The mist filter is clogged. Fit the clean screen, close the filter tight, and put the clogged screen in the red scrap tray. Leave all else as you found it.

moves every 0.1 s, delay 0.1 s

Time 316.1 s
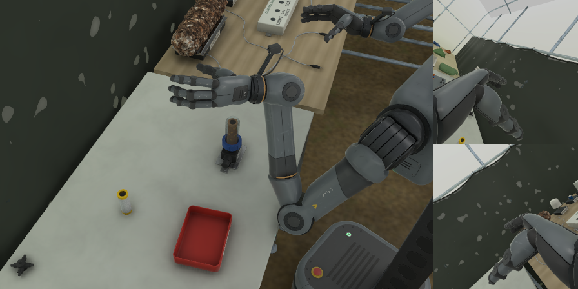C548 R575682534410512458456482588096t517487622i529606624m506607625r482607621e705649554 L485655441410504543543529586096t517513622i529394624m506393625r482393621e554743410

hold
R500497500e500497500 L500497500
R500490500e500490500 L500490500e500490500
R500482500e500483500 L500482500e500482500
R501477500e501480500 L501477499e499478501
R501476500e502479500 L501476499e498477501
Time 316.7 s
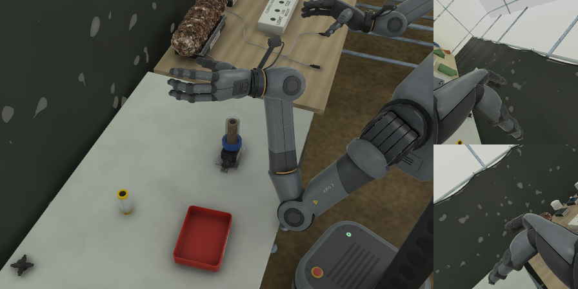C548 R575677534410512458456482588096t517487622i529606624m506607625r482607621e705645554 L485649441410504543543529586096t517513622i529394624m506393625r482393621e553739410

R500478500e500479500 L500478500e499478500
R500485500e497479500 L500485500e503483498
R500493500e497487500 L500493500e504492498
Re499497500
hold
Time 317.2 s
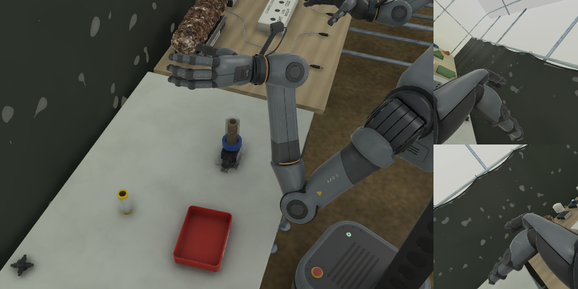C548 R575669534410512458456482588096t517487622i529606624m506607625r482607621e705635554 L486641441410504543543529586096t517513622i529394624m506393625r482393621e554729410

hold
hold
B500500501
B500500507
B500500518
R499500499 B500500533
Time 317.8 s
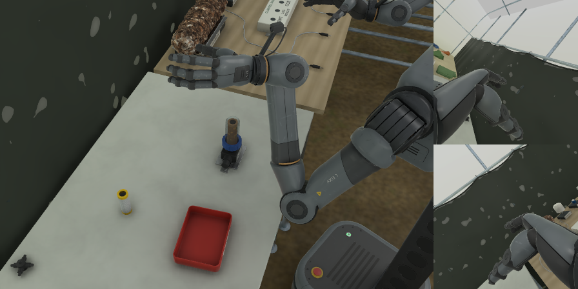C548 R574669534410512458456482588096t517487622i529606624m506607625r482607621e704635554 L486641440410504543542529586096t517513622i529394624m506393625r482393621e554729410

L499500498 B500500547
B500500557
B500500565
L501500499 B500500570
R500500500 L501500499 B500500575
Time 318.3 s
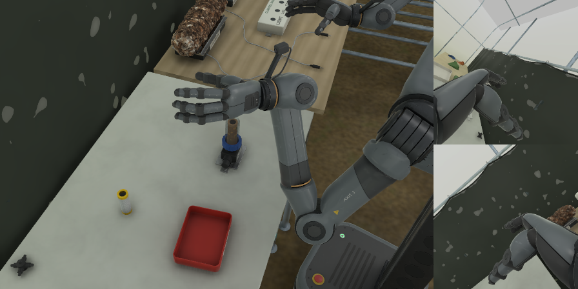C548 R560669519419512443441482579096t517487622i529606623m506607625r482607621e684635562 L489641411404504526526529592096t517513622i529394624m506393625r482393621e562729393

B500500577
B500500576
B500500573
B500500567
B500500558
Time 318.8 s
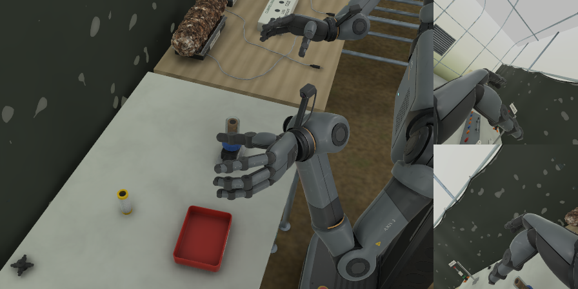C548 R543669492438512422422482560096t517487622i529606623m506607625r482607621e651634567 L505641368400504499500529596096t517513622i529394624m506393625r482393621e581730371

B500500547
L500499502 B500500535
B500500523
B500500510
R501500502 L499500502
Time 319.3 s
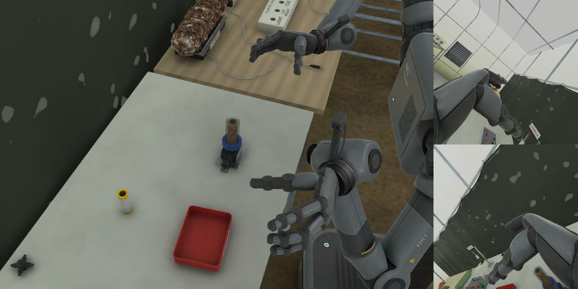C548 R537669474452512413413482546096t517487622i529606623m506607625r482607621e631634566 L520641346402504482484529594096t517513622i529394623m506393625r482393621e594729361

hold
hold
R500499500
hold
hold
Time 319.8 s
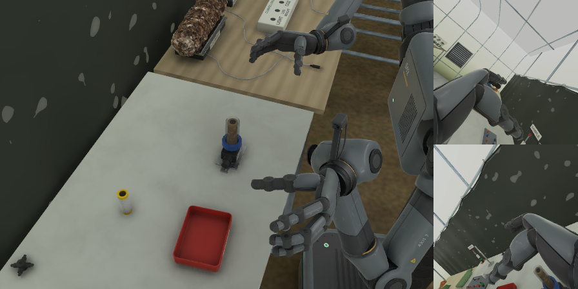C548 R538669474452512413413482546096t517487622i529606623m506607625r482607621e631635566 L520641346402504482484529594096t517513622i529394623m506393625r482393621e594729361

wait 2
Rr500499500
Rr502482501
Rr504452490
Rr505438462
Rr503455450
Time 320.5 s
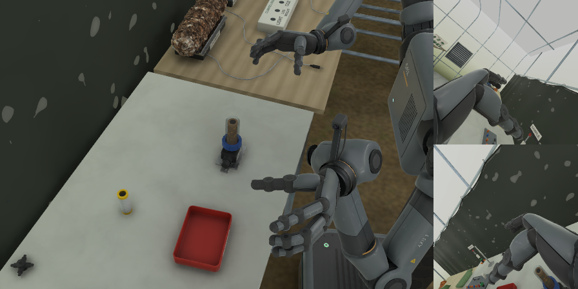C548 R538669474452512413413482546096t517487622i529606623m506607625r484586621e631635566 L520641346402504482484529594096t517513622i529394623m506393625r482393621e594729361

hold
Rr500497480
Rr500500492
Rr500500495
Lr500501500
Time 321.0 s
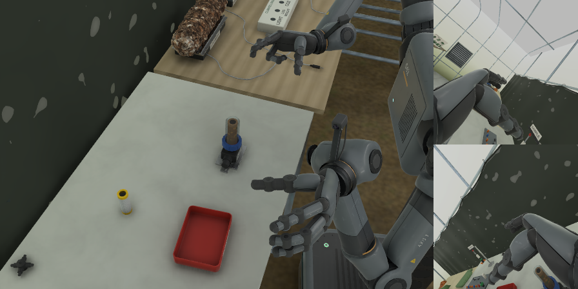C548 R538669474452512413413482546096t517487622i529606623m506607625r487540569e631635566 L520641346402504482484529594096t517513622i529394623m506393625r482393621e594729361

Lr502518501
Lr504547491
Lr505562462
Lr503546446
Lr501520457
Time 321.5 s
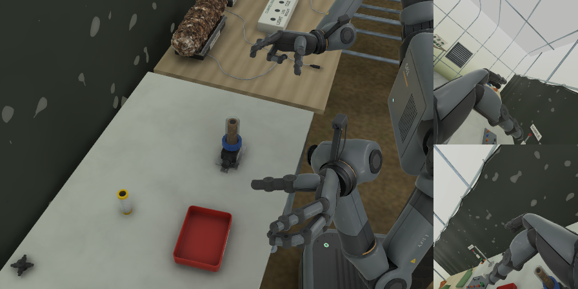C548 R538669474452512413413482546096t517487622i529606623m506607625r487541567e631635566 L520641346402504482484529594096t517513622i529394623m506393625r486440611e594729361

hold
Lr500500495
Lr500500498
R500500501499500500500
R498499504497501498500
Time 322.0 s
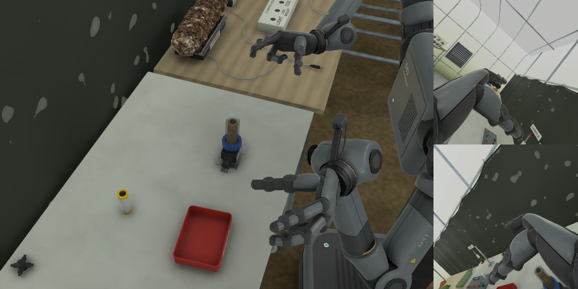C548 R538669474452512413413482546096t517487622i529606623m506607625r487541567e631635566 L520641346402504482484529594096t517513622i529394623m506393625r487460567e594729361

R495497508494502496500
R493496513490503495500e505504503
R491496518486505493500e507505504
R490495522481506491500e509508506
R488495525477506489500e509512507
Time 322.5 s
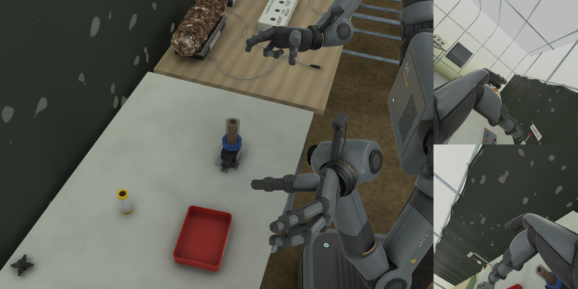C548 R534667481447501415415500553096t517487622i529606623m506607625r487541567e633637568 L520641346402504482484529594096t517513622i529394623m506393625r487460567e594729361

R487496529473506488500e510514508
R486498532469507487500e510517508
R486499533465507486500e509520509
R486502533461507484500e508523509
R485507533456506483500e506526509
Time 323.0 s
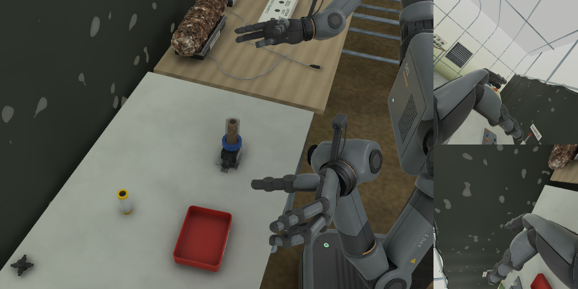C548 R526664498434470431427550548096t517487622i529606623m506607625r487541567e639646572 L520641346402504482484529594096t517513622i529394623m506393625r487460567e594730361

R486512529452505483500e502529508
R486517523450504481500
R486523516447503479500e497533507
R487527507445502478500e492534505
R488529496443501477500e487534503
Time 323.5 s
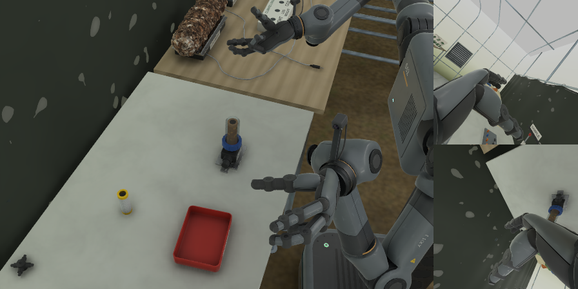C548 R518673512415452478456588482096t517487622i529606623m506607625r487541567e640663577 L520641346402504482484529594096t517513622i529394623m506393625r487460567e594730361

R489530487443501476500e485532501
R491528482444502475500e483530499
R493524480445504475500e482527497
R494521483446507474500e483523496
R495516488448511474500e485520495
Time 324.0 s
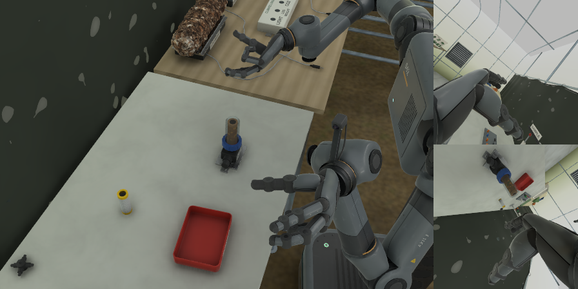C548 R512689505402494516483537409096t517487622i529606623m506607625r487541567e631681577 L520641346402504482484529594096t517513622i529394623m506393625r487460567e594730361

R498514492451515474500e488519495
R500512495453517475500e491518495
R501511495454518475500e491517494
R502509494455519476500e491516494
R504509492457519476500e492515494
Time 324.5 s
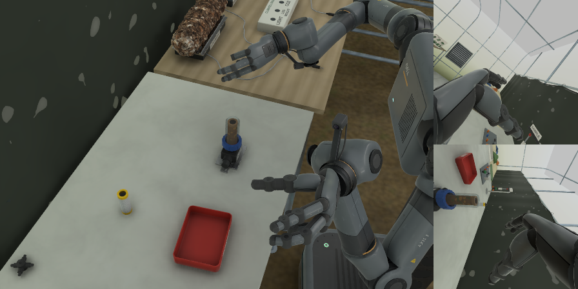C548 R512698502421558520454465418096t517487622i529606623m506607625r487541567e624691574 L520641346402504482484529594096t517513622i529394623m506393625r487460567e594729361

R505509491459518477500e492515493
R505507490461518478500e493515493
R506506489464517479500e493514493
R506505488467516480500e493512493
R506505489470516481500e493511493
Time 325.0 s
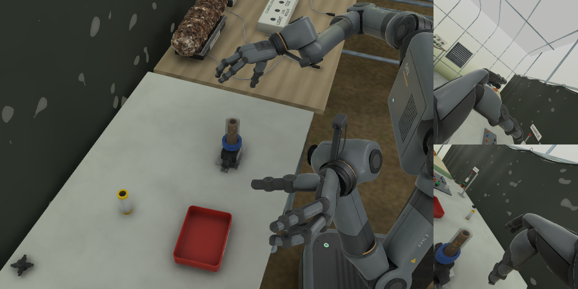C548 R516704495454588485416452475096t517487622i529606623m506607625r487541567e620699570 L520641346402504482484529594096t517513622i529394623m506393625r487460567e594729361

R506504490472515482500e495510494
R506503490475514483500e494509494
R505503491479512485500e494508494
R505502492482511487500e495507495
R504502493485510488500e496506496
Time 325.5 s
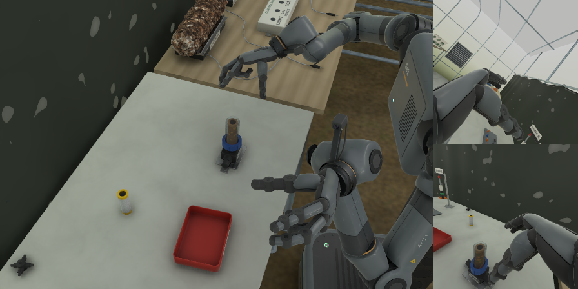C548 R520706488473584453404479517096t517487622i529606623m506607625r487541567e617705567 L520641346402504482484529594096t517513622i529394623m506393625r487460567e594729361

R504501494488508490500e497505496
R503501496490506492500e498504497
R503501497493505494500e498503498
R501500498496503496500
R500500499498501498500
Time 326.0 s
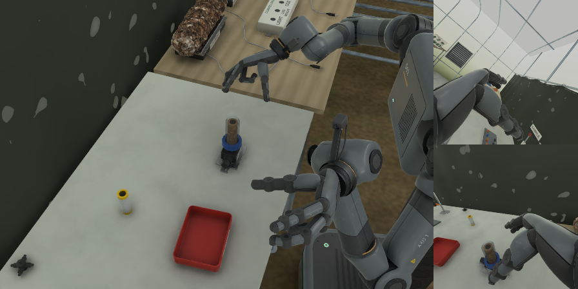C548 R522706485479577440405499532096t517487622i529606623m506607625r487541567e615707565 L520641346402504482484529594096t517513622i529394623m506393625r487460567e594730361

R500500500
hold
hold
hold
R499510496500505500500t500505501i500496501m500495500
R497521493500510500500t500510502i499490501m500489500
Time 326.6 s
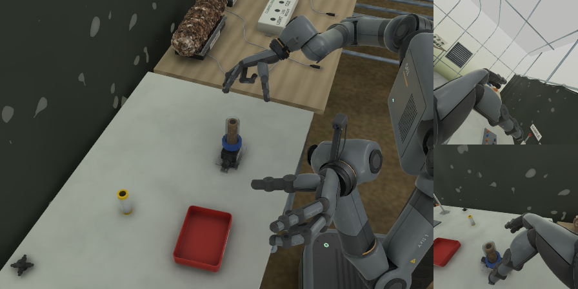C548 R522706485479577440406500533096t517487622i529606624m506607625r487541567e615708564 L520641346402504482484529594096t517513622i529394623m506393625r487460567e594730361

R496529489500514500500t500506502i500496501m500496500
R495534487500516501500t500520504i499492502m500491501r500500498
R495536486500516501500t500501500i500497500m500497500r500499500
R495536486500516500500t500498499m500496500
R494532487500517500500t500495498r500500501
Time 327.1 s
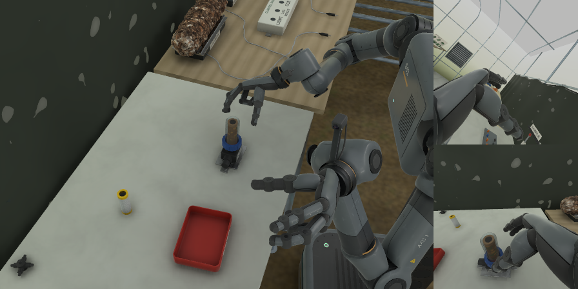C548 R519723479463577447418500557077t517501625i528595626m506596625r487540566e613719555 L520641346402504482484529594096t517513622i529394623m506393625r487460567e594729361

R493528487500517500500t500505501i500499501m500495500e490518473
R493523487500516500500t501524501i499490501m500487499r500500498e488514473
R492520487500516500500t500499500i500500499m500499500r500501500e487512472
R493516489500514500500t500507500i500496500m500497500r500500499
R494513491500511500500t499487498i501506499m500508500r500500501
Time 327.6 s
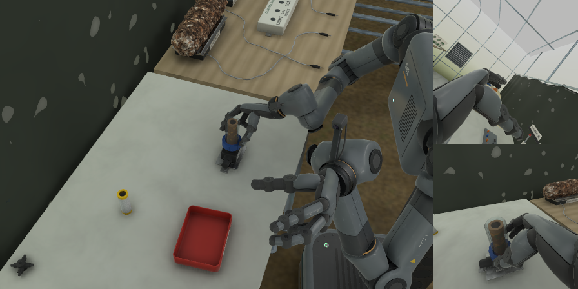C548 R514737473449577461439500579066t517508626i528591625m506589625r487540566e608728540 L520641346402504482484529594096t517513622i529394623m506393625r487460567e594729361

R497507495500507500500
R499502499
hold
hold
R501499500t501501500i500498500m500497500
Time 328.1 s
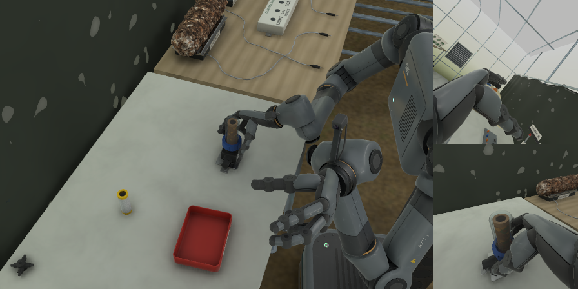C548 R513740471446576465446500584080t516499624i528595625m506595624r487540566e605731534 L520641346402504482484529594096t517513622i529394623m506393625r487460567e594729361

R502498500t501507500i499492500m500491500
Rt500511500i499489500m500488500
R501499501t500511500i499489500m500488500
Rt500510500i499489500m500488500
Rt500510500i499488500m500488500
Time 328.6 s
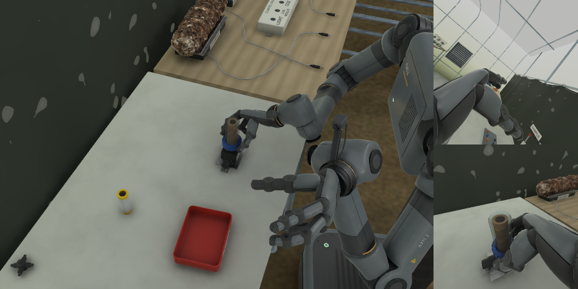C548 R513739471446577465446500584057t517509624i527583625m506582625r487540566e605731534 L520641346402504482484529594096t517513622i529394623m506393625r487460567e594729361

Rt500509500i500501500m500501500
Rt500505500i500497500m500497499
Rt502523496i499489498m500489496r500500498
Rt503536490i498479496m500479494r500500497
Rt504541487i498476495m500477493
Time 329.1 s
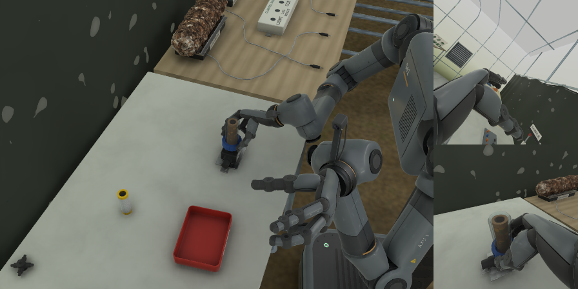C548 R513739471446577465446500584049t517515624i527580625m506580624r487540565e605731534 L520641346402504482484529594096t517513622i529394623m506393625r487460567e594729361

Rt504542486i498474494m500475492r500500497
Rr500500497
Rm500475492
Rr500500497
hold
R501500500500499500500
R500501500500495500500r500501498
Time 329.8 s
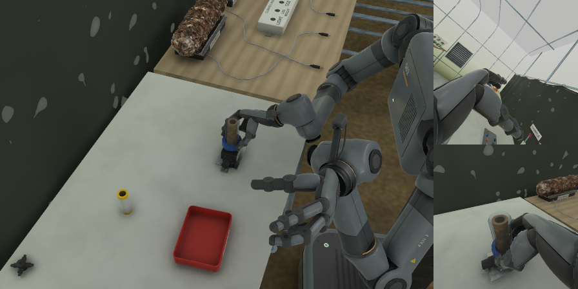C548 R513739471446577465446500584048t517515624i526579625m506579624r487540559e605731534 L520641346402504482484529594096t517513622i529394623m506393625r487460567e594729361

R500502501500491500500
R499502502500487500500
R499502502500483500500r500501499e507490524
R499501501500481500500
R499501501500480500500
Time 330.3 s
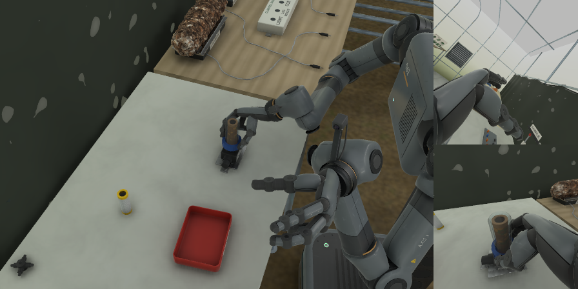C548 R513739472455577454429500570048t517515624i526579625m506579624r487542557e608728541 L521641346402504482484529594096t517513622i529394623m506393625r487460567e594730361

R499501501500482500500
R500501500500485501500e504486518
R500501500500491501500
hold
hold
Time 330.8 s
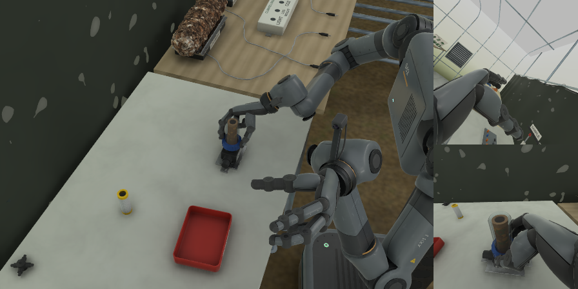C548 R513739472467576444414499550048t517515624i526579625m506579624r487542557e610721551 L520641346402504482484529594096t517513622i529394623m506393625r487460567e594729361

hold
R500501499500491500500
R499502499500481499500
R499502499500470499500
R498502498500463500500e485451529
R499502498500466500500e479444524
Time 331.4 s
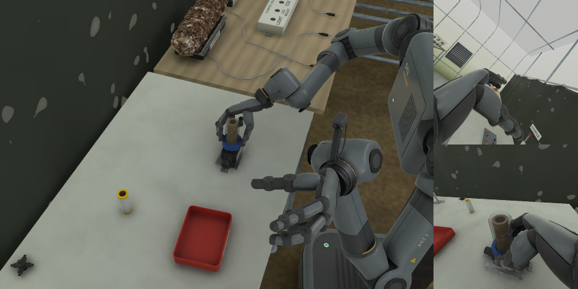C548 R513739472483577438404500527047t517515624i526579625m506579624r487542557e609713558 L520641346402504482484529594096t517513622i529394623m506393625r487460567e594729361

R500502498500472500500
R500502498500475500500
R500502498500475500500e478473497
R500502498501474500500e479491490
R500502497500472499500
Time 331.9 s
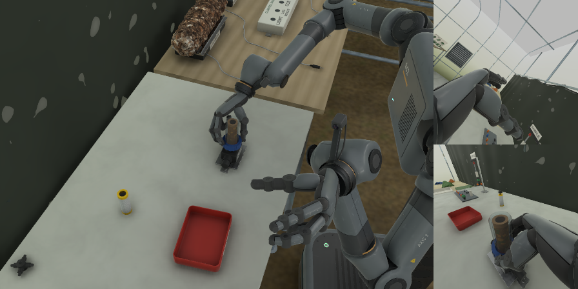C548 R512739472516577438403499474048t517515624i526579625m506579624r487542557e598689564 L520641346402504482484529594096t517513622i529394623m506393625r487460567e594729361

R501502497500471499500
R500502496500465500500
R500502495500457500500
R501502495500454500500
R502502494500456500500
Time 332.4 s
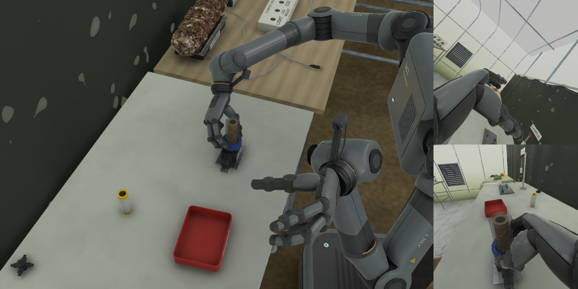C548 R511739472549577459436500423048t517515624i526579625m506579624r487542557e582693549 L520641346402504482484529594096t517513622i529394623m506393625r487460567e594729361

R504502495500463499500
R505502496500471499500
R505502498500482500500
Rt504544486i498477495m500477494r500501499
hold
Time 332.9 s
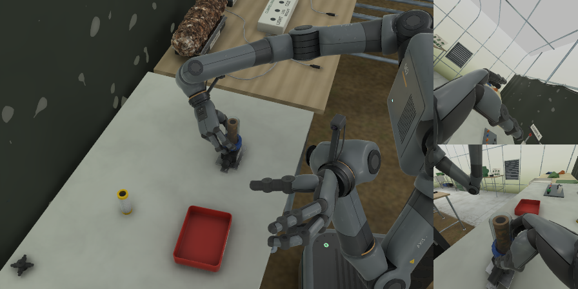C548 R511739471564577492489499401048t516514623i526578625m506578624r487542557e565688520 L520642346402504482484529594096t517513622i529394623m506393625r487460567e594729361

R505502500
R505502500500499499500t505539489i498479496m500478494
Rt502519497i499491499m500490498
Rt501500500i500501500m500499500
Rt501499500m500501500
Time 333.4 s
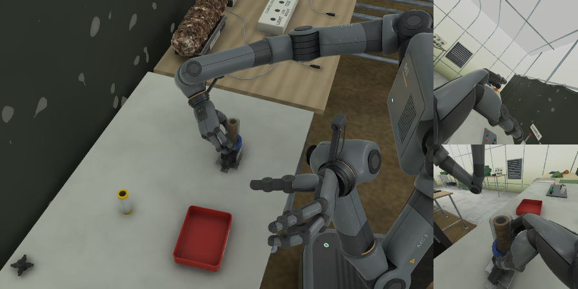C548 R511739471564577494490500400048t515514623i526578625m506579624r486543556e565688519 L520641346402504482484529594096t517513622i529394623m506393625r487460567e594730361

Rt501499500i500502500m500501500
Rt501499500i500502500m500502500
Rt500497500i500504500m500503500
Rt501494500i500504500m500505500r500498504
Rt501498500i500502500r500497506
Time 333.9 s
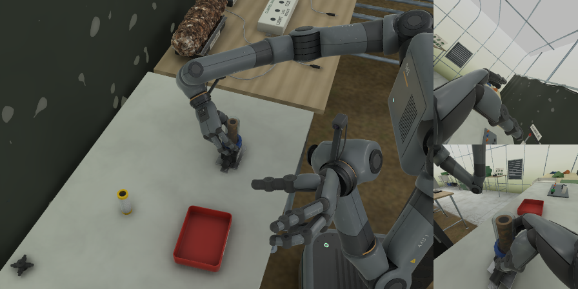C548 R513739471564576494491499400055t515511623i527581625m506583624r486543556e565689520 L520641346402504482484529594096t517513622i529394623m506393625r487460567e594730361

R498500501500511500500t502497500i500504500m500506500r500498508e507500524
R497500503500527500500m500502500
R499500506500538500500t501499500m500499500r500500504
R502500506500544500500m500498500
R504499504500544500500m500499500r500500502e545498562
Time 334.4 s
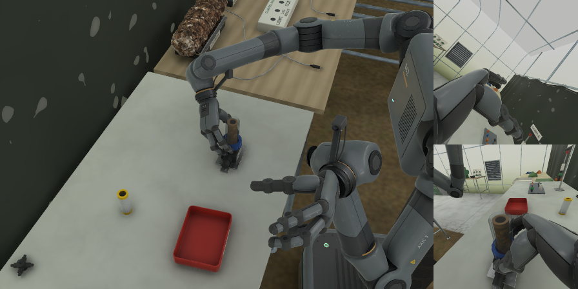C548 R511739471559577474459500409064t517506623i527586625m506588625r487540565e573691538 L520641346402504482484529594096t517513622i529394623m506393625r487460567e594730361

R504499501499537500500e538489547
R503499499499531501500
R502501500500528500500
R502500502500527500500
R503499501499525500500
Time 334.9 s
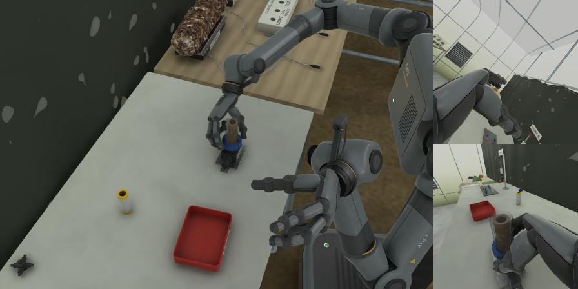C548 R512740472530577444411501454064t517506623i527587625m506587625r487540567e591686561 L520641346402504482484529594096t517513622i529394623m506393625r487460567e594730361

R504499499498522500500e518507510
R504500498499520500500e521532504
R502500499500521500500e523545499
R501500500500522501500e523551492
R502501500500526501500e526563481
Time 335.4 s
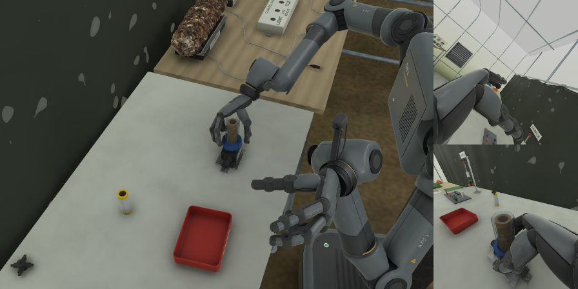C548 R513739471505577436400501493064t517506623i527587625m506587625r487540567e601694565 L520641346402504482484529594096t517513622i529394623m506393625r487460567e594730361

R502501500500536500500e526571466
R502501501500546500500
R503500499500553500500e501553443
R503501497500556500500t500503500i500497500m500497500
R502501496500556500500t500507500r500500499e476529426
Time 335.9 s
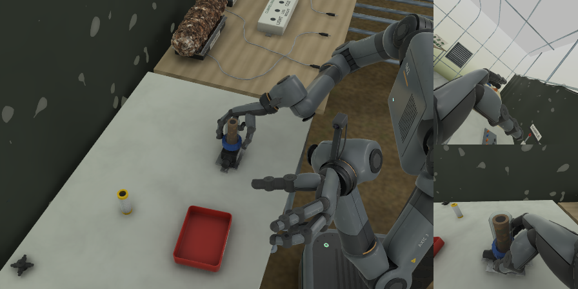C548 R513739471462577448420500559064t517506623i527587625m506587625r487540567e610726546 L521641346402504482484529594096t517513622i529394623m506393625r487460567e594729361

R502501495501552500500t500503500i500498500m500498500r500499500e472516426
R502500495501542499500t500507500i500497500m500497500r500500499e476505438
R502500496501530499500t500500501r500500501
R501500498501516499500t500499500i500495500m500495500
Ri500495500m500495500
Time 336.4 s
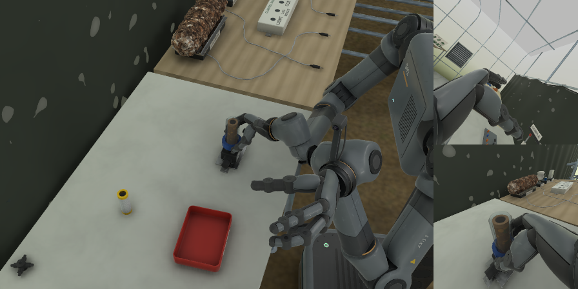C548 R513739471436576494490500600054t517512624i527582625m506583625r487540566e599734513 L520641346402504482484529594096t517513622i529394623m506393625r487460567e594729361

Ri500495500m500500499
Rt500507500m500497500r500500499
R501500499500500500500t502525497i499490499m500489498r500500497
Rt503540490i499482496m500481495
Rt504543487i498478495m500479493r500500497
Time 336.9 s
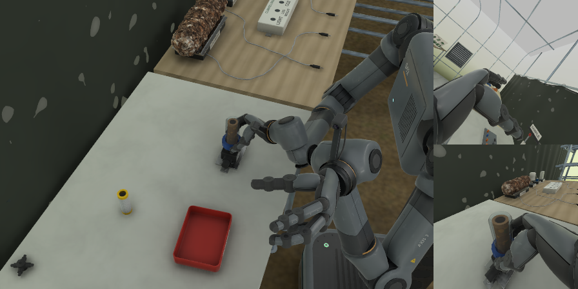C548 R513739471436576497495500600050t517512624i526578625m506580625r487540566e598733511 L520641346402504482484529594096t517513622i529394623m506393625r487460567e594729361

R500500501500498500500t504542487i498476494m500477493r500500497
R500500502500490500500t504540488i498477495m500478494r500500497
R500500503500480500500t503536490i498480496m500480495r500500497
R499500504500468500500t503530493i499484497m500484496r500500497e516498548
R498500504500459500500t502525495i499487498m500486497e521492562
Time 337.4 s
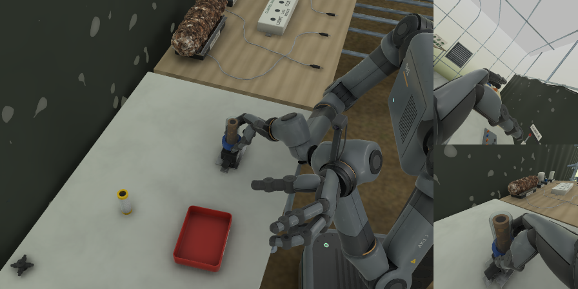C548 R513739471437577488480499598048t516514624i526578625m506579624r487540561e601734517 L520641346402504482484529594096t517513622i529394623m506393625r487460567e594729361

R497500504500453500500t502521497i499489499m500488498r500501497e523483567
R496500504500449500500t502518497i499490499m500490498e521472567
R496500502500447500500t502517498e514461563
R496500501499449500500t501519497i499489498m500489498r500501499e501452553
R497500500499457500500t501523496i499486498m500487497e491450540
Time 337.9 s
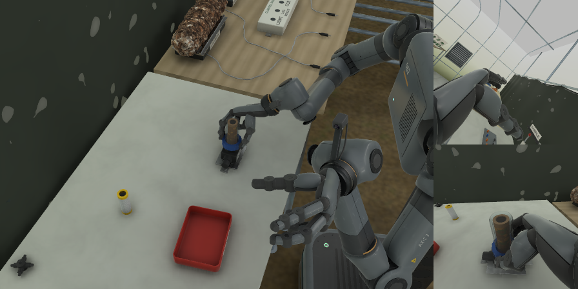C548 R513739471469577445412499548049t517513623i526578625m506580624r487541558e610722550 L521641346402504482484529594096t517513622i529394623m506393625r487460567e594729361

R498500499499466500500t502528494i499484497m500484496r500501499e483449528
R498500499500470499500t503529494i499483497r500501499
R498500500500472499500t503529494m500483496
R497500500500473500500e477471499
R497500500500473500500t503528494
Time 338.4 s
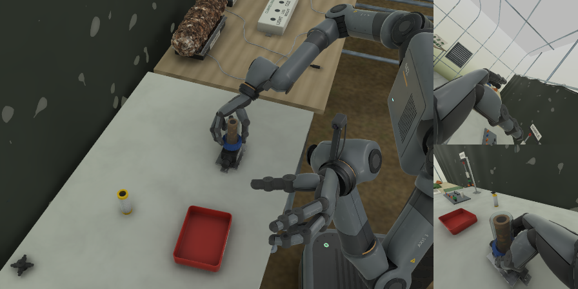C548 R512739472510577437401500484048t516514623i526578625m506580624r486543556e601695564 L520641346402504482484529594096t517513622i529394623m506393625r487460567e594730361

R498500499500473499500t503528494i499485497m500485496
R497500498501469499500t502526495i499486497m500486496
R497500498501461500500t502525496i499486498m500486497
R497500497500454500500i499487498m500487497
R497500497500454500500t502524496
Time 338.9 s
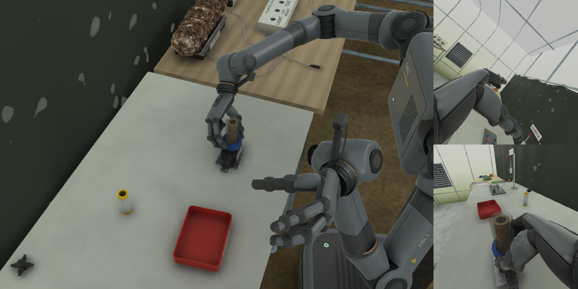C548 R512739471543577453426500433048t517513624i526578625m506579624r486543556e586694553 L521641346402504482484529594096t517513622i529394623m506393625r487460567e594729361

R498500497500458500500
R499500497501466500500
R500500498501474500500t501519497i499490498m500490498
R501500500501485500500t500507500i500497500m500497500
Rt500499500i500501500m500501500
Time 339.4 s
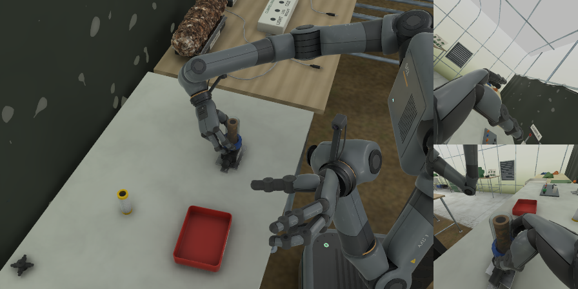C548 R511739471564576490486499401049t517513624i526577625m506579624r486543556e566689521 L520641346402504482484529594096t517513622i529394623m506393625r487460567e594729361

R501500501t500499500i500502500m500501500
Rt500499500i500502500m500502500
Rt500498500i500502500m500502500
Rt500497500i500503500m500503500
Rm500503500
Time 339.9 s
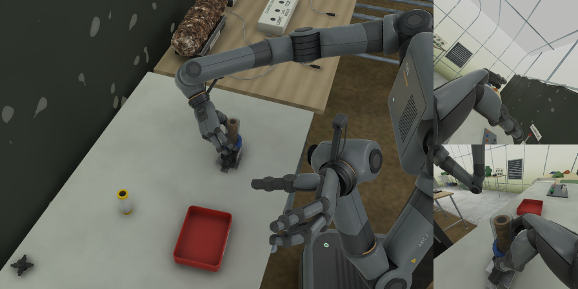C548 R512739471564576494491500400054t516511624i527580625m506582625r486543556e565688517 L520641346402504482484529594096t517513622i529394623m506393625r487460567e594729361

R499500501500502500500t501497500i500504500m500503500r500499502
R499500502500513500500t500497500i500505500m500503500r500499505e509505532
R500500502500524500500t500498500r500497506
R502500504500532500500r500498507
R503499505500540501500r500499505
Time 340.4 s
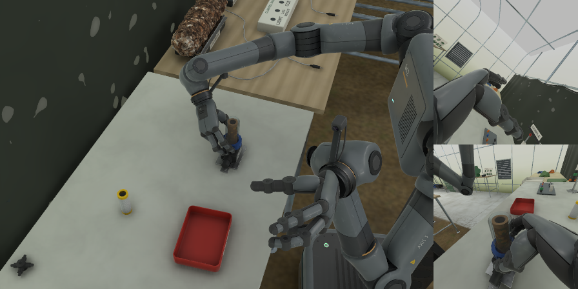C548 R511739471562576483473500404063t517506624i527586625m506586625r487541560e569691530 L520642346402504482484529594096t517513622i529394623m506393625r487460567e594730361

R504499504500544500500r500500504e548500566
R505498502499540500500
R503499501499534500500
R502500500499531500500
R502500501499529501500
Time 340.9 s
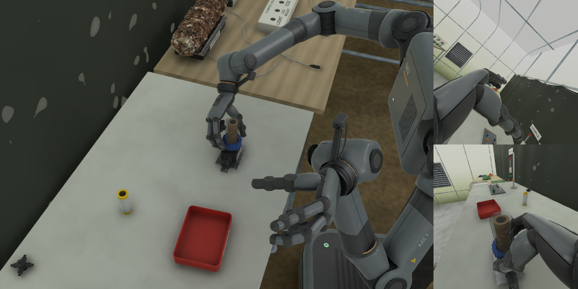C548 R512739472536577447417501444064t517506624i527587625m506587625r487540566e589690558 L521641346402504482484529594096t517513622i529394623m506393625r487460567e594729361

R503500500499526501500
R505499499499523500500e519511509
R504499498499523500500e523536502
R502499499499523500500e525551494
R501501500499525500500e525556486
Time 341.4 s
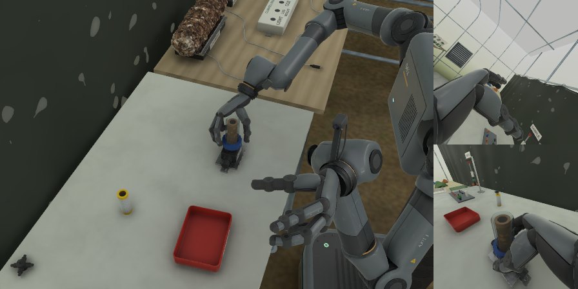C548 R513739471507577436401500488064t517506624i527587625m506587625r487540566e601693565 L520641346402504482484529594096t517513622i529394623m506393625r487460567e594730361

R501501501500532500500
R502501501501540500500
R503500499500547500500
R503501498500553500500
R502501497500556500500e480537430
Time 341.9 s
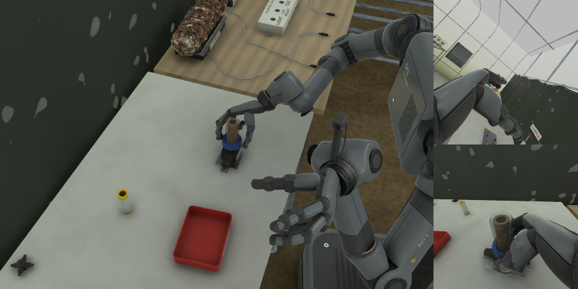C548 R513739471468577444413500550064t517506624i527587625m506587625r487540566e610722551 L521641346402504482484529594096t517513622i529394623m506393625r487460567e594729361

R502501495501555500500t500508500i500496500m500496500
R502500495501548500500t500501500i500499500m500498500
R502500495501537499500t500505500i500497500m500497500e479502444
R502501497501524499500t501516499i499491500m500492499r500500498e485497464
R501501499501511499500t500504500i500496500m500496500r500500501
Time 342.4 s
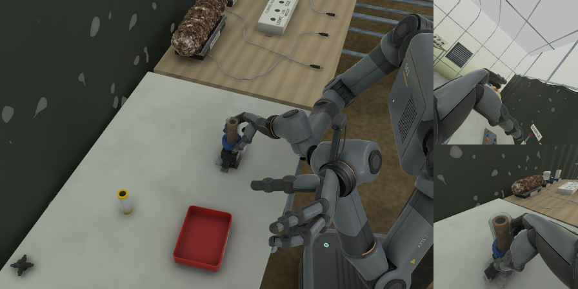C548 R513739471436576490485500599059t517510624i527585625m506584625r487540566e599733516 L520641346402504482484529594096t517513622i529394623m506393625r487460567e594729361

Rt500498500i500495500m500499500r500500501
Rt501512498i500494499m500493499r500501500
Rt502531493i499486498m500486497r500500497
Rt504546485i498480496m500479494
R500500501500496500500t504544486r500500497
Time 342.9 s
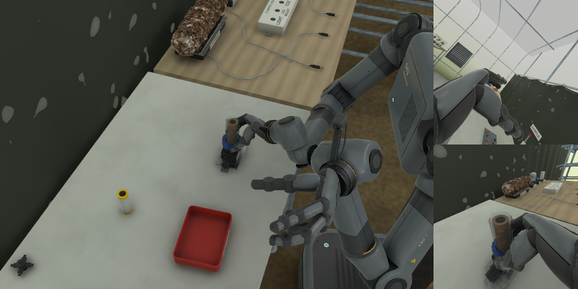C548 R513739471436576497495499600050t517514623i527579625m506580624r487541566e597733512 L520641346402504482484529594096t517513622i529394623m506393625r487460567e594729361

R500500502500487500500i498479496m500479494r500500497
R500500504500475500500t504539488i498480496m500480494r500500497
R499500505500464500500t504535490i499483497m500482495r500500497e518496554
R497500505500456500500t503529493i499486498m500485497r500500497e522487566
R496500505500450500500t503525495i499488498m500488497e523477569
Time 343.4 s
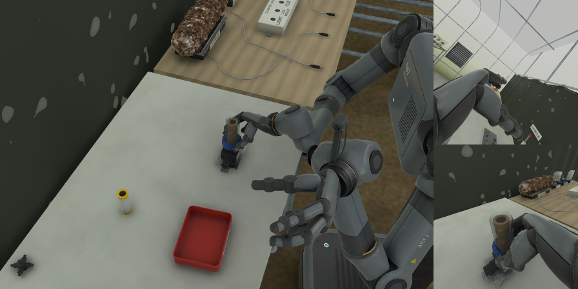C548 R513739471440577476462499592048t516515623i526579624m506580624r487540561e603733526 L521641346402504482484529594096t517513622i529394623m506393625r487460567e594730361

R496500504500447500500t502522496i499490499m500489498r500501498e519467566
R495500502500447500500t502520497i499491499m500490498r500501498e508455559
R495500501500452500500e496448547
R496499500499461500500t502523496i499490499m500489498r500501499e486445534
R497499500499468500500t502528494i499487498m500486497e481448523
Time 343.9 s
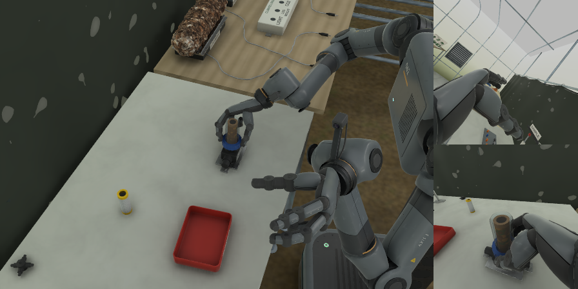C548 R513739471484577438403500525049t517514623i527579625m506580624r487541557e609713558 L520641347402504482484529594096t517513622i529394623m506393625r487460567e594729361

R498500499500472500500t503532493i499485498m500485497r500501499
R497500500500473500500t503533492i499484498m500484496e477462504
R497500500500474500500e478477496
R497500499500474500500
R497500498500473500500t503531493i499486498
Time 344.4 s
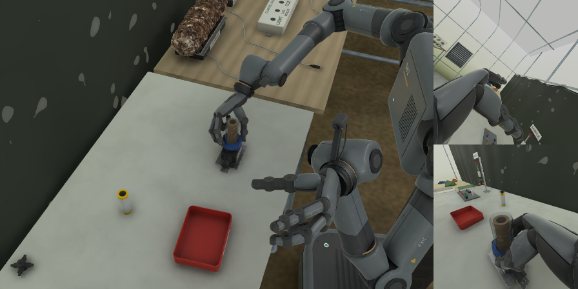C548 R512739472518577438404500471049t516514623i526579625m506580624r486542556e597691564 L521641346402504482484529594096t517513622i529394623m506393625r487460567e594730361

R496500498501467499500t503530493m500486497
R496500497501458499500t503529494i499487498
R496500496500453500500t502527494i499488498m500488497
R497500496499454500500t502526495i499489498
R499500496500460499500t502525495
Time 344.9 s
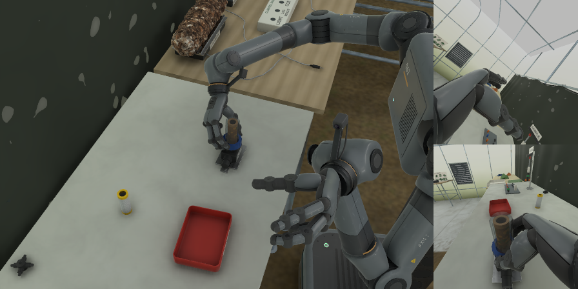C548 R511739472552577463443500418049t517514624i526579625m506579624r486542556e579694546 L521641346402504482484529594096t517513622i529394623m506393625r487460567e594730361

R500500496501468499500t501525495
R501499497501477500500t500515498i500493499m500493499
R501499499t500503500i500499500m500499500
Rt500499500i500501500m500501500
R501499501500500499500t500499500i500502500m500502500
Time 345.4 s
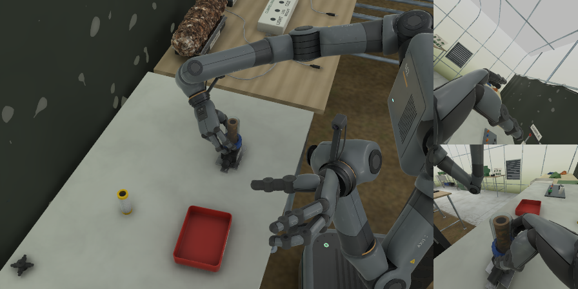C548 R511738471563577493489499401050t517513624i526579624m506580624r486542556e565688520 L520641346402504482484529594096t517513622i529394623m506393625r487460567e594730361

Rt500499500i500502500m500502500
R501500500t500498500i500503500m500502500
Rt500493500i501507500m500507500r500499503
Rt500494500i501506500m500506500r500498506
Rt500497500i500503500m500503500r500498508
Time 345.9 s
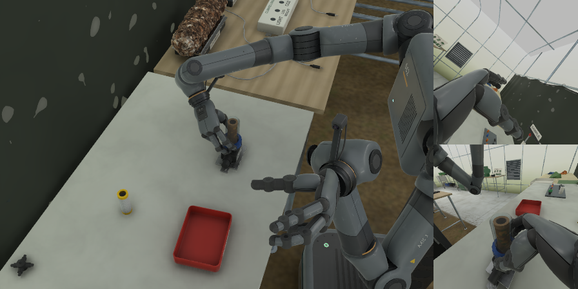C548 R511738471564577492489499401058t517509624i527584625m506584625r487542557e565688519 L520641346402504482484529594096t517513622i529394623m506393625r487460567e594730361

R500500501500508500500e505501520
R500501502501521500500r500500504
R502501504501533500500r500500503
R503500505500541500500e542509571
R504499505499545500500e548501567
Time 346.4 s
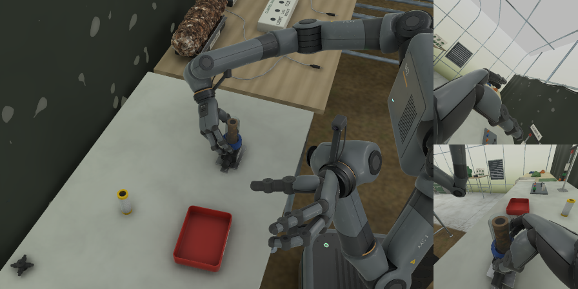C548 R511739471560577477463501407065t517506624i527587625m506587625r487540566e572691536 L520641346402504482484529594096t517513622i529394623m506393625r487460567e594730361

R504499503499541500500e543494553
R504500500499534500500e533488537
R503500500499530500500e525483527
R503501501500529500500
R503500501499526500500e518492515
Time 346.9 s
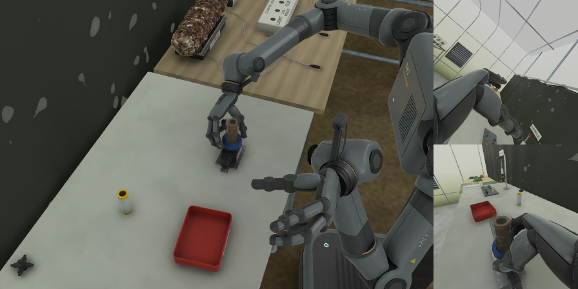C548 R512739472530577444412500453064t517506624i527587625m506587625r487540567e591687561 L520641346402504482484529594096t517513622i529394623m506393625r487460567e594729361

R504499499498523501500e519513509
R504500499499522500500e522534503
R502500499500522500500e524548496
R501500500500523500500e524554488
R501501501500530500500
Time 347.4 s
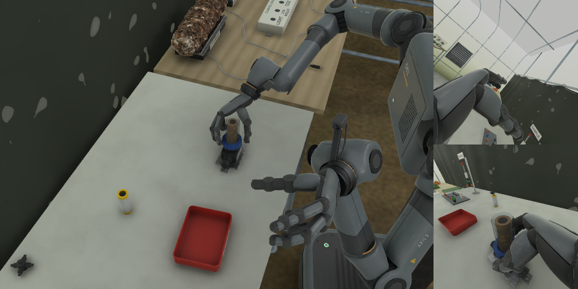C548 R513739471503577436400500495064t517506624i527587625m506587625r487540567e602696565 L520641346402504482484529594096t517513622i529394623m506393625r487460567e594729361

R502501501500539500500
R503501499500546500500
R503500498500551500500e494549445
R503501496500555500500t500503500i500497500m500497500
R502500495501555500500t500506500e473527426
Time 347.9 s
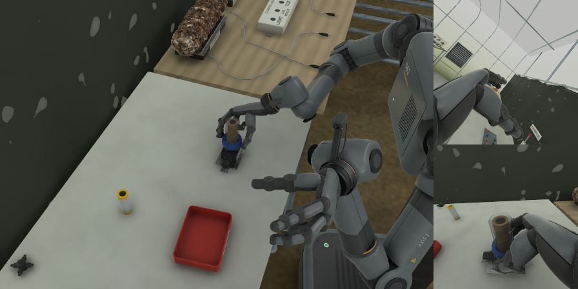C548 R513739472460576450423501563064t517506624i527587625m506587625r487540567e609725546 L521641346402504482484529594096t517513622i529394623m506393625r487460567e594729361

R502500494501550500500t499500500i500499500m500499500e473515426
R502500495501539500500t500504500i500497500m500498500e484510433
R502501496501527499500t501514499i499492500m500493499r500500498e492505450
R501501498501514499500t502528496i499485499m500486498r500500497
Rt503541488i498479496m500479494
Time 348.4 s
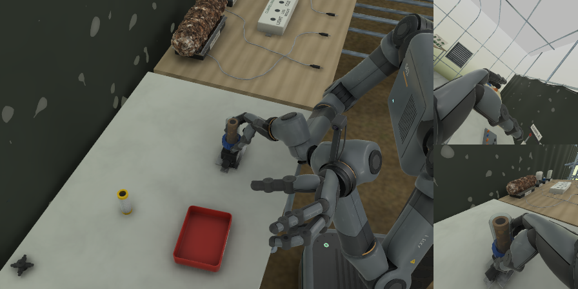C548 R513738471435576494491500600054t517512624i527582625m506583624r487540566e599734512 L520641346402504482484529594096t517513622i529394623m506393625r487460567e594729361

Rt504541487i498479496m500479494r500500497
R500500501500497500500t505543485i498477495m500477493r500500497
R500500502500488500500t505542486m500478494
R500500503500478500500t504539488i498479496m500480495r500500497
R499500505500466500500t503534491i499482497m500482496e517498550
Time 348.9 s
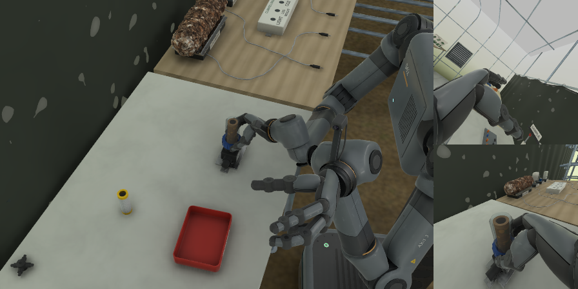C548 R513738471436576492488500599048t517515623i526579624m506580624r487540562e600734513 L520641346402504482484529594096t517513622i529394623m506393625r487460567e594729361

R497500505500457500500t503528494i499485498m500485497r500500497e521491563
R496501505501451500500t502523496i499488499m500488498r500501497e523482568
R496501504501448500500t502519497i499491499m500490499e519471566
R496501502500448500500t501517497i499493499m500492499e510460560
R496500501500450500500t501517498r500501499e499451552
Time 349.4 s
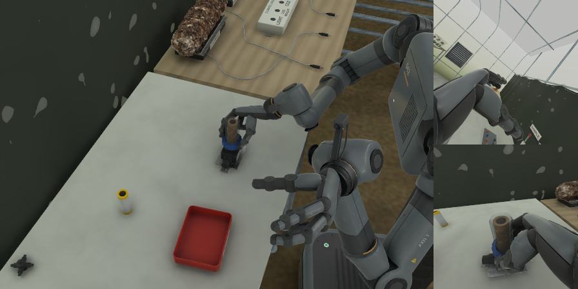C548 R513738471461577450421500561049t517513624i526579625m506580624r487541557e610727544 L521641346402504482484529594096t517513622i529394623m506393625r487460567e594730361

R496500500499458500500t501523496i499489499m500489498r500502499e489451538
R497500499499465500500t502530494i499485498m500485497
R497500499500469500500t502534491i499483497m500483496
R497500500500471500500e476464506
R496500500500471500500t503533492e477482495
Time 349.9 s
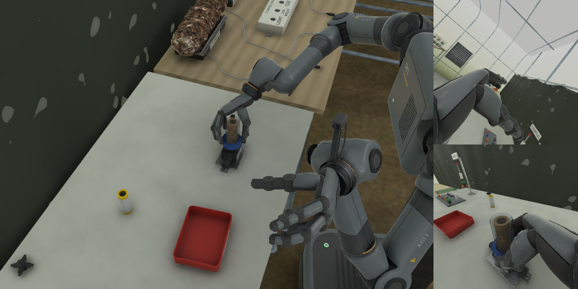C548 R512738472506577436400500491049t517514623i526579625m506580624r486543556e604702563 L520641346402504482484529594096t517513622i529394623m506393625r487460567e594730361

R496500499500470500500t503532492i499484497e476494487
R496500498500467499500t503531493i499485498m500485497
R496501497500459499500t502529494i499487498m500486497
R496500496500452500500t501526494i499488498m500487497
R497500495500452500500t501525495m500488497
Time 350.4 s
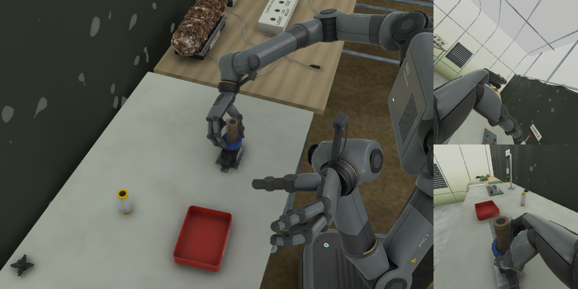C548 R512738472541577451424500436049t518514624i526579625m506580624r486543556e588697554 L521641346402504482484529594096t517513622i529394623m506393625r487460567e594729361

R498500495500457499500t501523496i499489499m500489498
R500500496500464499500e462478436
R500500497500472500500t500519497i499492499m500492498e473477443
R501500498501483500500t500507499i500497499m500497499
Rt500499500i500500499m500500499
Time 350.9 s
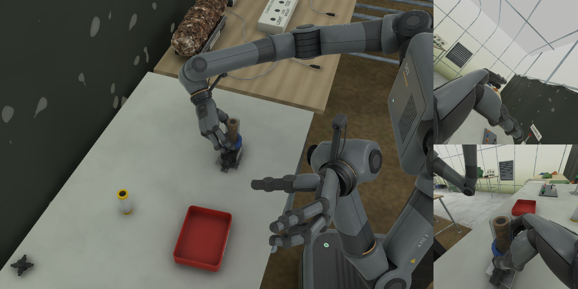C548 R511738471563577490485499401049t518513624i526579625m506580624r486543556e566689522 L520641346402504482484529594096t517513622i529394623m506393625r487460567e594730361

Rt500499500i500501500m500501500
Rt500499500i500502500m500502500
Rt500498500i500502500m500502500
Rt500496500i500504500m500504500
Rt500497500i500503500
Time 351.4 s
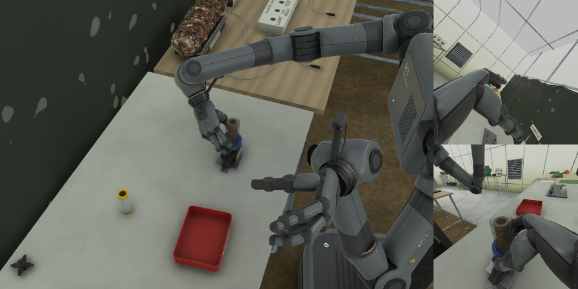C548 R511738471564577494491500400055t518510624i527581624m506582624r486543556e565688518 L520641346402504482484529594096t517513622i529394623m506393625r487460567e594730361

R500500500500501500500t500497500r500498504
R500500502500512500500t500497500i500503500m500503500r500497506e508505529
R500500503500524500500t499498500r500498507
R502500505500533500500r500499506
R503499505499541500500r500500504
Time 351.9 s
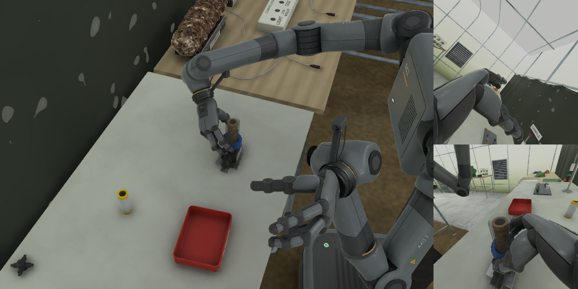C548 R511738471561577480468501405064t517506624i527586624m506587624r487540563e569690529 L520641346402504482484529594096t517513622i529394623m506393625r487460567e594729361

R504499504499544500500m500500501r500500503e548503565
R505499502499540500500t500501500e542494551
R504499501499534500500e533489537
R503500501500531500500
R503501501500530500500
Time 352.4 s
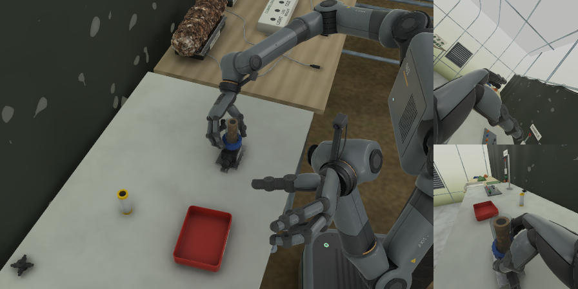C548 R512738472532577445414500449064t517506624i527586624m506587625r487540566e590691558 L521641346402504482484529594096t517513622i529394623m506393625r487460567e594730361

R503500500499528500500
R504499499498524500500e520514508
R504499498499523500500e523537501
R502500499500524500500e525552492
R501501500500528501500e526562481
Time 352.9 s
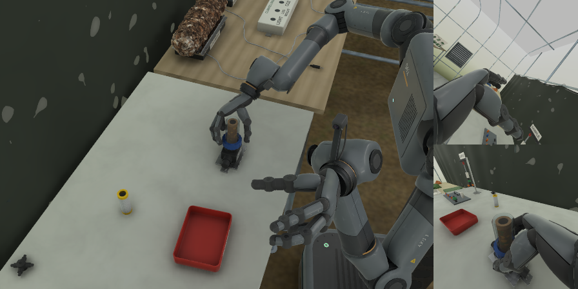C548 R513738471504577436400500494064t517506624i527586624m506587625r487540566e601694565 L520641346402504482484529594096t517513622i529394623m506393625r487460567e594730361

R502501501500537500500
R503501501500544500500
R502500500500550500500
R502501498500555500500t500502500i500498500m500498500
R502501496500556500500t500505500i500497500e477532427
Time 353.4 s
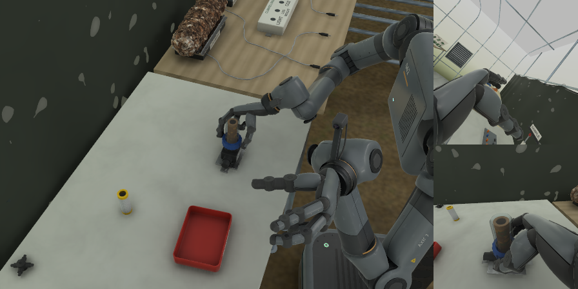C548 R513738471458576451424500565064t517507624i527586624m506587625r487540566e610724548 L521641346402504482484529594096t517513622i529394623m506393625r487460567e594729361

R502501495501553500500t500501500i500498500m500499500e472517426
R502501495501544499500t500505500i500497500m500497499e476507436
R503500496501533499500t500501500m500498500e482500450
R502500498501519499500t500504500i499495500m500495500
Rt500504500i500495500m500495500
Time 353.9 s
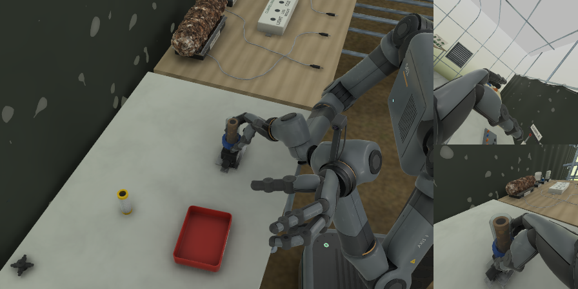C548 R513738471435576495492500600055t517511624i527582624m506584625r487540566e599733514 L520641346402504482484529594096t517513622i529394623m506393625r487460567e594729361

R500501501500502499500t500504500i500495500m500495500
Ri500498500m500498500
Rt501521497i499491499m500491498r500500498
Rt503537490i499483497m500483495r500500497
Rt504544486i498479495m500479493
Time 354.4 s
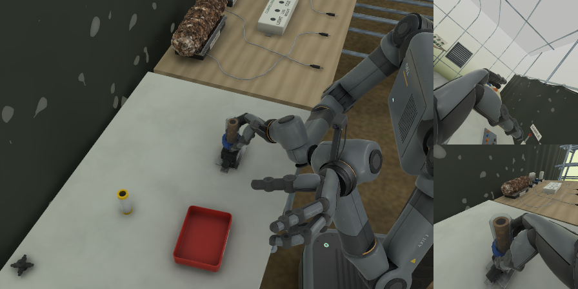C548 R513738471436576497496500600049t517514624i526579625m506580625r487540565e597733511 L520641346402504482484529594096t517513622i529394623m506393625r487460567e594729361

R501500501500499500500t504541487i498480496m500480494r500500497
R501500502500492500500t504540488i498478496m500479494r500500497
R500500503500482500500t503537490i498480497m500481495
R499500504500470500500t502531492i499483497m500483496r500500497e515500545
R498500505500461500500t502526494i499486498m500486497e520494559
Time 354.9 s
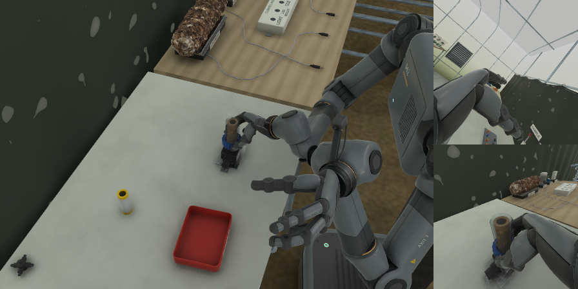C548 R513738471437577486477500597048t517515624i526579625m506580624r487540561e599733516 L520641346402504482484529594096t517513622i529394623m506393625r487460567e594729361

R497501505500453500500t502521496i499489498m500489498r500501497e524485567
R496501504500449500500t501518497i499491499m500491498e523475568
R496500503500447500500t501517498i499492499r500501498e516464564
R496501502500448500500t501520497i499491499r500501499e505453556
R496500501499455501500t502525496i499488499m500488498r500501499e494450542
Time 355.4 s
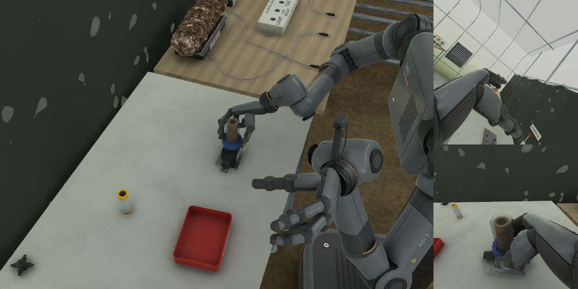C548 R513738471473577443410500543049t517514623i526579625m506580624r487542557e610723549 L521641346402504482484529594096t517513622i529394623m506393625r487460567e594730361

R497500500499464500500t502530494i499485498m500486497r500501499
R497500499500469500500t502532492i499484497m500484496
R497500500500471500500t502531493
R496500500500472500500t503530493e478472501
R496500500500471500500t503529494i499485498m500485497e477490490
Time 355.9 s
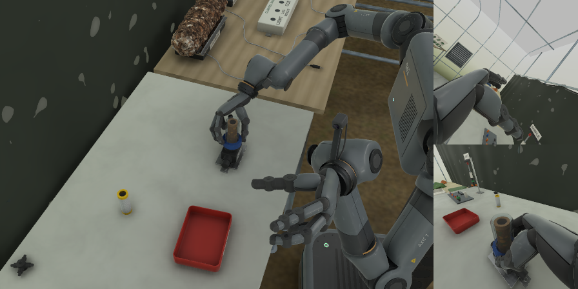C548 R512738472512577437402500481048t517514623i526578625m506580624r486543556e602698564 L521641346402504482484529594096t517513622i529394623m506393625r487460567e594730361

R497500499500470500500
R496500498500465499500t502527494i499487498m500487497
R496500497501456499500t501525495i499488498m500488497
R496500496500452500500t501524495i499489498
R497500495500453500500t501523496m500489498
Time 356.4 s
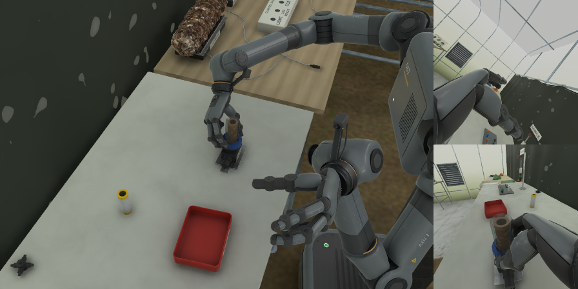C548 R512738471549577459435500424048t517514624i526578625m506579624r486543556e585696552 L521641346402504482484529594096t517513622i529394623m506393625r487460567e594729361

R499500496500458500500
R499500496500466499500t500524496e467477434
R500500497501478499500t500513499i500494500m500494499
R501499499t500501500i500499500m500499500
Rt500499500i500501500m500501500
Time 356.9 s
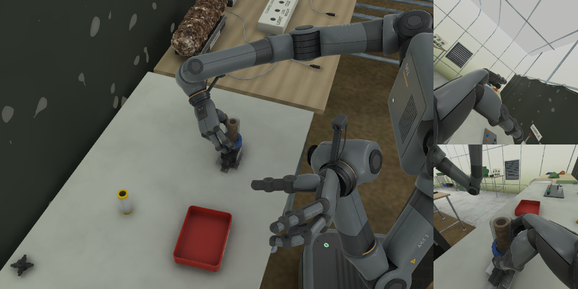C548 R511738471564577492489499401050t517512624i526578625m506579625r486543556e565688520 L520641346402504482484529594096t517513622i529394623m506393625r487460567e594729361

Ri500502500m500502500
Rt500499500i500502500m500502500
R501500500500500500500t500498500i500502500m500503500
Rt500493500i501507500m500508500r500499503
Rt500495500m500506500r500498506
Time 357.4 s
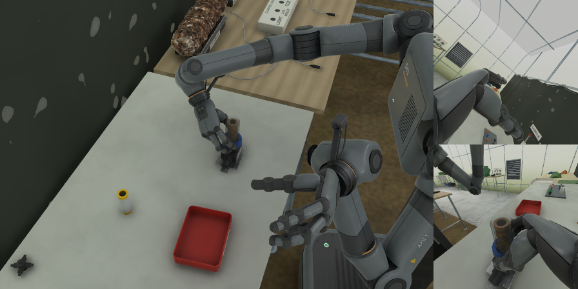C548 R512737471564577493489500401056t517510624i527581625m506583625r486543556e565688520 L520641346402504482484529594096t517513622i529394623m506393625r487460567e594729361

Rt500497500m500503500r500497507
R500500500500502500500i500501500r500499506
R500500501500513500500r500500504e510504531
R500500503500526500500r500500503
R502501506500537500500t500501500r500500502
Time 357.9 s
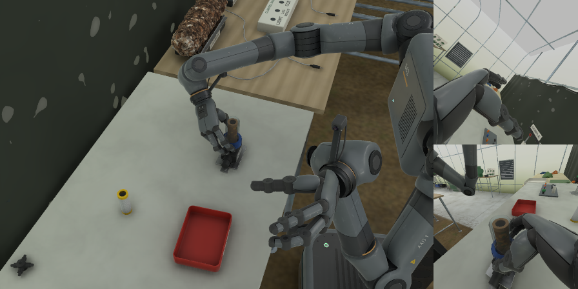C548 R511738471562577485476500403065t517506624i527587625m506587625r487540565e567689525 L520641345402504482484529594096t517513622i529394623m506393625r487460567e594729361

R503500506500544500500
R504499504499544500500e546499561
R505499501499538500500
R504500500499532500500
R502501500499530500500
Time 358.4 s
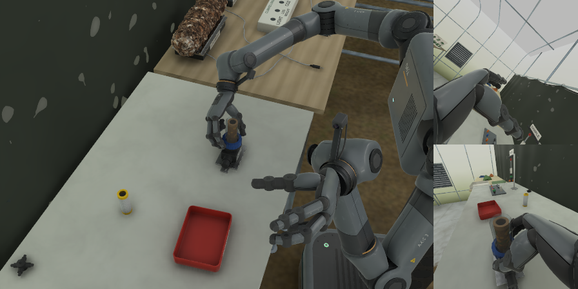C548 R512738472536577448418500443064t517506624i527587625m506587625r487540567e588691557 L521641346402504482484529594096t517513622i529394623m506393625r487460567e594730361

R502500501500529500500
R504499500499525500500
R505499498499523500500e521523506
R504500499499523500500e525546498
R501500500499524501500e525555490
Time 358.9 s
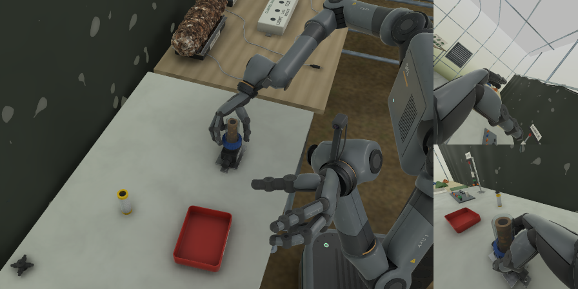C548 R513738471508577436401500488064t517506624i527587625m506587625r487540567e599689565 L520641346402504482484529594096t517513622i529394623m506393625r487460567e594730361

R501501501500529500500e523558481
R502501501500537500500
R502501500500543500500
R503501499500550500500e497548449
R503501497500555500500t499501500i500498500m500498500
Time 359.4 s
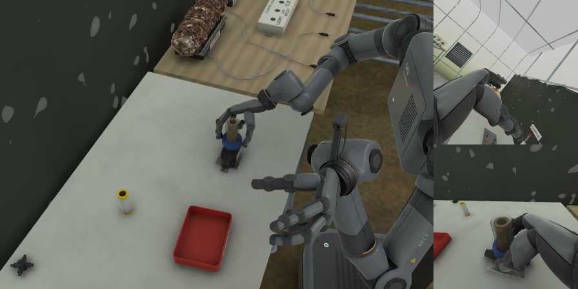C548 R513738471468576444413500550064t517506624i527587625m506587625r487540567e610719554 L521641346402504482484529594096t517513622i529394623m506393625r487460567e594729361

R502501496500556500500t500503500i500499500e474531427
R502501495501552499500t500514499i500494500m500493499r500500498
R502500495501543499500t500502500i500498500m500498500r500500501e481511430
R502501496501531499500t500508499i500495499m500495499r500500499e491506444
R502501499501518499500t502519497i499490499m500491498r500500498
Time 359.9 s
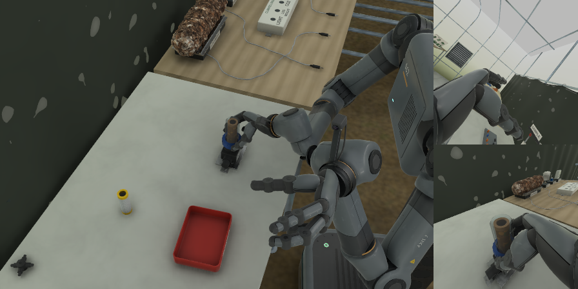C548 R513737471436576490485500599054t517512624i527583625m506583625r487540566e600733518 L520641346402504482484529594096t517513622i529394623m506393625r487460567e594729361

R501501500t503536492i499482498m500482496
Rt504539489i499481497m500481495r500500497
R500500501500499499500t504543486i498477496m500477494r500500497
R500500502500491499500r500500497
R500501503500481500500t504540488i498479496m500479495r500500497
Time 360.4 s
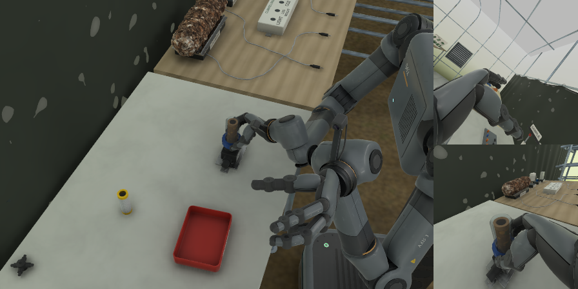C548 R513737471436577496493500600048t516515623i527579625m506580624r487540562e598734510 L520641346402504482484529594096t517513622i529394623m506393625r487460567e594730361

R499501504500469500500t504535490i499481496m500481495r500500497
R498501505500459500500t503530492i499484497m500483496e521494559
R496501505500453500500t503525495i499487498m500486497r500501498e522484568
R496501504501449500500t502521496i499490499m500489498r500501498e521474568
R496501503501447500500t502519497i499492499m500491498e514465563
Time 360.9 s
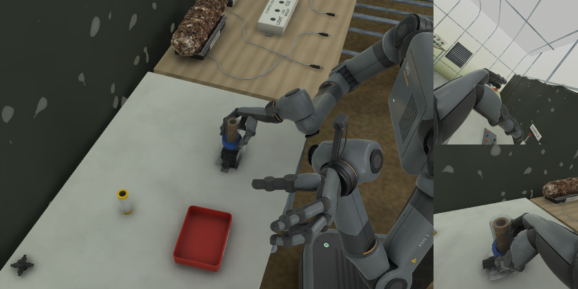C548 R513738471453577456432500573049t517514623i526578624m506579624r487541558e607731535 L521641346402504482484529594096t517513622i529394623m506393625r487460567e594729361

R495501501500448500500t501518498m500492499r500501499e502454556
R496500500499456500500t501520497i499491499m500490498
R497500500499463500500t502527495i499487498m500487497r500501499
R497500499500467500500t502532493i499485498m500484497
R497500500500469500500t503533492i499484497m500483496e476461509
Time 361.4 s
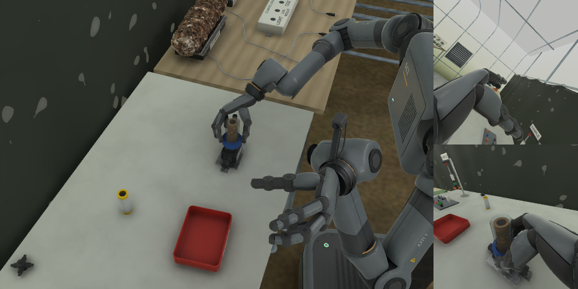C548 R512738472500577436400500499049t517514623i526579625m506580624r486542557e607709560 L520641346402504482484529594096t517513622i529394623m506393625r487460567e594730361

R496501500500470500500e476479497
R496501499500470500500t503532492m500484496e475492488
R497500498500468500500t502532493i499485498e471499480
R496501497500459499500t502530493i499486498m500486497
R496501496500451499500t501529494i499487498
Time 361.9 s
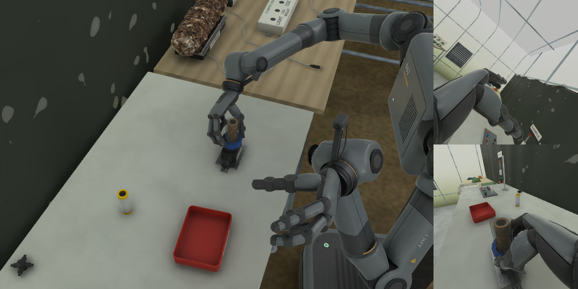C548 R512738472536577447417500444049t517514624i526579625m506579624r486542556e593698558 L521641346402504482484529594096t517513622i529394623m506393625r487460567e594730361

R497500496500452500500t501527494m500487497
R498500495500455500500t501525495i499489498m500488497
R500500496500463500500t501524496i499489499m500489498e461477436
R500500497501472500500t500519497i499491499m500491498e472476443
R501500498501483500500t500507500i500497500m500497500
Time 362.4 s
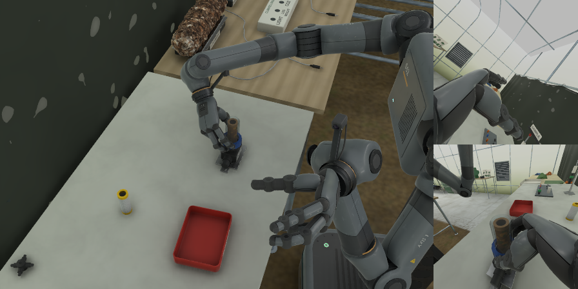C548 R511737471563577487481499402049t517514624i526579625m506579625r486542556e569692528 L520641346402504482484529594096t517513622i529394623m506393625r487460567e594729361

Rt500499500i500501500m500501500
hold
Rt500499500i500502500m500502500
Rt500498500i500502500m500502500
Rt500496500i500504500m500504500
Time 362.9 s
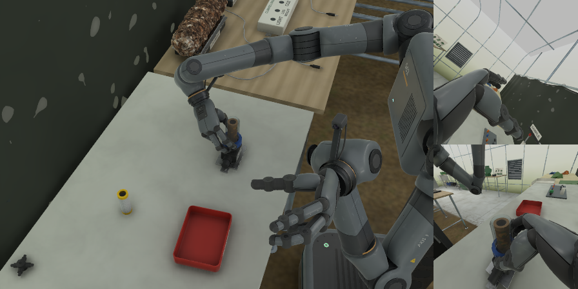C548 R511737471564577494491499400054t517511624i527581625m506582625r486542556e565688518 L520641346402504482484529594096t517513622i529394623m506393625r487460567e594729361

Rm500504500
R500500501500501500500t500497500r500499503
R500500502500512500500t500497500i500503500m500503500r500499505e509505530
R500500503500525500500r500499505
R502500505500534500500t500499500m500501500r500499506
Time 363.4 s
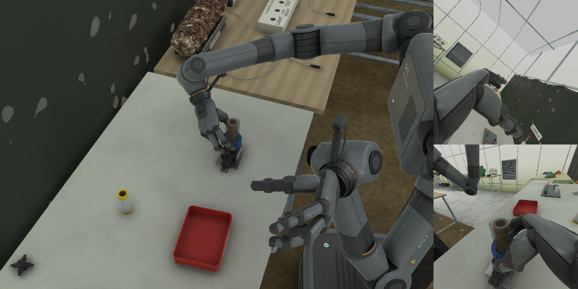C548 R511737471563577487479500402063t517507624i527586625m506586625r487541560e566689523 L520642345402504482484529594096t517513622i529394623m506393625r487460567e594730361

R503499505499540500500r500499505
R504500504499544500500r500499504e546504562
R504500502499540500500
R504500501499535500500r500500501
R503500501500532500500r500500501
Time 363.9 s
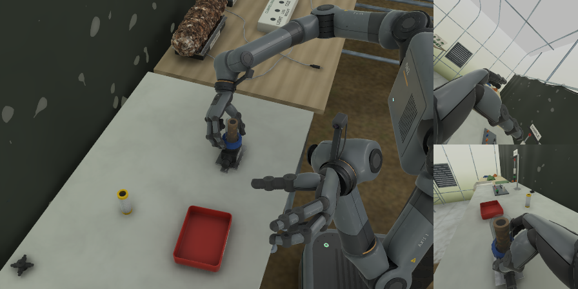C548 R512738472538577449420500440064t517506624i527587625m506587625r487540566e587693555 L521641346402504482484529594096t517513622i529394623m506393625r487460567e594729361

R503500501500530500500
R504500500499528500500
R504500499498526500500e521518507
R503499498499525500500e523541498
R502500499500526500500e524552490
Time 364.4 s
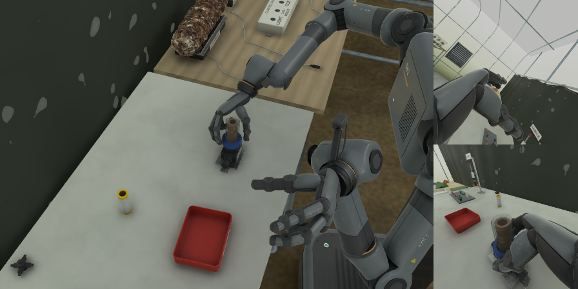C548 R513738471508577436401500488064t517506624i527587625m506587625r487540567e600691565 L520641346402504482484529594096t517513622i529394623m506393625r487460567e594730361

R501500501500532500500
R502501501500539500500
R503501500500545500500
R503501498500551500500e494549446
R502501497500555500500t500503500i500497500m500497500
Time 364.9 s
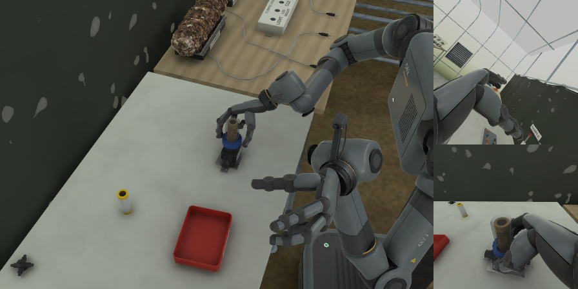C548 R513737471466577446416500553064t517506624i527587625m506587625r487540567e609719553 L521641346402504482484529594096t517513622i529394623m506393625r487460567e594729361

R502500496500555500500t500505500i500498500e473528426
R502501495501551500500t500516499i499493500m500492499r500500498
R502501495501541499500t500501500i500499500m500499500r500501500e483510432
R502501497501529499500t500510499i500494499m500495499r500500499e492506448
R501501499501515499500t502522497i499489499m500488498r500500498
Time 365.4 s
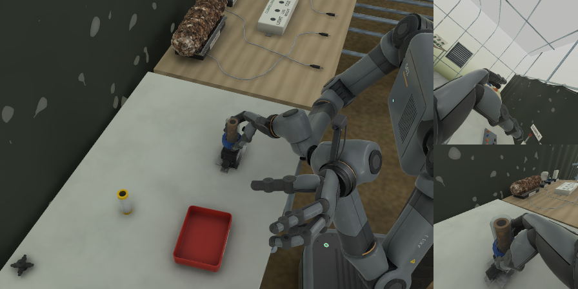C548 R513737470436576491487500599054t517513624i527582625m506583625r487540566e599733517 L520641346402504482484529594096t517513622i529394623m506393625r487460567e594729361

R500501500501505499500t503539489i499481497m500480495r500500497
Rt504540488i498480497m500480495r500500497
R501500501500498500500t504543485i498477495m500477493r500500497
R501500503500489500500t504542487m500477494r500500497
R500500504500478499500t503538488i498479496m500478494r500500497
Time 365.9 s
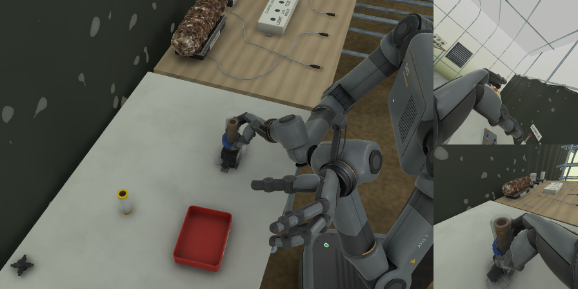C548 R513737470435576495493500600048t517516623i527580624m506581624r487540562e598733511 L520641346402504482484529594096t517513622i529394623m506393625r487460567e594730361

R499501505500467499500t503534491i499482497m500481496r500500497e517499549
R498501505500458500500t502528493i499486498m500485497e522492562
R497501505500451500500t502524496i499489499m500488498r500501498e525483568
R496501504501448500500t502520497i499491499m500489498e522473567
R496501503501447500500t502518497i499492499m500490498r500501499e513462562
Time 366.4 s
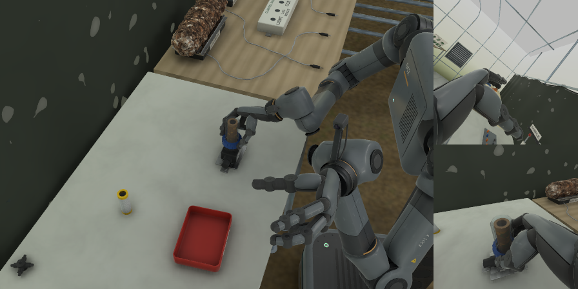C548 R513737471455577454429500570049t516514624i526579625m506580624r487541558e607730536 L521641346402504482484529594096t517513622i529394623m506393625r487460567e594729361

R496501502500449500500t501518497m500491498r500501499e501453553
R496501501499456500500t501523496i499490499m500489498r500501499e491450541
R497500500499464500500t502530493i499486498m500485497r500501499e484452528
R497501500500468500500t502534492i499484498m500483496
R496501500500469500500e477465506
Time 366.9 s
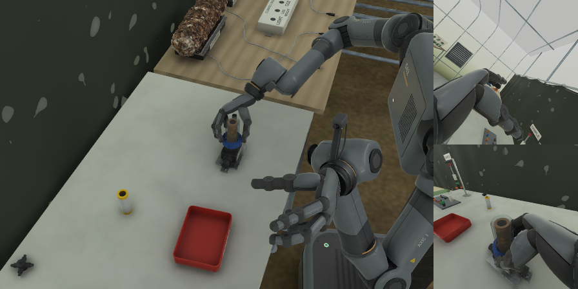C548 R512737471502577436400500497049t517514623i526579625m506580624r486542557e606707561 L520641346402504482484529594096t517513622i529394623m506393625r487460567e594730361

R496501501500470500500i499484497e476480495
R496501500500469500500t503532492i499485497m500484496e475493487
R496501499500466500500t502530494i499486498m500485497
R496501498500458499500t502528494i499488498m500486497
R496501497500451500500t501527494m500487497
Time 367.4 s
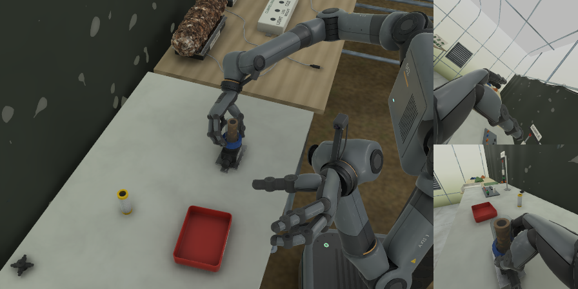C548 R512737472538577448419500441049t517514624i526578625m506580624r486543556e592697558 L521641346402504482484529594096t517513622i529394623m506393625r487460567e594730361

R497501496500451500500t501526495i499489498m500488497
R498501495500457500500t501525495
R499500496500465500500e463476437
R500500498501474500500t500518497i500492499m500492498
R500500499501487500500t500505500i500498500m500497500
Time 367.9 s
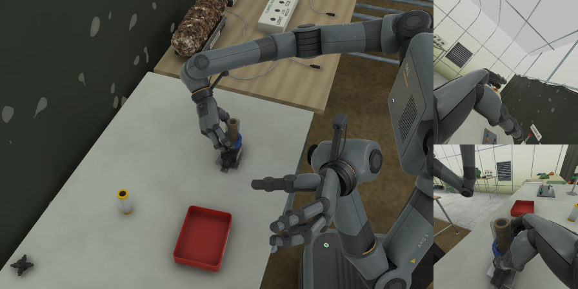C548 R511737471563577488483499402049t517514623i526579624m506580624r486543556e568691527 L520641346402504482484529594096t517513622i529394623m506393625r487460567e594729361

Rt500499500i500501500m500501500
Rt500499500i500502500
Rt500499500i500502500m500502500
Rt500498500i500502500m500502500
Rt500494500i501506500m500506500r500499502
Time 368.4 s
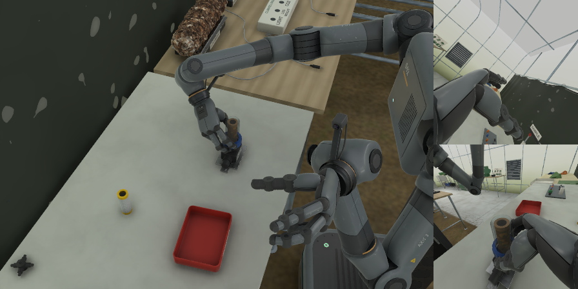C548 R511737471564577493489499401054t517511624i527581625m506582624r486543556e565688519 L520641346402504482484529594096t517513622i529394623m506393625r487460567e594729361

Rt500494500i501506500m500507500r500499505
Rt500496500m500504500r500499505
R500499501500502500500t500499500r500499505
R500498501500508500500m500499500r500499505
R501497501500516500500t500501500r500499505
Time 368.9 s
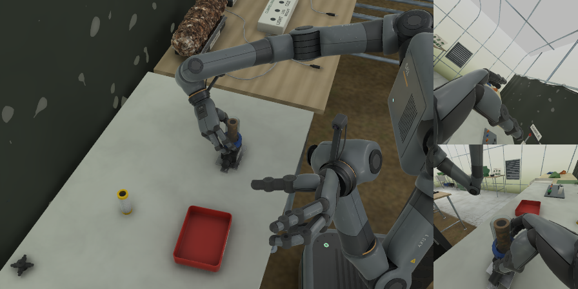C548 R511737471564577491487500401065t517506624i527587625m506588624r487541562e565689520 L520641346402504482484529594096t517513622i529394623m506393625r487460567e594729361

R502495503500525500500
R502493504500533500500e532510559
R503491504500538500500
R504491503499540500500t500504500i500496500m500496500
R504491502499541500500t500505500i499495500m500495500
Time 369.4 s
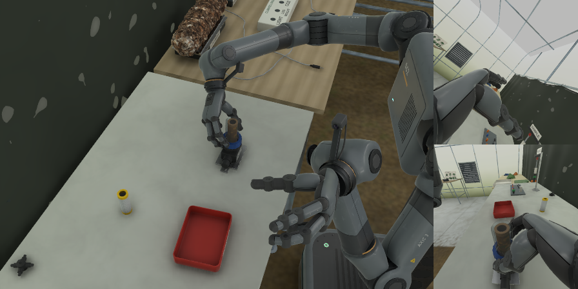C548 R512734472550577460437501423064t517506624i527587625m506587624r487540567e579694546 L520641346402504482484529594096t517513622i529394623m506393625r487460567e594730361

R503492502500540500500t500505500i499495500m500495500
R504493501499535500500t500504500i500496500m500496500
R504494500499531500500t500506500i500497500
R504494499499528500500t500501500
R504493498499529500500t500505500i500497500m500497500
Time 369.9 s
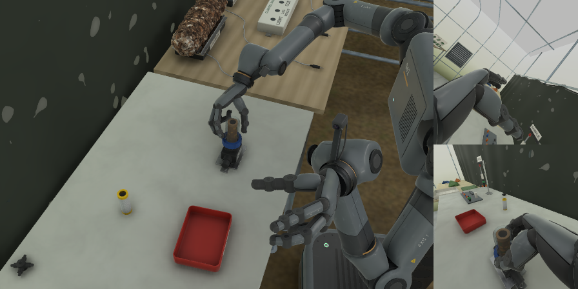C548 R512730472514577438402500478050t517514624i527580625m506581625r487540567e598688565 L520641346402504482484529594096t517513622i529394623m506393625r487460567e594730361

R503493499499530500500t500499500i500499500m500499500
R502493500499532500500i500501500
R501493500500534500500i500501500m500501500
R501494500500531501500
R500495500500524501500
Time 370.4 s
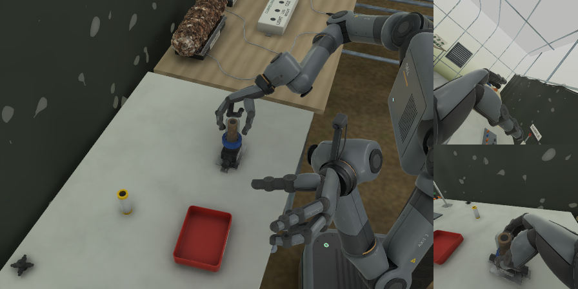C548 R513726471478577439406500534050t517514624i527580625m506580625r487540567e604703562 L520641346402504482484529594096t517513622i529394623m506393625r487460567e594729361

R500498500500515500500
hold
hold
hold
Rt500501500i500499500m500499500
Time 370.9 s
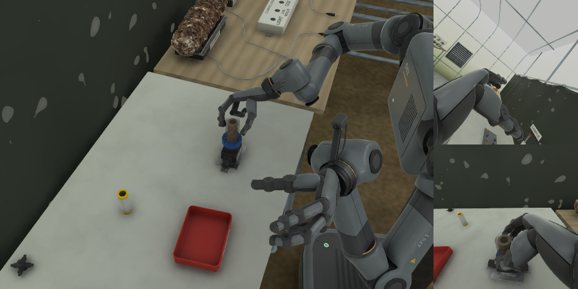C548 R513725471467576444414500550050t517513624i527580625m506580625r487540567e602709557 L520641346402504482484529594096t517513622i529394623m506393625r487460567e594729361

Rt500507500i499493500m500493500
Rt500512500i499488500m500488500
Rt500512500i499488500m500488500
Rt500505500i500499500m500499500
Rt502517496i500494498m500493497r500500498
Rt503533489i499486496m500485494r500500497
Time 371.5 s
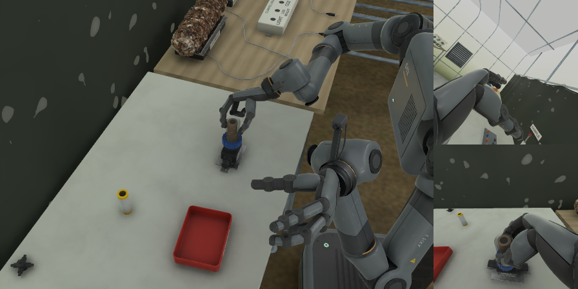C548 R513725471467576444414499550035t517520624i526571625m506572626r487540567e602709557 L520641346402504482484529594096t517513622i529394623m506393625r487460567e594730361

Rt504540483i498480494m500479491
Rt504538484r500500497
R500497501501500499500t505540483i498477493m500476491r500500497
R500494501503498498500
R499493500503494498500r500500497
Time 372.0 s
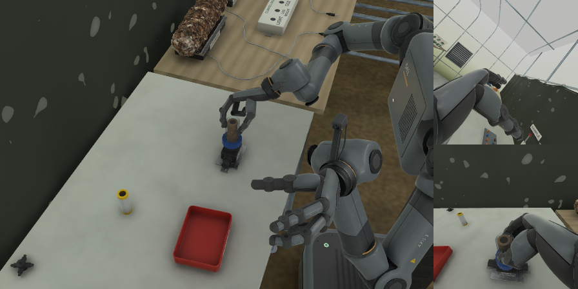C548 R513725471468577445414500550032t517523623i526571624m506573625r487540562e602709557 L520641346402504482484529594096t517513622i529394623m506393625r487460567e594730361

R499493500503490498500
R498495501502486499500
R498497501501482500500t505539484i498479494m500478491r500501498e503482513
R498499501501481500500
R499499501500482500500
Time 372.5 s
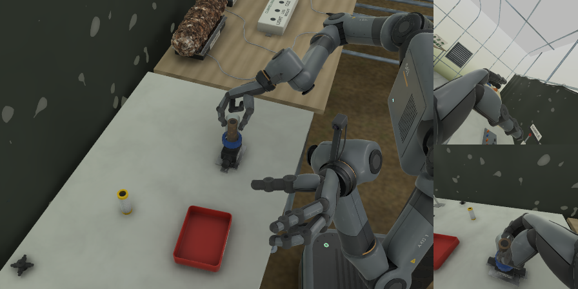C548 R512722471482580443405500531032t516523623i526570624m506572625r487541559e601702561 L520641346402504482484529594096t517513622i529394623m506393625r487460567e594730361

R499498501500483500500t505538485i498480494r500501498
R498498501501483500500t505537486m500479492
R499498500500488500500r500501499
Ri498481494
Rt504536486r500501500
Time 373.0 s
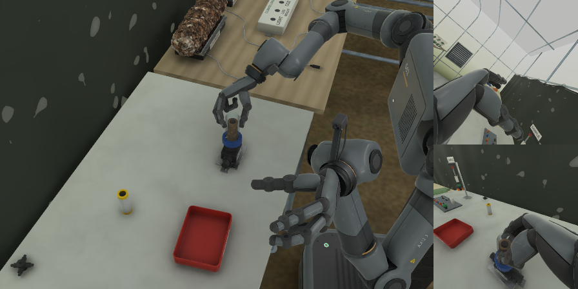C548 R512722472500581441400500501032t517523623i526570625m506572625r487542556e601694565 L520641346402504482484529594096t517513622i529394623m506393625r487460567e594730361

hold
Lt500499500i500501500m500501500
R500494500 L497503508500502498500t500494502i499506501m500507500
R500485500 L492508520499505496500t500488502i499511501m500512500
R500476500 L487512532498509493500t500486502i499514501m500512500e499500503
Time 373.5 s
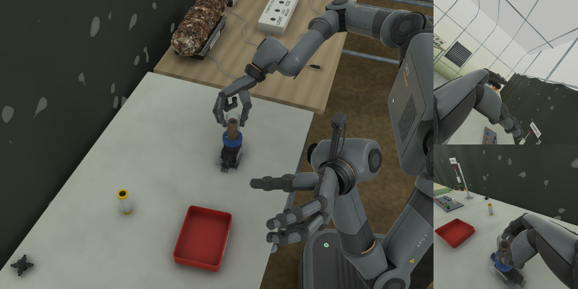C548 R512720471500580440400500501032t516523623i526570625m506572625r486543556e601693565 L519642349401506484486529595096t517510623i529398624m506397625r487460567e593730361

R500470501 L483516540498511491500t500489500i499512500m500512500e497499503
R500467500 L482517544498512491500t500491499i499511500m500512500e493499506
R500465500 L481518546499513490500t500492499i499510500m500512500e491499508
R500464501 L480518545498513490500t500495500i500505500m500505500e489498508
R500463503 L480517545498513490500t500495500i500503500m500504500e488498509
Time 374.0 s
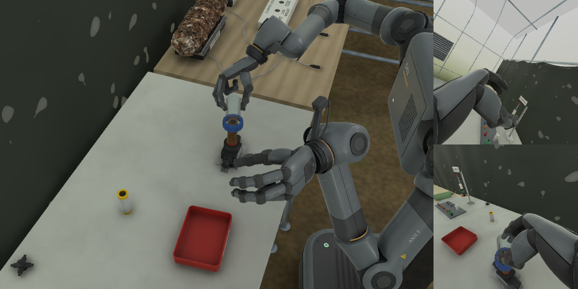C548 R512703472500580440400500501032t516523623i526570625m506572625r486543556e598686566 L510652372402522505512533594059t517493623i527417625m506416625r487460567e591730364

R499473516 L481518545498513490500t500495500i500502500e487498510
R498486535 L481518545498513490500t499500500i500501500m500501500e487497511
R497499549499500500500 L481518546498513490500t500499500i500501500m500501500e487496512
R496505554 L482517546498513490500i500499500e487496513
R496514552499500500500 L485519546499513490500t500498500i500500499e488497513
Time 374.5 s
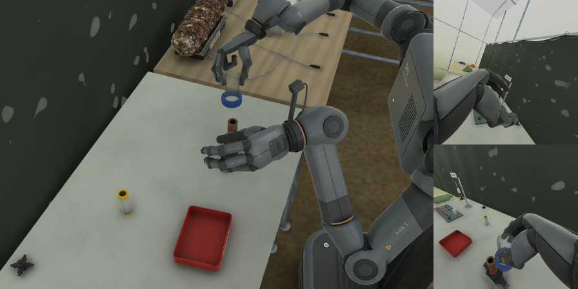C548 R511694488500580440400500501032t516523623i526570625m506572625r486543556e605678571 L500662397412539526539532586054t517489624i527419625m506418625r487460567e584728370

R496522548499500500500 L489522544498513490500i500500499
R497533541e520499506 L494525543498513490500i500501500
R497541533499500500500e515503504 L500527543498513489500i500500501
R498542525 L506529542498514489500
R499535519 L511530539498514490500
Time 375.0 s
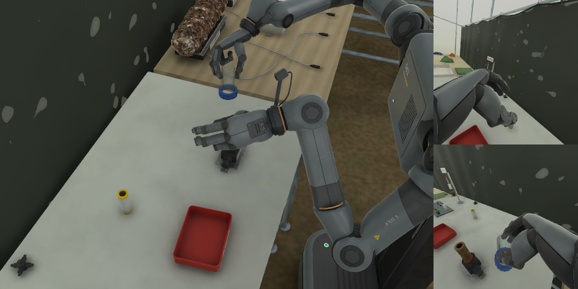C548 R510710510500579438400500501032t516523623i526570625m506572625r486543556e617676575 L497676422430556543564525573052t517488624i527419625m506419625r487460567e580728377

R500523511 L516532536499513490500e509508506
L519532534499512490500e510507505
Rt506536486 L520532534498512490500e510507506
L520532535498513490500e510507507
R500500500 L519533536498513490500e509507507
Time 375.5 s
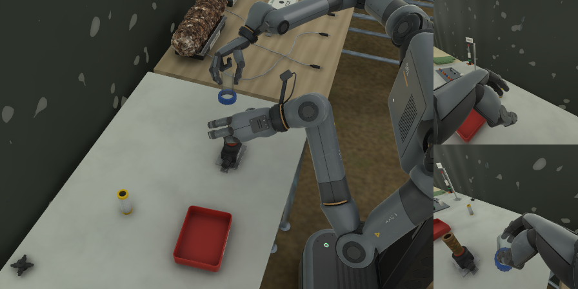C548 R509718514499579438400500501032t517523623i526570625m506572625r486543556e619679575 L507694443453569555583513554052t517488624i527419625m506419625r487460567e585732381

L519533536498512490500e508506507
L517529531499511491500
L514523525499509493500
L509515516499506496500
R500499500499500500500
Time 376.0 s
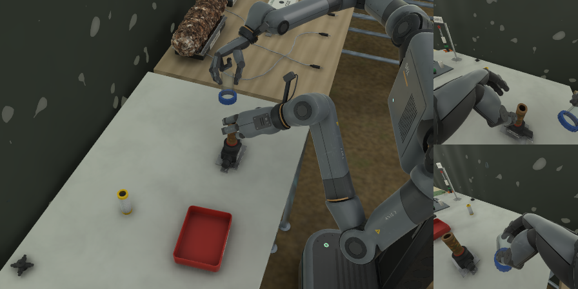C548 R509718514499579438400500501032t518523623i526570625m506572625r486543556e619679575 L517709459476576560593501537052t517488624i527419625m506419625r487460567e589735385

Rt503536487i499482495
R500500500 L500499499
hold
hold
L499510501
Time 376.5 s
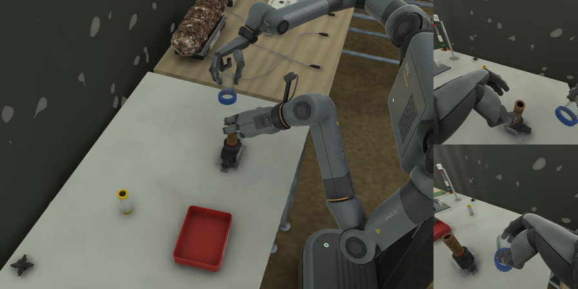C548 R509718514499578438400500501032t517523624i526570625m506572625r486543556e619679575 L517710460477576560593500536052t517488624i527419625m506419625r487460567e589735385

L499521503
L498526506500500499500
L497525508
L495518512
L494511514
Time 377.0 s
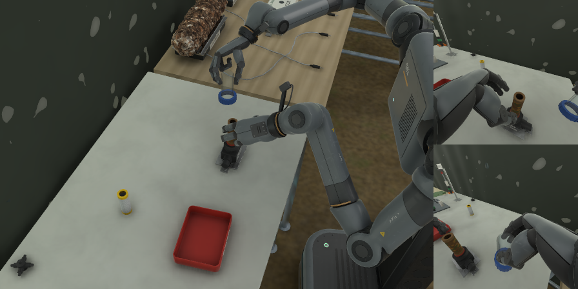C548 R509718514499578438400500501032t517523624i526570625m506572625r486543556e619679575 L516721463478577560593499536052t517488624i527419625m506419625r487460567e594737384

L494506516e492498507
L494503515
L496501509
L499500503
hold
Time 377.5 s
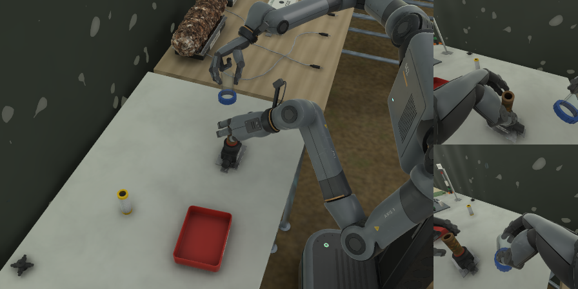C548 R509718514499578438400500501032t517523624i526570625m506572625r486543556e619679575 L513723470478577560593499536052t517488624i527419625m506419625r487460567e591737388

Lt500497500i500503500m500503500
Lt500492500i499508500m500509500
L500500500t500488500i499512500m500512500
Lt500489500i499513500m500512500
Lt500490500i499512500m500511500
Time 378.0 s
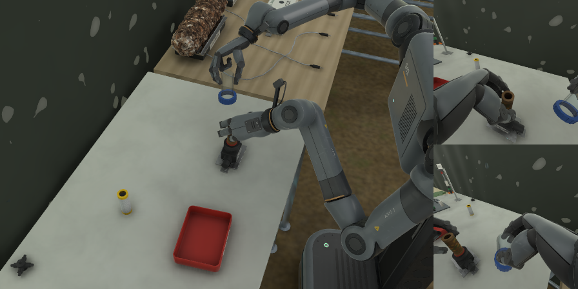C548 R509718514499578438400500501032t517523624i526570625m506572625r486543556e619679575 L513723470477576560593499536034t517479624i526428625m506428625r487460567e591737388

Lt500491500i499507500m500505500
Lt500497500
Lt500497499i500504499m500502499
Lt501493498i499507498m500505498r500500497
Lt501488496i499508497m500507497
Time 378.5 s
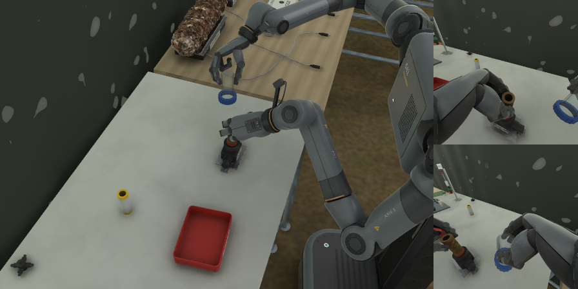C548 R509718514499578438400500501032t517523624i526570625m506572625r486543556e619679575 L513723470477576560593500536023t517474624i525436625m506434625r487460567e591737388

Lr500500497
Lt502486497i499508498m500507498r500500497
Lt502486497r500500497
Lr500500497
hold
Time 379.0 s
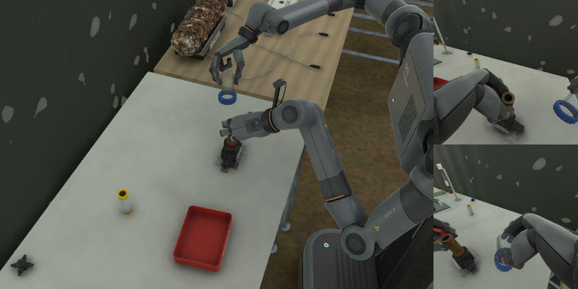C548 R509718514499578438400500501032t517523624i526570625m506572625r486543556e619679575 L513723470477576560593500536021t516473623i525437625m506436625r487460561e591737388

L500499500r500500497
L500493500
L501486500
L501481500r500499499
L498479498500499500500
L488480488500497500500
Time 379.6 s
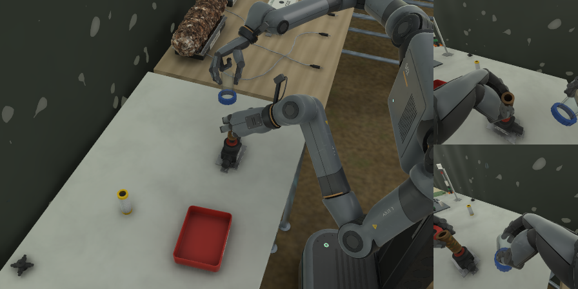C548 R509718514499578438400500501032t517523624i526570625m506572625r486543556e619679575 L513718470477577560593499536020t516473623i525437625m506436625r487460558e589736389

L478483477500495500500r500499499
L471490469499494500500e488492492
L468497465499493499500e490493488
L466500464499492499500r500499499
L466501465499492500500
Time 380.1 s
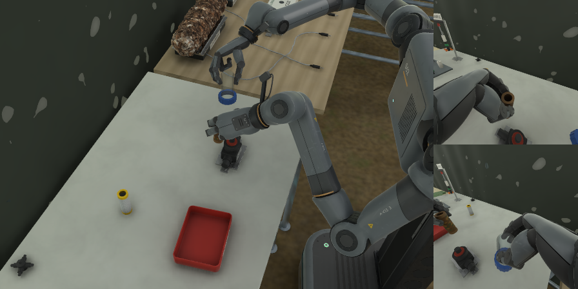C548 R509718514499578438400500501032t517523624i526570625m506572625r486543556e619679575 L501711457473577557590499544020t516473623i525437625m506436625r487458557e583732388

L466501465499492500500
L466501465499492500500
L467502464499492500500
L467506465499491500500e492492490
L471518470499491500500
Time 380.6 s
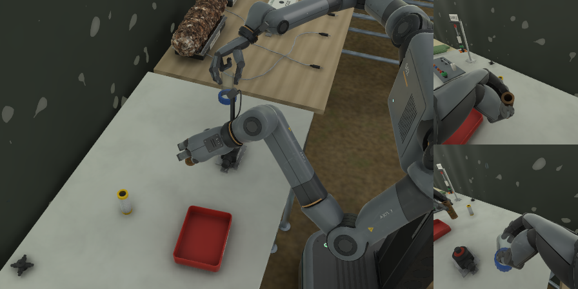C548 R509718514499578438400500501032t517523624i526570625m506572625r486543556e619679575 L482712438466579551583499556020t516473623i525437625m506436625r486458556e578728384

L478529476499491500500
L486533484499493500500
Rt503535487m500480492 L493528493499495500500
L498516498
L500505499
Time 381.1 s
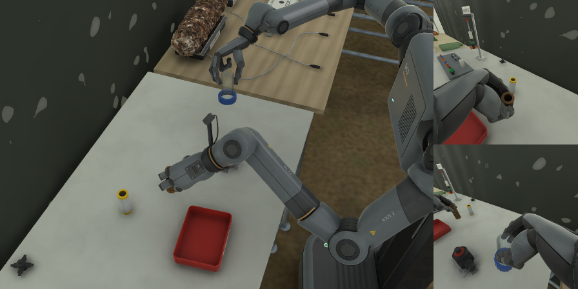C548 R509718514499578438400500501032t517523624i526570625m506572625r486543556e619679575 L471726427460580545574499567020t516473623i525437625m506436625r486458556e579729382

hold
L500500500
L500502500
L500512500
L501523500
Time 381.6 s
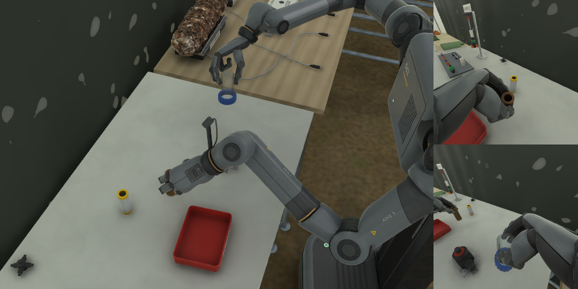C548 R509718514499578438400500501032t516523623i526570625m506572625r486543556e619679575 L471728427459580545574500568020t516473623i525437625m506436625r486458556e580729382

L501523500
L500519500e506503497
L500515500
L501513500t502490498i499507498m500505498
L501508500t501496499i500502499m500502499
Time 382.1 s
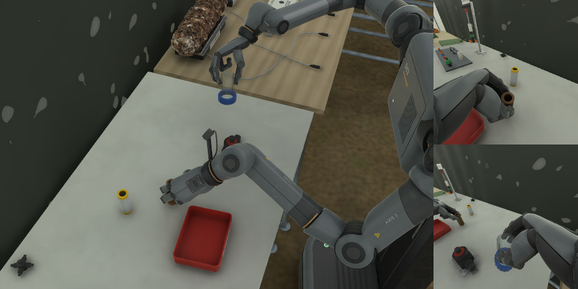C548 R509718514499578438400500501032t516523623i526570625m506572625r486543556e619679575 L471739427459580545574500568020t516473623i525437625m506436625r486458556e583731381

Lt500501500i500499500m500499500
Li500499500m500498500
Lt500502500i500498500m500498500
Lt500502500i500498500m500498500
Lt500506500i501493500m500494500r500501502
Lt500507500i501490500m500491500r500501505
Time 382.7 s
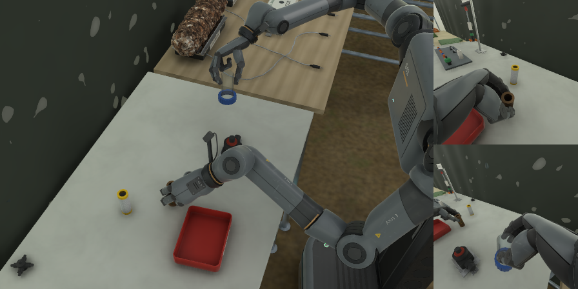C548 R509718514499578438400500501032t516523623i526570625m506572625r486543556e619679575 L471740427459580545574500568026t517476624i525434625m506434625r486458556e584732381

Lt500505500r500501505
Lt500502500r500501505
Lr500501505
Lr500501505
Li500501500
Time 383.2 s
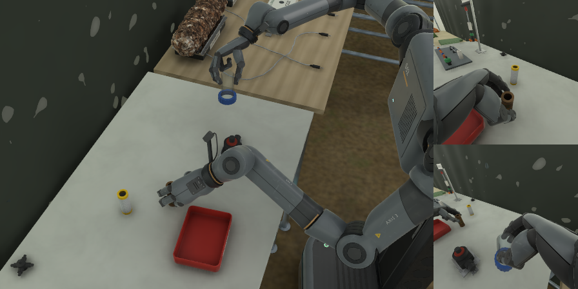C548 R509718514499578438400500501032t516523623i526570625m506572625r486543556e619679575 L471740427459580545574500568041t517482624i526424625m506425625r487459563e584732381

hold
hold
L502488498t500505500i501495500m500495500
L503476496i501494500m500494500
L504469494t500505500
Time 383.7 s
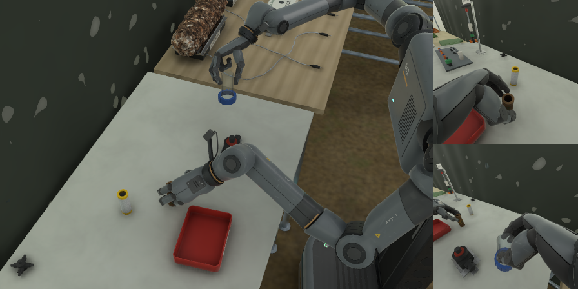C548 R509718514499578438400500501032t516523623i526570625m506572625r486543556e619679575 L472737426459580545574500568045t517484624i526423625m506422625r487460566e584732381

L502469493501499500500
L489476488502498502500
L474486483503498504500e487489496
L464498479505497504500e487489496
L460504477505496505500e487489499
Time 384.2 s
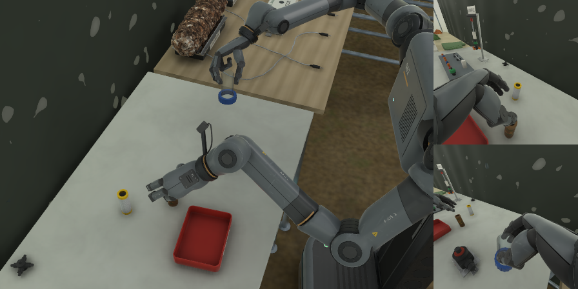C548 R509718514499578438400500501032t516523623i526570625m506572625r486543556e619679575 L465725420455576546572500570052t517487624i527419625m506419625r487460566e579728380

L464506480505497505500
L472505485504498504500
L485503492502498503500
hold
hold
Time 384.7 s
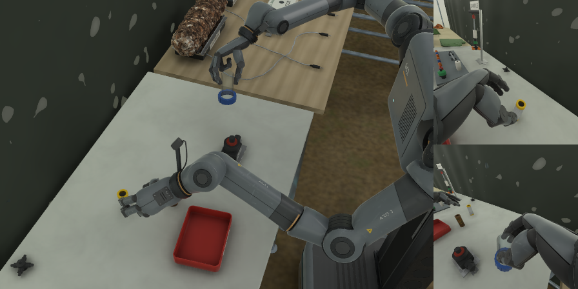C548 R509718514499578438400500501032t516523623i526570625m506572625r486543556e619679575 L450727413449570549569500573052t517487624i527419625m506419625r487460566e573723380

hold
hold
L497510502
L494520504
Rt505535487 L492525506
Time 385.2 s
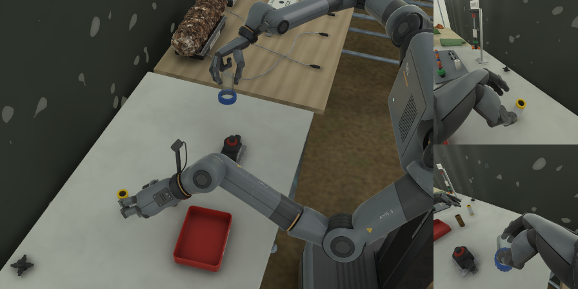C548 R509718514499578438400500501032t516523623i526570625m506572625r486543556e619679575 L450730413448570549568500573052t517487624i527419625m506419625r487460566e574724381

L490524508
L488518509
L488510510
L488505512
L488503512
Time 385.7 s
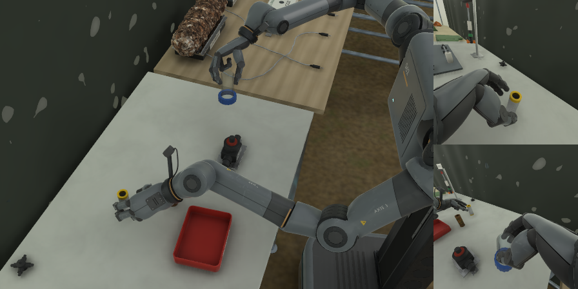C548 R509718514499578438400500501032t517523624i526570625m506572625r486543556e619679575 L444740418448570549569500573052t517487624i527419625m506419625r487460566e571722387

L493501507
L498499502
hold
hold
hold
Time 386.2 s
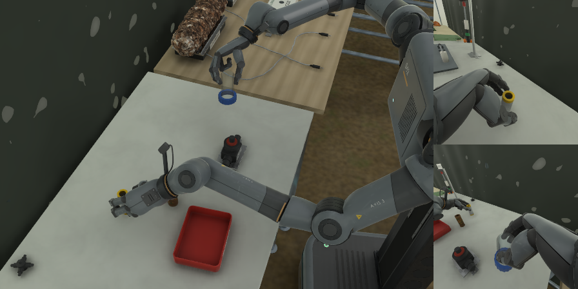C548 R509718514499578438400500501032t517523624i526570625m506572625r486543556e619679575 L441740421448570549569500573052t517487624i527419625m506419625r487460566e568720390

hold
L500501501t500493500i499506500m500506500
L500501501500501500500t500487500i499511500m500512500
Lt500487500i499512500m500512500
Lt500489500i499513500m500513500
Lt500491500i499508500m500506500
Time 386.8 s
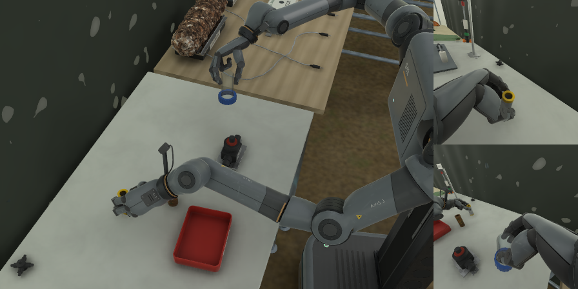C548 R509718514499578438400500501032t517523624i526570625m506572625r486543556e619679575 L441740421449570549569500572029t517476624i526430625m506430625r487460566e568720390

Lt500497500i499506499m500506500
Lt501498499m500501499
Lt501493497i500506498m500504498r500500498
Lt502487496i500506498m500505497r500500497
L500498500t501486496
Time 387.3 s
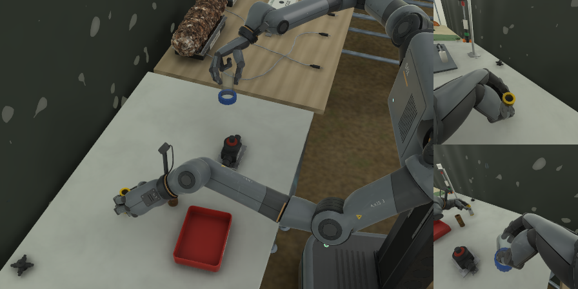C548 R509718514499578438400500501032t517523624i526570625m506572625r486543556e619679575 L441740421449570549569500572022t517474623i525436625m506435624r487460565e568720390

L501488501t501486497i499508498m500505498r500500497
L503475502499501500500t501487497r500500497
L506462504499504500500e496494491
L511455507499506499500r500500497e495493489
L519456513499507499500e498497491
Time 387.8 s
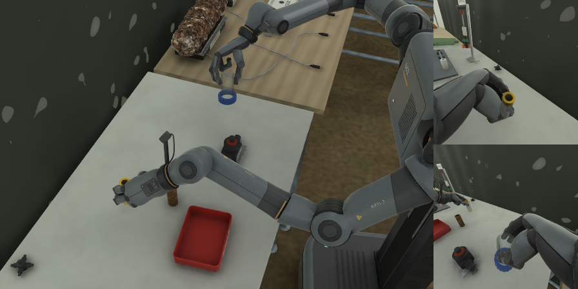C548 R509718514499578438400500501032t517523624i526570625m506572625r486543556e619679575 L443728422450571550572500570021t516473623i525435625m506435624r487460561e567719388

L528462519499508499500
L536475525498508499500r500499498
L542487529498508499500
L545496531499507499500
L545498531499507499500r500499499
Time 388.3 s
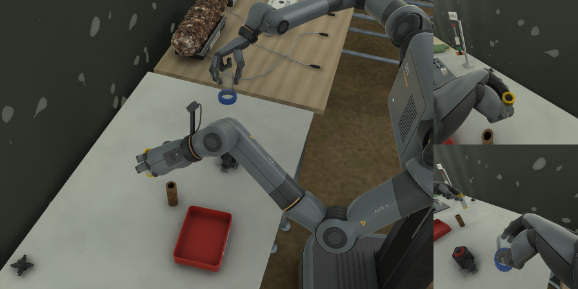C548 R509718514500578438400500501032t517523624i526570625m506572625r486543556e619679575 L461714435459573555581501559021t516473623i525435625m506435624r487459558e570722385

L544500531499507498500e515513501
L544500532499507498500e514512501
L545500532499507499500e514512503
L545500532499507499500e514511505
L545500532499507499500e513510507
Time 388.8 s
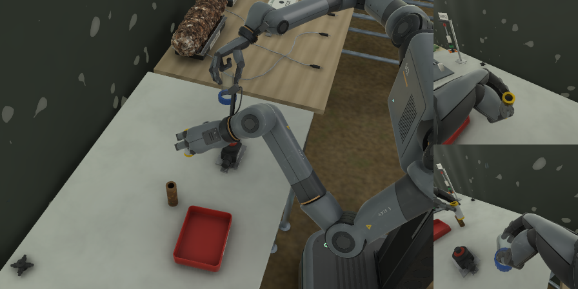C548 R509718514500578438400500501032t517523624i526570625m506572625r486543556e619679575 L485713451467575558587501549021t516473623i525435625m506435624r487458557e578729386

L545500532499507499500e511509508
L543501530499507498500e510508507
L539503527499507498500e510506507
L532506522500505499500e510506504
L524508517500504499500
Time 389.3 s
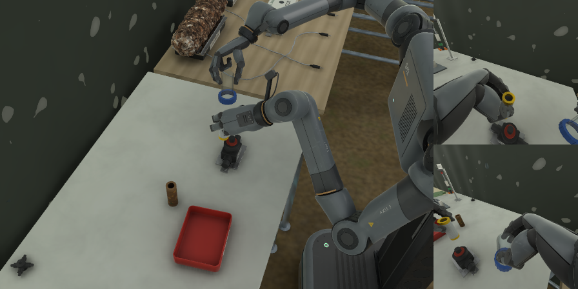C548 R509718514499578438400500501032t517523624i526570625m506572625r486543556e619679575 L508713467475576560593501538021t516473623i525435625m506435624r487458557e585733390

L514506509
hold
L500500500
L499500500
hold
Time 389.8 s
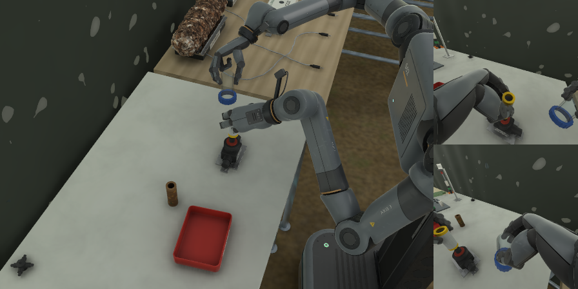C548 R509718514499578438400500501032t517523624i526570625m506572625r486543556e619679575 L513715470477576560593500536021t516473623i525435625m506435624r487458557e587735390

L499504499504500499500
L498509498507500498500
L498511498506500499500
L499509499503500500500
L500509500
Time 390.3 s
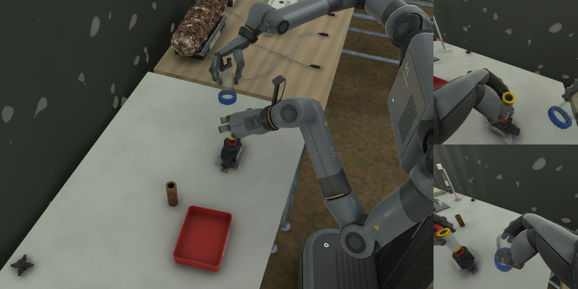C548 R509718514499578438400500501032t517523624i526570625m506572625r486543556e619679575 L513719470478572566593496535021t516473623i525435625m506435624r487458557e591737389

L500509500
L500509500
L501508500
Rt503535487i499483495 L501505500
hold
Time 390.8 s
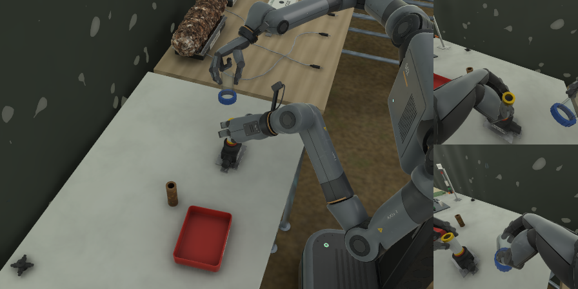C548 R509718514499578438400500501032t517523624i526570625m506572625r486543556e619679575 L513723470478572566593496535021t516473623i525435625m506435624r487458557e594738388

hold
Lt501493499i500504499m500502500
Lt500501500i500501500m500501500
Li500499500m500499500
Lt500501500i500498500m500498500
Lt500502500i500498500m500497500
Lt500503500i500497500m500497500
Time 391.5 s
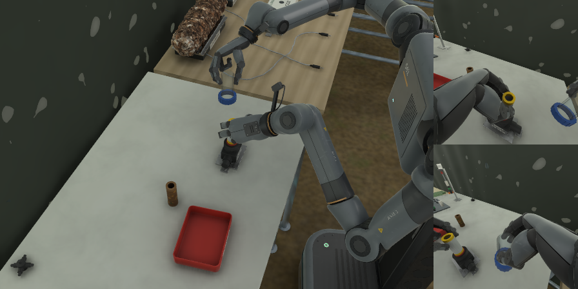C548 R509718514499578438400500501032t516523623i526570625m506572625r486543556e619679575 L513723470478572566593496535024t516475623i525434625m506434624r487458557e594738388

Lt500508500i501491500m500492500r500501503
Lt500506500r500501505
Lt500504500r500501505
Li500499499r500501506
hold
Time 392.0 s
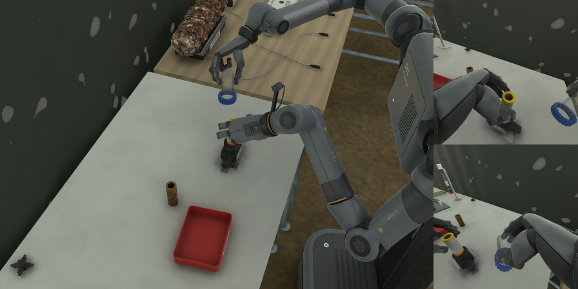C548 R509718514499578438400500501032t516523623i526570625m506572625r486543556e619679575 L513723470478572566593496535040t516481623i526425625m506425625r487459561e594738388

Lr500500504
hold
hold
L502490493t500503500i500496500m500496500
R500498499 L504481485i500497500m500497500
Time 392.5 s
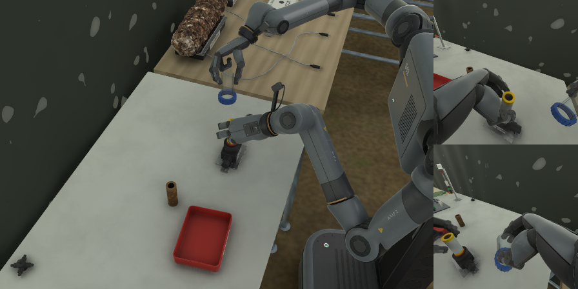C548 R509718514499578438400500501032t516523623i526570625m506572625r486543556e619679575 L513723470479572566593495535040t516482623i526425624m506425625r487460567e594738388

R501487495501501500500 L505476479t500508500i501492500m500492500
R502475490501503500500 L504477475500501500500t501512500i501488500m500488500
R502464484501505500500 L500482465500505500500t501511500i501489500m500489500e500496479
R503458478501507500500 L496489457499509500500
R503461469501507500500 L494494451499511501500t500503500
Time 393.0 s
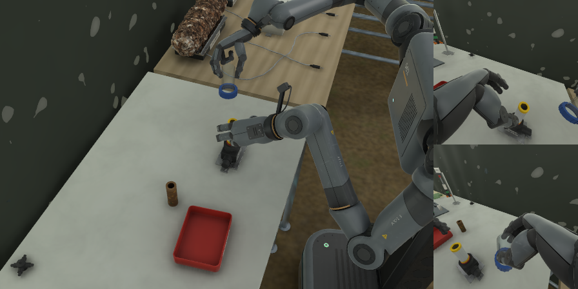C548 R510706509496579439400500507032t516523623i526570625m506572625r486543556e619675575 L514712455482572567595496531066t517494624i527412624m506411625r487459567e593737383

R504470460501507500500 L493496450499511501500
R504482454500507500500 L492496450498511501500
R504491451500507500500 L491496450498511502500
R504498452500507499500 L491497451499511501500
R504502455500506500500 L492497452499510501500
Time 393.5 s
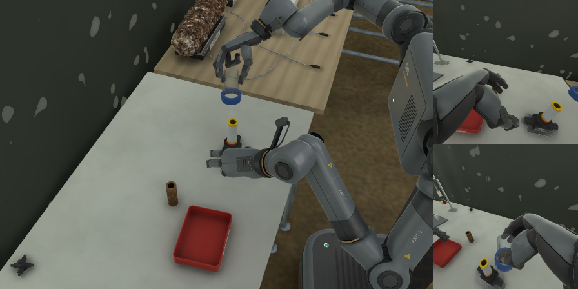C548 R511695486488580441402500520032t516523623i526570625m506572625r486543556e608677572 L510710428494574567599499510069t517496624i527411624m506410625r487459567e598734366

R503504463500505500500 L494497459499509501500
R503505472501503500500 L496497469499507500500
R502504486 L498498484
R501502496 L499499496500501500500
R501500501499500500500
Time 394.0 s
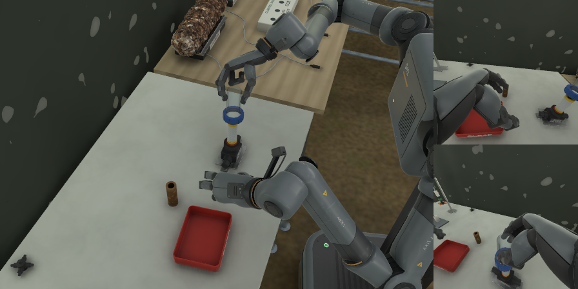C548 R512697471485581443403500526032t516523623i526570625m506572625r486543556e595684564 L508709411501574567600500498069t517496624i527411624m506410625r487459567e599730358

hold
hold
hold
R500505499501500501500t505535487
R501510499
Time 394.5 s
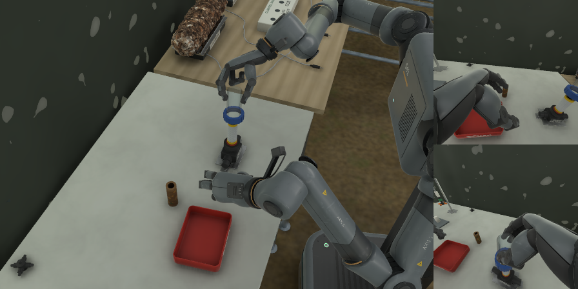C548 R512697471484580443403500526032t516523623i526570625m506572625r486543556e595684564 L508709412502574567600500498069t517496624i527411624m506410625r487459567e599730359

R501512499501500501500
R501512500e502503500
R500511500e502502501
R500510500
R500510500
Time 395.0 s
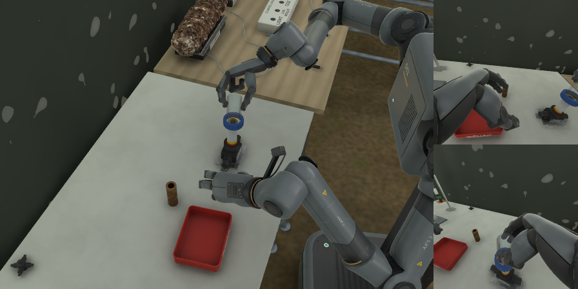C548 R513703471483581444403498526032t517523624i526570625m506572625r486543556e596687564 L508709412502574567600500498069t517496624i527411624m506410625r487459567e599730359

R501510500
hold
R500509501t504537486i499483495
R499509501501501498500
hold
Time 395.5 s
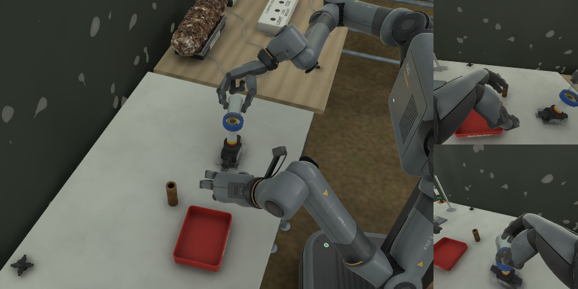C548 R513704471482581444403496526032t518522624i526569624m506571624r486543556e597688564 L508709412501574567600500498069t517496624i527411624m506410625r487459567e599731358

Rt504538486i499482495m500480493
R499507501
R499500501
R499493501
R500485501
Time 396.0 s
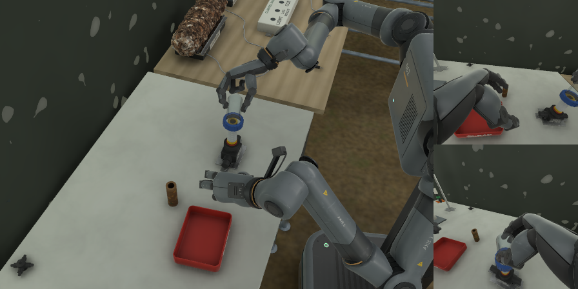C548 R513704471482581445404497526032t517522624i526570624m506571624r486543556e596688564 L508709412501574567600500498069t517496624i527411624m506410625r487459567e599731359

R500481500
R501487500
Rt503537486i499482495
hold
hold
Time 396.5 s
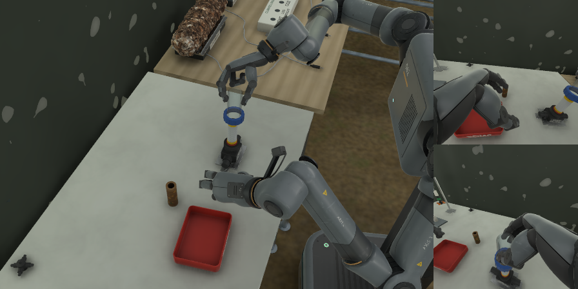C548 R513698471483581445404498527032t517522624i526570624m506571624r486543556e595685564 L508709412502574567600500498069t517496624i527411624m506410625r487459567e599731358

hold
hold
R500506500499500499500
R499512500498500499500
R499514501
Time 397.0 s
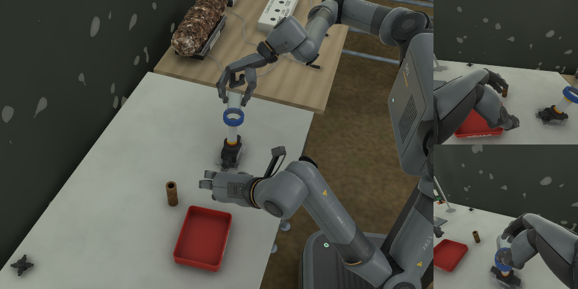C548 R513700471484581444404499527032t516522623i526570624m506572624r486543556e595685564 L508709412502574567600500498069t517496624i527411624m506410625r487459567e599731359

R500513501499500500500t504536487i499483495m500480492
R500512500e503502501
R500510499e502501501
R501506500e501501500
Re501502500
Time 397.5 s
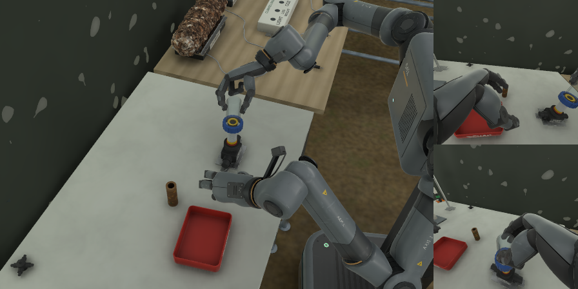C548 R512706471484580443404500527032t516522623i526570624m506572624r486543556e597688564 L508709412502574567600500498069t517496624i527411624m506410625r487459567e599730359

R500500500
hold
hold
R500510500
R500521501
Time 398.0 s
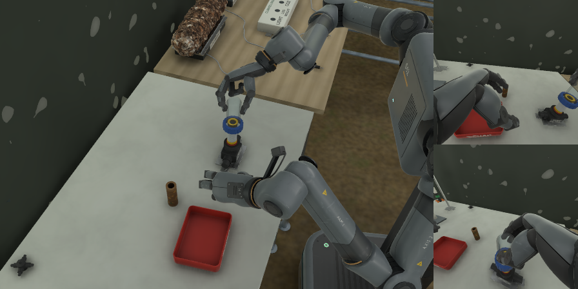C548 R512707471484580443404499527032t516522623i526570624m506572624r486543556e597688564 L508709412502574567600500498069t517496624i527411624m506410625r487459567e599730359

R500526501
R500526501
R500521500
R500515500
R500511500
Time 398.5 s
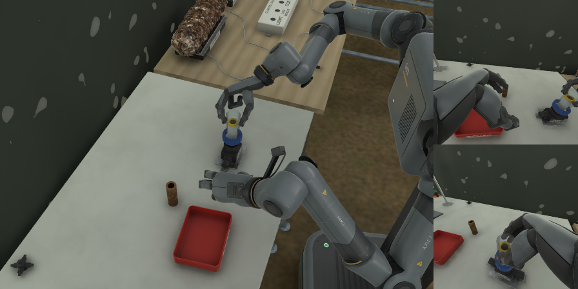C548 R512720471484580443404500527032t516522623i526570624m506572624r486543556e600695564 L508709412502574567600500498069t517496624i527411624m506410625r487459567e599730359

R500508500
R500507500
R500507500
R500506500
R501506500
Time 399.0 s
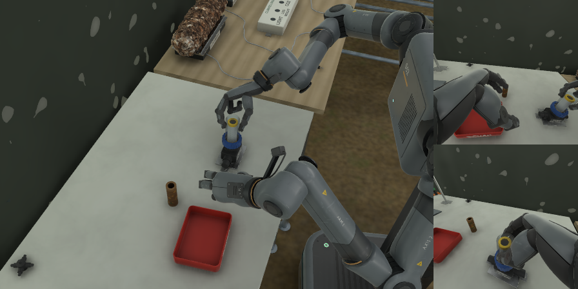C548 R512724472484580443404500527032t516522623i526570624m506572624r486543556e601697563 L508709412502574567600500498069t517496624i527411624m506410625r487459567e599730359

hold
R500502500
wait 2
Rt503528492i499487497m500485495
Rt501510498i500496499m500495499
Rt500499500i500501500m500501500
Rt500499500i500501500
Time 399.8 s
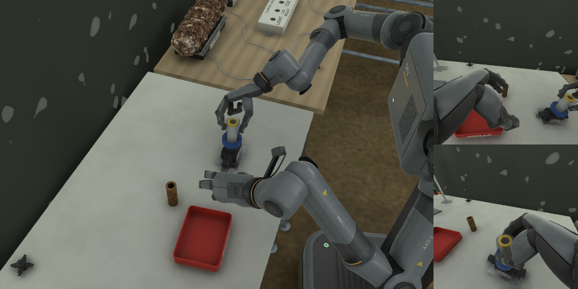C548 R512725471484580443404499526033t517522624i526570625m506572624r486543556e601698563 L508709412502574567600500498069t517496624i527411624m506410625r487459567e599730359

Rt500499500i500502500m500502500
Rt500499500i500502500m500502500
Rt500494500i501505500m500505500r500499502
Rt500493499i501507500m500507500r500499505
Rt500496500i500504500m500504500r500499505
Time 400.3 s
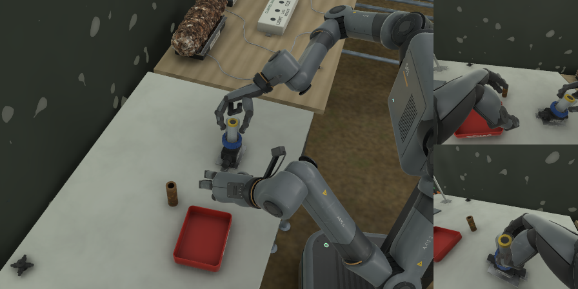C548 R512726471484580443404500527040t517518624i526574625m506576625r486543557e601698563 L508709412502574567600500498069t517496624i527411624m506410625r487459567e599730359

Rm500501500r500499505
R500500500500499500500t500498500i500503500m500501500r500499505
R500500500497494500500t500493500i501508500m500507500r500499504e504493506
R500501501494488501500t500491500i501511500m500509500r500499503
R499503501495479501500i501508500
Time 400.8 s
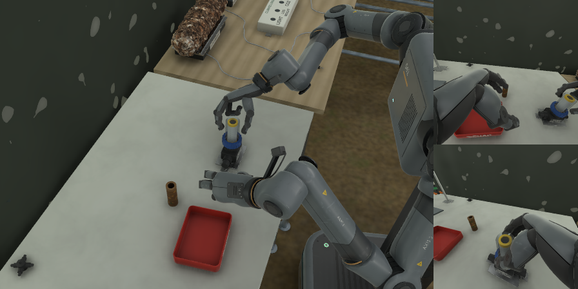C548 R512726471486579441403500523053t517512624i527581625m506582625r487541565e601697564 L508709412502574567600500498069t517496624i527411624m506410625r487459567e599730359

R498504500498472500500t500496500
R496503500499471500500
R495504501500473500500e483474497
R496504501501473500500e481489491
R497505499501469500500
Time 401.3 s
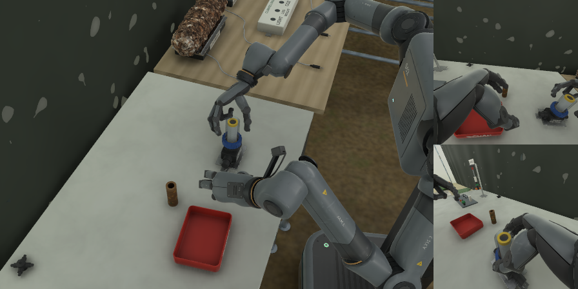C548 R512728472515576437403500477067t517505624i527589625m506589625r487540566e598684566 L508709412501574567600500498069t517496624i527411624m506410625r487459567e599730359

R497506498500465500500
R497508497499462500500
R498511496500458500500
R499512496500457500500
R498512496500459500500
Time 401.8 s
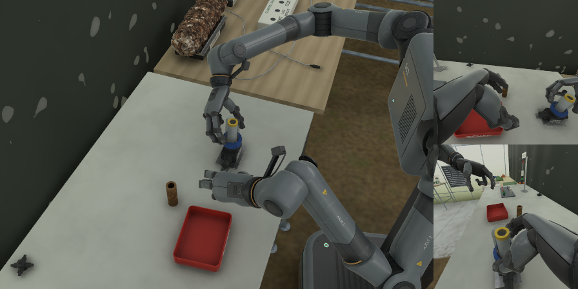C548 R511732472550576459437500422068t517505624i527589625m506589625r487540566e581690550 L508709412501574567600500498069t517496624i527411624m506410625r487459567e599731358

R499512497501465500500
R500510498501473500500
R500507499501482501500
R500503501501491501500
hold
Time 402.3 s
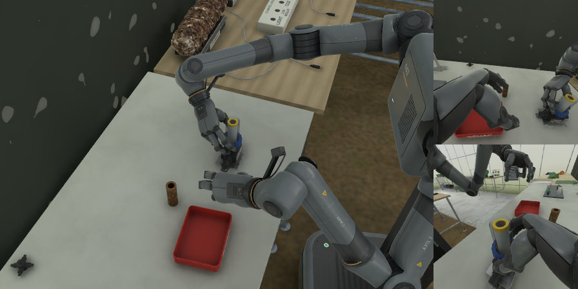C548 R511737471564576492489499401068t517505624i527589625m506589625r487540566e565688519 L507709412501574567600500498069t517496624i527411624m506410625r487459567e599731358

hold
hold
R500500500
Rt500503500i500498500m500498500
Rt500508500i499493500m500492500
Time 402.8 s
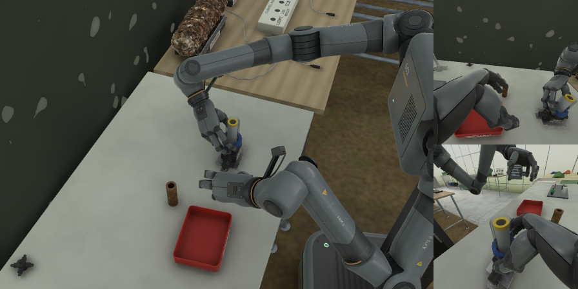C548 R511737471564576494492500400068t517505624i527589625m506589625r487540566e564687517 L508709412502574567600500498069t517496624i527411624m506410625r487459567e599731359

Rt500512500i499488500m500488500
Rt500506500i499493500m500493500
Rt501509499m500497499
Rt502524496i499491499m500490497r500500498
Rt503539489i499482497m500482495r500500497
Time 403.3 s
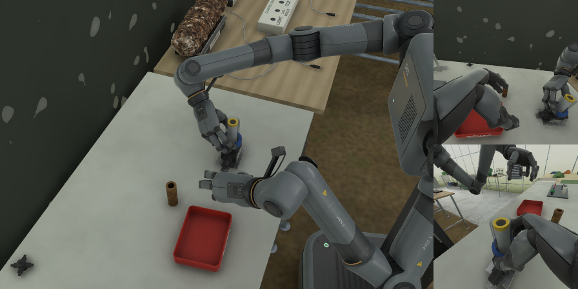C548 R511737471564576494492500400051t517513624i527581625m506581624r487540566e564687517 L508709412502574567600500498069t517496624i527411624m506410625r487459567e599731359

Rt504541487i498480496m500480494
R500500499500501500500t504543486i498477495m500476493r500500497
R499500500501509500500t504541487m500477493r500500497
R500500501501520500500t504537489i498480496m500479494e516509547
R501500503500531500500t503534491i499484497m500483496r500500497
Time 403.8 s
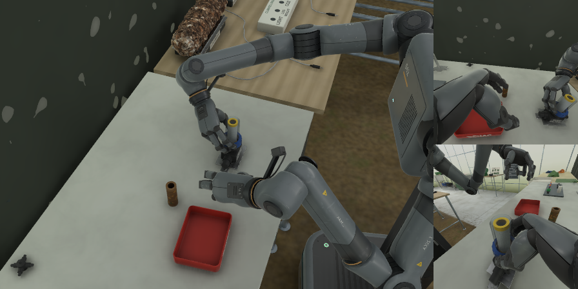C548 R511737471563577490483501402048t516514624i526579624m506579624r487540561e565688521 L508709412502574567600500498069t517496624i527411624m506410625r487459567e599731359

R501500504500539500500t503527494i499488498m500487497
R502500504500546500500t502520496i499492499m500490498r500501497e547505568
R503501504500551500500t501517498i500493500m500492499e550492563
R504500503499543500500t501517498i500494500r500501498e541484546
R503500502499532500500t501520497i500492499m500491499r500501499
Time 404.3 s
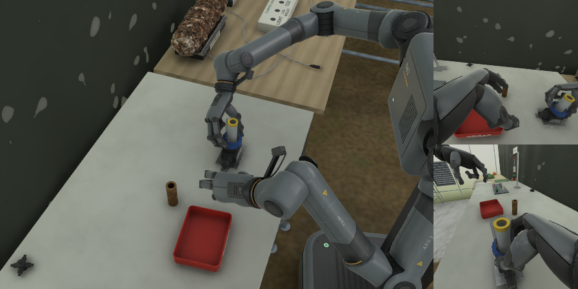C548 R512738472537577449418501442050t516514624i527580625m506580624r487541558e586690555 L508709412502574567600500498069t517496624i527411624m506410625r487459567e599731359

R502501500499526500500t503524495i499488498m500487497r500501499
R502501500499524500500t503529494i499486498m500484497r500501499
R503501500499523500500t504531493i499486498m500484496e518513508
R504500499500524500500t504532493e523537502
R504500498500526500500t504531493e525554494
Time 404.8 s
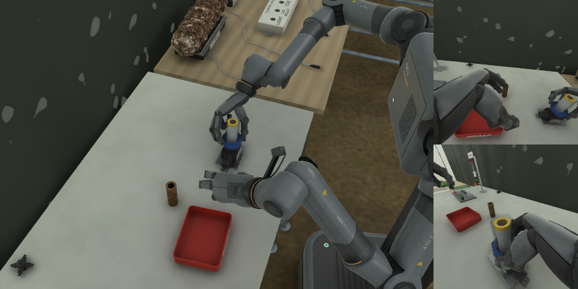C548 R512738472510577437401501485049t516515623i526579625m506580625r486542556e598687565 L508709412502574567600500498069t517496624i527411624m506410625r487459567e599730359

R504500499499527500500e523555487
R504501499499531500500t504529493m500484496e518551480
R504501498500541500500t504528494i499486498e511554467
R505501498500550500500e500553453
R504501497499554500500t503527494i499487498m500485496e487546441
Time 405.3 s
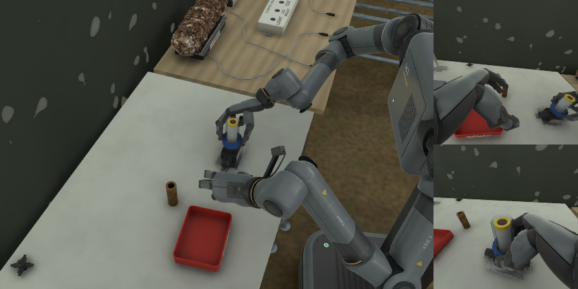C548 R513738471471577443411500546049t516515624i527579625m506580625r486543556e608714557 L508709412502574567600500498069t517496624i527411624m506410625r487459567e599730359

R503501496499553500500t503526495m500486497e478535433
R503501496500549499500i499488498e475523432
R503500496500543499500t503525495e479515434
R502500497501534499500m500487497e489511441
R502500498501523499500t502515498i500493499m500492499
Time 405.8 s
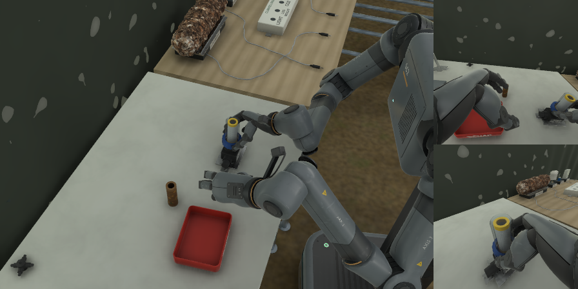C548 R513738471437576486479501598049t516514624i526579625m506580624r486543556e598731524 L507709412502574567600500498069t517496624i527411624m506410625r487459567e599730359

R502500499500511499500t500503500i500499500m500499500
R501500500500502500500t500499500i500501500m500501500
Rt500499500i500501500m500501500
R501500500t500499500i500502500m500502500
Rt500498500i500503500m500503500
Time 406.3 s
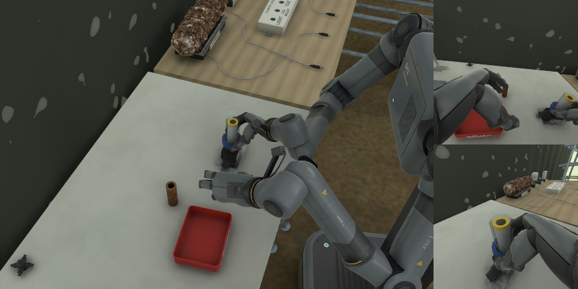C548 R513738471435576495492500600053t516512624i527581625m506582625r486543556e597732513 L508709412502574567600500498069t517496624i527411624m506410625r487459567e599730359

Rt500492500i501507500m500507500r500499503
Rt500494500m500505500r500499505
Rt500496500i500503500m500502500r500500506
R500500501500492500500t501500500r500499506
R499500503500477500500r500499505
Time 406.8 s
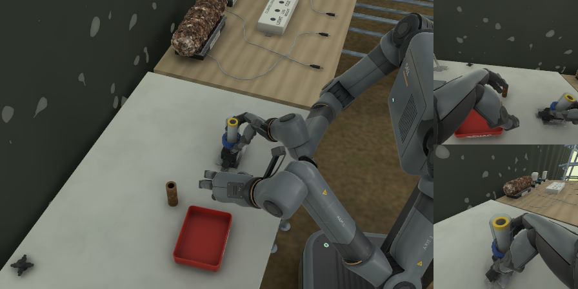C548 R513738471436576494491500600065t516505624i527588625m506587625r487542562e597732513 L508709412502574567600500498069t517496624i527411624m506410625r487459567e599730359

R498501505500462500500t500501500r500499504
R498500506500451500500e526487570
R498499505500445500500e525474575
R497499503500442500500e519461571
R497499502500447500500
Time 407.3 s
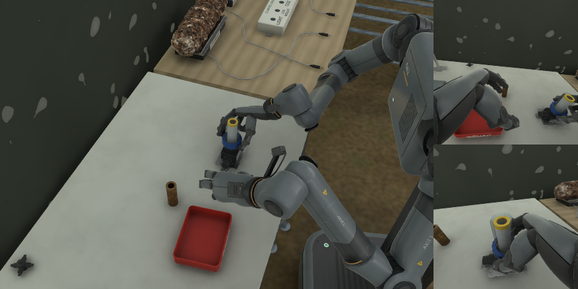C548 R513739471461577450422500562064t517506624i527587625m506587625r487541566e607727542 L508709412502574567600500498069t517496624i527411624m506410625r487459567e599730359

R497497502499455500500
R497497501499461500500
R496498501499465500500
R495498502499469500500
R494498502500470500500e475470500
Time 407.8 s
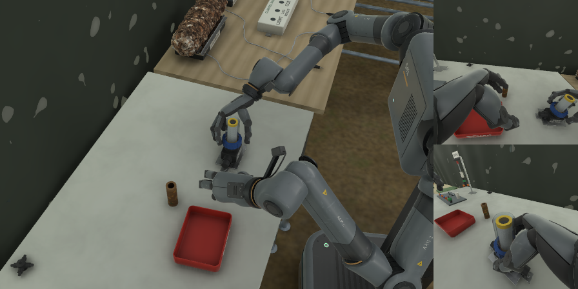C548 R513738471507577436401501490064t517506624i527587625m506587625r487541566e604703563 L508709412501574567600500498069t517496624i527411624m506410625r487459567e599730359

R495499501500470500500e476488490
R496499499500466500500e471500479
R496498498500461500500
R497498496500456500500t500502500i500497500m500497500
R497498496500455500500t500503500i500498500m500498500
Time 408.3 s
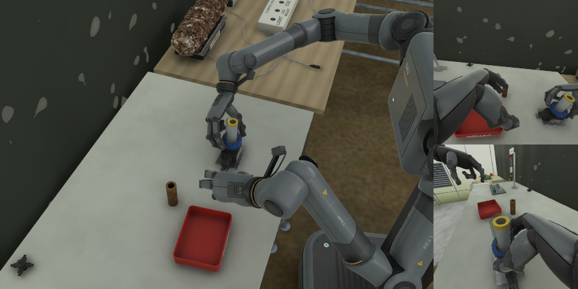C548 R512738472544577453426501432064t517506624i527587625m506587625r487541566e589696555 L508709412501574567600500498069t517496624i527411624m506410625r487459567e599730359

R497499495500456500500t501514499i499493500m500493499r500500498
R499500496500461500500t500501500i500499500m500499500r500499500
R500500497500468500500t501511499i499493500m500493499r500500499
R500499498501479501500t501521497i499489499m500490498r500500497
Rt503537491i499481497m500482496r500500497
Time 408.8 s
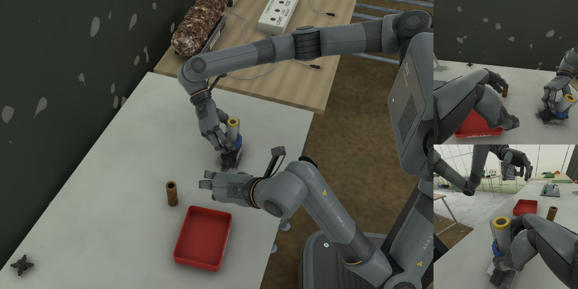C548 R512738471564576491487499401051t517512624i527580625m506581624r487540565e567691523 L508709412501574567600500498069t517496624i527411624m506410625r487459567e599730359

R500500500t503542488i499482497m500481495r500500497
Rt504544486i498479496m500478494r500500497
R499500500501506500500t504542487
R499500501501515500500t504538489i498481496m500479495r500500497
R499501503501527500500t503534491i499485497m500483496r500501497e524515554
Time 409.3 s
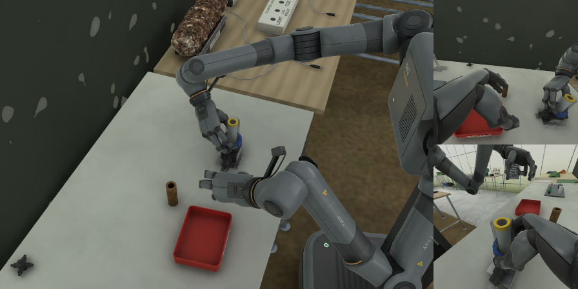C548 R512738471564577490485500401047t516514624i526577625m506579624r487540560e566690521 L508709412502574567600500498069t517496624i527411624m506410625r487459567e599730359

R500501504500537500500t503527494i499489498m500486497
R501501505500544500500t502519497i499493499m500490498r500501498
R502501505501550500500t502515498i500495499m500492499r500501498e553503565
R503501504500548500500t502513499m500493499e548492554
R503501503499538500500r500501499e536489536
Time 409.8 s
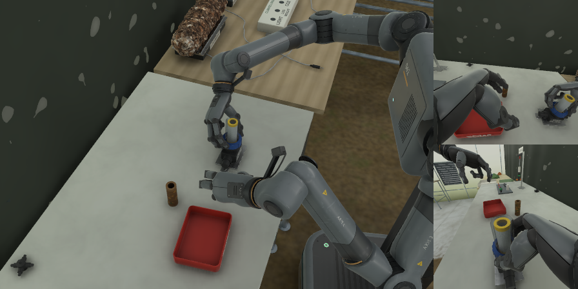C548 R512738471540578451421501438049t517513624i526578625m506579625r487542557e586696552 L508709412502574567600500498069t517496624i527411624m506410625r487459567e599730359

R503501502499531499500t502520497i499492499m500490498
R503501501499529499500t503529494i499487498m500485496
R504501501499528500500t503532493i499486498m500484496
R505501500500528500500e524537497
R504501499500529500500t503530493e525552486
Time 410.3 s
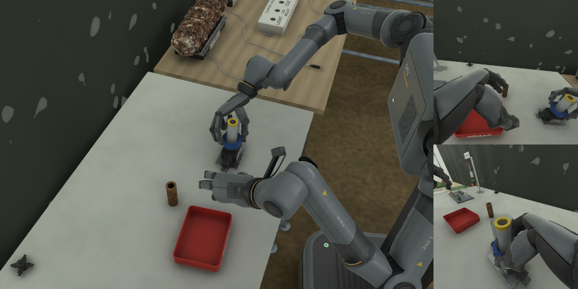C548 R512738471507577437401500490048t517514624i526578625m506580625r486543556e601695564 L508709412502574567600500498069t517496624i527411624m506410625r487459567e599730359

R504501500499530500500t504528494e522552479
R504501499499537499500t504527494i499487498m500484496e516551469
R505501499500546499500t503525495m500485496e506551456
R505501498500552500500t503524495i499488498e495546444
R504501497500553500500e483536436
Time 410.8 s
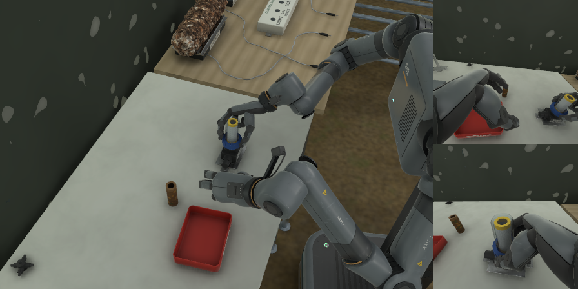C548 R512738471464577447417500556048t517514624i526578625m506580625r486543556e610722551 L508709412502574567600500498069t517496624i527411624m506410625r487459567e599730359

R504501497499551499500t503524496i499489498m500486497e477524433
R504501497500547499500m500487497e476514433
R503501496500538499500e480505444
R503500497500528499500t502520497i499492499m500490498
R503500498500516499500t501507500i500497500m500496500
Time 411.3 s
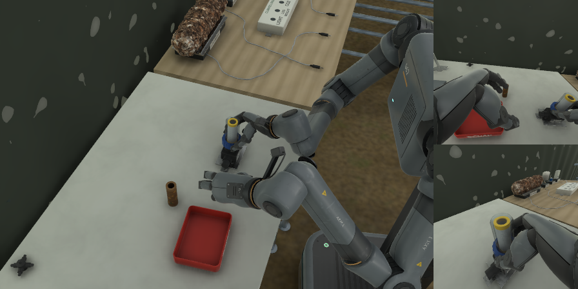C548 R512738471436576490485500599048t517514624i526578625m506580624r486543556e599733518 L507709412502574567600500498069t517496624i527411624m506410625r487459567e599730359

Rt500499500i500501500m500501500
Rt500499500
Rt500498500i500501500m500501500
Rt499498500i500502500m500502500
Rt499496500i500503500m500504500
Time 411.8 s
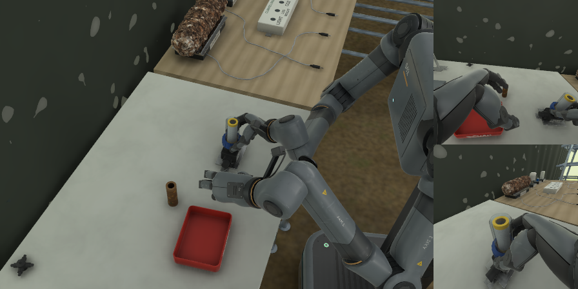C548 R513738471436576496495500600054t518511624i527580625m506582625r486543556e597733512 L508709412502574567600500498069t517496624i527411624m506410625r487459567e599730359

Ri500503500
R500500500500498500500t500496500i500504500m500503500r500499502
R499500502500485500500i500504500m500503500r500499505
R498500504500469500500m500502500r500498507
R498501506500455500500r500498506e523493566
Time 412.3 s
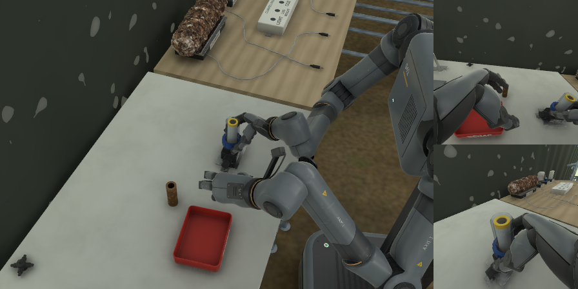C548 R513738470437577486479500598063t517506624i527586625m506587625r487542559e599733515 L507709411502574567600500498069t517496624i527411624m506410625r487459567e599730359

R498500506500447500500r500499505e525482576
R498499504500444500500r500500504e524470574
R498499502500444500500e515458565
R497498501499450500500t500501500
R497498501499458500500
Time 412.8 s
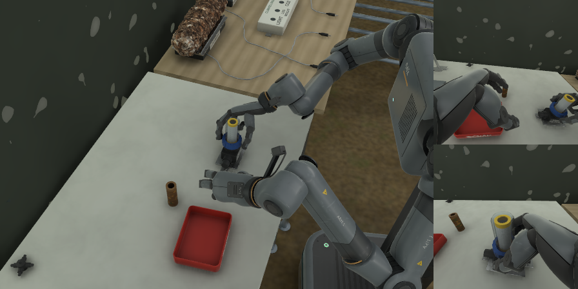C548 R513739471476578442408501538064t517506624i527586625m506587625r487540566e609721551 L508709412502574567600500498069t517496624i527411624m506410625r487459567e599730359

R497498501499463500500
R496499501499466500500
R495498502500469500500e474459507
R495498502500470500500e476478496
R496499500500469500500e475492487
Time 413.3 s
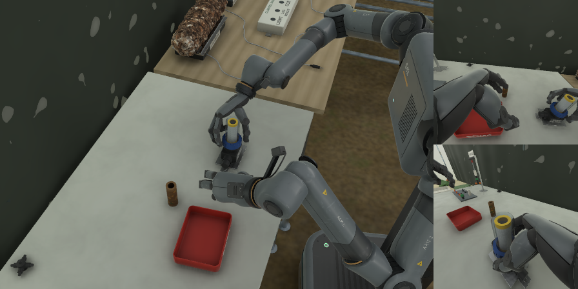C548 R512739471517577439403501475064t517507624i527586625m506587625r487540567e601697563 L508709412501574567600500498069t517496624i527411624m506410625r487459567e599730359

R496499498500464500500e468502475
R496498497500458500500
R497498496499455500500t500503500i500498500m500497500
R497499496500455500500t500507500i500496500m500496500r500500499
R498500496500457500500t500500499i500498500m500498500r500499500
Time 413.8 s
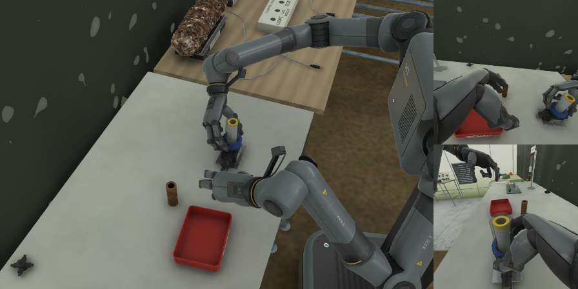C548 R512739471554576464444500417061t517508624i527586625m506586625r487540567e582697547 L507709412501574567600500498069t517496624i527411624m506410625r487459567e599730359

R500499496501464500500t500504500i500497500m500497500r500499500
R501500497501472500500t501515499i499492500m500492499r500500498
R501500499501484500500t502530495i499485498m500485497r500500497
Rt503542488i498479496m500480494r500500497
Rt503542487r500500497
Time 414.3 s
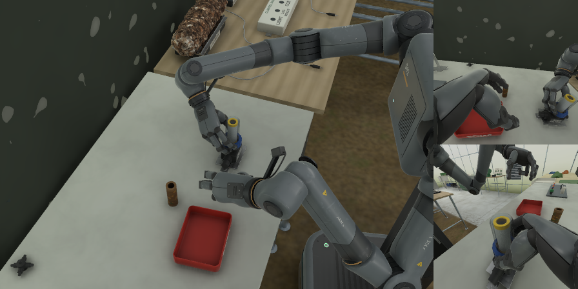C548 R512738471564576493491499400049t518514624i526578624m506580624r487540564e565689518 L508709412502574567600500498069t517496624i527411624m506410625r487459567e599730359

R499500500501502501500t503544486i498479496m500477494r500500497
R499500501501510501500t503541487i498480496m500478494r500500497
R499500502501520500500t503536490i499483497m500481496r500500497e517512544
R500501503501531500500t502530493i499487498m500485497
R500501504500540500500t502523496i499491499m500488498r500501497
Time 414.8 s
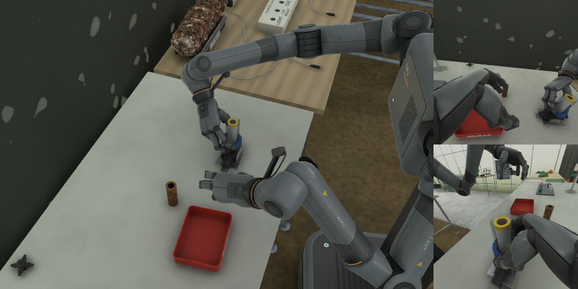C548 R512738471561577482471501404048t517514624i526577625m506579624r487540560e569692528 L508709412502574567600500498069t517496624i527411624m506410625r487459567e599731359

R501501505500548500500t501516498i500495500m500492499 L500500500
R502501505500551500500t501512499i500496500m500493499e552499560
R503501503499543500500t500511499m500494499r500501499e542490545
R503501503499535500500t501516498i500494499m500492498r500502499
R503501502499530499500t502523496i499490498m500488497
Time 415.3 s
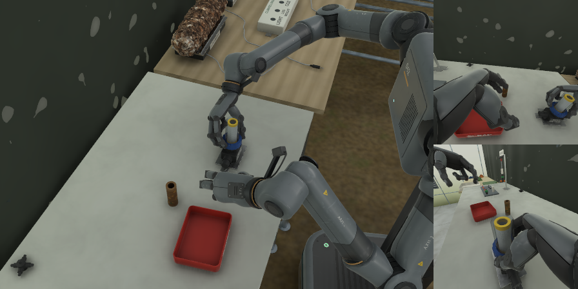C548 R512738471529577444411500454050t517513624i526578625m506580625r487541557e592695558 L508709412502574567600500498069t517496624i527411624m506410625r487459567e599730359

R504501501499528499500t502529494i499487498m500485497
R504501500500528500500t503531493i499487498m500485496e523525503
R505501499500529500500e526547491
R504501500499530500500t503529494e526554483
R504501499499534500500t503526494i499487498
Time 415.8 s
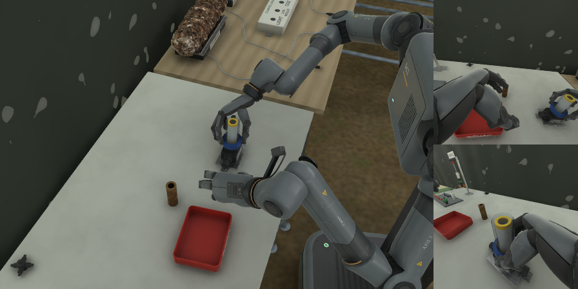C548 R512739471497577436400501505048t517515624i526578625m506581625r486543556e604703563 L507709412502574567600500498069t517496624i527411624m506410625r487459567e599730359

R505501499500543500500t503525495i499488498
R505501499500550500500t503523495m500486497e502549449
R505501498499553500500t503523496i499489498e489540440
R504501497499552500500t502523496m500487497e480529434
R504501497500549499500e476519432
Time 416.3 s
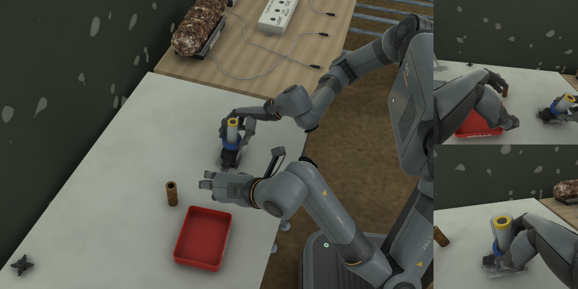C548 R512739471450576459437500578049t517514624i526578625m506580624r486543556e608728541 L508709412502574567600500498069t517496624i527411624m506410625r487459567e599730359

R503500496500543499500e478509438
R503500496500534500500t502525495m500487497e483502450
R503500497500522500500t501514499i500494500m500493499
Rt500501500i500499500m500499500
R502500500499501499500t500499500i500501500m500501500
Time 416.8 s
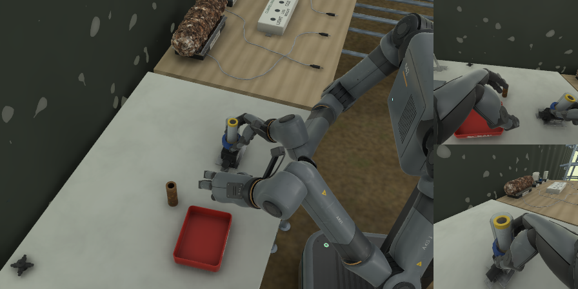C548 R512739471435576496493500600049t517514624i526579625m506581625r486543556e598733513 L507709412502574567600500498069t517496624i527411624m506410625r487459567e599730359

R502500500t500498500i500501500m500501500
Rt500498500i500501500m500501500
R501500500500500500500t500497500i500502500m500502500
Rt500493500i501507500m500507500r500499503
Rt500495500i501508500r500498506
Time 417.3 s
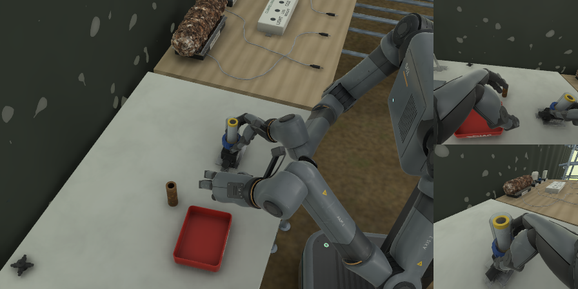C548 R513738471436577495492501600056t517510624i527582625m506583625r486543556e598733512 L508709412502574567600500498069t517496624i527411624m506410625r487459567e599730359

Ri500505500m500503500r500498507
R500500502500490500500i500501500r500499506
R499500503500475500500r500500504
R498501505500461500500t500501500m500499500r500500503e520496558
R498500506500450500500e524485572
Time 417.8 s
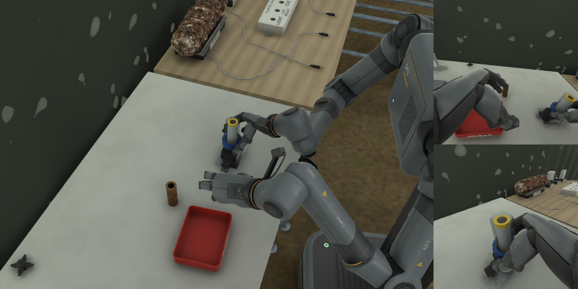C548 R512739470439577479468501595065t517506624i527587625m506588625r487541565e601734519 L508709411502574567600500498069t517496624i527411624m506410625r487459567e599730359

R498499505500445500500e524474575
R498499502500443500500e517461569
R497498501499448500500
R496497501499457501500
R496498501499462501500
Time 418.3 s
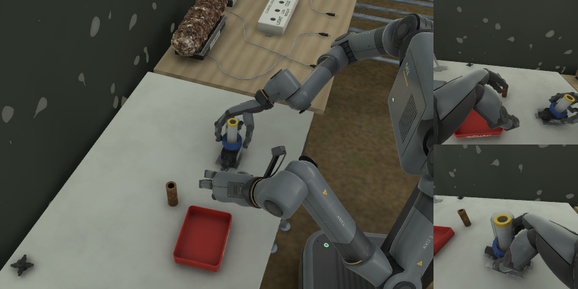C548 R513739471483577439404501528064t517507624i527587625m506587625r487541566e610718554 L508709412502574567600500498069t517496624i527411624m506410625r487459567e599730359

R496499501499465500500
R495498502500468500500
R495498502500470500500e475472499
R496498500500470500500e476491489
R497499498500466500500e470501478
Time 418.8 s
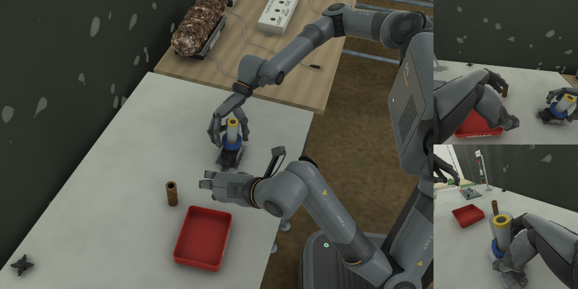C548 R512739472522577440405501467064t517507624i527587625m506587625r487541566e599696563 L508709412501574567600500498069t517496624i527411624m506410625r487459567e599730359

R496498498500460500500
R496498496500455500500t500502500i500498500m500497500
R497499495500455500500t500504500i500499500
R498499495500457500500t500499500i500501500m500499500
R499499496500462500500t500501500i500499500m500499500
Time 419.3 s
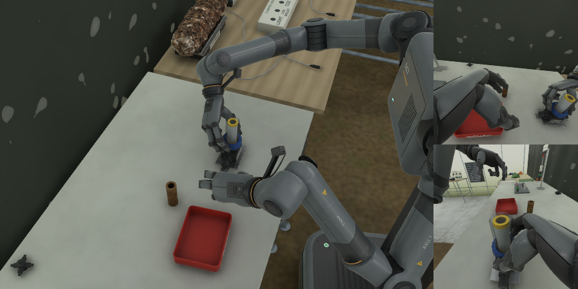C548 R512739471557577471454500411060t517509624i527586625m506585625r487541566e578696543 L507709412502574567600500498069t517496624i527411624m506410625r487459567e599730359

R500500497501469500500t500514499i499493500m500492499r500500498
R501500499501481500500t500502500i500498500m500497500r500500501
R501500500501492500500t500498500i499494500m500495500r500500501
Ri500495500m500500501
Ri500496500
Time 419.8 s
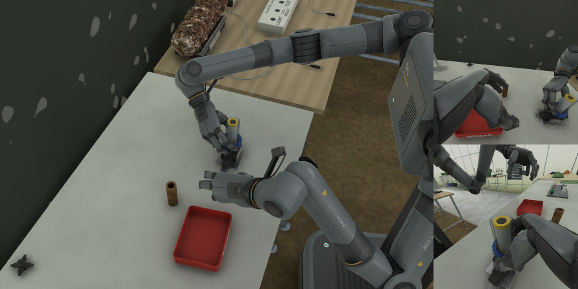C548 R512739471564576494491499400055t517509624i527581625m506580625r487540567e565689518 L508709412502574567600500498069t517496624i527411624m506410625r487459567e599730359

Rt500501500m500499500
Rt501519498i499491499m500490498r500500498
Rt502535493i499483497m500482495r500500497
Rt503543488i498478495m500478493
R499500501501507500500t503540488i498479495m500479493r500500497
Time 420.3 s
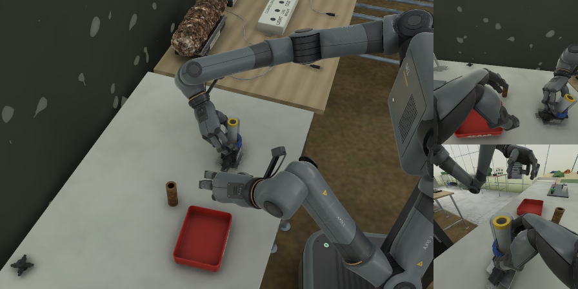C548 R512739471564576494491500400049t517513624i526578625m506579625r487541565e565689517 L508709412502574567600500498069t517496624i527411624m506410625r487459567e599730359

R499500502501517500500t503540488i498478495m500477493r500500497
R499500504500528501500t503537490i498480495m500479494e526516558
R499500505500538500500t503532492i499483496m500482495r500500497e537515567
R501500506500546500500t502526495i499486498m500485497e547512568
R502501506500551500500t501521497i499489499m500488498r500500497e553504564
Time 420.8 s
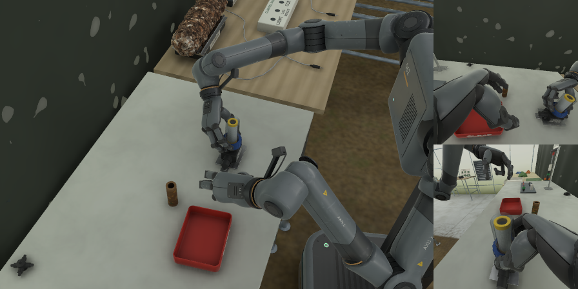C548 R512739471555577467448501415048t517513624i526577625m506579624r487541561e575695539 L508709412502574567600500498069t517496624i527411624m506410625r487459567e599730359

R503500505499547500500t501518498i499491499m500489498r500501497e546494550
R503500504499536500500t501515498i499491499m500490498
R503501503499530500500t501513499i499491499m500490498
R503501502499528500500t502517498i499489498m500488497r500501499
R504500501499528500500t502524496i499487497m500486496
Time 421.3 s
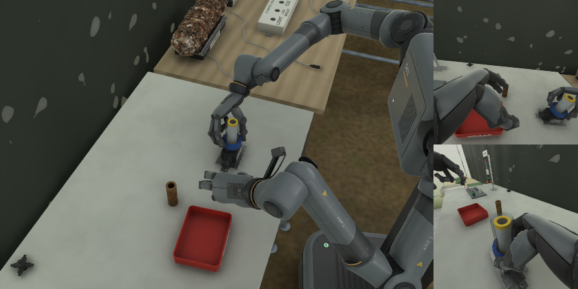C548 R512739471519577439404500471050t517512624i526578625m506579625r487542557e596693562 L507709411502574567600500498069t517496624i527411624m506410625r487459567e599730359

R505500500499529500500t502528495i499485497m500484496r500501499e526541495
R505500500499530500500t502529494e528555485
R506500500499533500500i499484497m500483496
R506501499500541500500
R506501499500548500500t503527495i499484497
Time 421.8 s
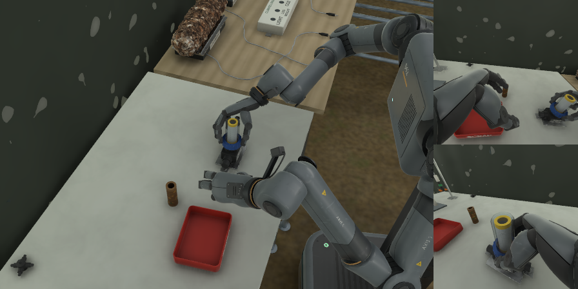C548 R512739471483577439404500527049t517513623i526578625m506579625r486543556e609713558 L507709412502574567600500498069t517496624i527411624m506410625r487459567e599730359

R506501498499552500500e494542443
R505501497499553500500t502525496i499485498m500484496e483531437
R505500497499550500500t502524496i499486498m500485496e478521433
R504500496499545500500t502523496e478512436
R504500496500536500500i499488498m500487497e481504447
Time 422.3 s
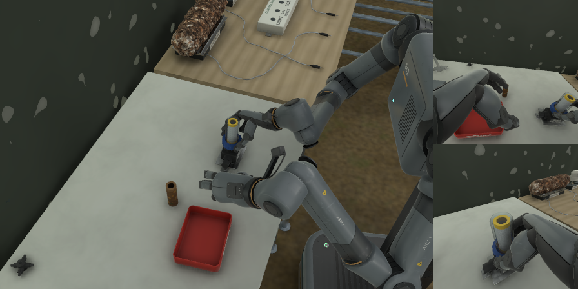C548 R512739471440576476463500593049t517512624i526577625m506579625r486543556e604733528 L507709412502574567600500498069t517496624i527411624m506410625r487459567e599730359

R504500496500526499500t501516498i499492499m500491498e487499461
R503500497499514499500t500505500i500497500m500497500
R503500498499505500500t500499500i500501500m500501500
Rt500498500i500501500m500501500
Rt500498500i500501500m500501500
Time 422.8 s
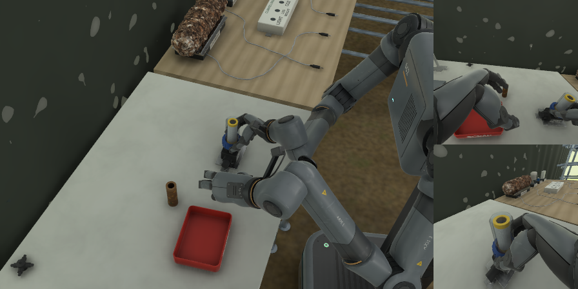C548 R513739471436576496494500600052t517511624i526579625m506581625r486543556e598733511 L507709412502574567600500498069t517496624i527411624m506410625r487459567e599730359

Rt500498500i500501500m500502500
Rt500496500i500503500m500504500
Rt500497500
R500500501500496500500t500497499i501507499m500504499r500499502
R499500503500482500500t500498500i501505500r500498506
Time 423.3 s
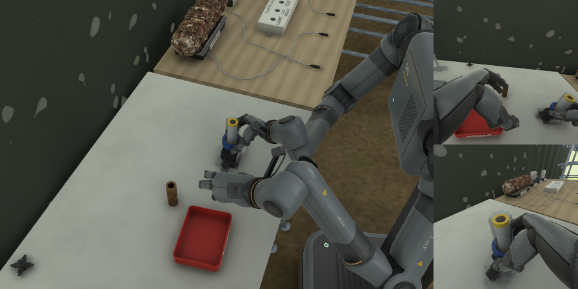C548 R513739470436576495493501600060t517507624i527583625m506585625r486543556e599733511 L508709412502574567600500498069t517496624i527411624m506410625r487459567e599730359

R498500505500467500500r500498508
R498499506500454500500m500501500r500498506e523492567
R498499505500446500500t500501500r500500505e524480577
R498499503500443500500i500499499r500500503e521467573
R497499502500445500500
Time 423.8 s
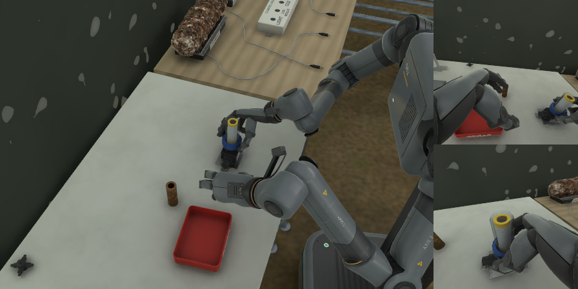C548 R513740471457577453427501569065t517506624i527588625m506587624r487540565e608730538 L508709412502574567600500498069t517496624i527411624m506410625r487459567e599731359

R497497502499452501500e499452550
R496497501499460501500
R496498501499463500500
R496499502499466500500
R494498503500469500500e476465505
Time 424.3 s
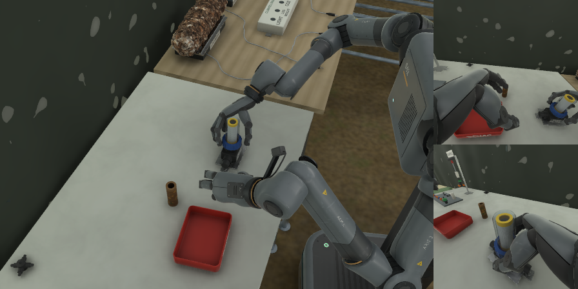C548 R513740471505577436400501494064t517507624i527587624m506587624r487540567e606706561 L508709412501574567600500498069t517496624i527411624m506410625r487459567e599730359

R495498502500471500500e477485493
R496498499500469500500e473495484
R496499498500463500500e466501473
R496499497500457500500i500498500m500499500
R497498496500455500500t499502500
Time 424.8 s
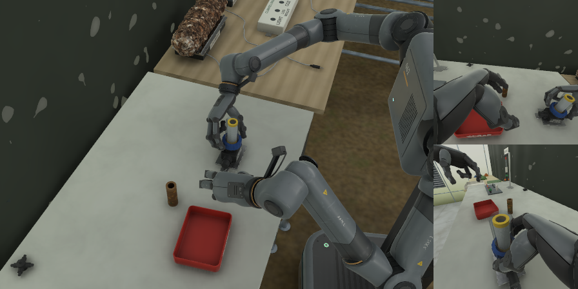C548 R512740472541577451422501437064t517507624i527587624m506587624r487540567e591697556 L508709412501574567600500498069t517496624i527411624m506410625r487459567e599730359

R498499495500456500500t500509500i500495501m500496500r500500499
R499499495500459500500t500503500i500499500m500497500r500500501
R500500496500465500500t500508500i500495500m500496500r500500499
R500500498501474500500t500516498i499491499m500492499r500500497
R500500499501486500500t502530494i499484498m500486497r500500497
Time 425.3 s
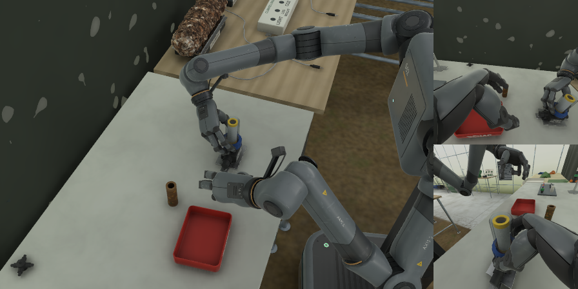C548 R512739471564576489484499401054t517511624i527582624m506583624r487540566e568692525 L508709412501574567600500498069t517496624i527411624m506410625r487459567e599730359

Rt503542488i498480497m500481495r500500497
Rr500500497
R499500500501503501500t503543486i498478495m500478494
R499500500502512501500t504540488i498479496m500479495r500500497
R499500502501523500500t503536490i499482497m500482496r500500497
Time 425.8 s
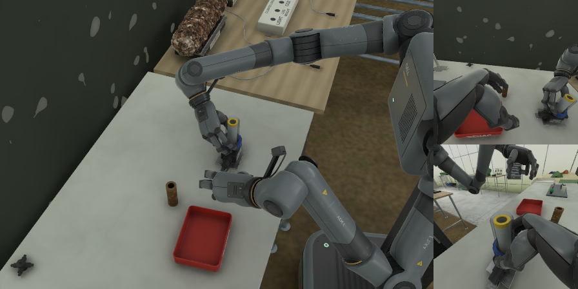C548 R512739471564576492488500401048t517514624i526577624m506580624r487540561e565690518 L508709412502574567600500498069t517496624i527411624m506410625r487459567e599730359

R499501504500534500500t503531493i499486498m500486497e532517563
R500501505501542500500t502524496i499490499m500490498r500501497e542513568
R502501505501548500500t501517497i499493499m500493498e551508567
R502501504500550500500t501513498i500494499m500494499e552499558
R503501503500542500500t501512498i500495499m500495499r500501499
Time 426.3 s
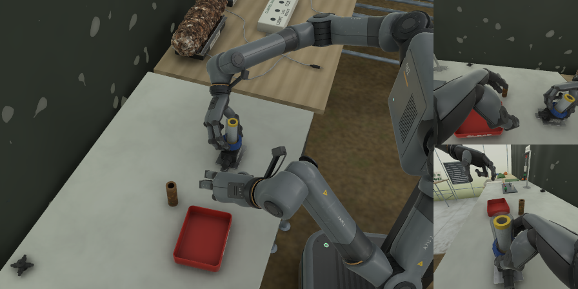C548 R512739471544577454426501432049t517514624i526578625m506580625r487541557e584697549 L508709412502574567600500498069t517496624i527411624m506410625r487459567e599730359

R503501503499534500500t502516498i500494499m500493499r500502500
R502501502499530500500t503524496i499489498m500488497r500501500
R503501501500529500500t504533492i499484497m500484496
R504501500500528500500t503534492e524532500
R504500499499529500500m500484496e527551488
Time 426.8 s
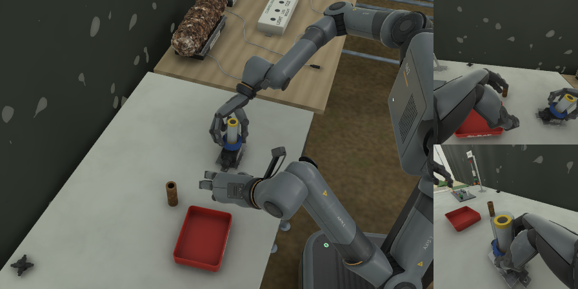C548 R512739471509577437401500487048t517514623i526578624m506580624r486543557e600696564 L508709412502574567600500498069t517496624i527411624m506410625r487459567e599730359

R504500500499530500500t504531493e524553479
R505501499500537500500t504530494i499485498m500485497e519552469
R505501499500545499500t504527495i499486498m500486497e511552457
R505501498500551499500t503525495i499487498m500487497e500547445
R504501498500553500500t503523496i499488498m500487497e487537436
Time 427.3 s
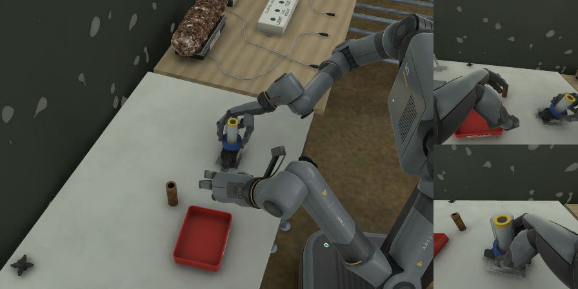C548 R512739471466577445415501553048t517514624i526578625m506580625r486543557e611722551 L508709412502574567600500498069t517496624i527411624m506410625r487459567e599730359

R504501497500551500500t503522496m500488497e480525433
R504501496500548499500i499489498e476515433
R503501496500539499500m500489498e479506443
R503500497500530499500t502521497i499490499m500490498e485501455
R503500498500518499500t501509499i500495499m500495499
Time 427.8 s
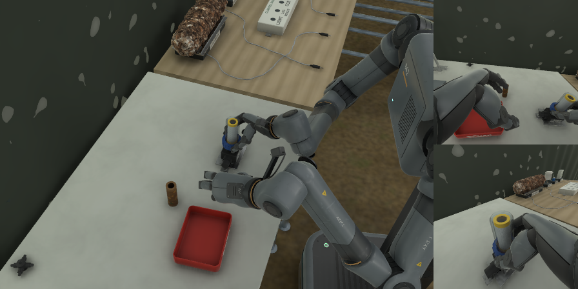C548 R512739471436576489483500599048t518514624i526578624m506580624r486543557e601734518 L507709412502574567600500498069t517496624i527411624m506410625r487459567e599731359

Rt500499500i500499500m500499500
R502500500499499499500i500501500m500501500
Rt500498500i500501500m500501500
Rt500498500i500502500m500502500
Rt500497500i500504500m500504500
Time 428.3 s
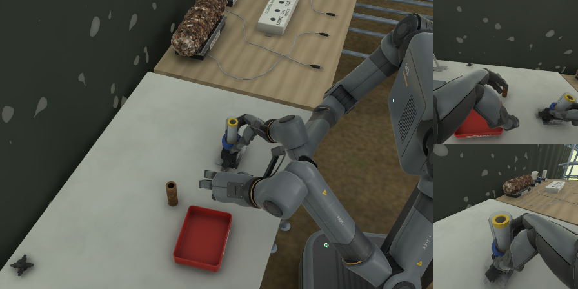C548 R513739471436577495493501600053t518511624i527580625m506582625r486543557e599734511 L508709412502574567600500498069t517496624i527411624m506410625r487459567e599730359

R500500499500500500500t499493500i501508500m500507500r500499504
R500500500t499495500m500505500r500498506
R500500500500499500500t499498500i500504500m500502500r500498507
R499500502500487500500r500499505
R499500503500472500500i500499500r500500504e514500542
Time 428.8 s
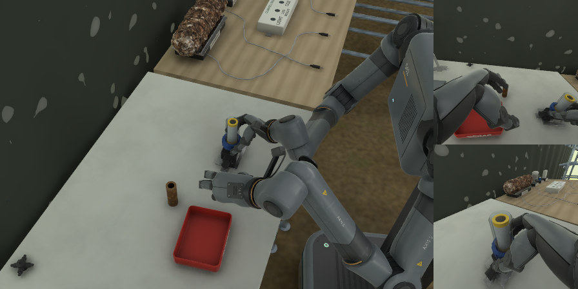C548 R513739470436577493490501599066t517506624i527588625m506588625r487540563e599734511 L508709412502574567600500498069t517496624i527411624m506410625r487459567e599730359

R499501505500458500500
R498500506500448500500e526485573
R498499505500443500500e523472576
R497499502500443500500e513459569
R497498501499450501500
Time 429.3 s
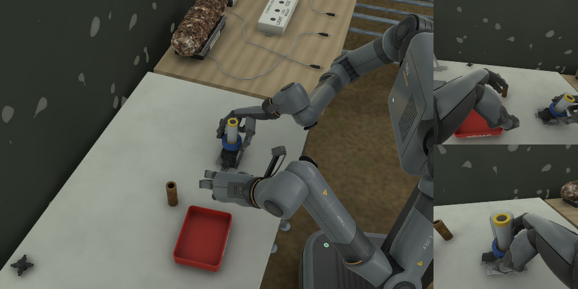C548 R513740471465578448417501556064t517506624i527587625m506587625r487541566e610728542 L508709412502574567600500498069t517496624i527411624m506410625r487459567e599731359

R497497501499458501500
R497498501499462500500
R496498501499466500500
R495498503500469500500e474458509
R495499502500470500500e475476497
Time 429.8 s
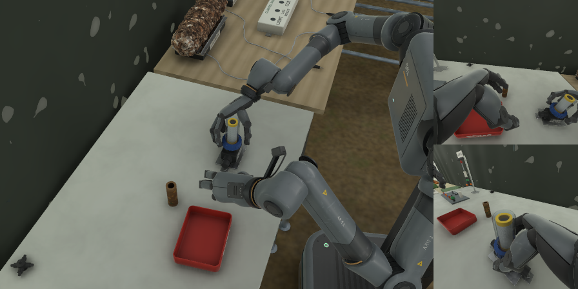C548 R513740471509577437401501486064t517506624i527587625m506587625r487541566e604703562 L508709412501574567600500498069t517496624i527411624m506410625r487459567e599730359

R496499500500470500500e475491488
R496498498500465500500e469500477
R496498498500458500500
R497498496500455500500t500503500i500497500m500497500
R497499495500456500500t500506500i500496500
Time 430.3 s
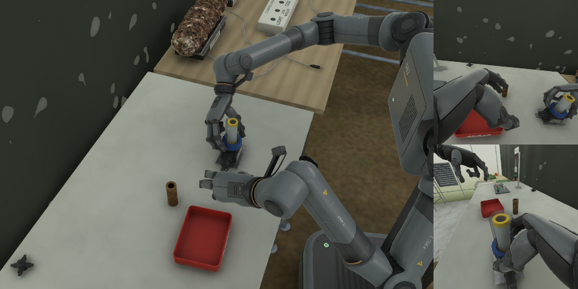C548 R512740472546577456430501428064t517506624i527587625m506587625r487541566e588698553 L508709412501574567600500498069t517496624i527411624m506410625r487459567e599730359

R498500495500457500500t500500499i500498500m500499500
R500500496500463500500t500503500i500497500m500497500
R501500497501471500500t501514499i499491500m500491499r500500498
R501500499501483500500t502528496i499485499m500485497r500500497
Rt503541489i498480497m500480495
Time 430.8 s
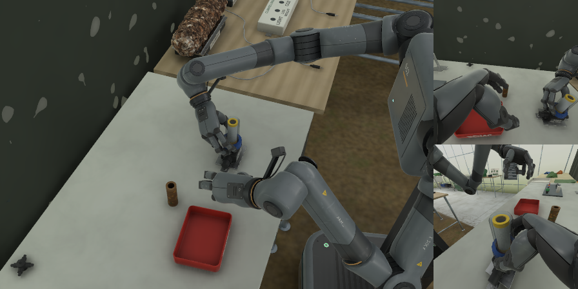C548 R512739471564576492489499401051t517512624i526579625m506580624r487541565e566691521 L508709412501574567600500498069t517496624i527411624m506410625r487459567e599730359

Rt503542488i499482496m500482495r500500497
R499500500502501500500t504544486i498478495m500478494r500500497
R499500500502509500500t504541487i498479495m500479494
R499500501501519500500t504537490i499481496m500481495r500500497
R499500503500530501500t503532492i499485497m500485496e528516560
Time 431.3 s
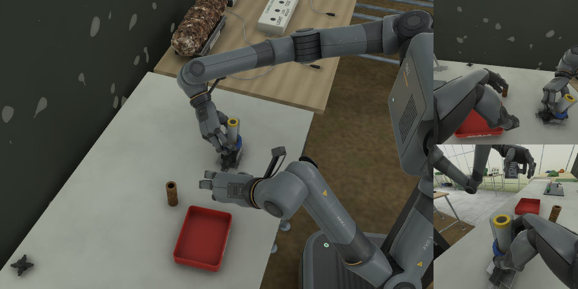C548 R512739471564576489483500402048t516514624i526577625m506579624r487541561e566691521 L508709412502574567600500498069t517496624i527411624m506410625r487459567e599730359

R500500504501538500500t503525495i499489498m500488498r500501497
R501501505501545500500t502519497i499492499m500491499
R502501505500550500500t502515498i500494499m500493499r500501498
R503501504500546500500t502514499r500501498
R503501503499537500500t502516498r500501499
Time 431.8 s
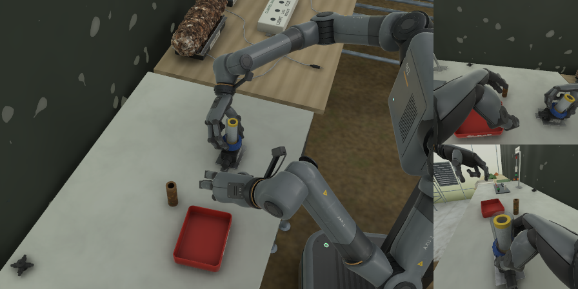C548 R512740471538577449419501441049t517513624i526578625m506580625r487542557e587697553 L508709412502574567600500498069t517496624i527411624m506410625r487459567e599730359

R503501502499531500500t502523496i499489498m500488497
R503501501499529499500t503531493i499486498m500485496
R504500500499528499500t503533493i499485498m500484496
R504500500500529500500t504533492i499485497
R504500500500530500500t504531493
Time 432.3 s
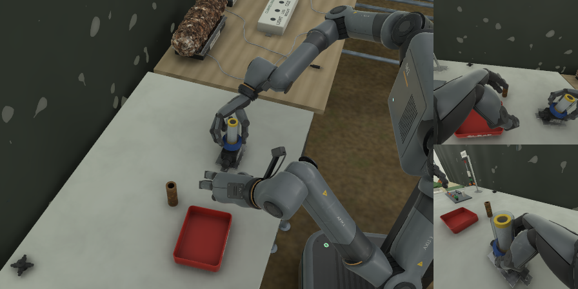C548 R512740471505577436400501493048t516514624i526578625m506580624r486543557e602699563 L508709412502574567600500498069t517496624i527411624m506410625r487459567e599730359

R505501499499534500500t504529493i499486497m500484496
R505501499499543500500t504527494i499486498m500485496e514553464
R506501498499551500500t503525495i499487498m500486497e502551450
R505501498499554500500t503524496e490542439
R504501497499553499500t503523496i499487498e481531433
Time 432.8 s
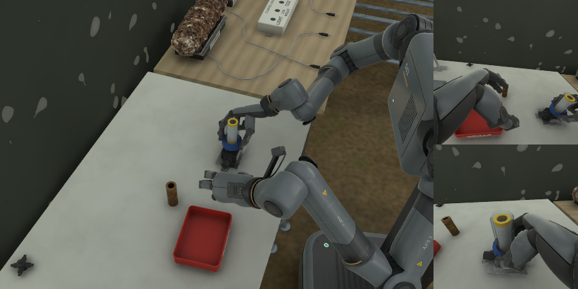C548 R512740471459577450423500564048t517514624i526578625m506580624r486543557e609724548 L508709412502574567600500498069t517496624i527411624m506410625r487459567e599731359

R504501496500549499500i499488498m500487497e476520432
R504500496500542499500t503523496i499489498m500488497e478510438
R503500496500533499500e484503450
R503500497500522500500t501513499i500494500m500493499e490500467
Rt500501500i500499500m500499500
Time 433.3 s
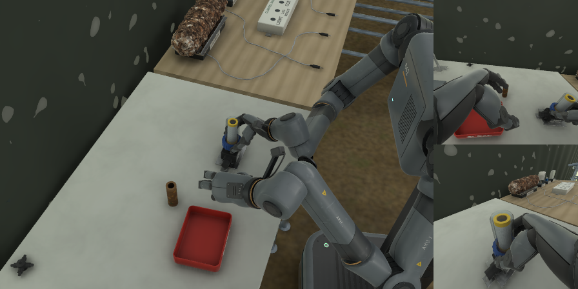C548 R512740471436577493489500599049t517514624i526578624m506580624r486543557e599733516 L507709412502574567600500498069t517496624i527411624m506410625r487459567e599730359

R503499499499501500500t500499500i500501500m500501500
Rt500498500i500501500m500501500
Rt500498500i500501500m500501500
Rt500498500i500502500m500502500
Rt500493500i501507500m500507500r500499503
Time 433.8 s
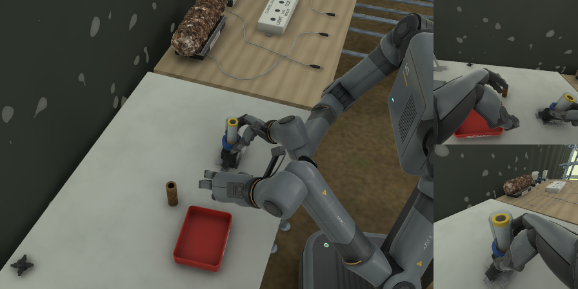C548 R513740471436576495492500600055t517511624i527581625m506582625r486543557e598733513 L508709412502574567600500498069t517496624i527411624m506410625r487459567e599730359

R500500500t500495500i501507500m500507500r500499505
Rm500504500r500499505
R500500501500493500500i500501500m500499500r500499506
R499500503500479500500t500501500i500499500m500498500r500499505
R499501505500464500500m500499500r500499504e518496554
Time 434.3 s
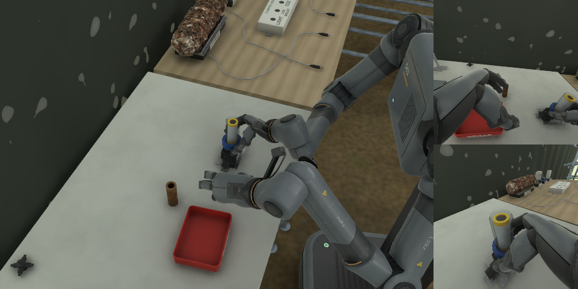C548 R513740470436576489484500599066t517506624i527588625m506588625r487541563e599733514 L508709411502574567600500498069t517496624i527411624m506410625r487459567e599730359

R498500506500452500500e523487571
R498500505500445500500r500500501e525475575
R497499503500443500500e519462570
R497498501499446500500
R497497500499455500500
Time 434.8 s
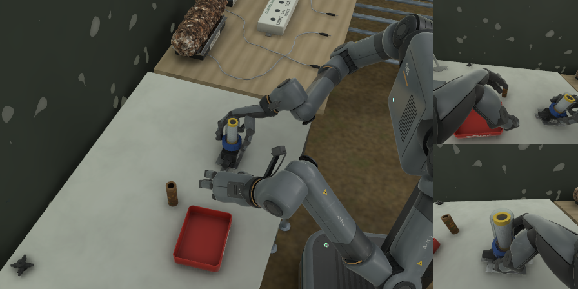C548 R513741471471578444411501547064t517507624i527587625m506587625r487540566e609723548 L508709412502574567600500498069t517496624i527411624m506410625r487459567e599730359

R497498500499462501500e484445533
R497498501499466500500
R496498503500470500500
R495498503500473500500e476465502
R495499501500474500500e480488493
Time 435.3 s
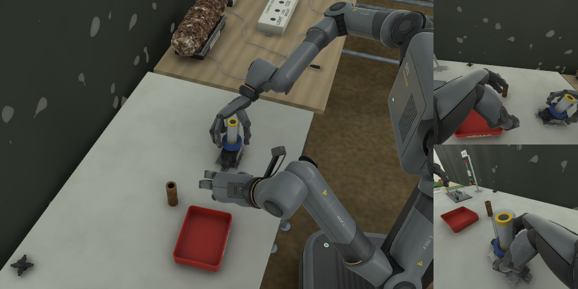C548 R513740471512577437402501483064t517507624i527587625m506587625r487540566e601696564 L508709412501574567600500498069t517496624i527411624m506410625r487459567e599730359

R496499499500473500500e479502485
R496499498500466500500e474515473
R497499498500458500500e462516459
R498499496500454500500t500499500
R497499495500455500500t500508500i500497500m500496500r500500499
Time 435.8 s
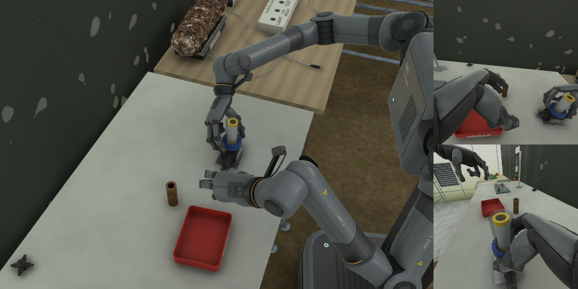C548 R512740472547577456431501428064t517507624i527587625m506587625r487540566e587698553 L508709412501574567600500498069t517496624i527411624m506410625r487459567e599730359

R498499495500457500500t500501500i500498500m500498500r500500501
R499499496501464500500t500507500i500497500m500496500r500500499
R500499497501472500500t501517498i499491499m500491498r500500497
R501500499501484500500t502531494i499484498m500485496r500500497
Rt503542488i498480497m500481495r500500497
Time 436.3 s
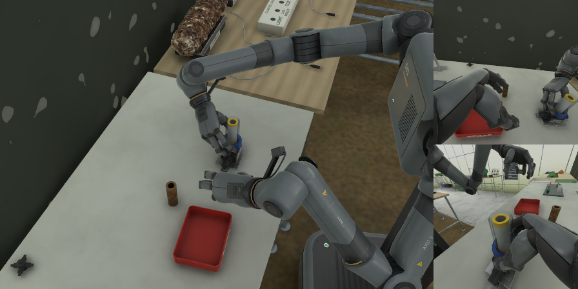C548 R512740471564576492489499401051t518512624i527580624m506580624r487540564e566691520 L508709412501574567600500498069t517496624i527411624m506410625r487459567e599730359

Rt503541488r500500497
R499499500502502501500t504544485i498479496m500477494
R499500500502510501500r500500497
R499500501501520500500r500500497
R499500503501531500500e528516559
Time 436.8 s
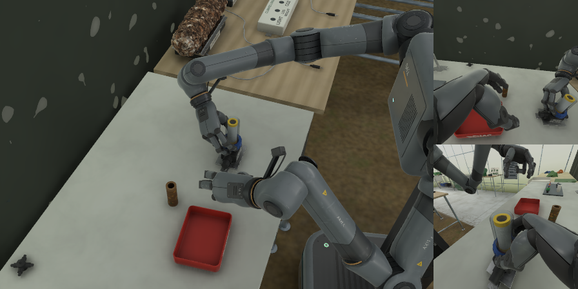C548 R512740471563577488482500402048t517514624i526577624m506579624r487540560e566691522 L508709412502574567600500498069t517496624i527411624m506410625r487459567e599730359

R500500504501539500500r500501498
R501500504501546500500
R502501504501550500500
R503500504500546500500r500501499e545491548
R502501503499536500500
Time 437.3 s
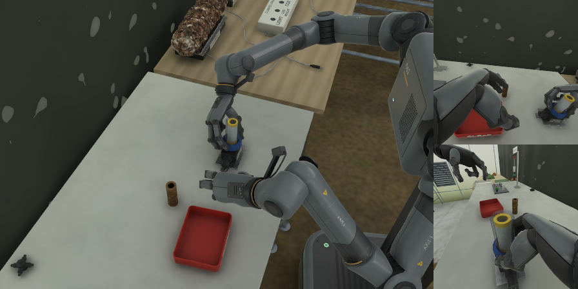C548 R512740471537577448418501442048t516515624i526578624m506580624r487541558e588698554 L508709412502574567600500498069t517496624i527411624m506410625r487459567e599730359

R502501502500531500500
R503500501500528500500
R503500501499525500500
R502500501499517500500 L500500501
hold
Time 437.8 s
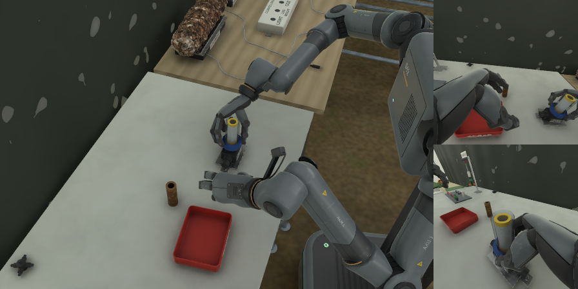C548 R512740471506577436400500491048t516515623i526578625m506580624r487542557e602698564 L507709412502574567600500498069t517496624i527411624m506410625r487459567e599730359

Rt507543485r500501499
hold
hold
hold
R502500500500511499500
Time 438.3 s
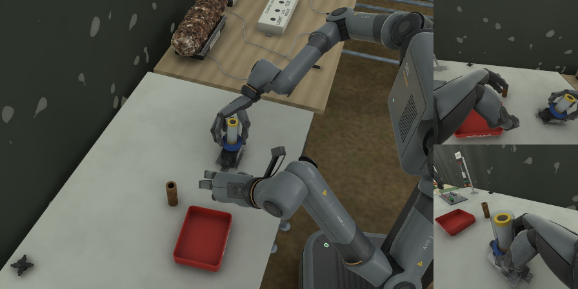C548 R512740471504577436400500493048t516515623i526578625m506580624r486543556e604700563 L508709412502574567600500498069t517496624i527411624m506410625r487459567e599730359

R503500500500521499500
R504500500500527499500
R504500500500529500500
R504500500499528500500t509543486m500475492
R503500501499526499500
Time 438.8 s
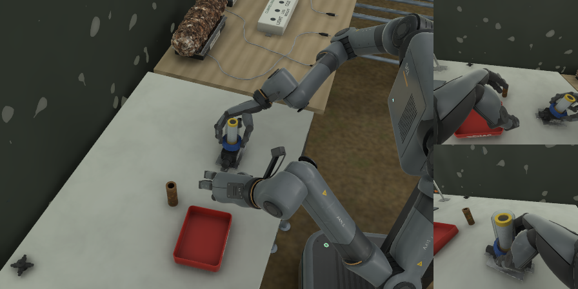C548 R513740471479577439406500533048t514516623i526579625m506582625r486543556e609715557 L508709412502574567600500498069t517496624i527411624m506410625r487459567e599730359

R503500501500523500500e499521478
R502500501500519500500
R503500503500512500500
R504500506t510541486i498480495m500473491
hold
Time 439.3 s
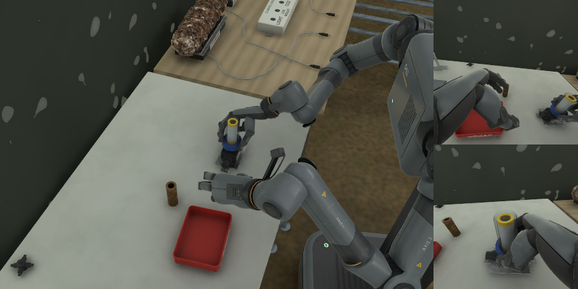C548 R512740469463576447418500557046t515517623i526577625m506582625r486543556e609725547 L507709411502574567600500498069t517496624i527411624m506410625r487459567e599731359

hold
Rt508532492i499485497m500479494 Lt500497500i500504500m500503500
Rt503511499i499495500m500492499 Lt500494500i499506500m500505500
Rt500499500i500501500m500501500 Li499506500m500505500
Rt500499500i500501500m500501500 Lt500495500i499505500m500505500
R502500504500503499500t499499500i500501500m500502500 Lt500499500i500501500m500501500
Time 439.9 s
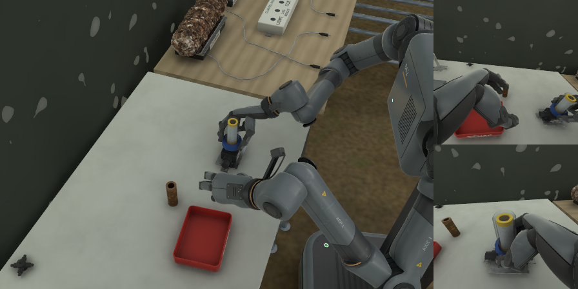C548 R512740470462576447418500558049t516515624i526579625m506583626r486543556e610725547 L507709411502574567600500498060t517492624i527416624m506414625r487459567e599731359

R501500501t499499500i500500499m500502500 Lt500496500i500503500m500502500r500500499
Rt500495499i500503499m500505499r500499502 Lt500499500i500501500m500502500r500501500
Rt500491499i501507499m500507499r500499505 L500500499t500497500i500502500
Rt501493500i501507500m500504499r500499505 Lt500492499i500504500m500505499r500500498
Rt501498500i500502500m500500499r500499505 Lt500498500i500501500m500501500r500499500
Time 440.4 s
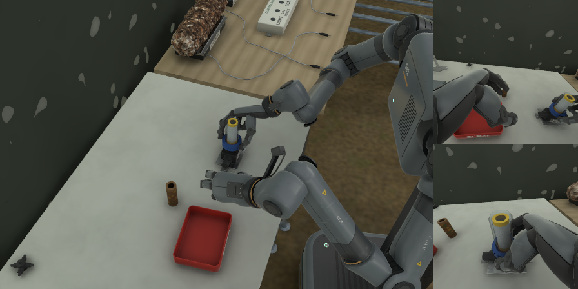C548 R513740471462576448420500560061t516509623i527584624m506588625r487542558e610725547 L507709412502574567600500497054t517488624i527419624m506418625r487460567e599731359

R501498500500499500500t501498501i500502501m500501500r500499505 L499500500500499500500t500501500i500499500
R503490505500495500500t500495500i500505500m500504500r500499504 L494503502500495500500r500500501
R505481512500492500500m500504500r500499503 L488506504500490500500
R508475518500491500500r500499502 L482509508500485501500
R509473521500491500500e509477527 L479511509499482501500
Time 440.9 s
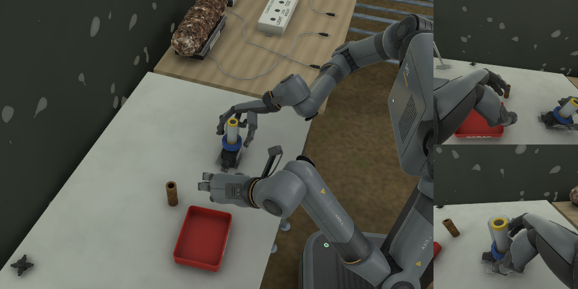C548 R514736473465576446416500555074t516502623i528592625m506593625r487541565e611723550 L505710412497574567600500505051t517487623i527419624m506419625r487460566e599731360

R509474522500492500500e510474527 L478513508500481500500
R508474523500493500500t500498500i500502500m500501500 L478514507500481500500
R508473526500493500500t500493500i501507500m500507500 L479514508500481501500
R508472530500493500500 L479515508500481501500
R507469534500492500500 L480516508500481500500
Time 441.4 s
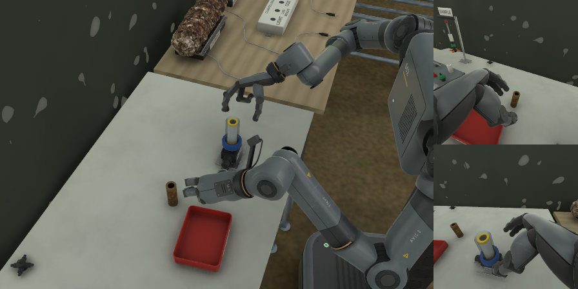C548 R519721485473576441409500542080t516498623i528596625m506595625r487540566e618709564 L492717416474574562592500539052t517487623i527419624m506419625r487460566e597734368

R507468535501492500500 L480516508500481500500
R506472529501494500500 L483515506500483500500
R505479521500495500500 L487512505499487501500
R503488511 L493508502499492501500
R501496504
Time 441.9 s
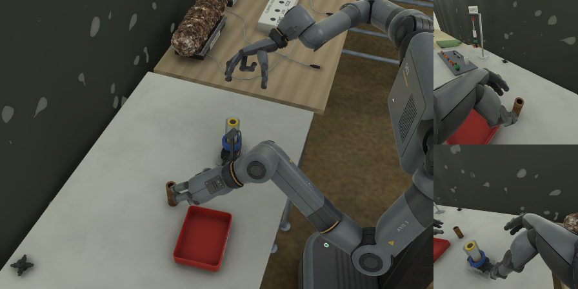C548 R523706501480577439405500530090t516494623i528600625m506600624r487540566e629691574 L482725420456574550576500565052t517487623i527419624m506419625r487460566e593736380

L500500499500500500500
hold
L500499500
L500501500
L497510501
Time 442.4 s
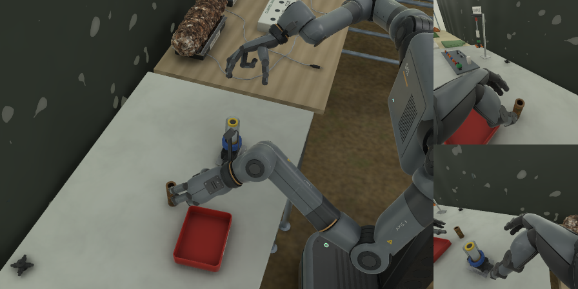C548 R523705502481577439405500530090t516494623i528600625m506600624r487540566e630690575 L481726420455574549574501567052t517487623i527419624m506419625r487460566e593736380

L494520502501500500500
L492526504501499500500
L491526505e501501502
L489519508
L488511511
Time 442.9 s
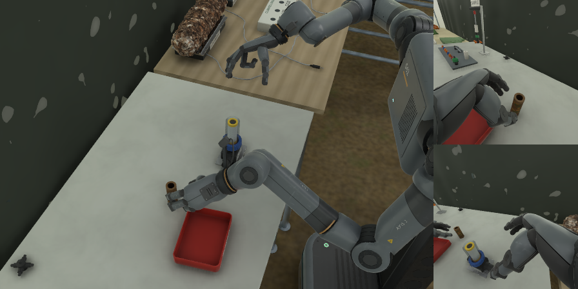C548 R523705502481577439405500530090t516494623i528600625m506600624r487540566e630690575 L478736421455574549573500568052t517487623i527419624m506419625r487460566e594737382

L488505513
L488502512
L493501508
hold
hold
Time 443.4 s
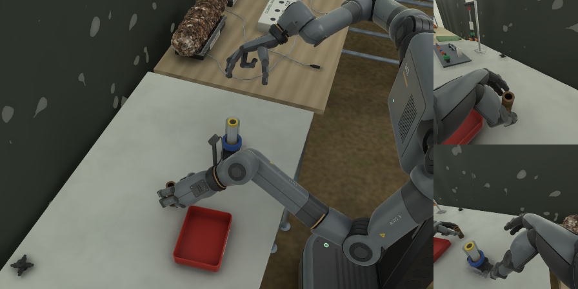C548 R523706502481577439405500530090t516494623i528600625m506600624r487540566e630690575 L472740427454574549573500568052t517487623i527419624m506419625r487460566e590736385

hold
Lt500497500i500503500m500503500
Lt500491500i499508500m500509500
Lt500488500i499512500m500512500
Lt500489500i499512500m500512500
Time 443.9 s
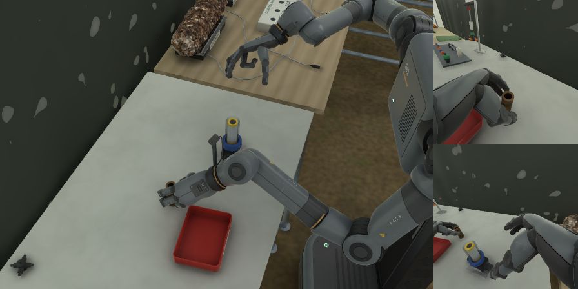C548 R523706502481577439405500530090t516494623i528600625m506600624r487540566e630690575 L472740427454574549573500568046t517485623i526422624m506422625r487460566e590736385

Lt500490500i499511500m500511500
Lt500492500i500505500m500506500
Lt500501500i500505500m500504500
Lt500498499i500501500m500502499
Lt501492498i500504499m500504498r500500497
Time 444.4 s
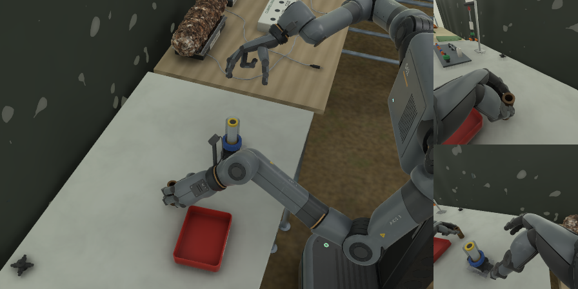C548 R523705502481577439405500530090t516494623i528600625m506600624r487540566e630690575 L472739427454574549573500568023t517474624i525434625m506435625r487460566e590736385

Lt501486496i500504498m500505497
L500498500t501488497r500500497
L501488499t501487497i499507498m500507498r500500497
L502476497500499500500r500500497
L507466490500496499500r500500497
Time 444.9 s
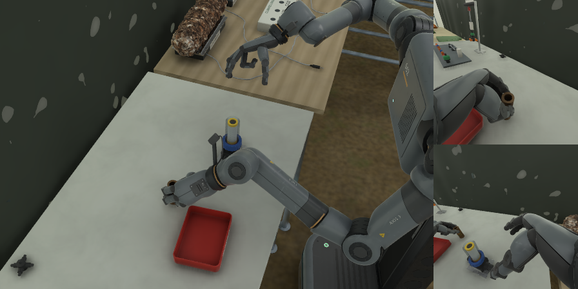C548 R523706502481577439405500530090t516494623i528600625m506600624r487540566e630690575 L472738427454574549574500568021t517472623i525435624m506436624r487460563e589736385

L514461482499494499500r500500497e495496495
L523470471498494499500
L529484462499494498500r500499498
L532496458499493498500
L532502458499494498500
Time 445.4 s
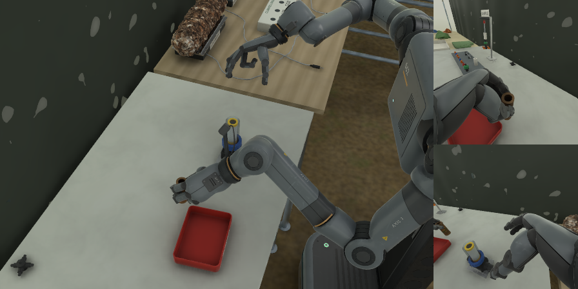C548 R523706503481577439405500530090t516494623i528600625m506600624r487540566e630690575 L481722415451576544567500574021t517473623i525436624m506436625r487459559e591736382

L528506463499495499500r500499498
L521508472499496499500e524505486
L511506485
L504503495
hold
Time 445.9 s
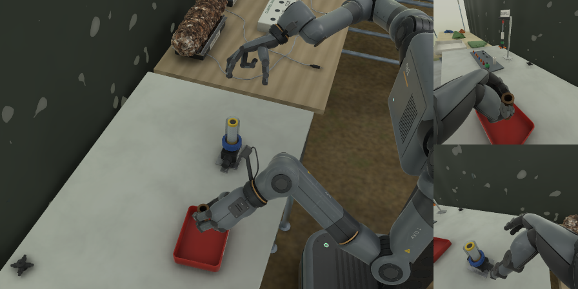C548 R523705502481577439405500530090t516494623i528600625m506600624r487540566e630690575 L494725398449577539560500580021t517473623i525436624m506436625r487458556e604739375

hold
L500509500
L500519500
L500522500
L500520500
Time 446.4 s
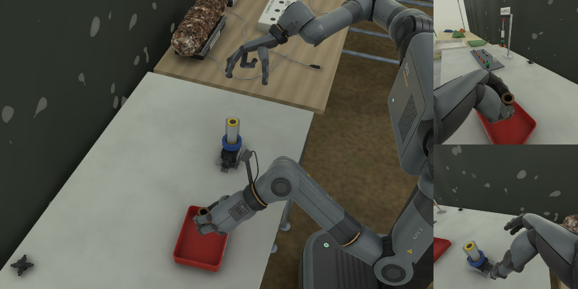C548 R523705502481577439405500530090t516494623i528600625m506600624r487540566e630690575 L494729398450577539560500580021t517473623i525436624m506436625r487458556e606740375

L500516500
L500512500
L500510500
L500510500t501490498i500505499m500505498r500499500
L501506500t500497499i500502499m500502499r500499500
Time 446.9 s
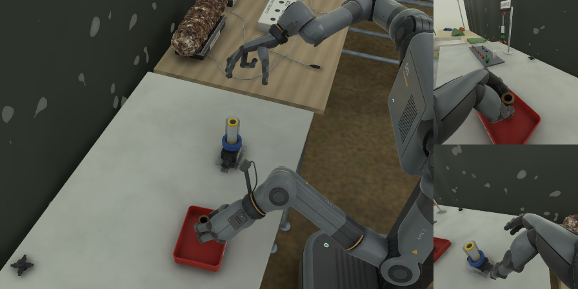C548 R523705502481577439405500530090t516494623i528600625m506600624r487540566e630690575 L494737398449577539560500580021t517473623i525436624m506436625r487458556e610741375

Lt500501500i500499500m500499500r500501500
L500500500t500501500i500499500m500499500r500501500
Lt500501500i500498500m500498500
Lt500502500i500497500m500497500
Lt500506500i501494500m500492500r500500502
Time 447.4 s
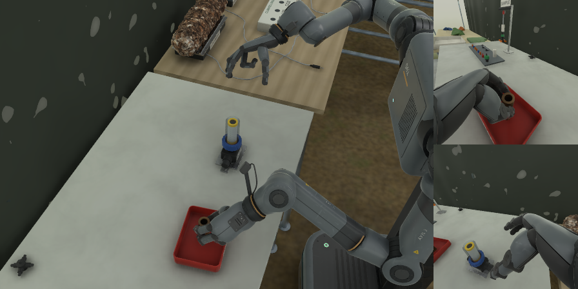C548 R523705502481577439405500530090t516494623i528600625m506600624r487540566e630690575 L494739398449577539560500580024t517475623i525434625m506435625r487458556e611741375

Lt500508500i501492500m500491500r500501505
Lt500505500r500502506
Lr500502506
Lr500500505
Lr500500504
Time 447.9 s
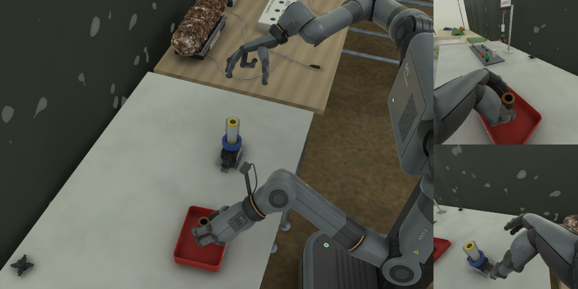C548 R523705502481577439405500530090t516494623i528600625m506600624r487540566e630690575 L494739398449577539560500580040t517482623i526425624m506425625r487460562e611741375

hold
hold
L503490497t500505500i501494500m500494500r500500501e498498495
L507479495t500507500i501493500m500493500e496497494
L509473494e495497495
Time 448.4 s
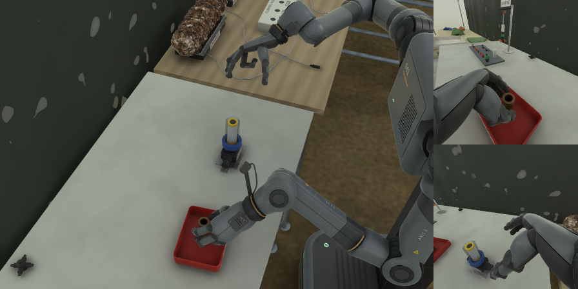C548 R523706502481577439405500530090t516494623i528600625m506600624r487540566e630690575 L494737397449577539560500580042t517483623i526424624m506424625r487460566e611741374

L510470492t500502500i500499500m500499499
L511466491t500505500i500495500m500495499
L513461490t500510500i501490500m500490500
L514458490t500511500i501489500m500489500
L515458489t500507500
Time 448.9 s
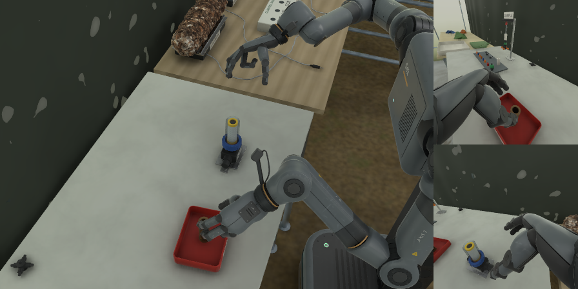C548 R523706502481577439405500530090t516494623i528600625m506600624r487540566e630690575 L500720393449577539560500580061t517492624i527414625m506414624r487460567e607739372

L513463490e482492494
L510471492
L505485496
L501496499
hold
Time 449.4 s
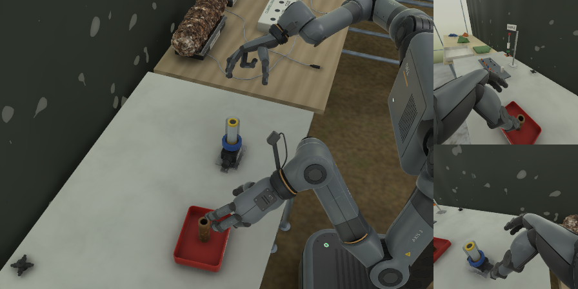C548 R523705502481577439405500530090t516494623i528600625m506600624r487540566e630690575 L506703389450577539560500580075t517499623i528407625m506407624r487460567e599736371

L500500500
hold
hold
hold
hold
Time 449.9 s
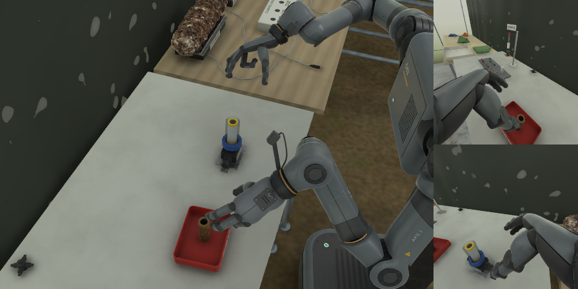C548 R523705502481577439405500530090t516494623i528600625m506600624r487540566e630690575 L506703388450577539560500580075t517499624i528407625m506407624r487460567e599736371

hold
hold
hold
hold
hold
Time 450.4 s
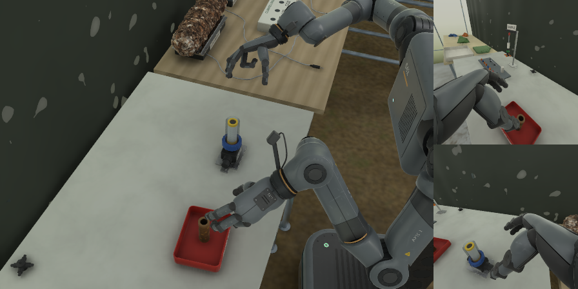C548 R523705502481577439405500530090t516494623i528600625m506600624r487540566e630690575 L506703389450577539560500580075t517499624i528407625m506407624r487460567e599736371

done
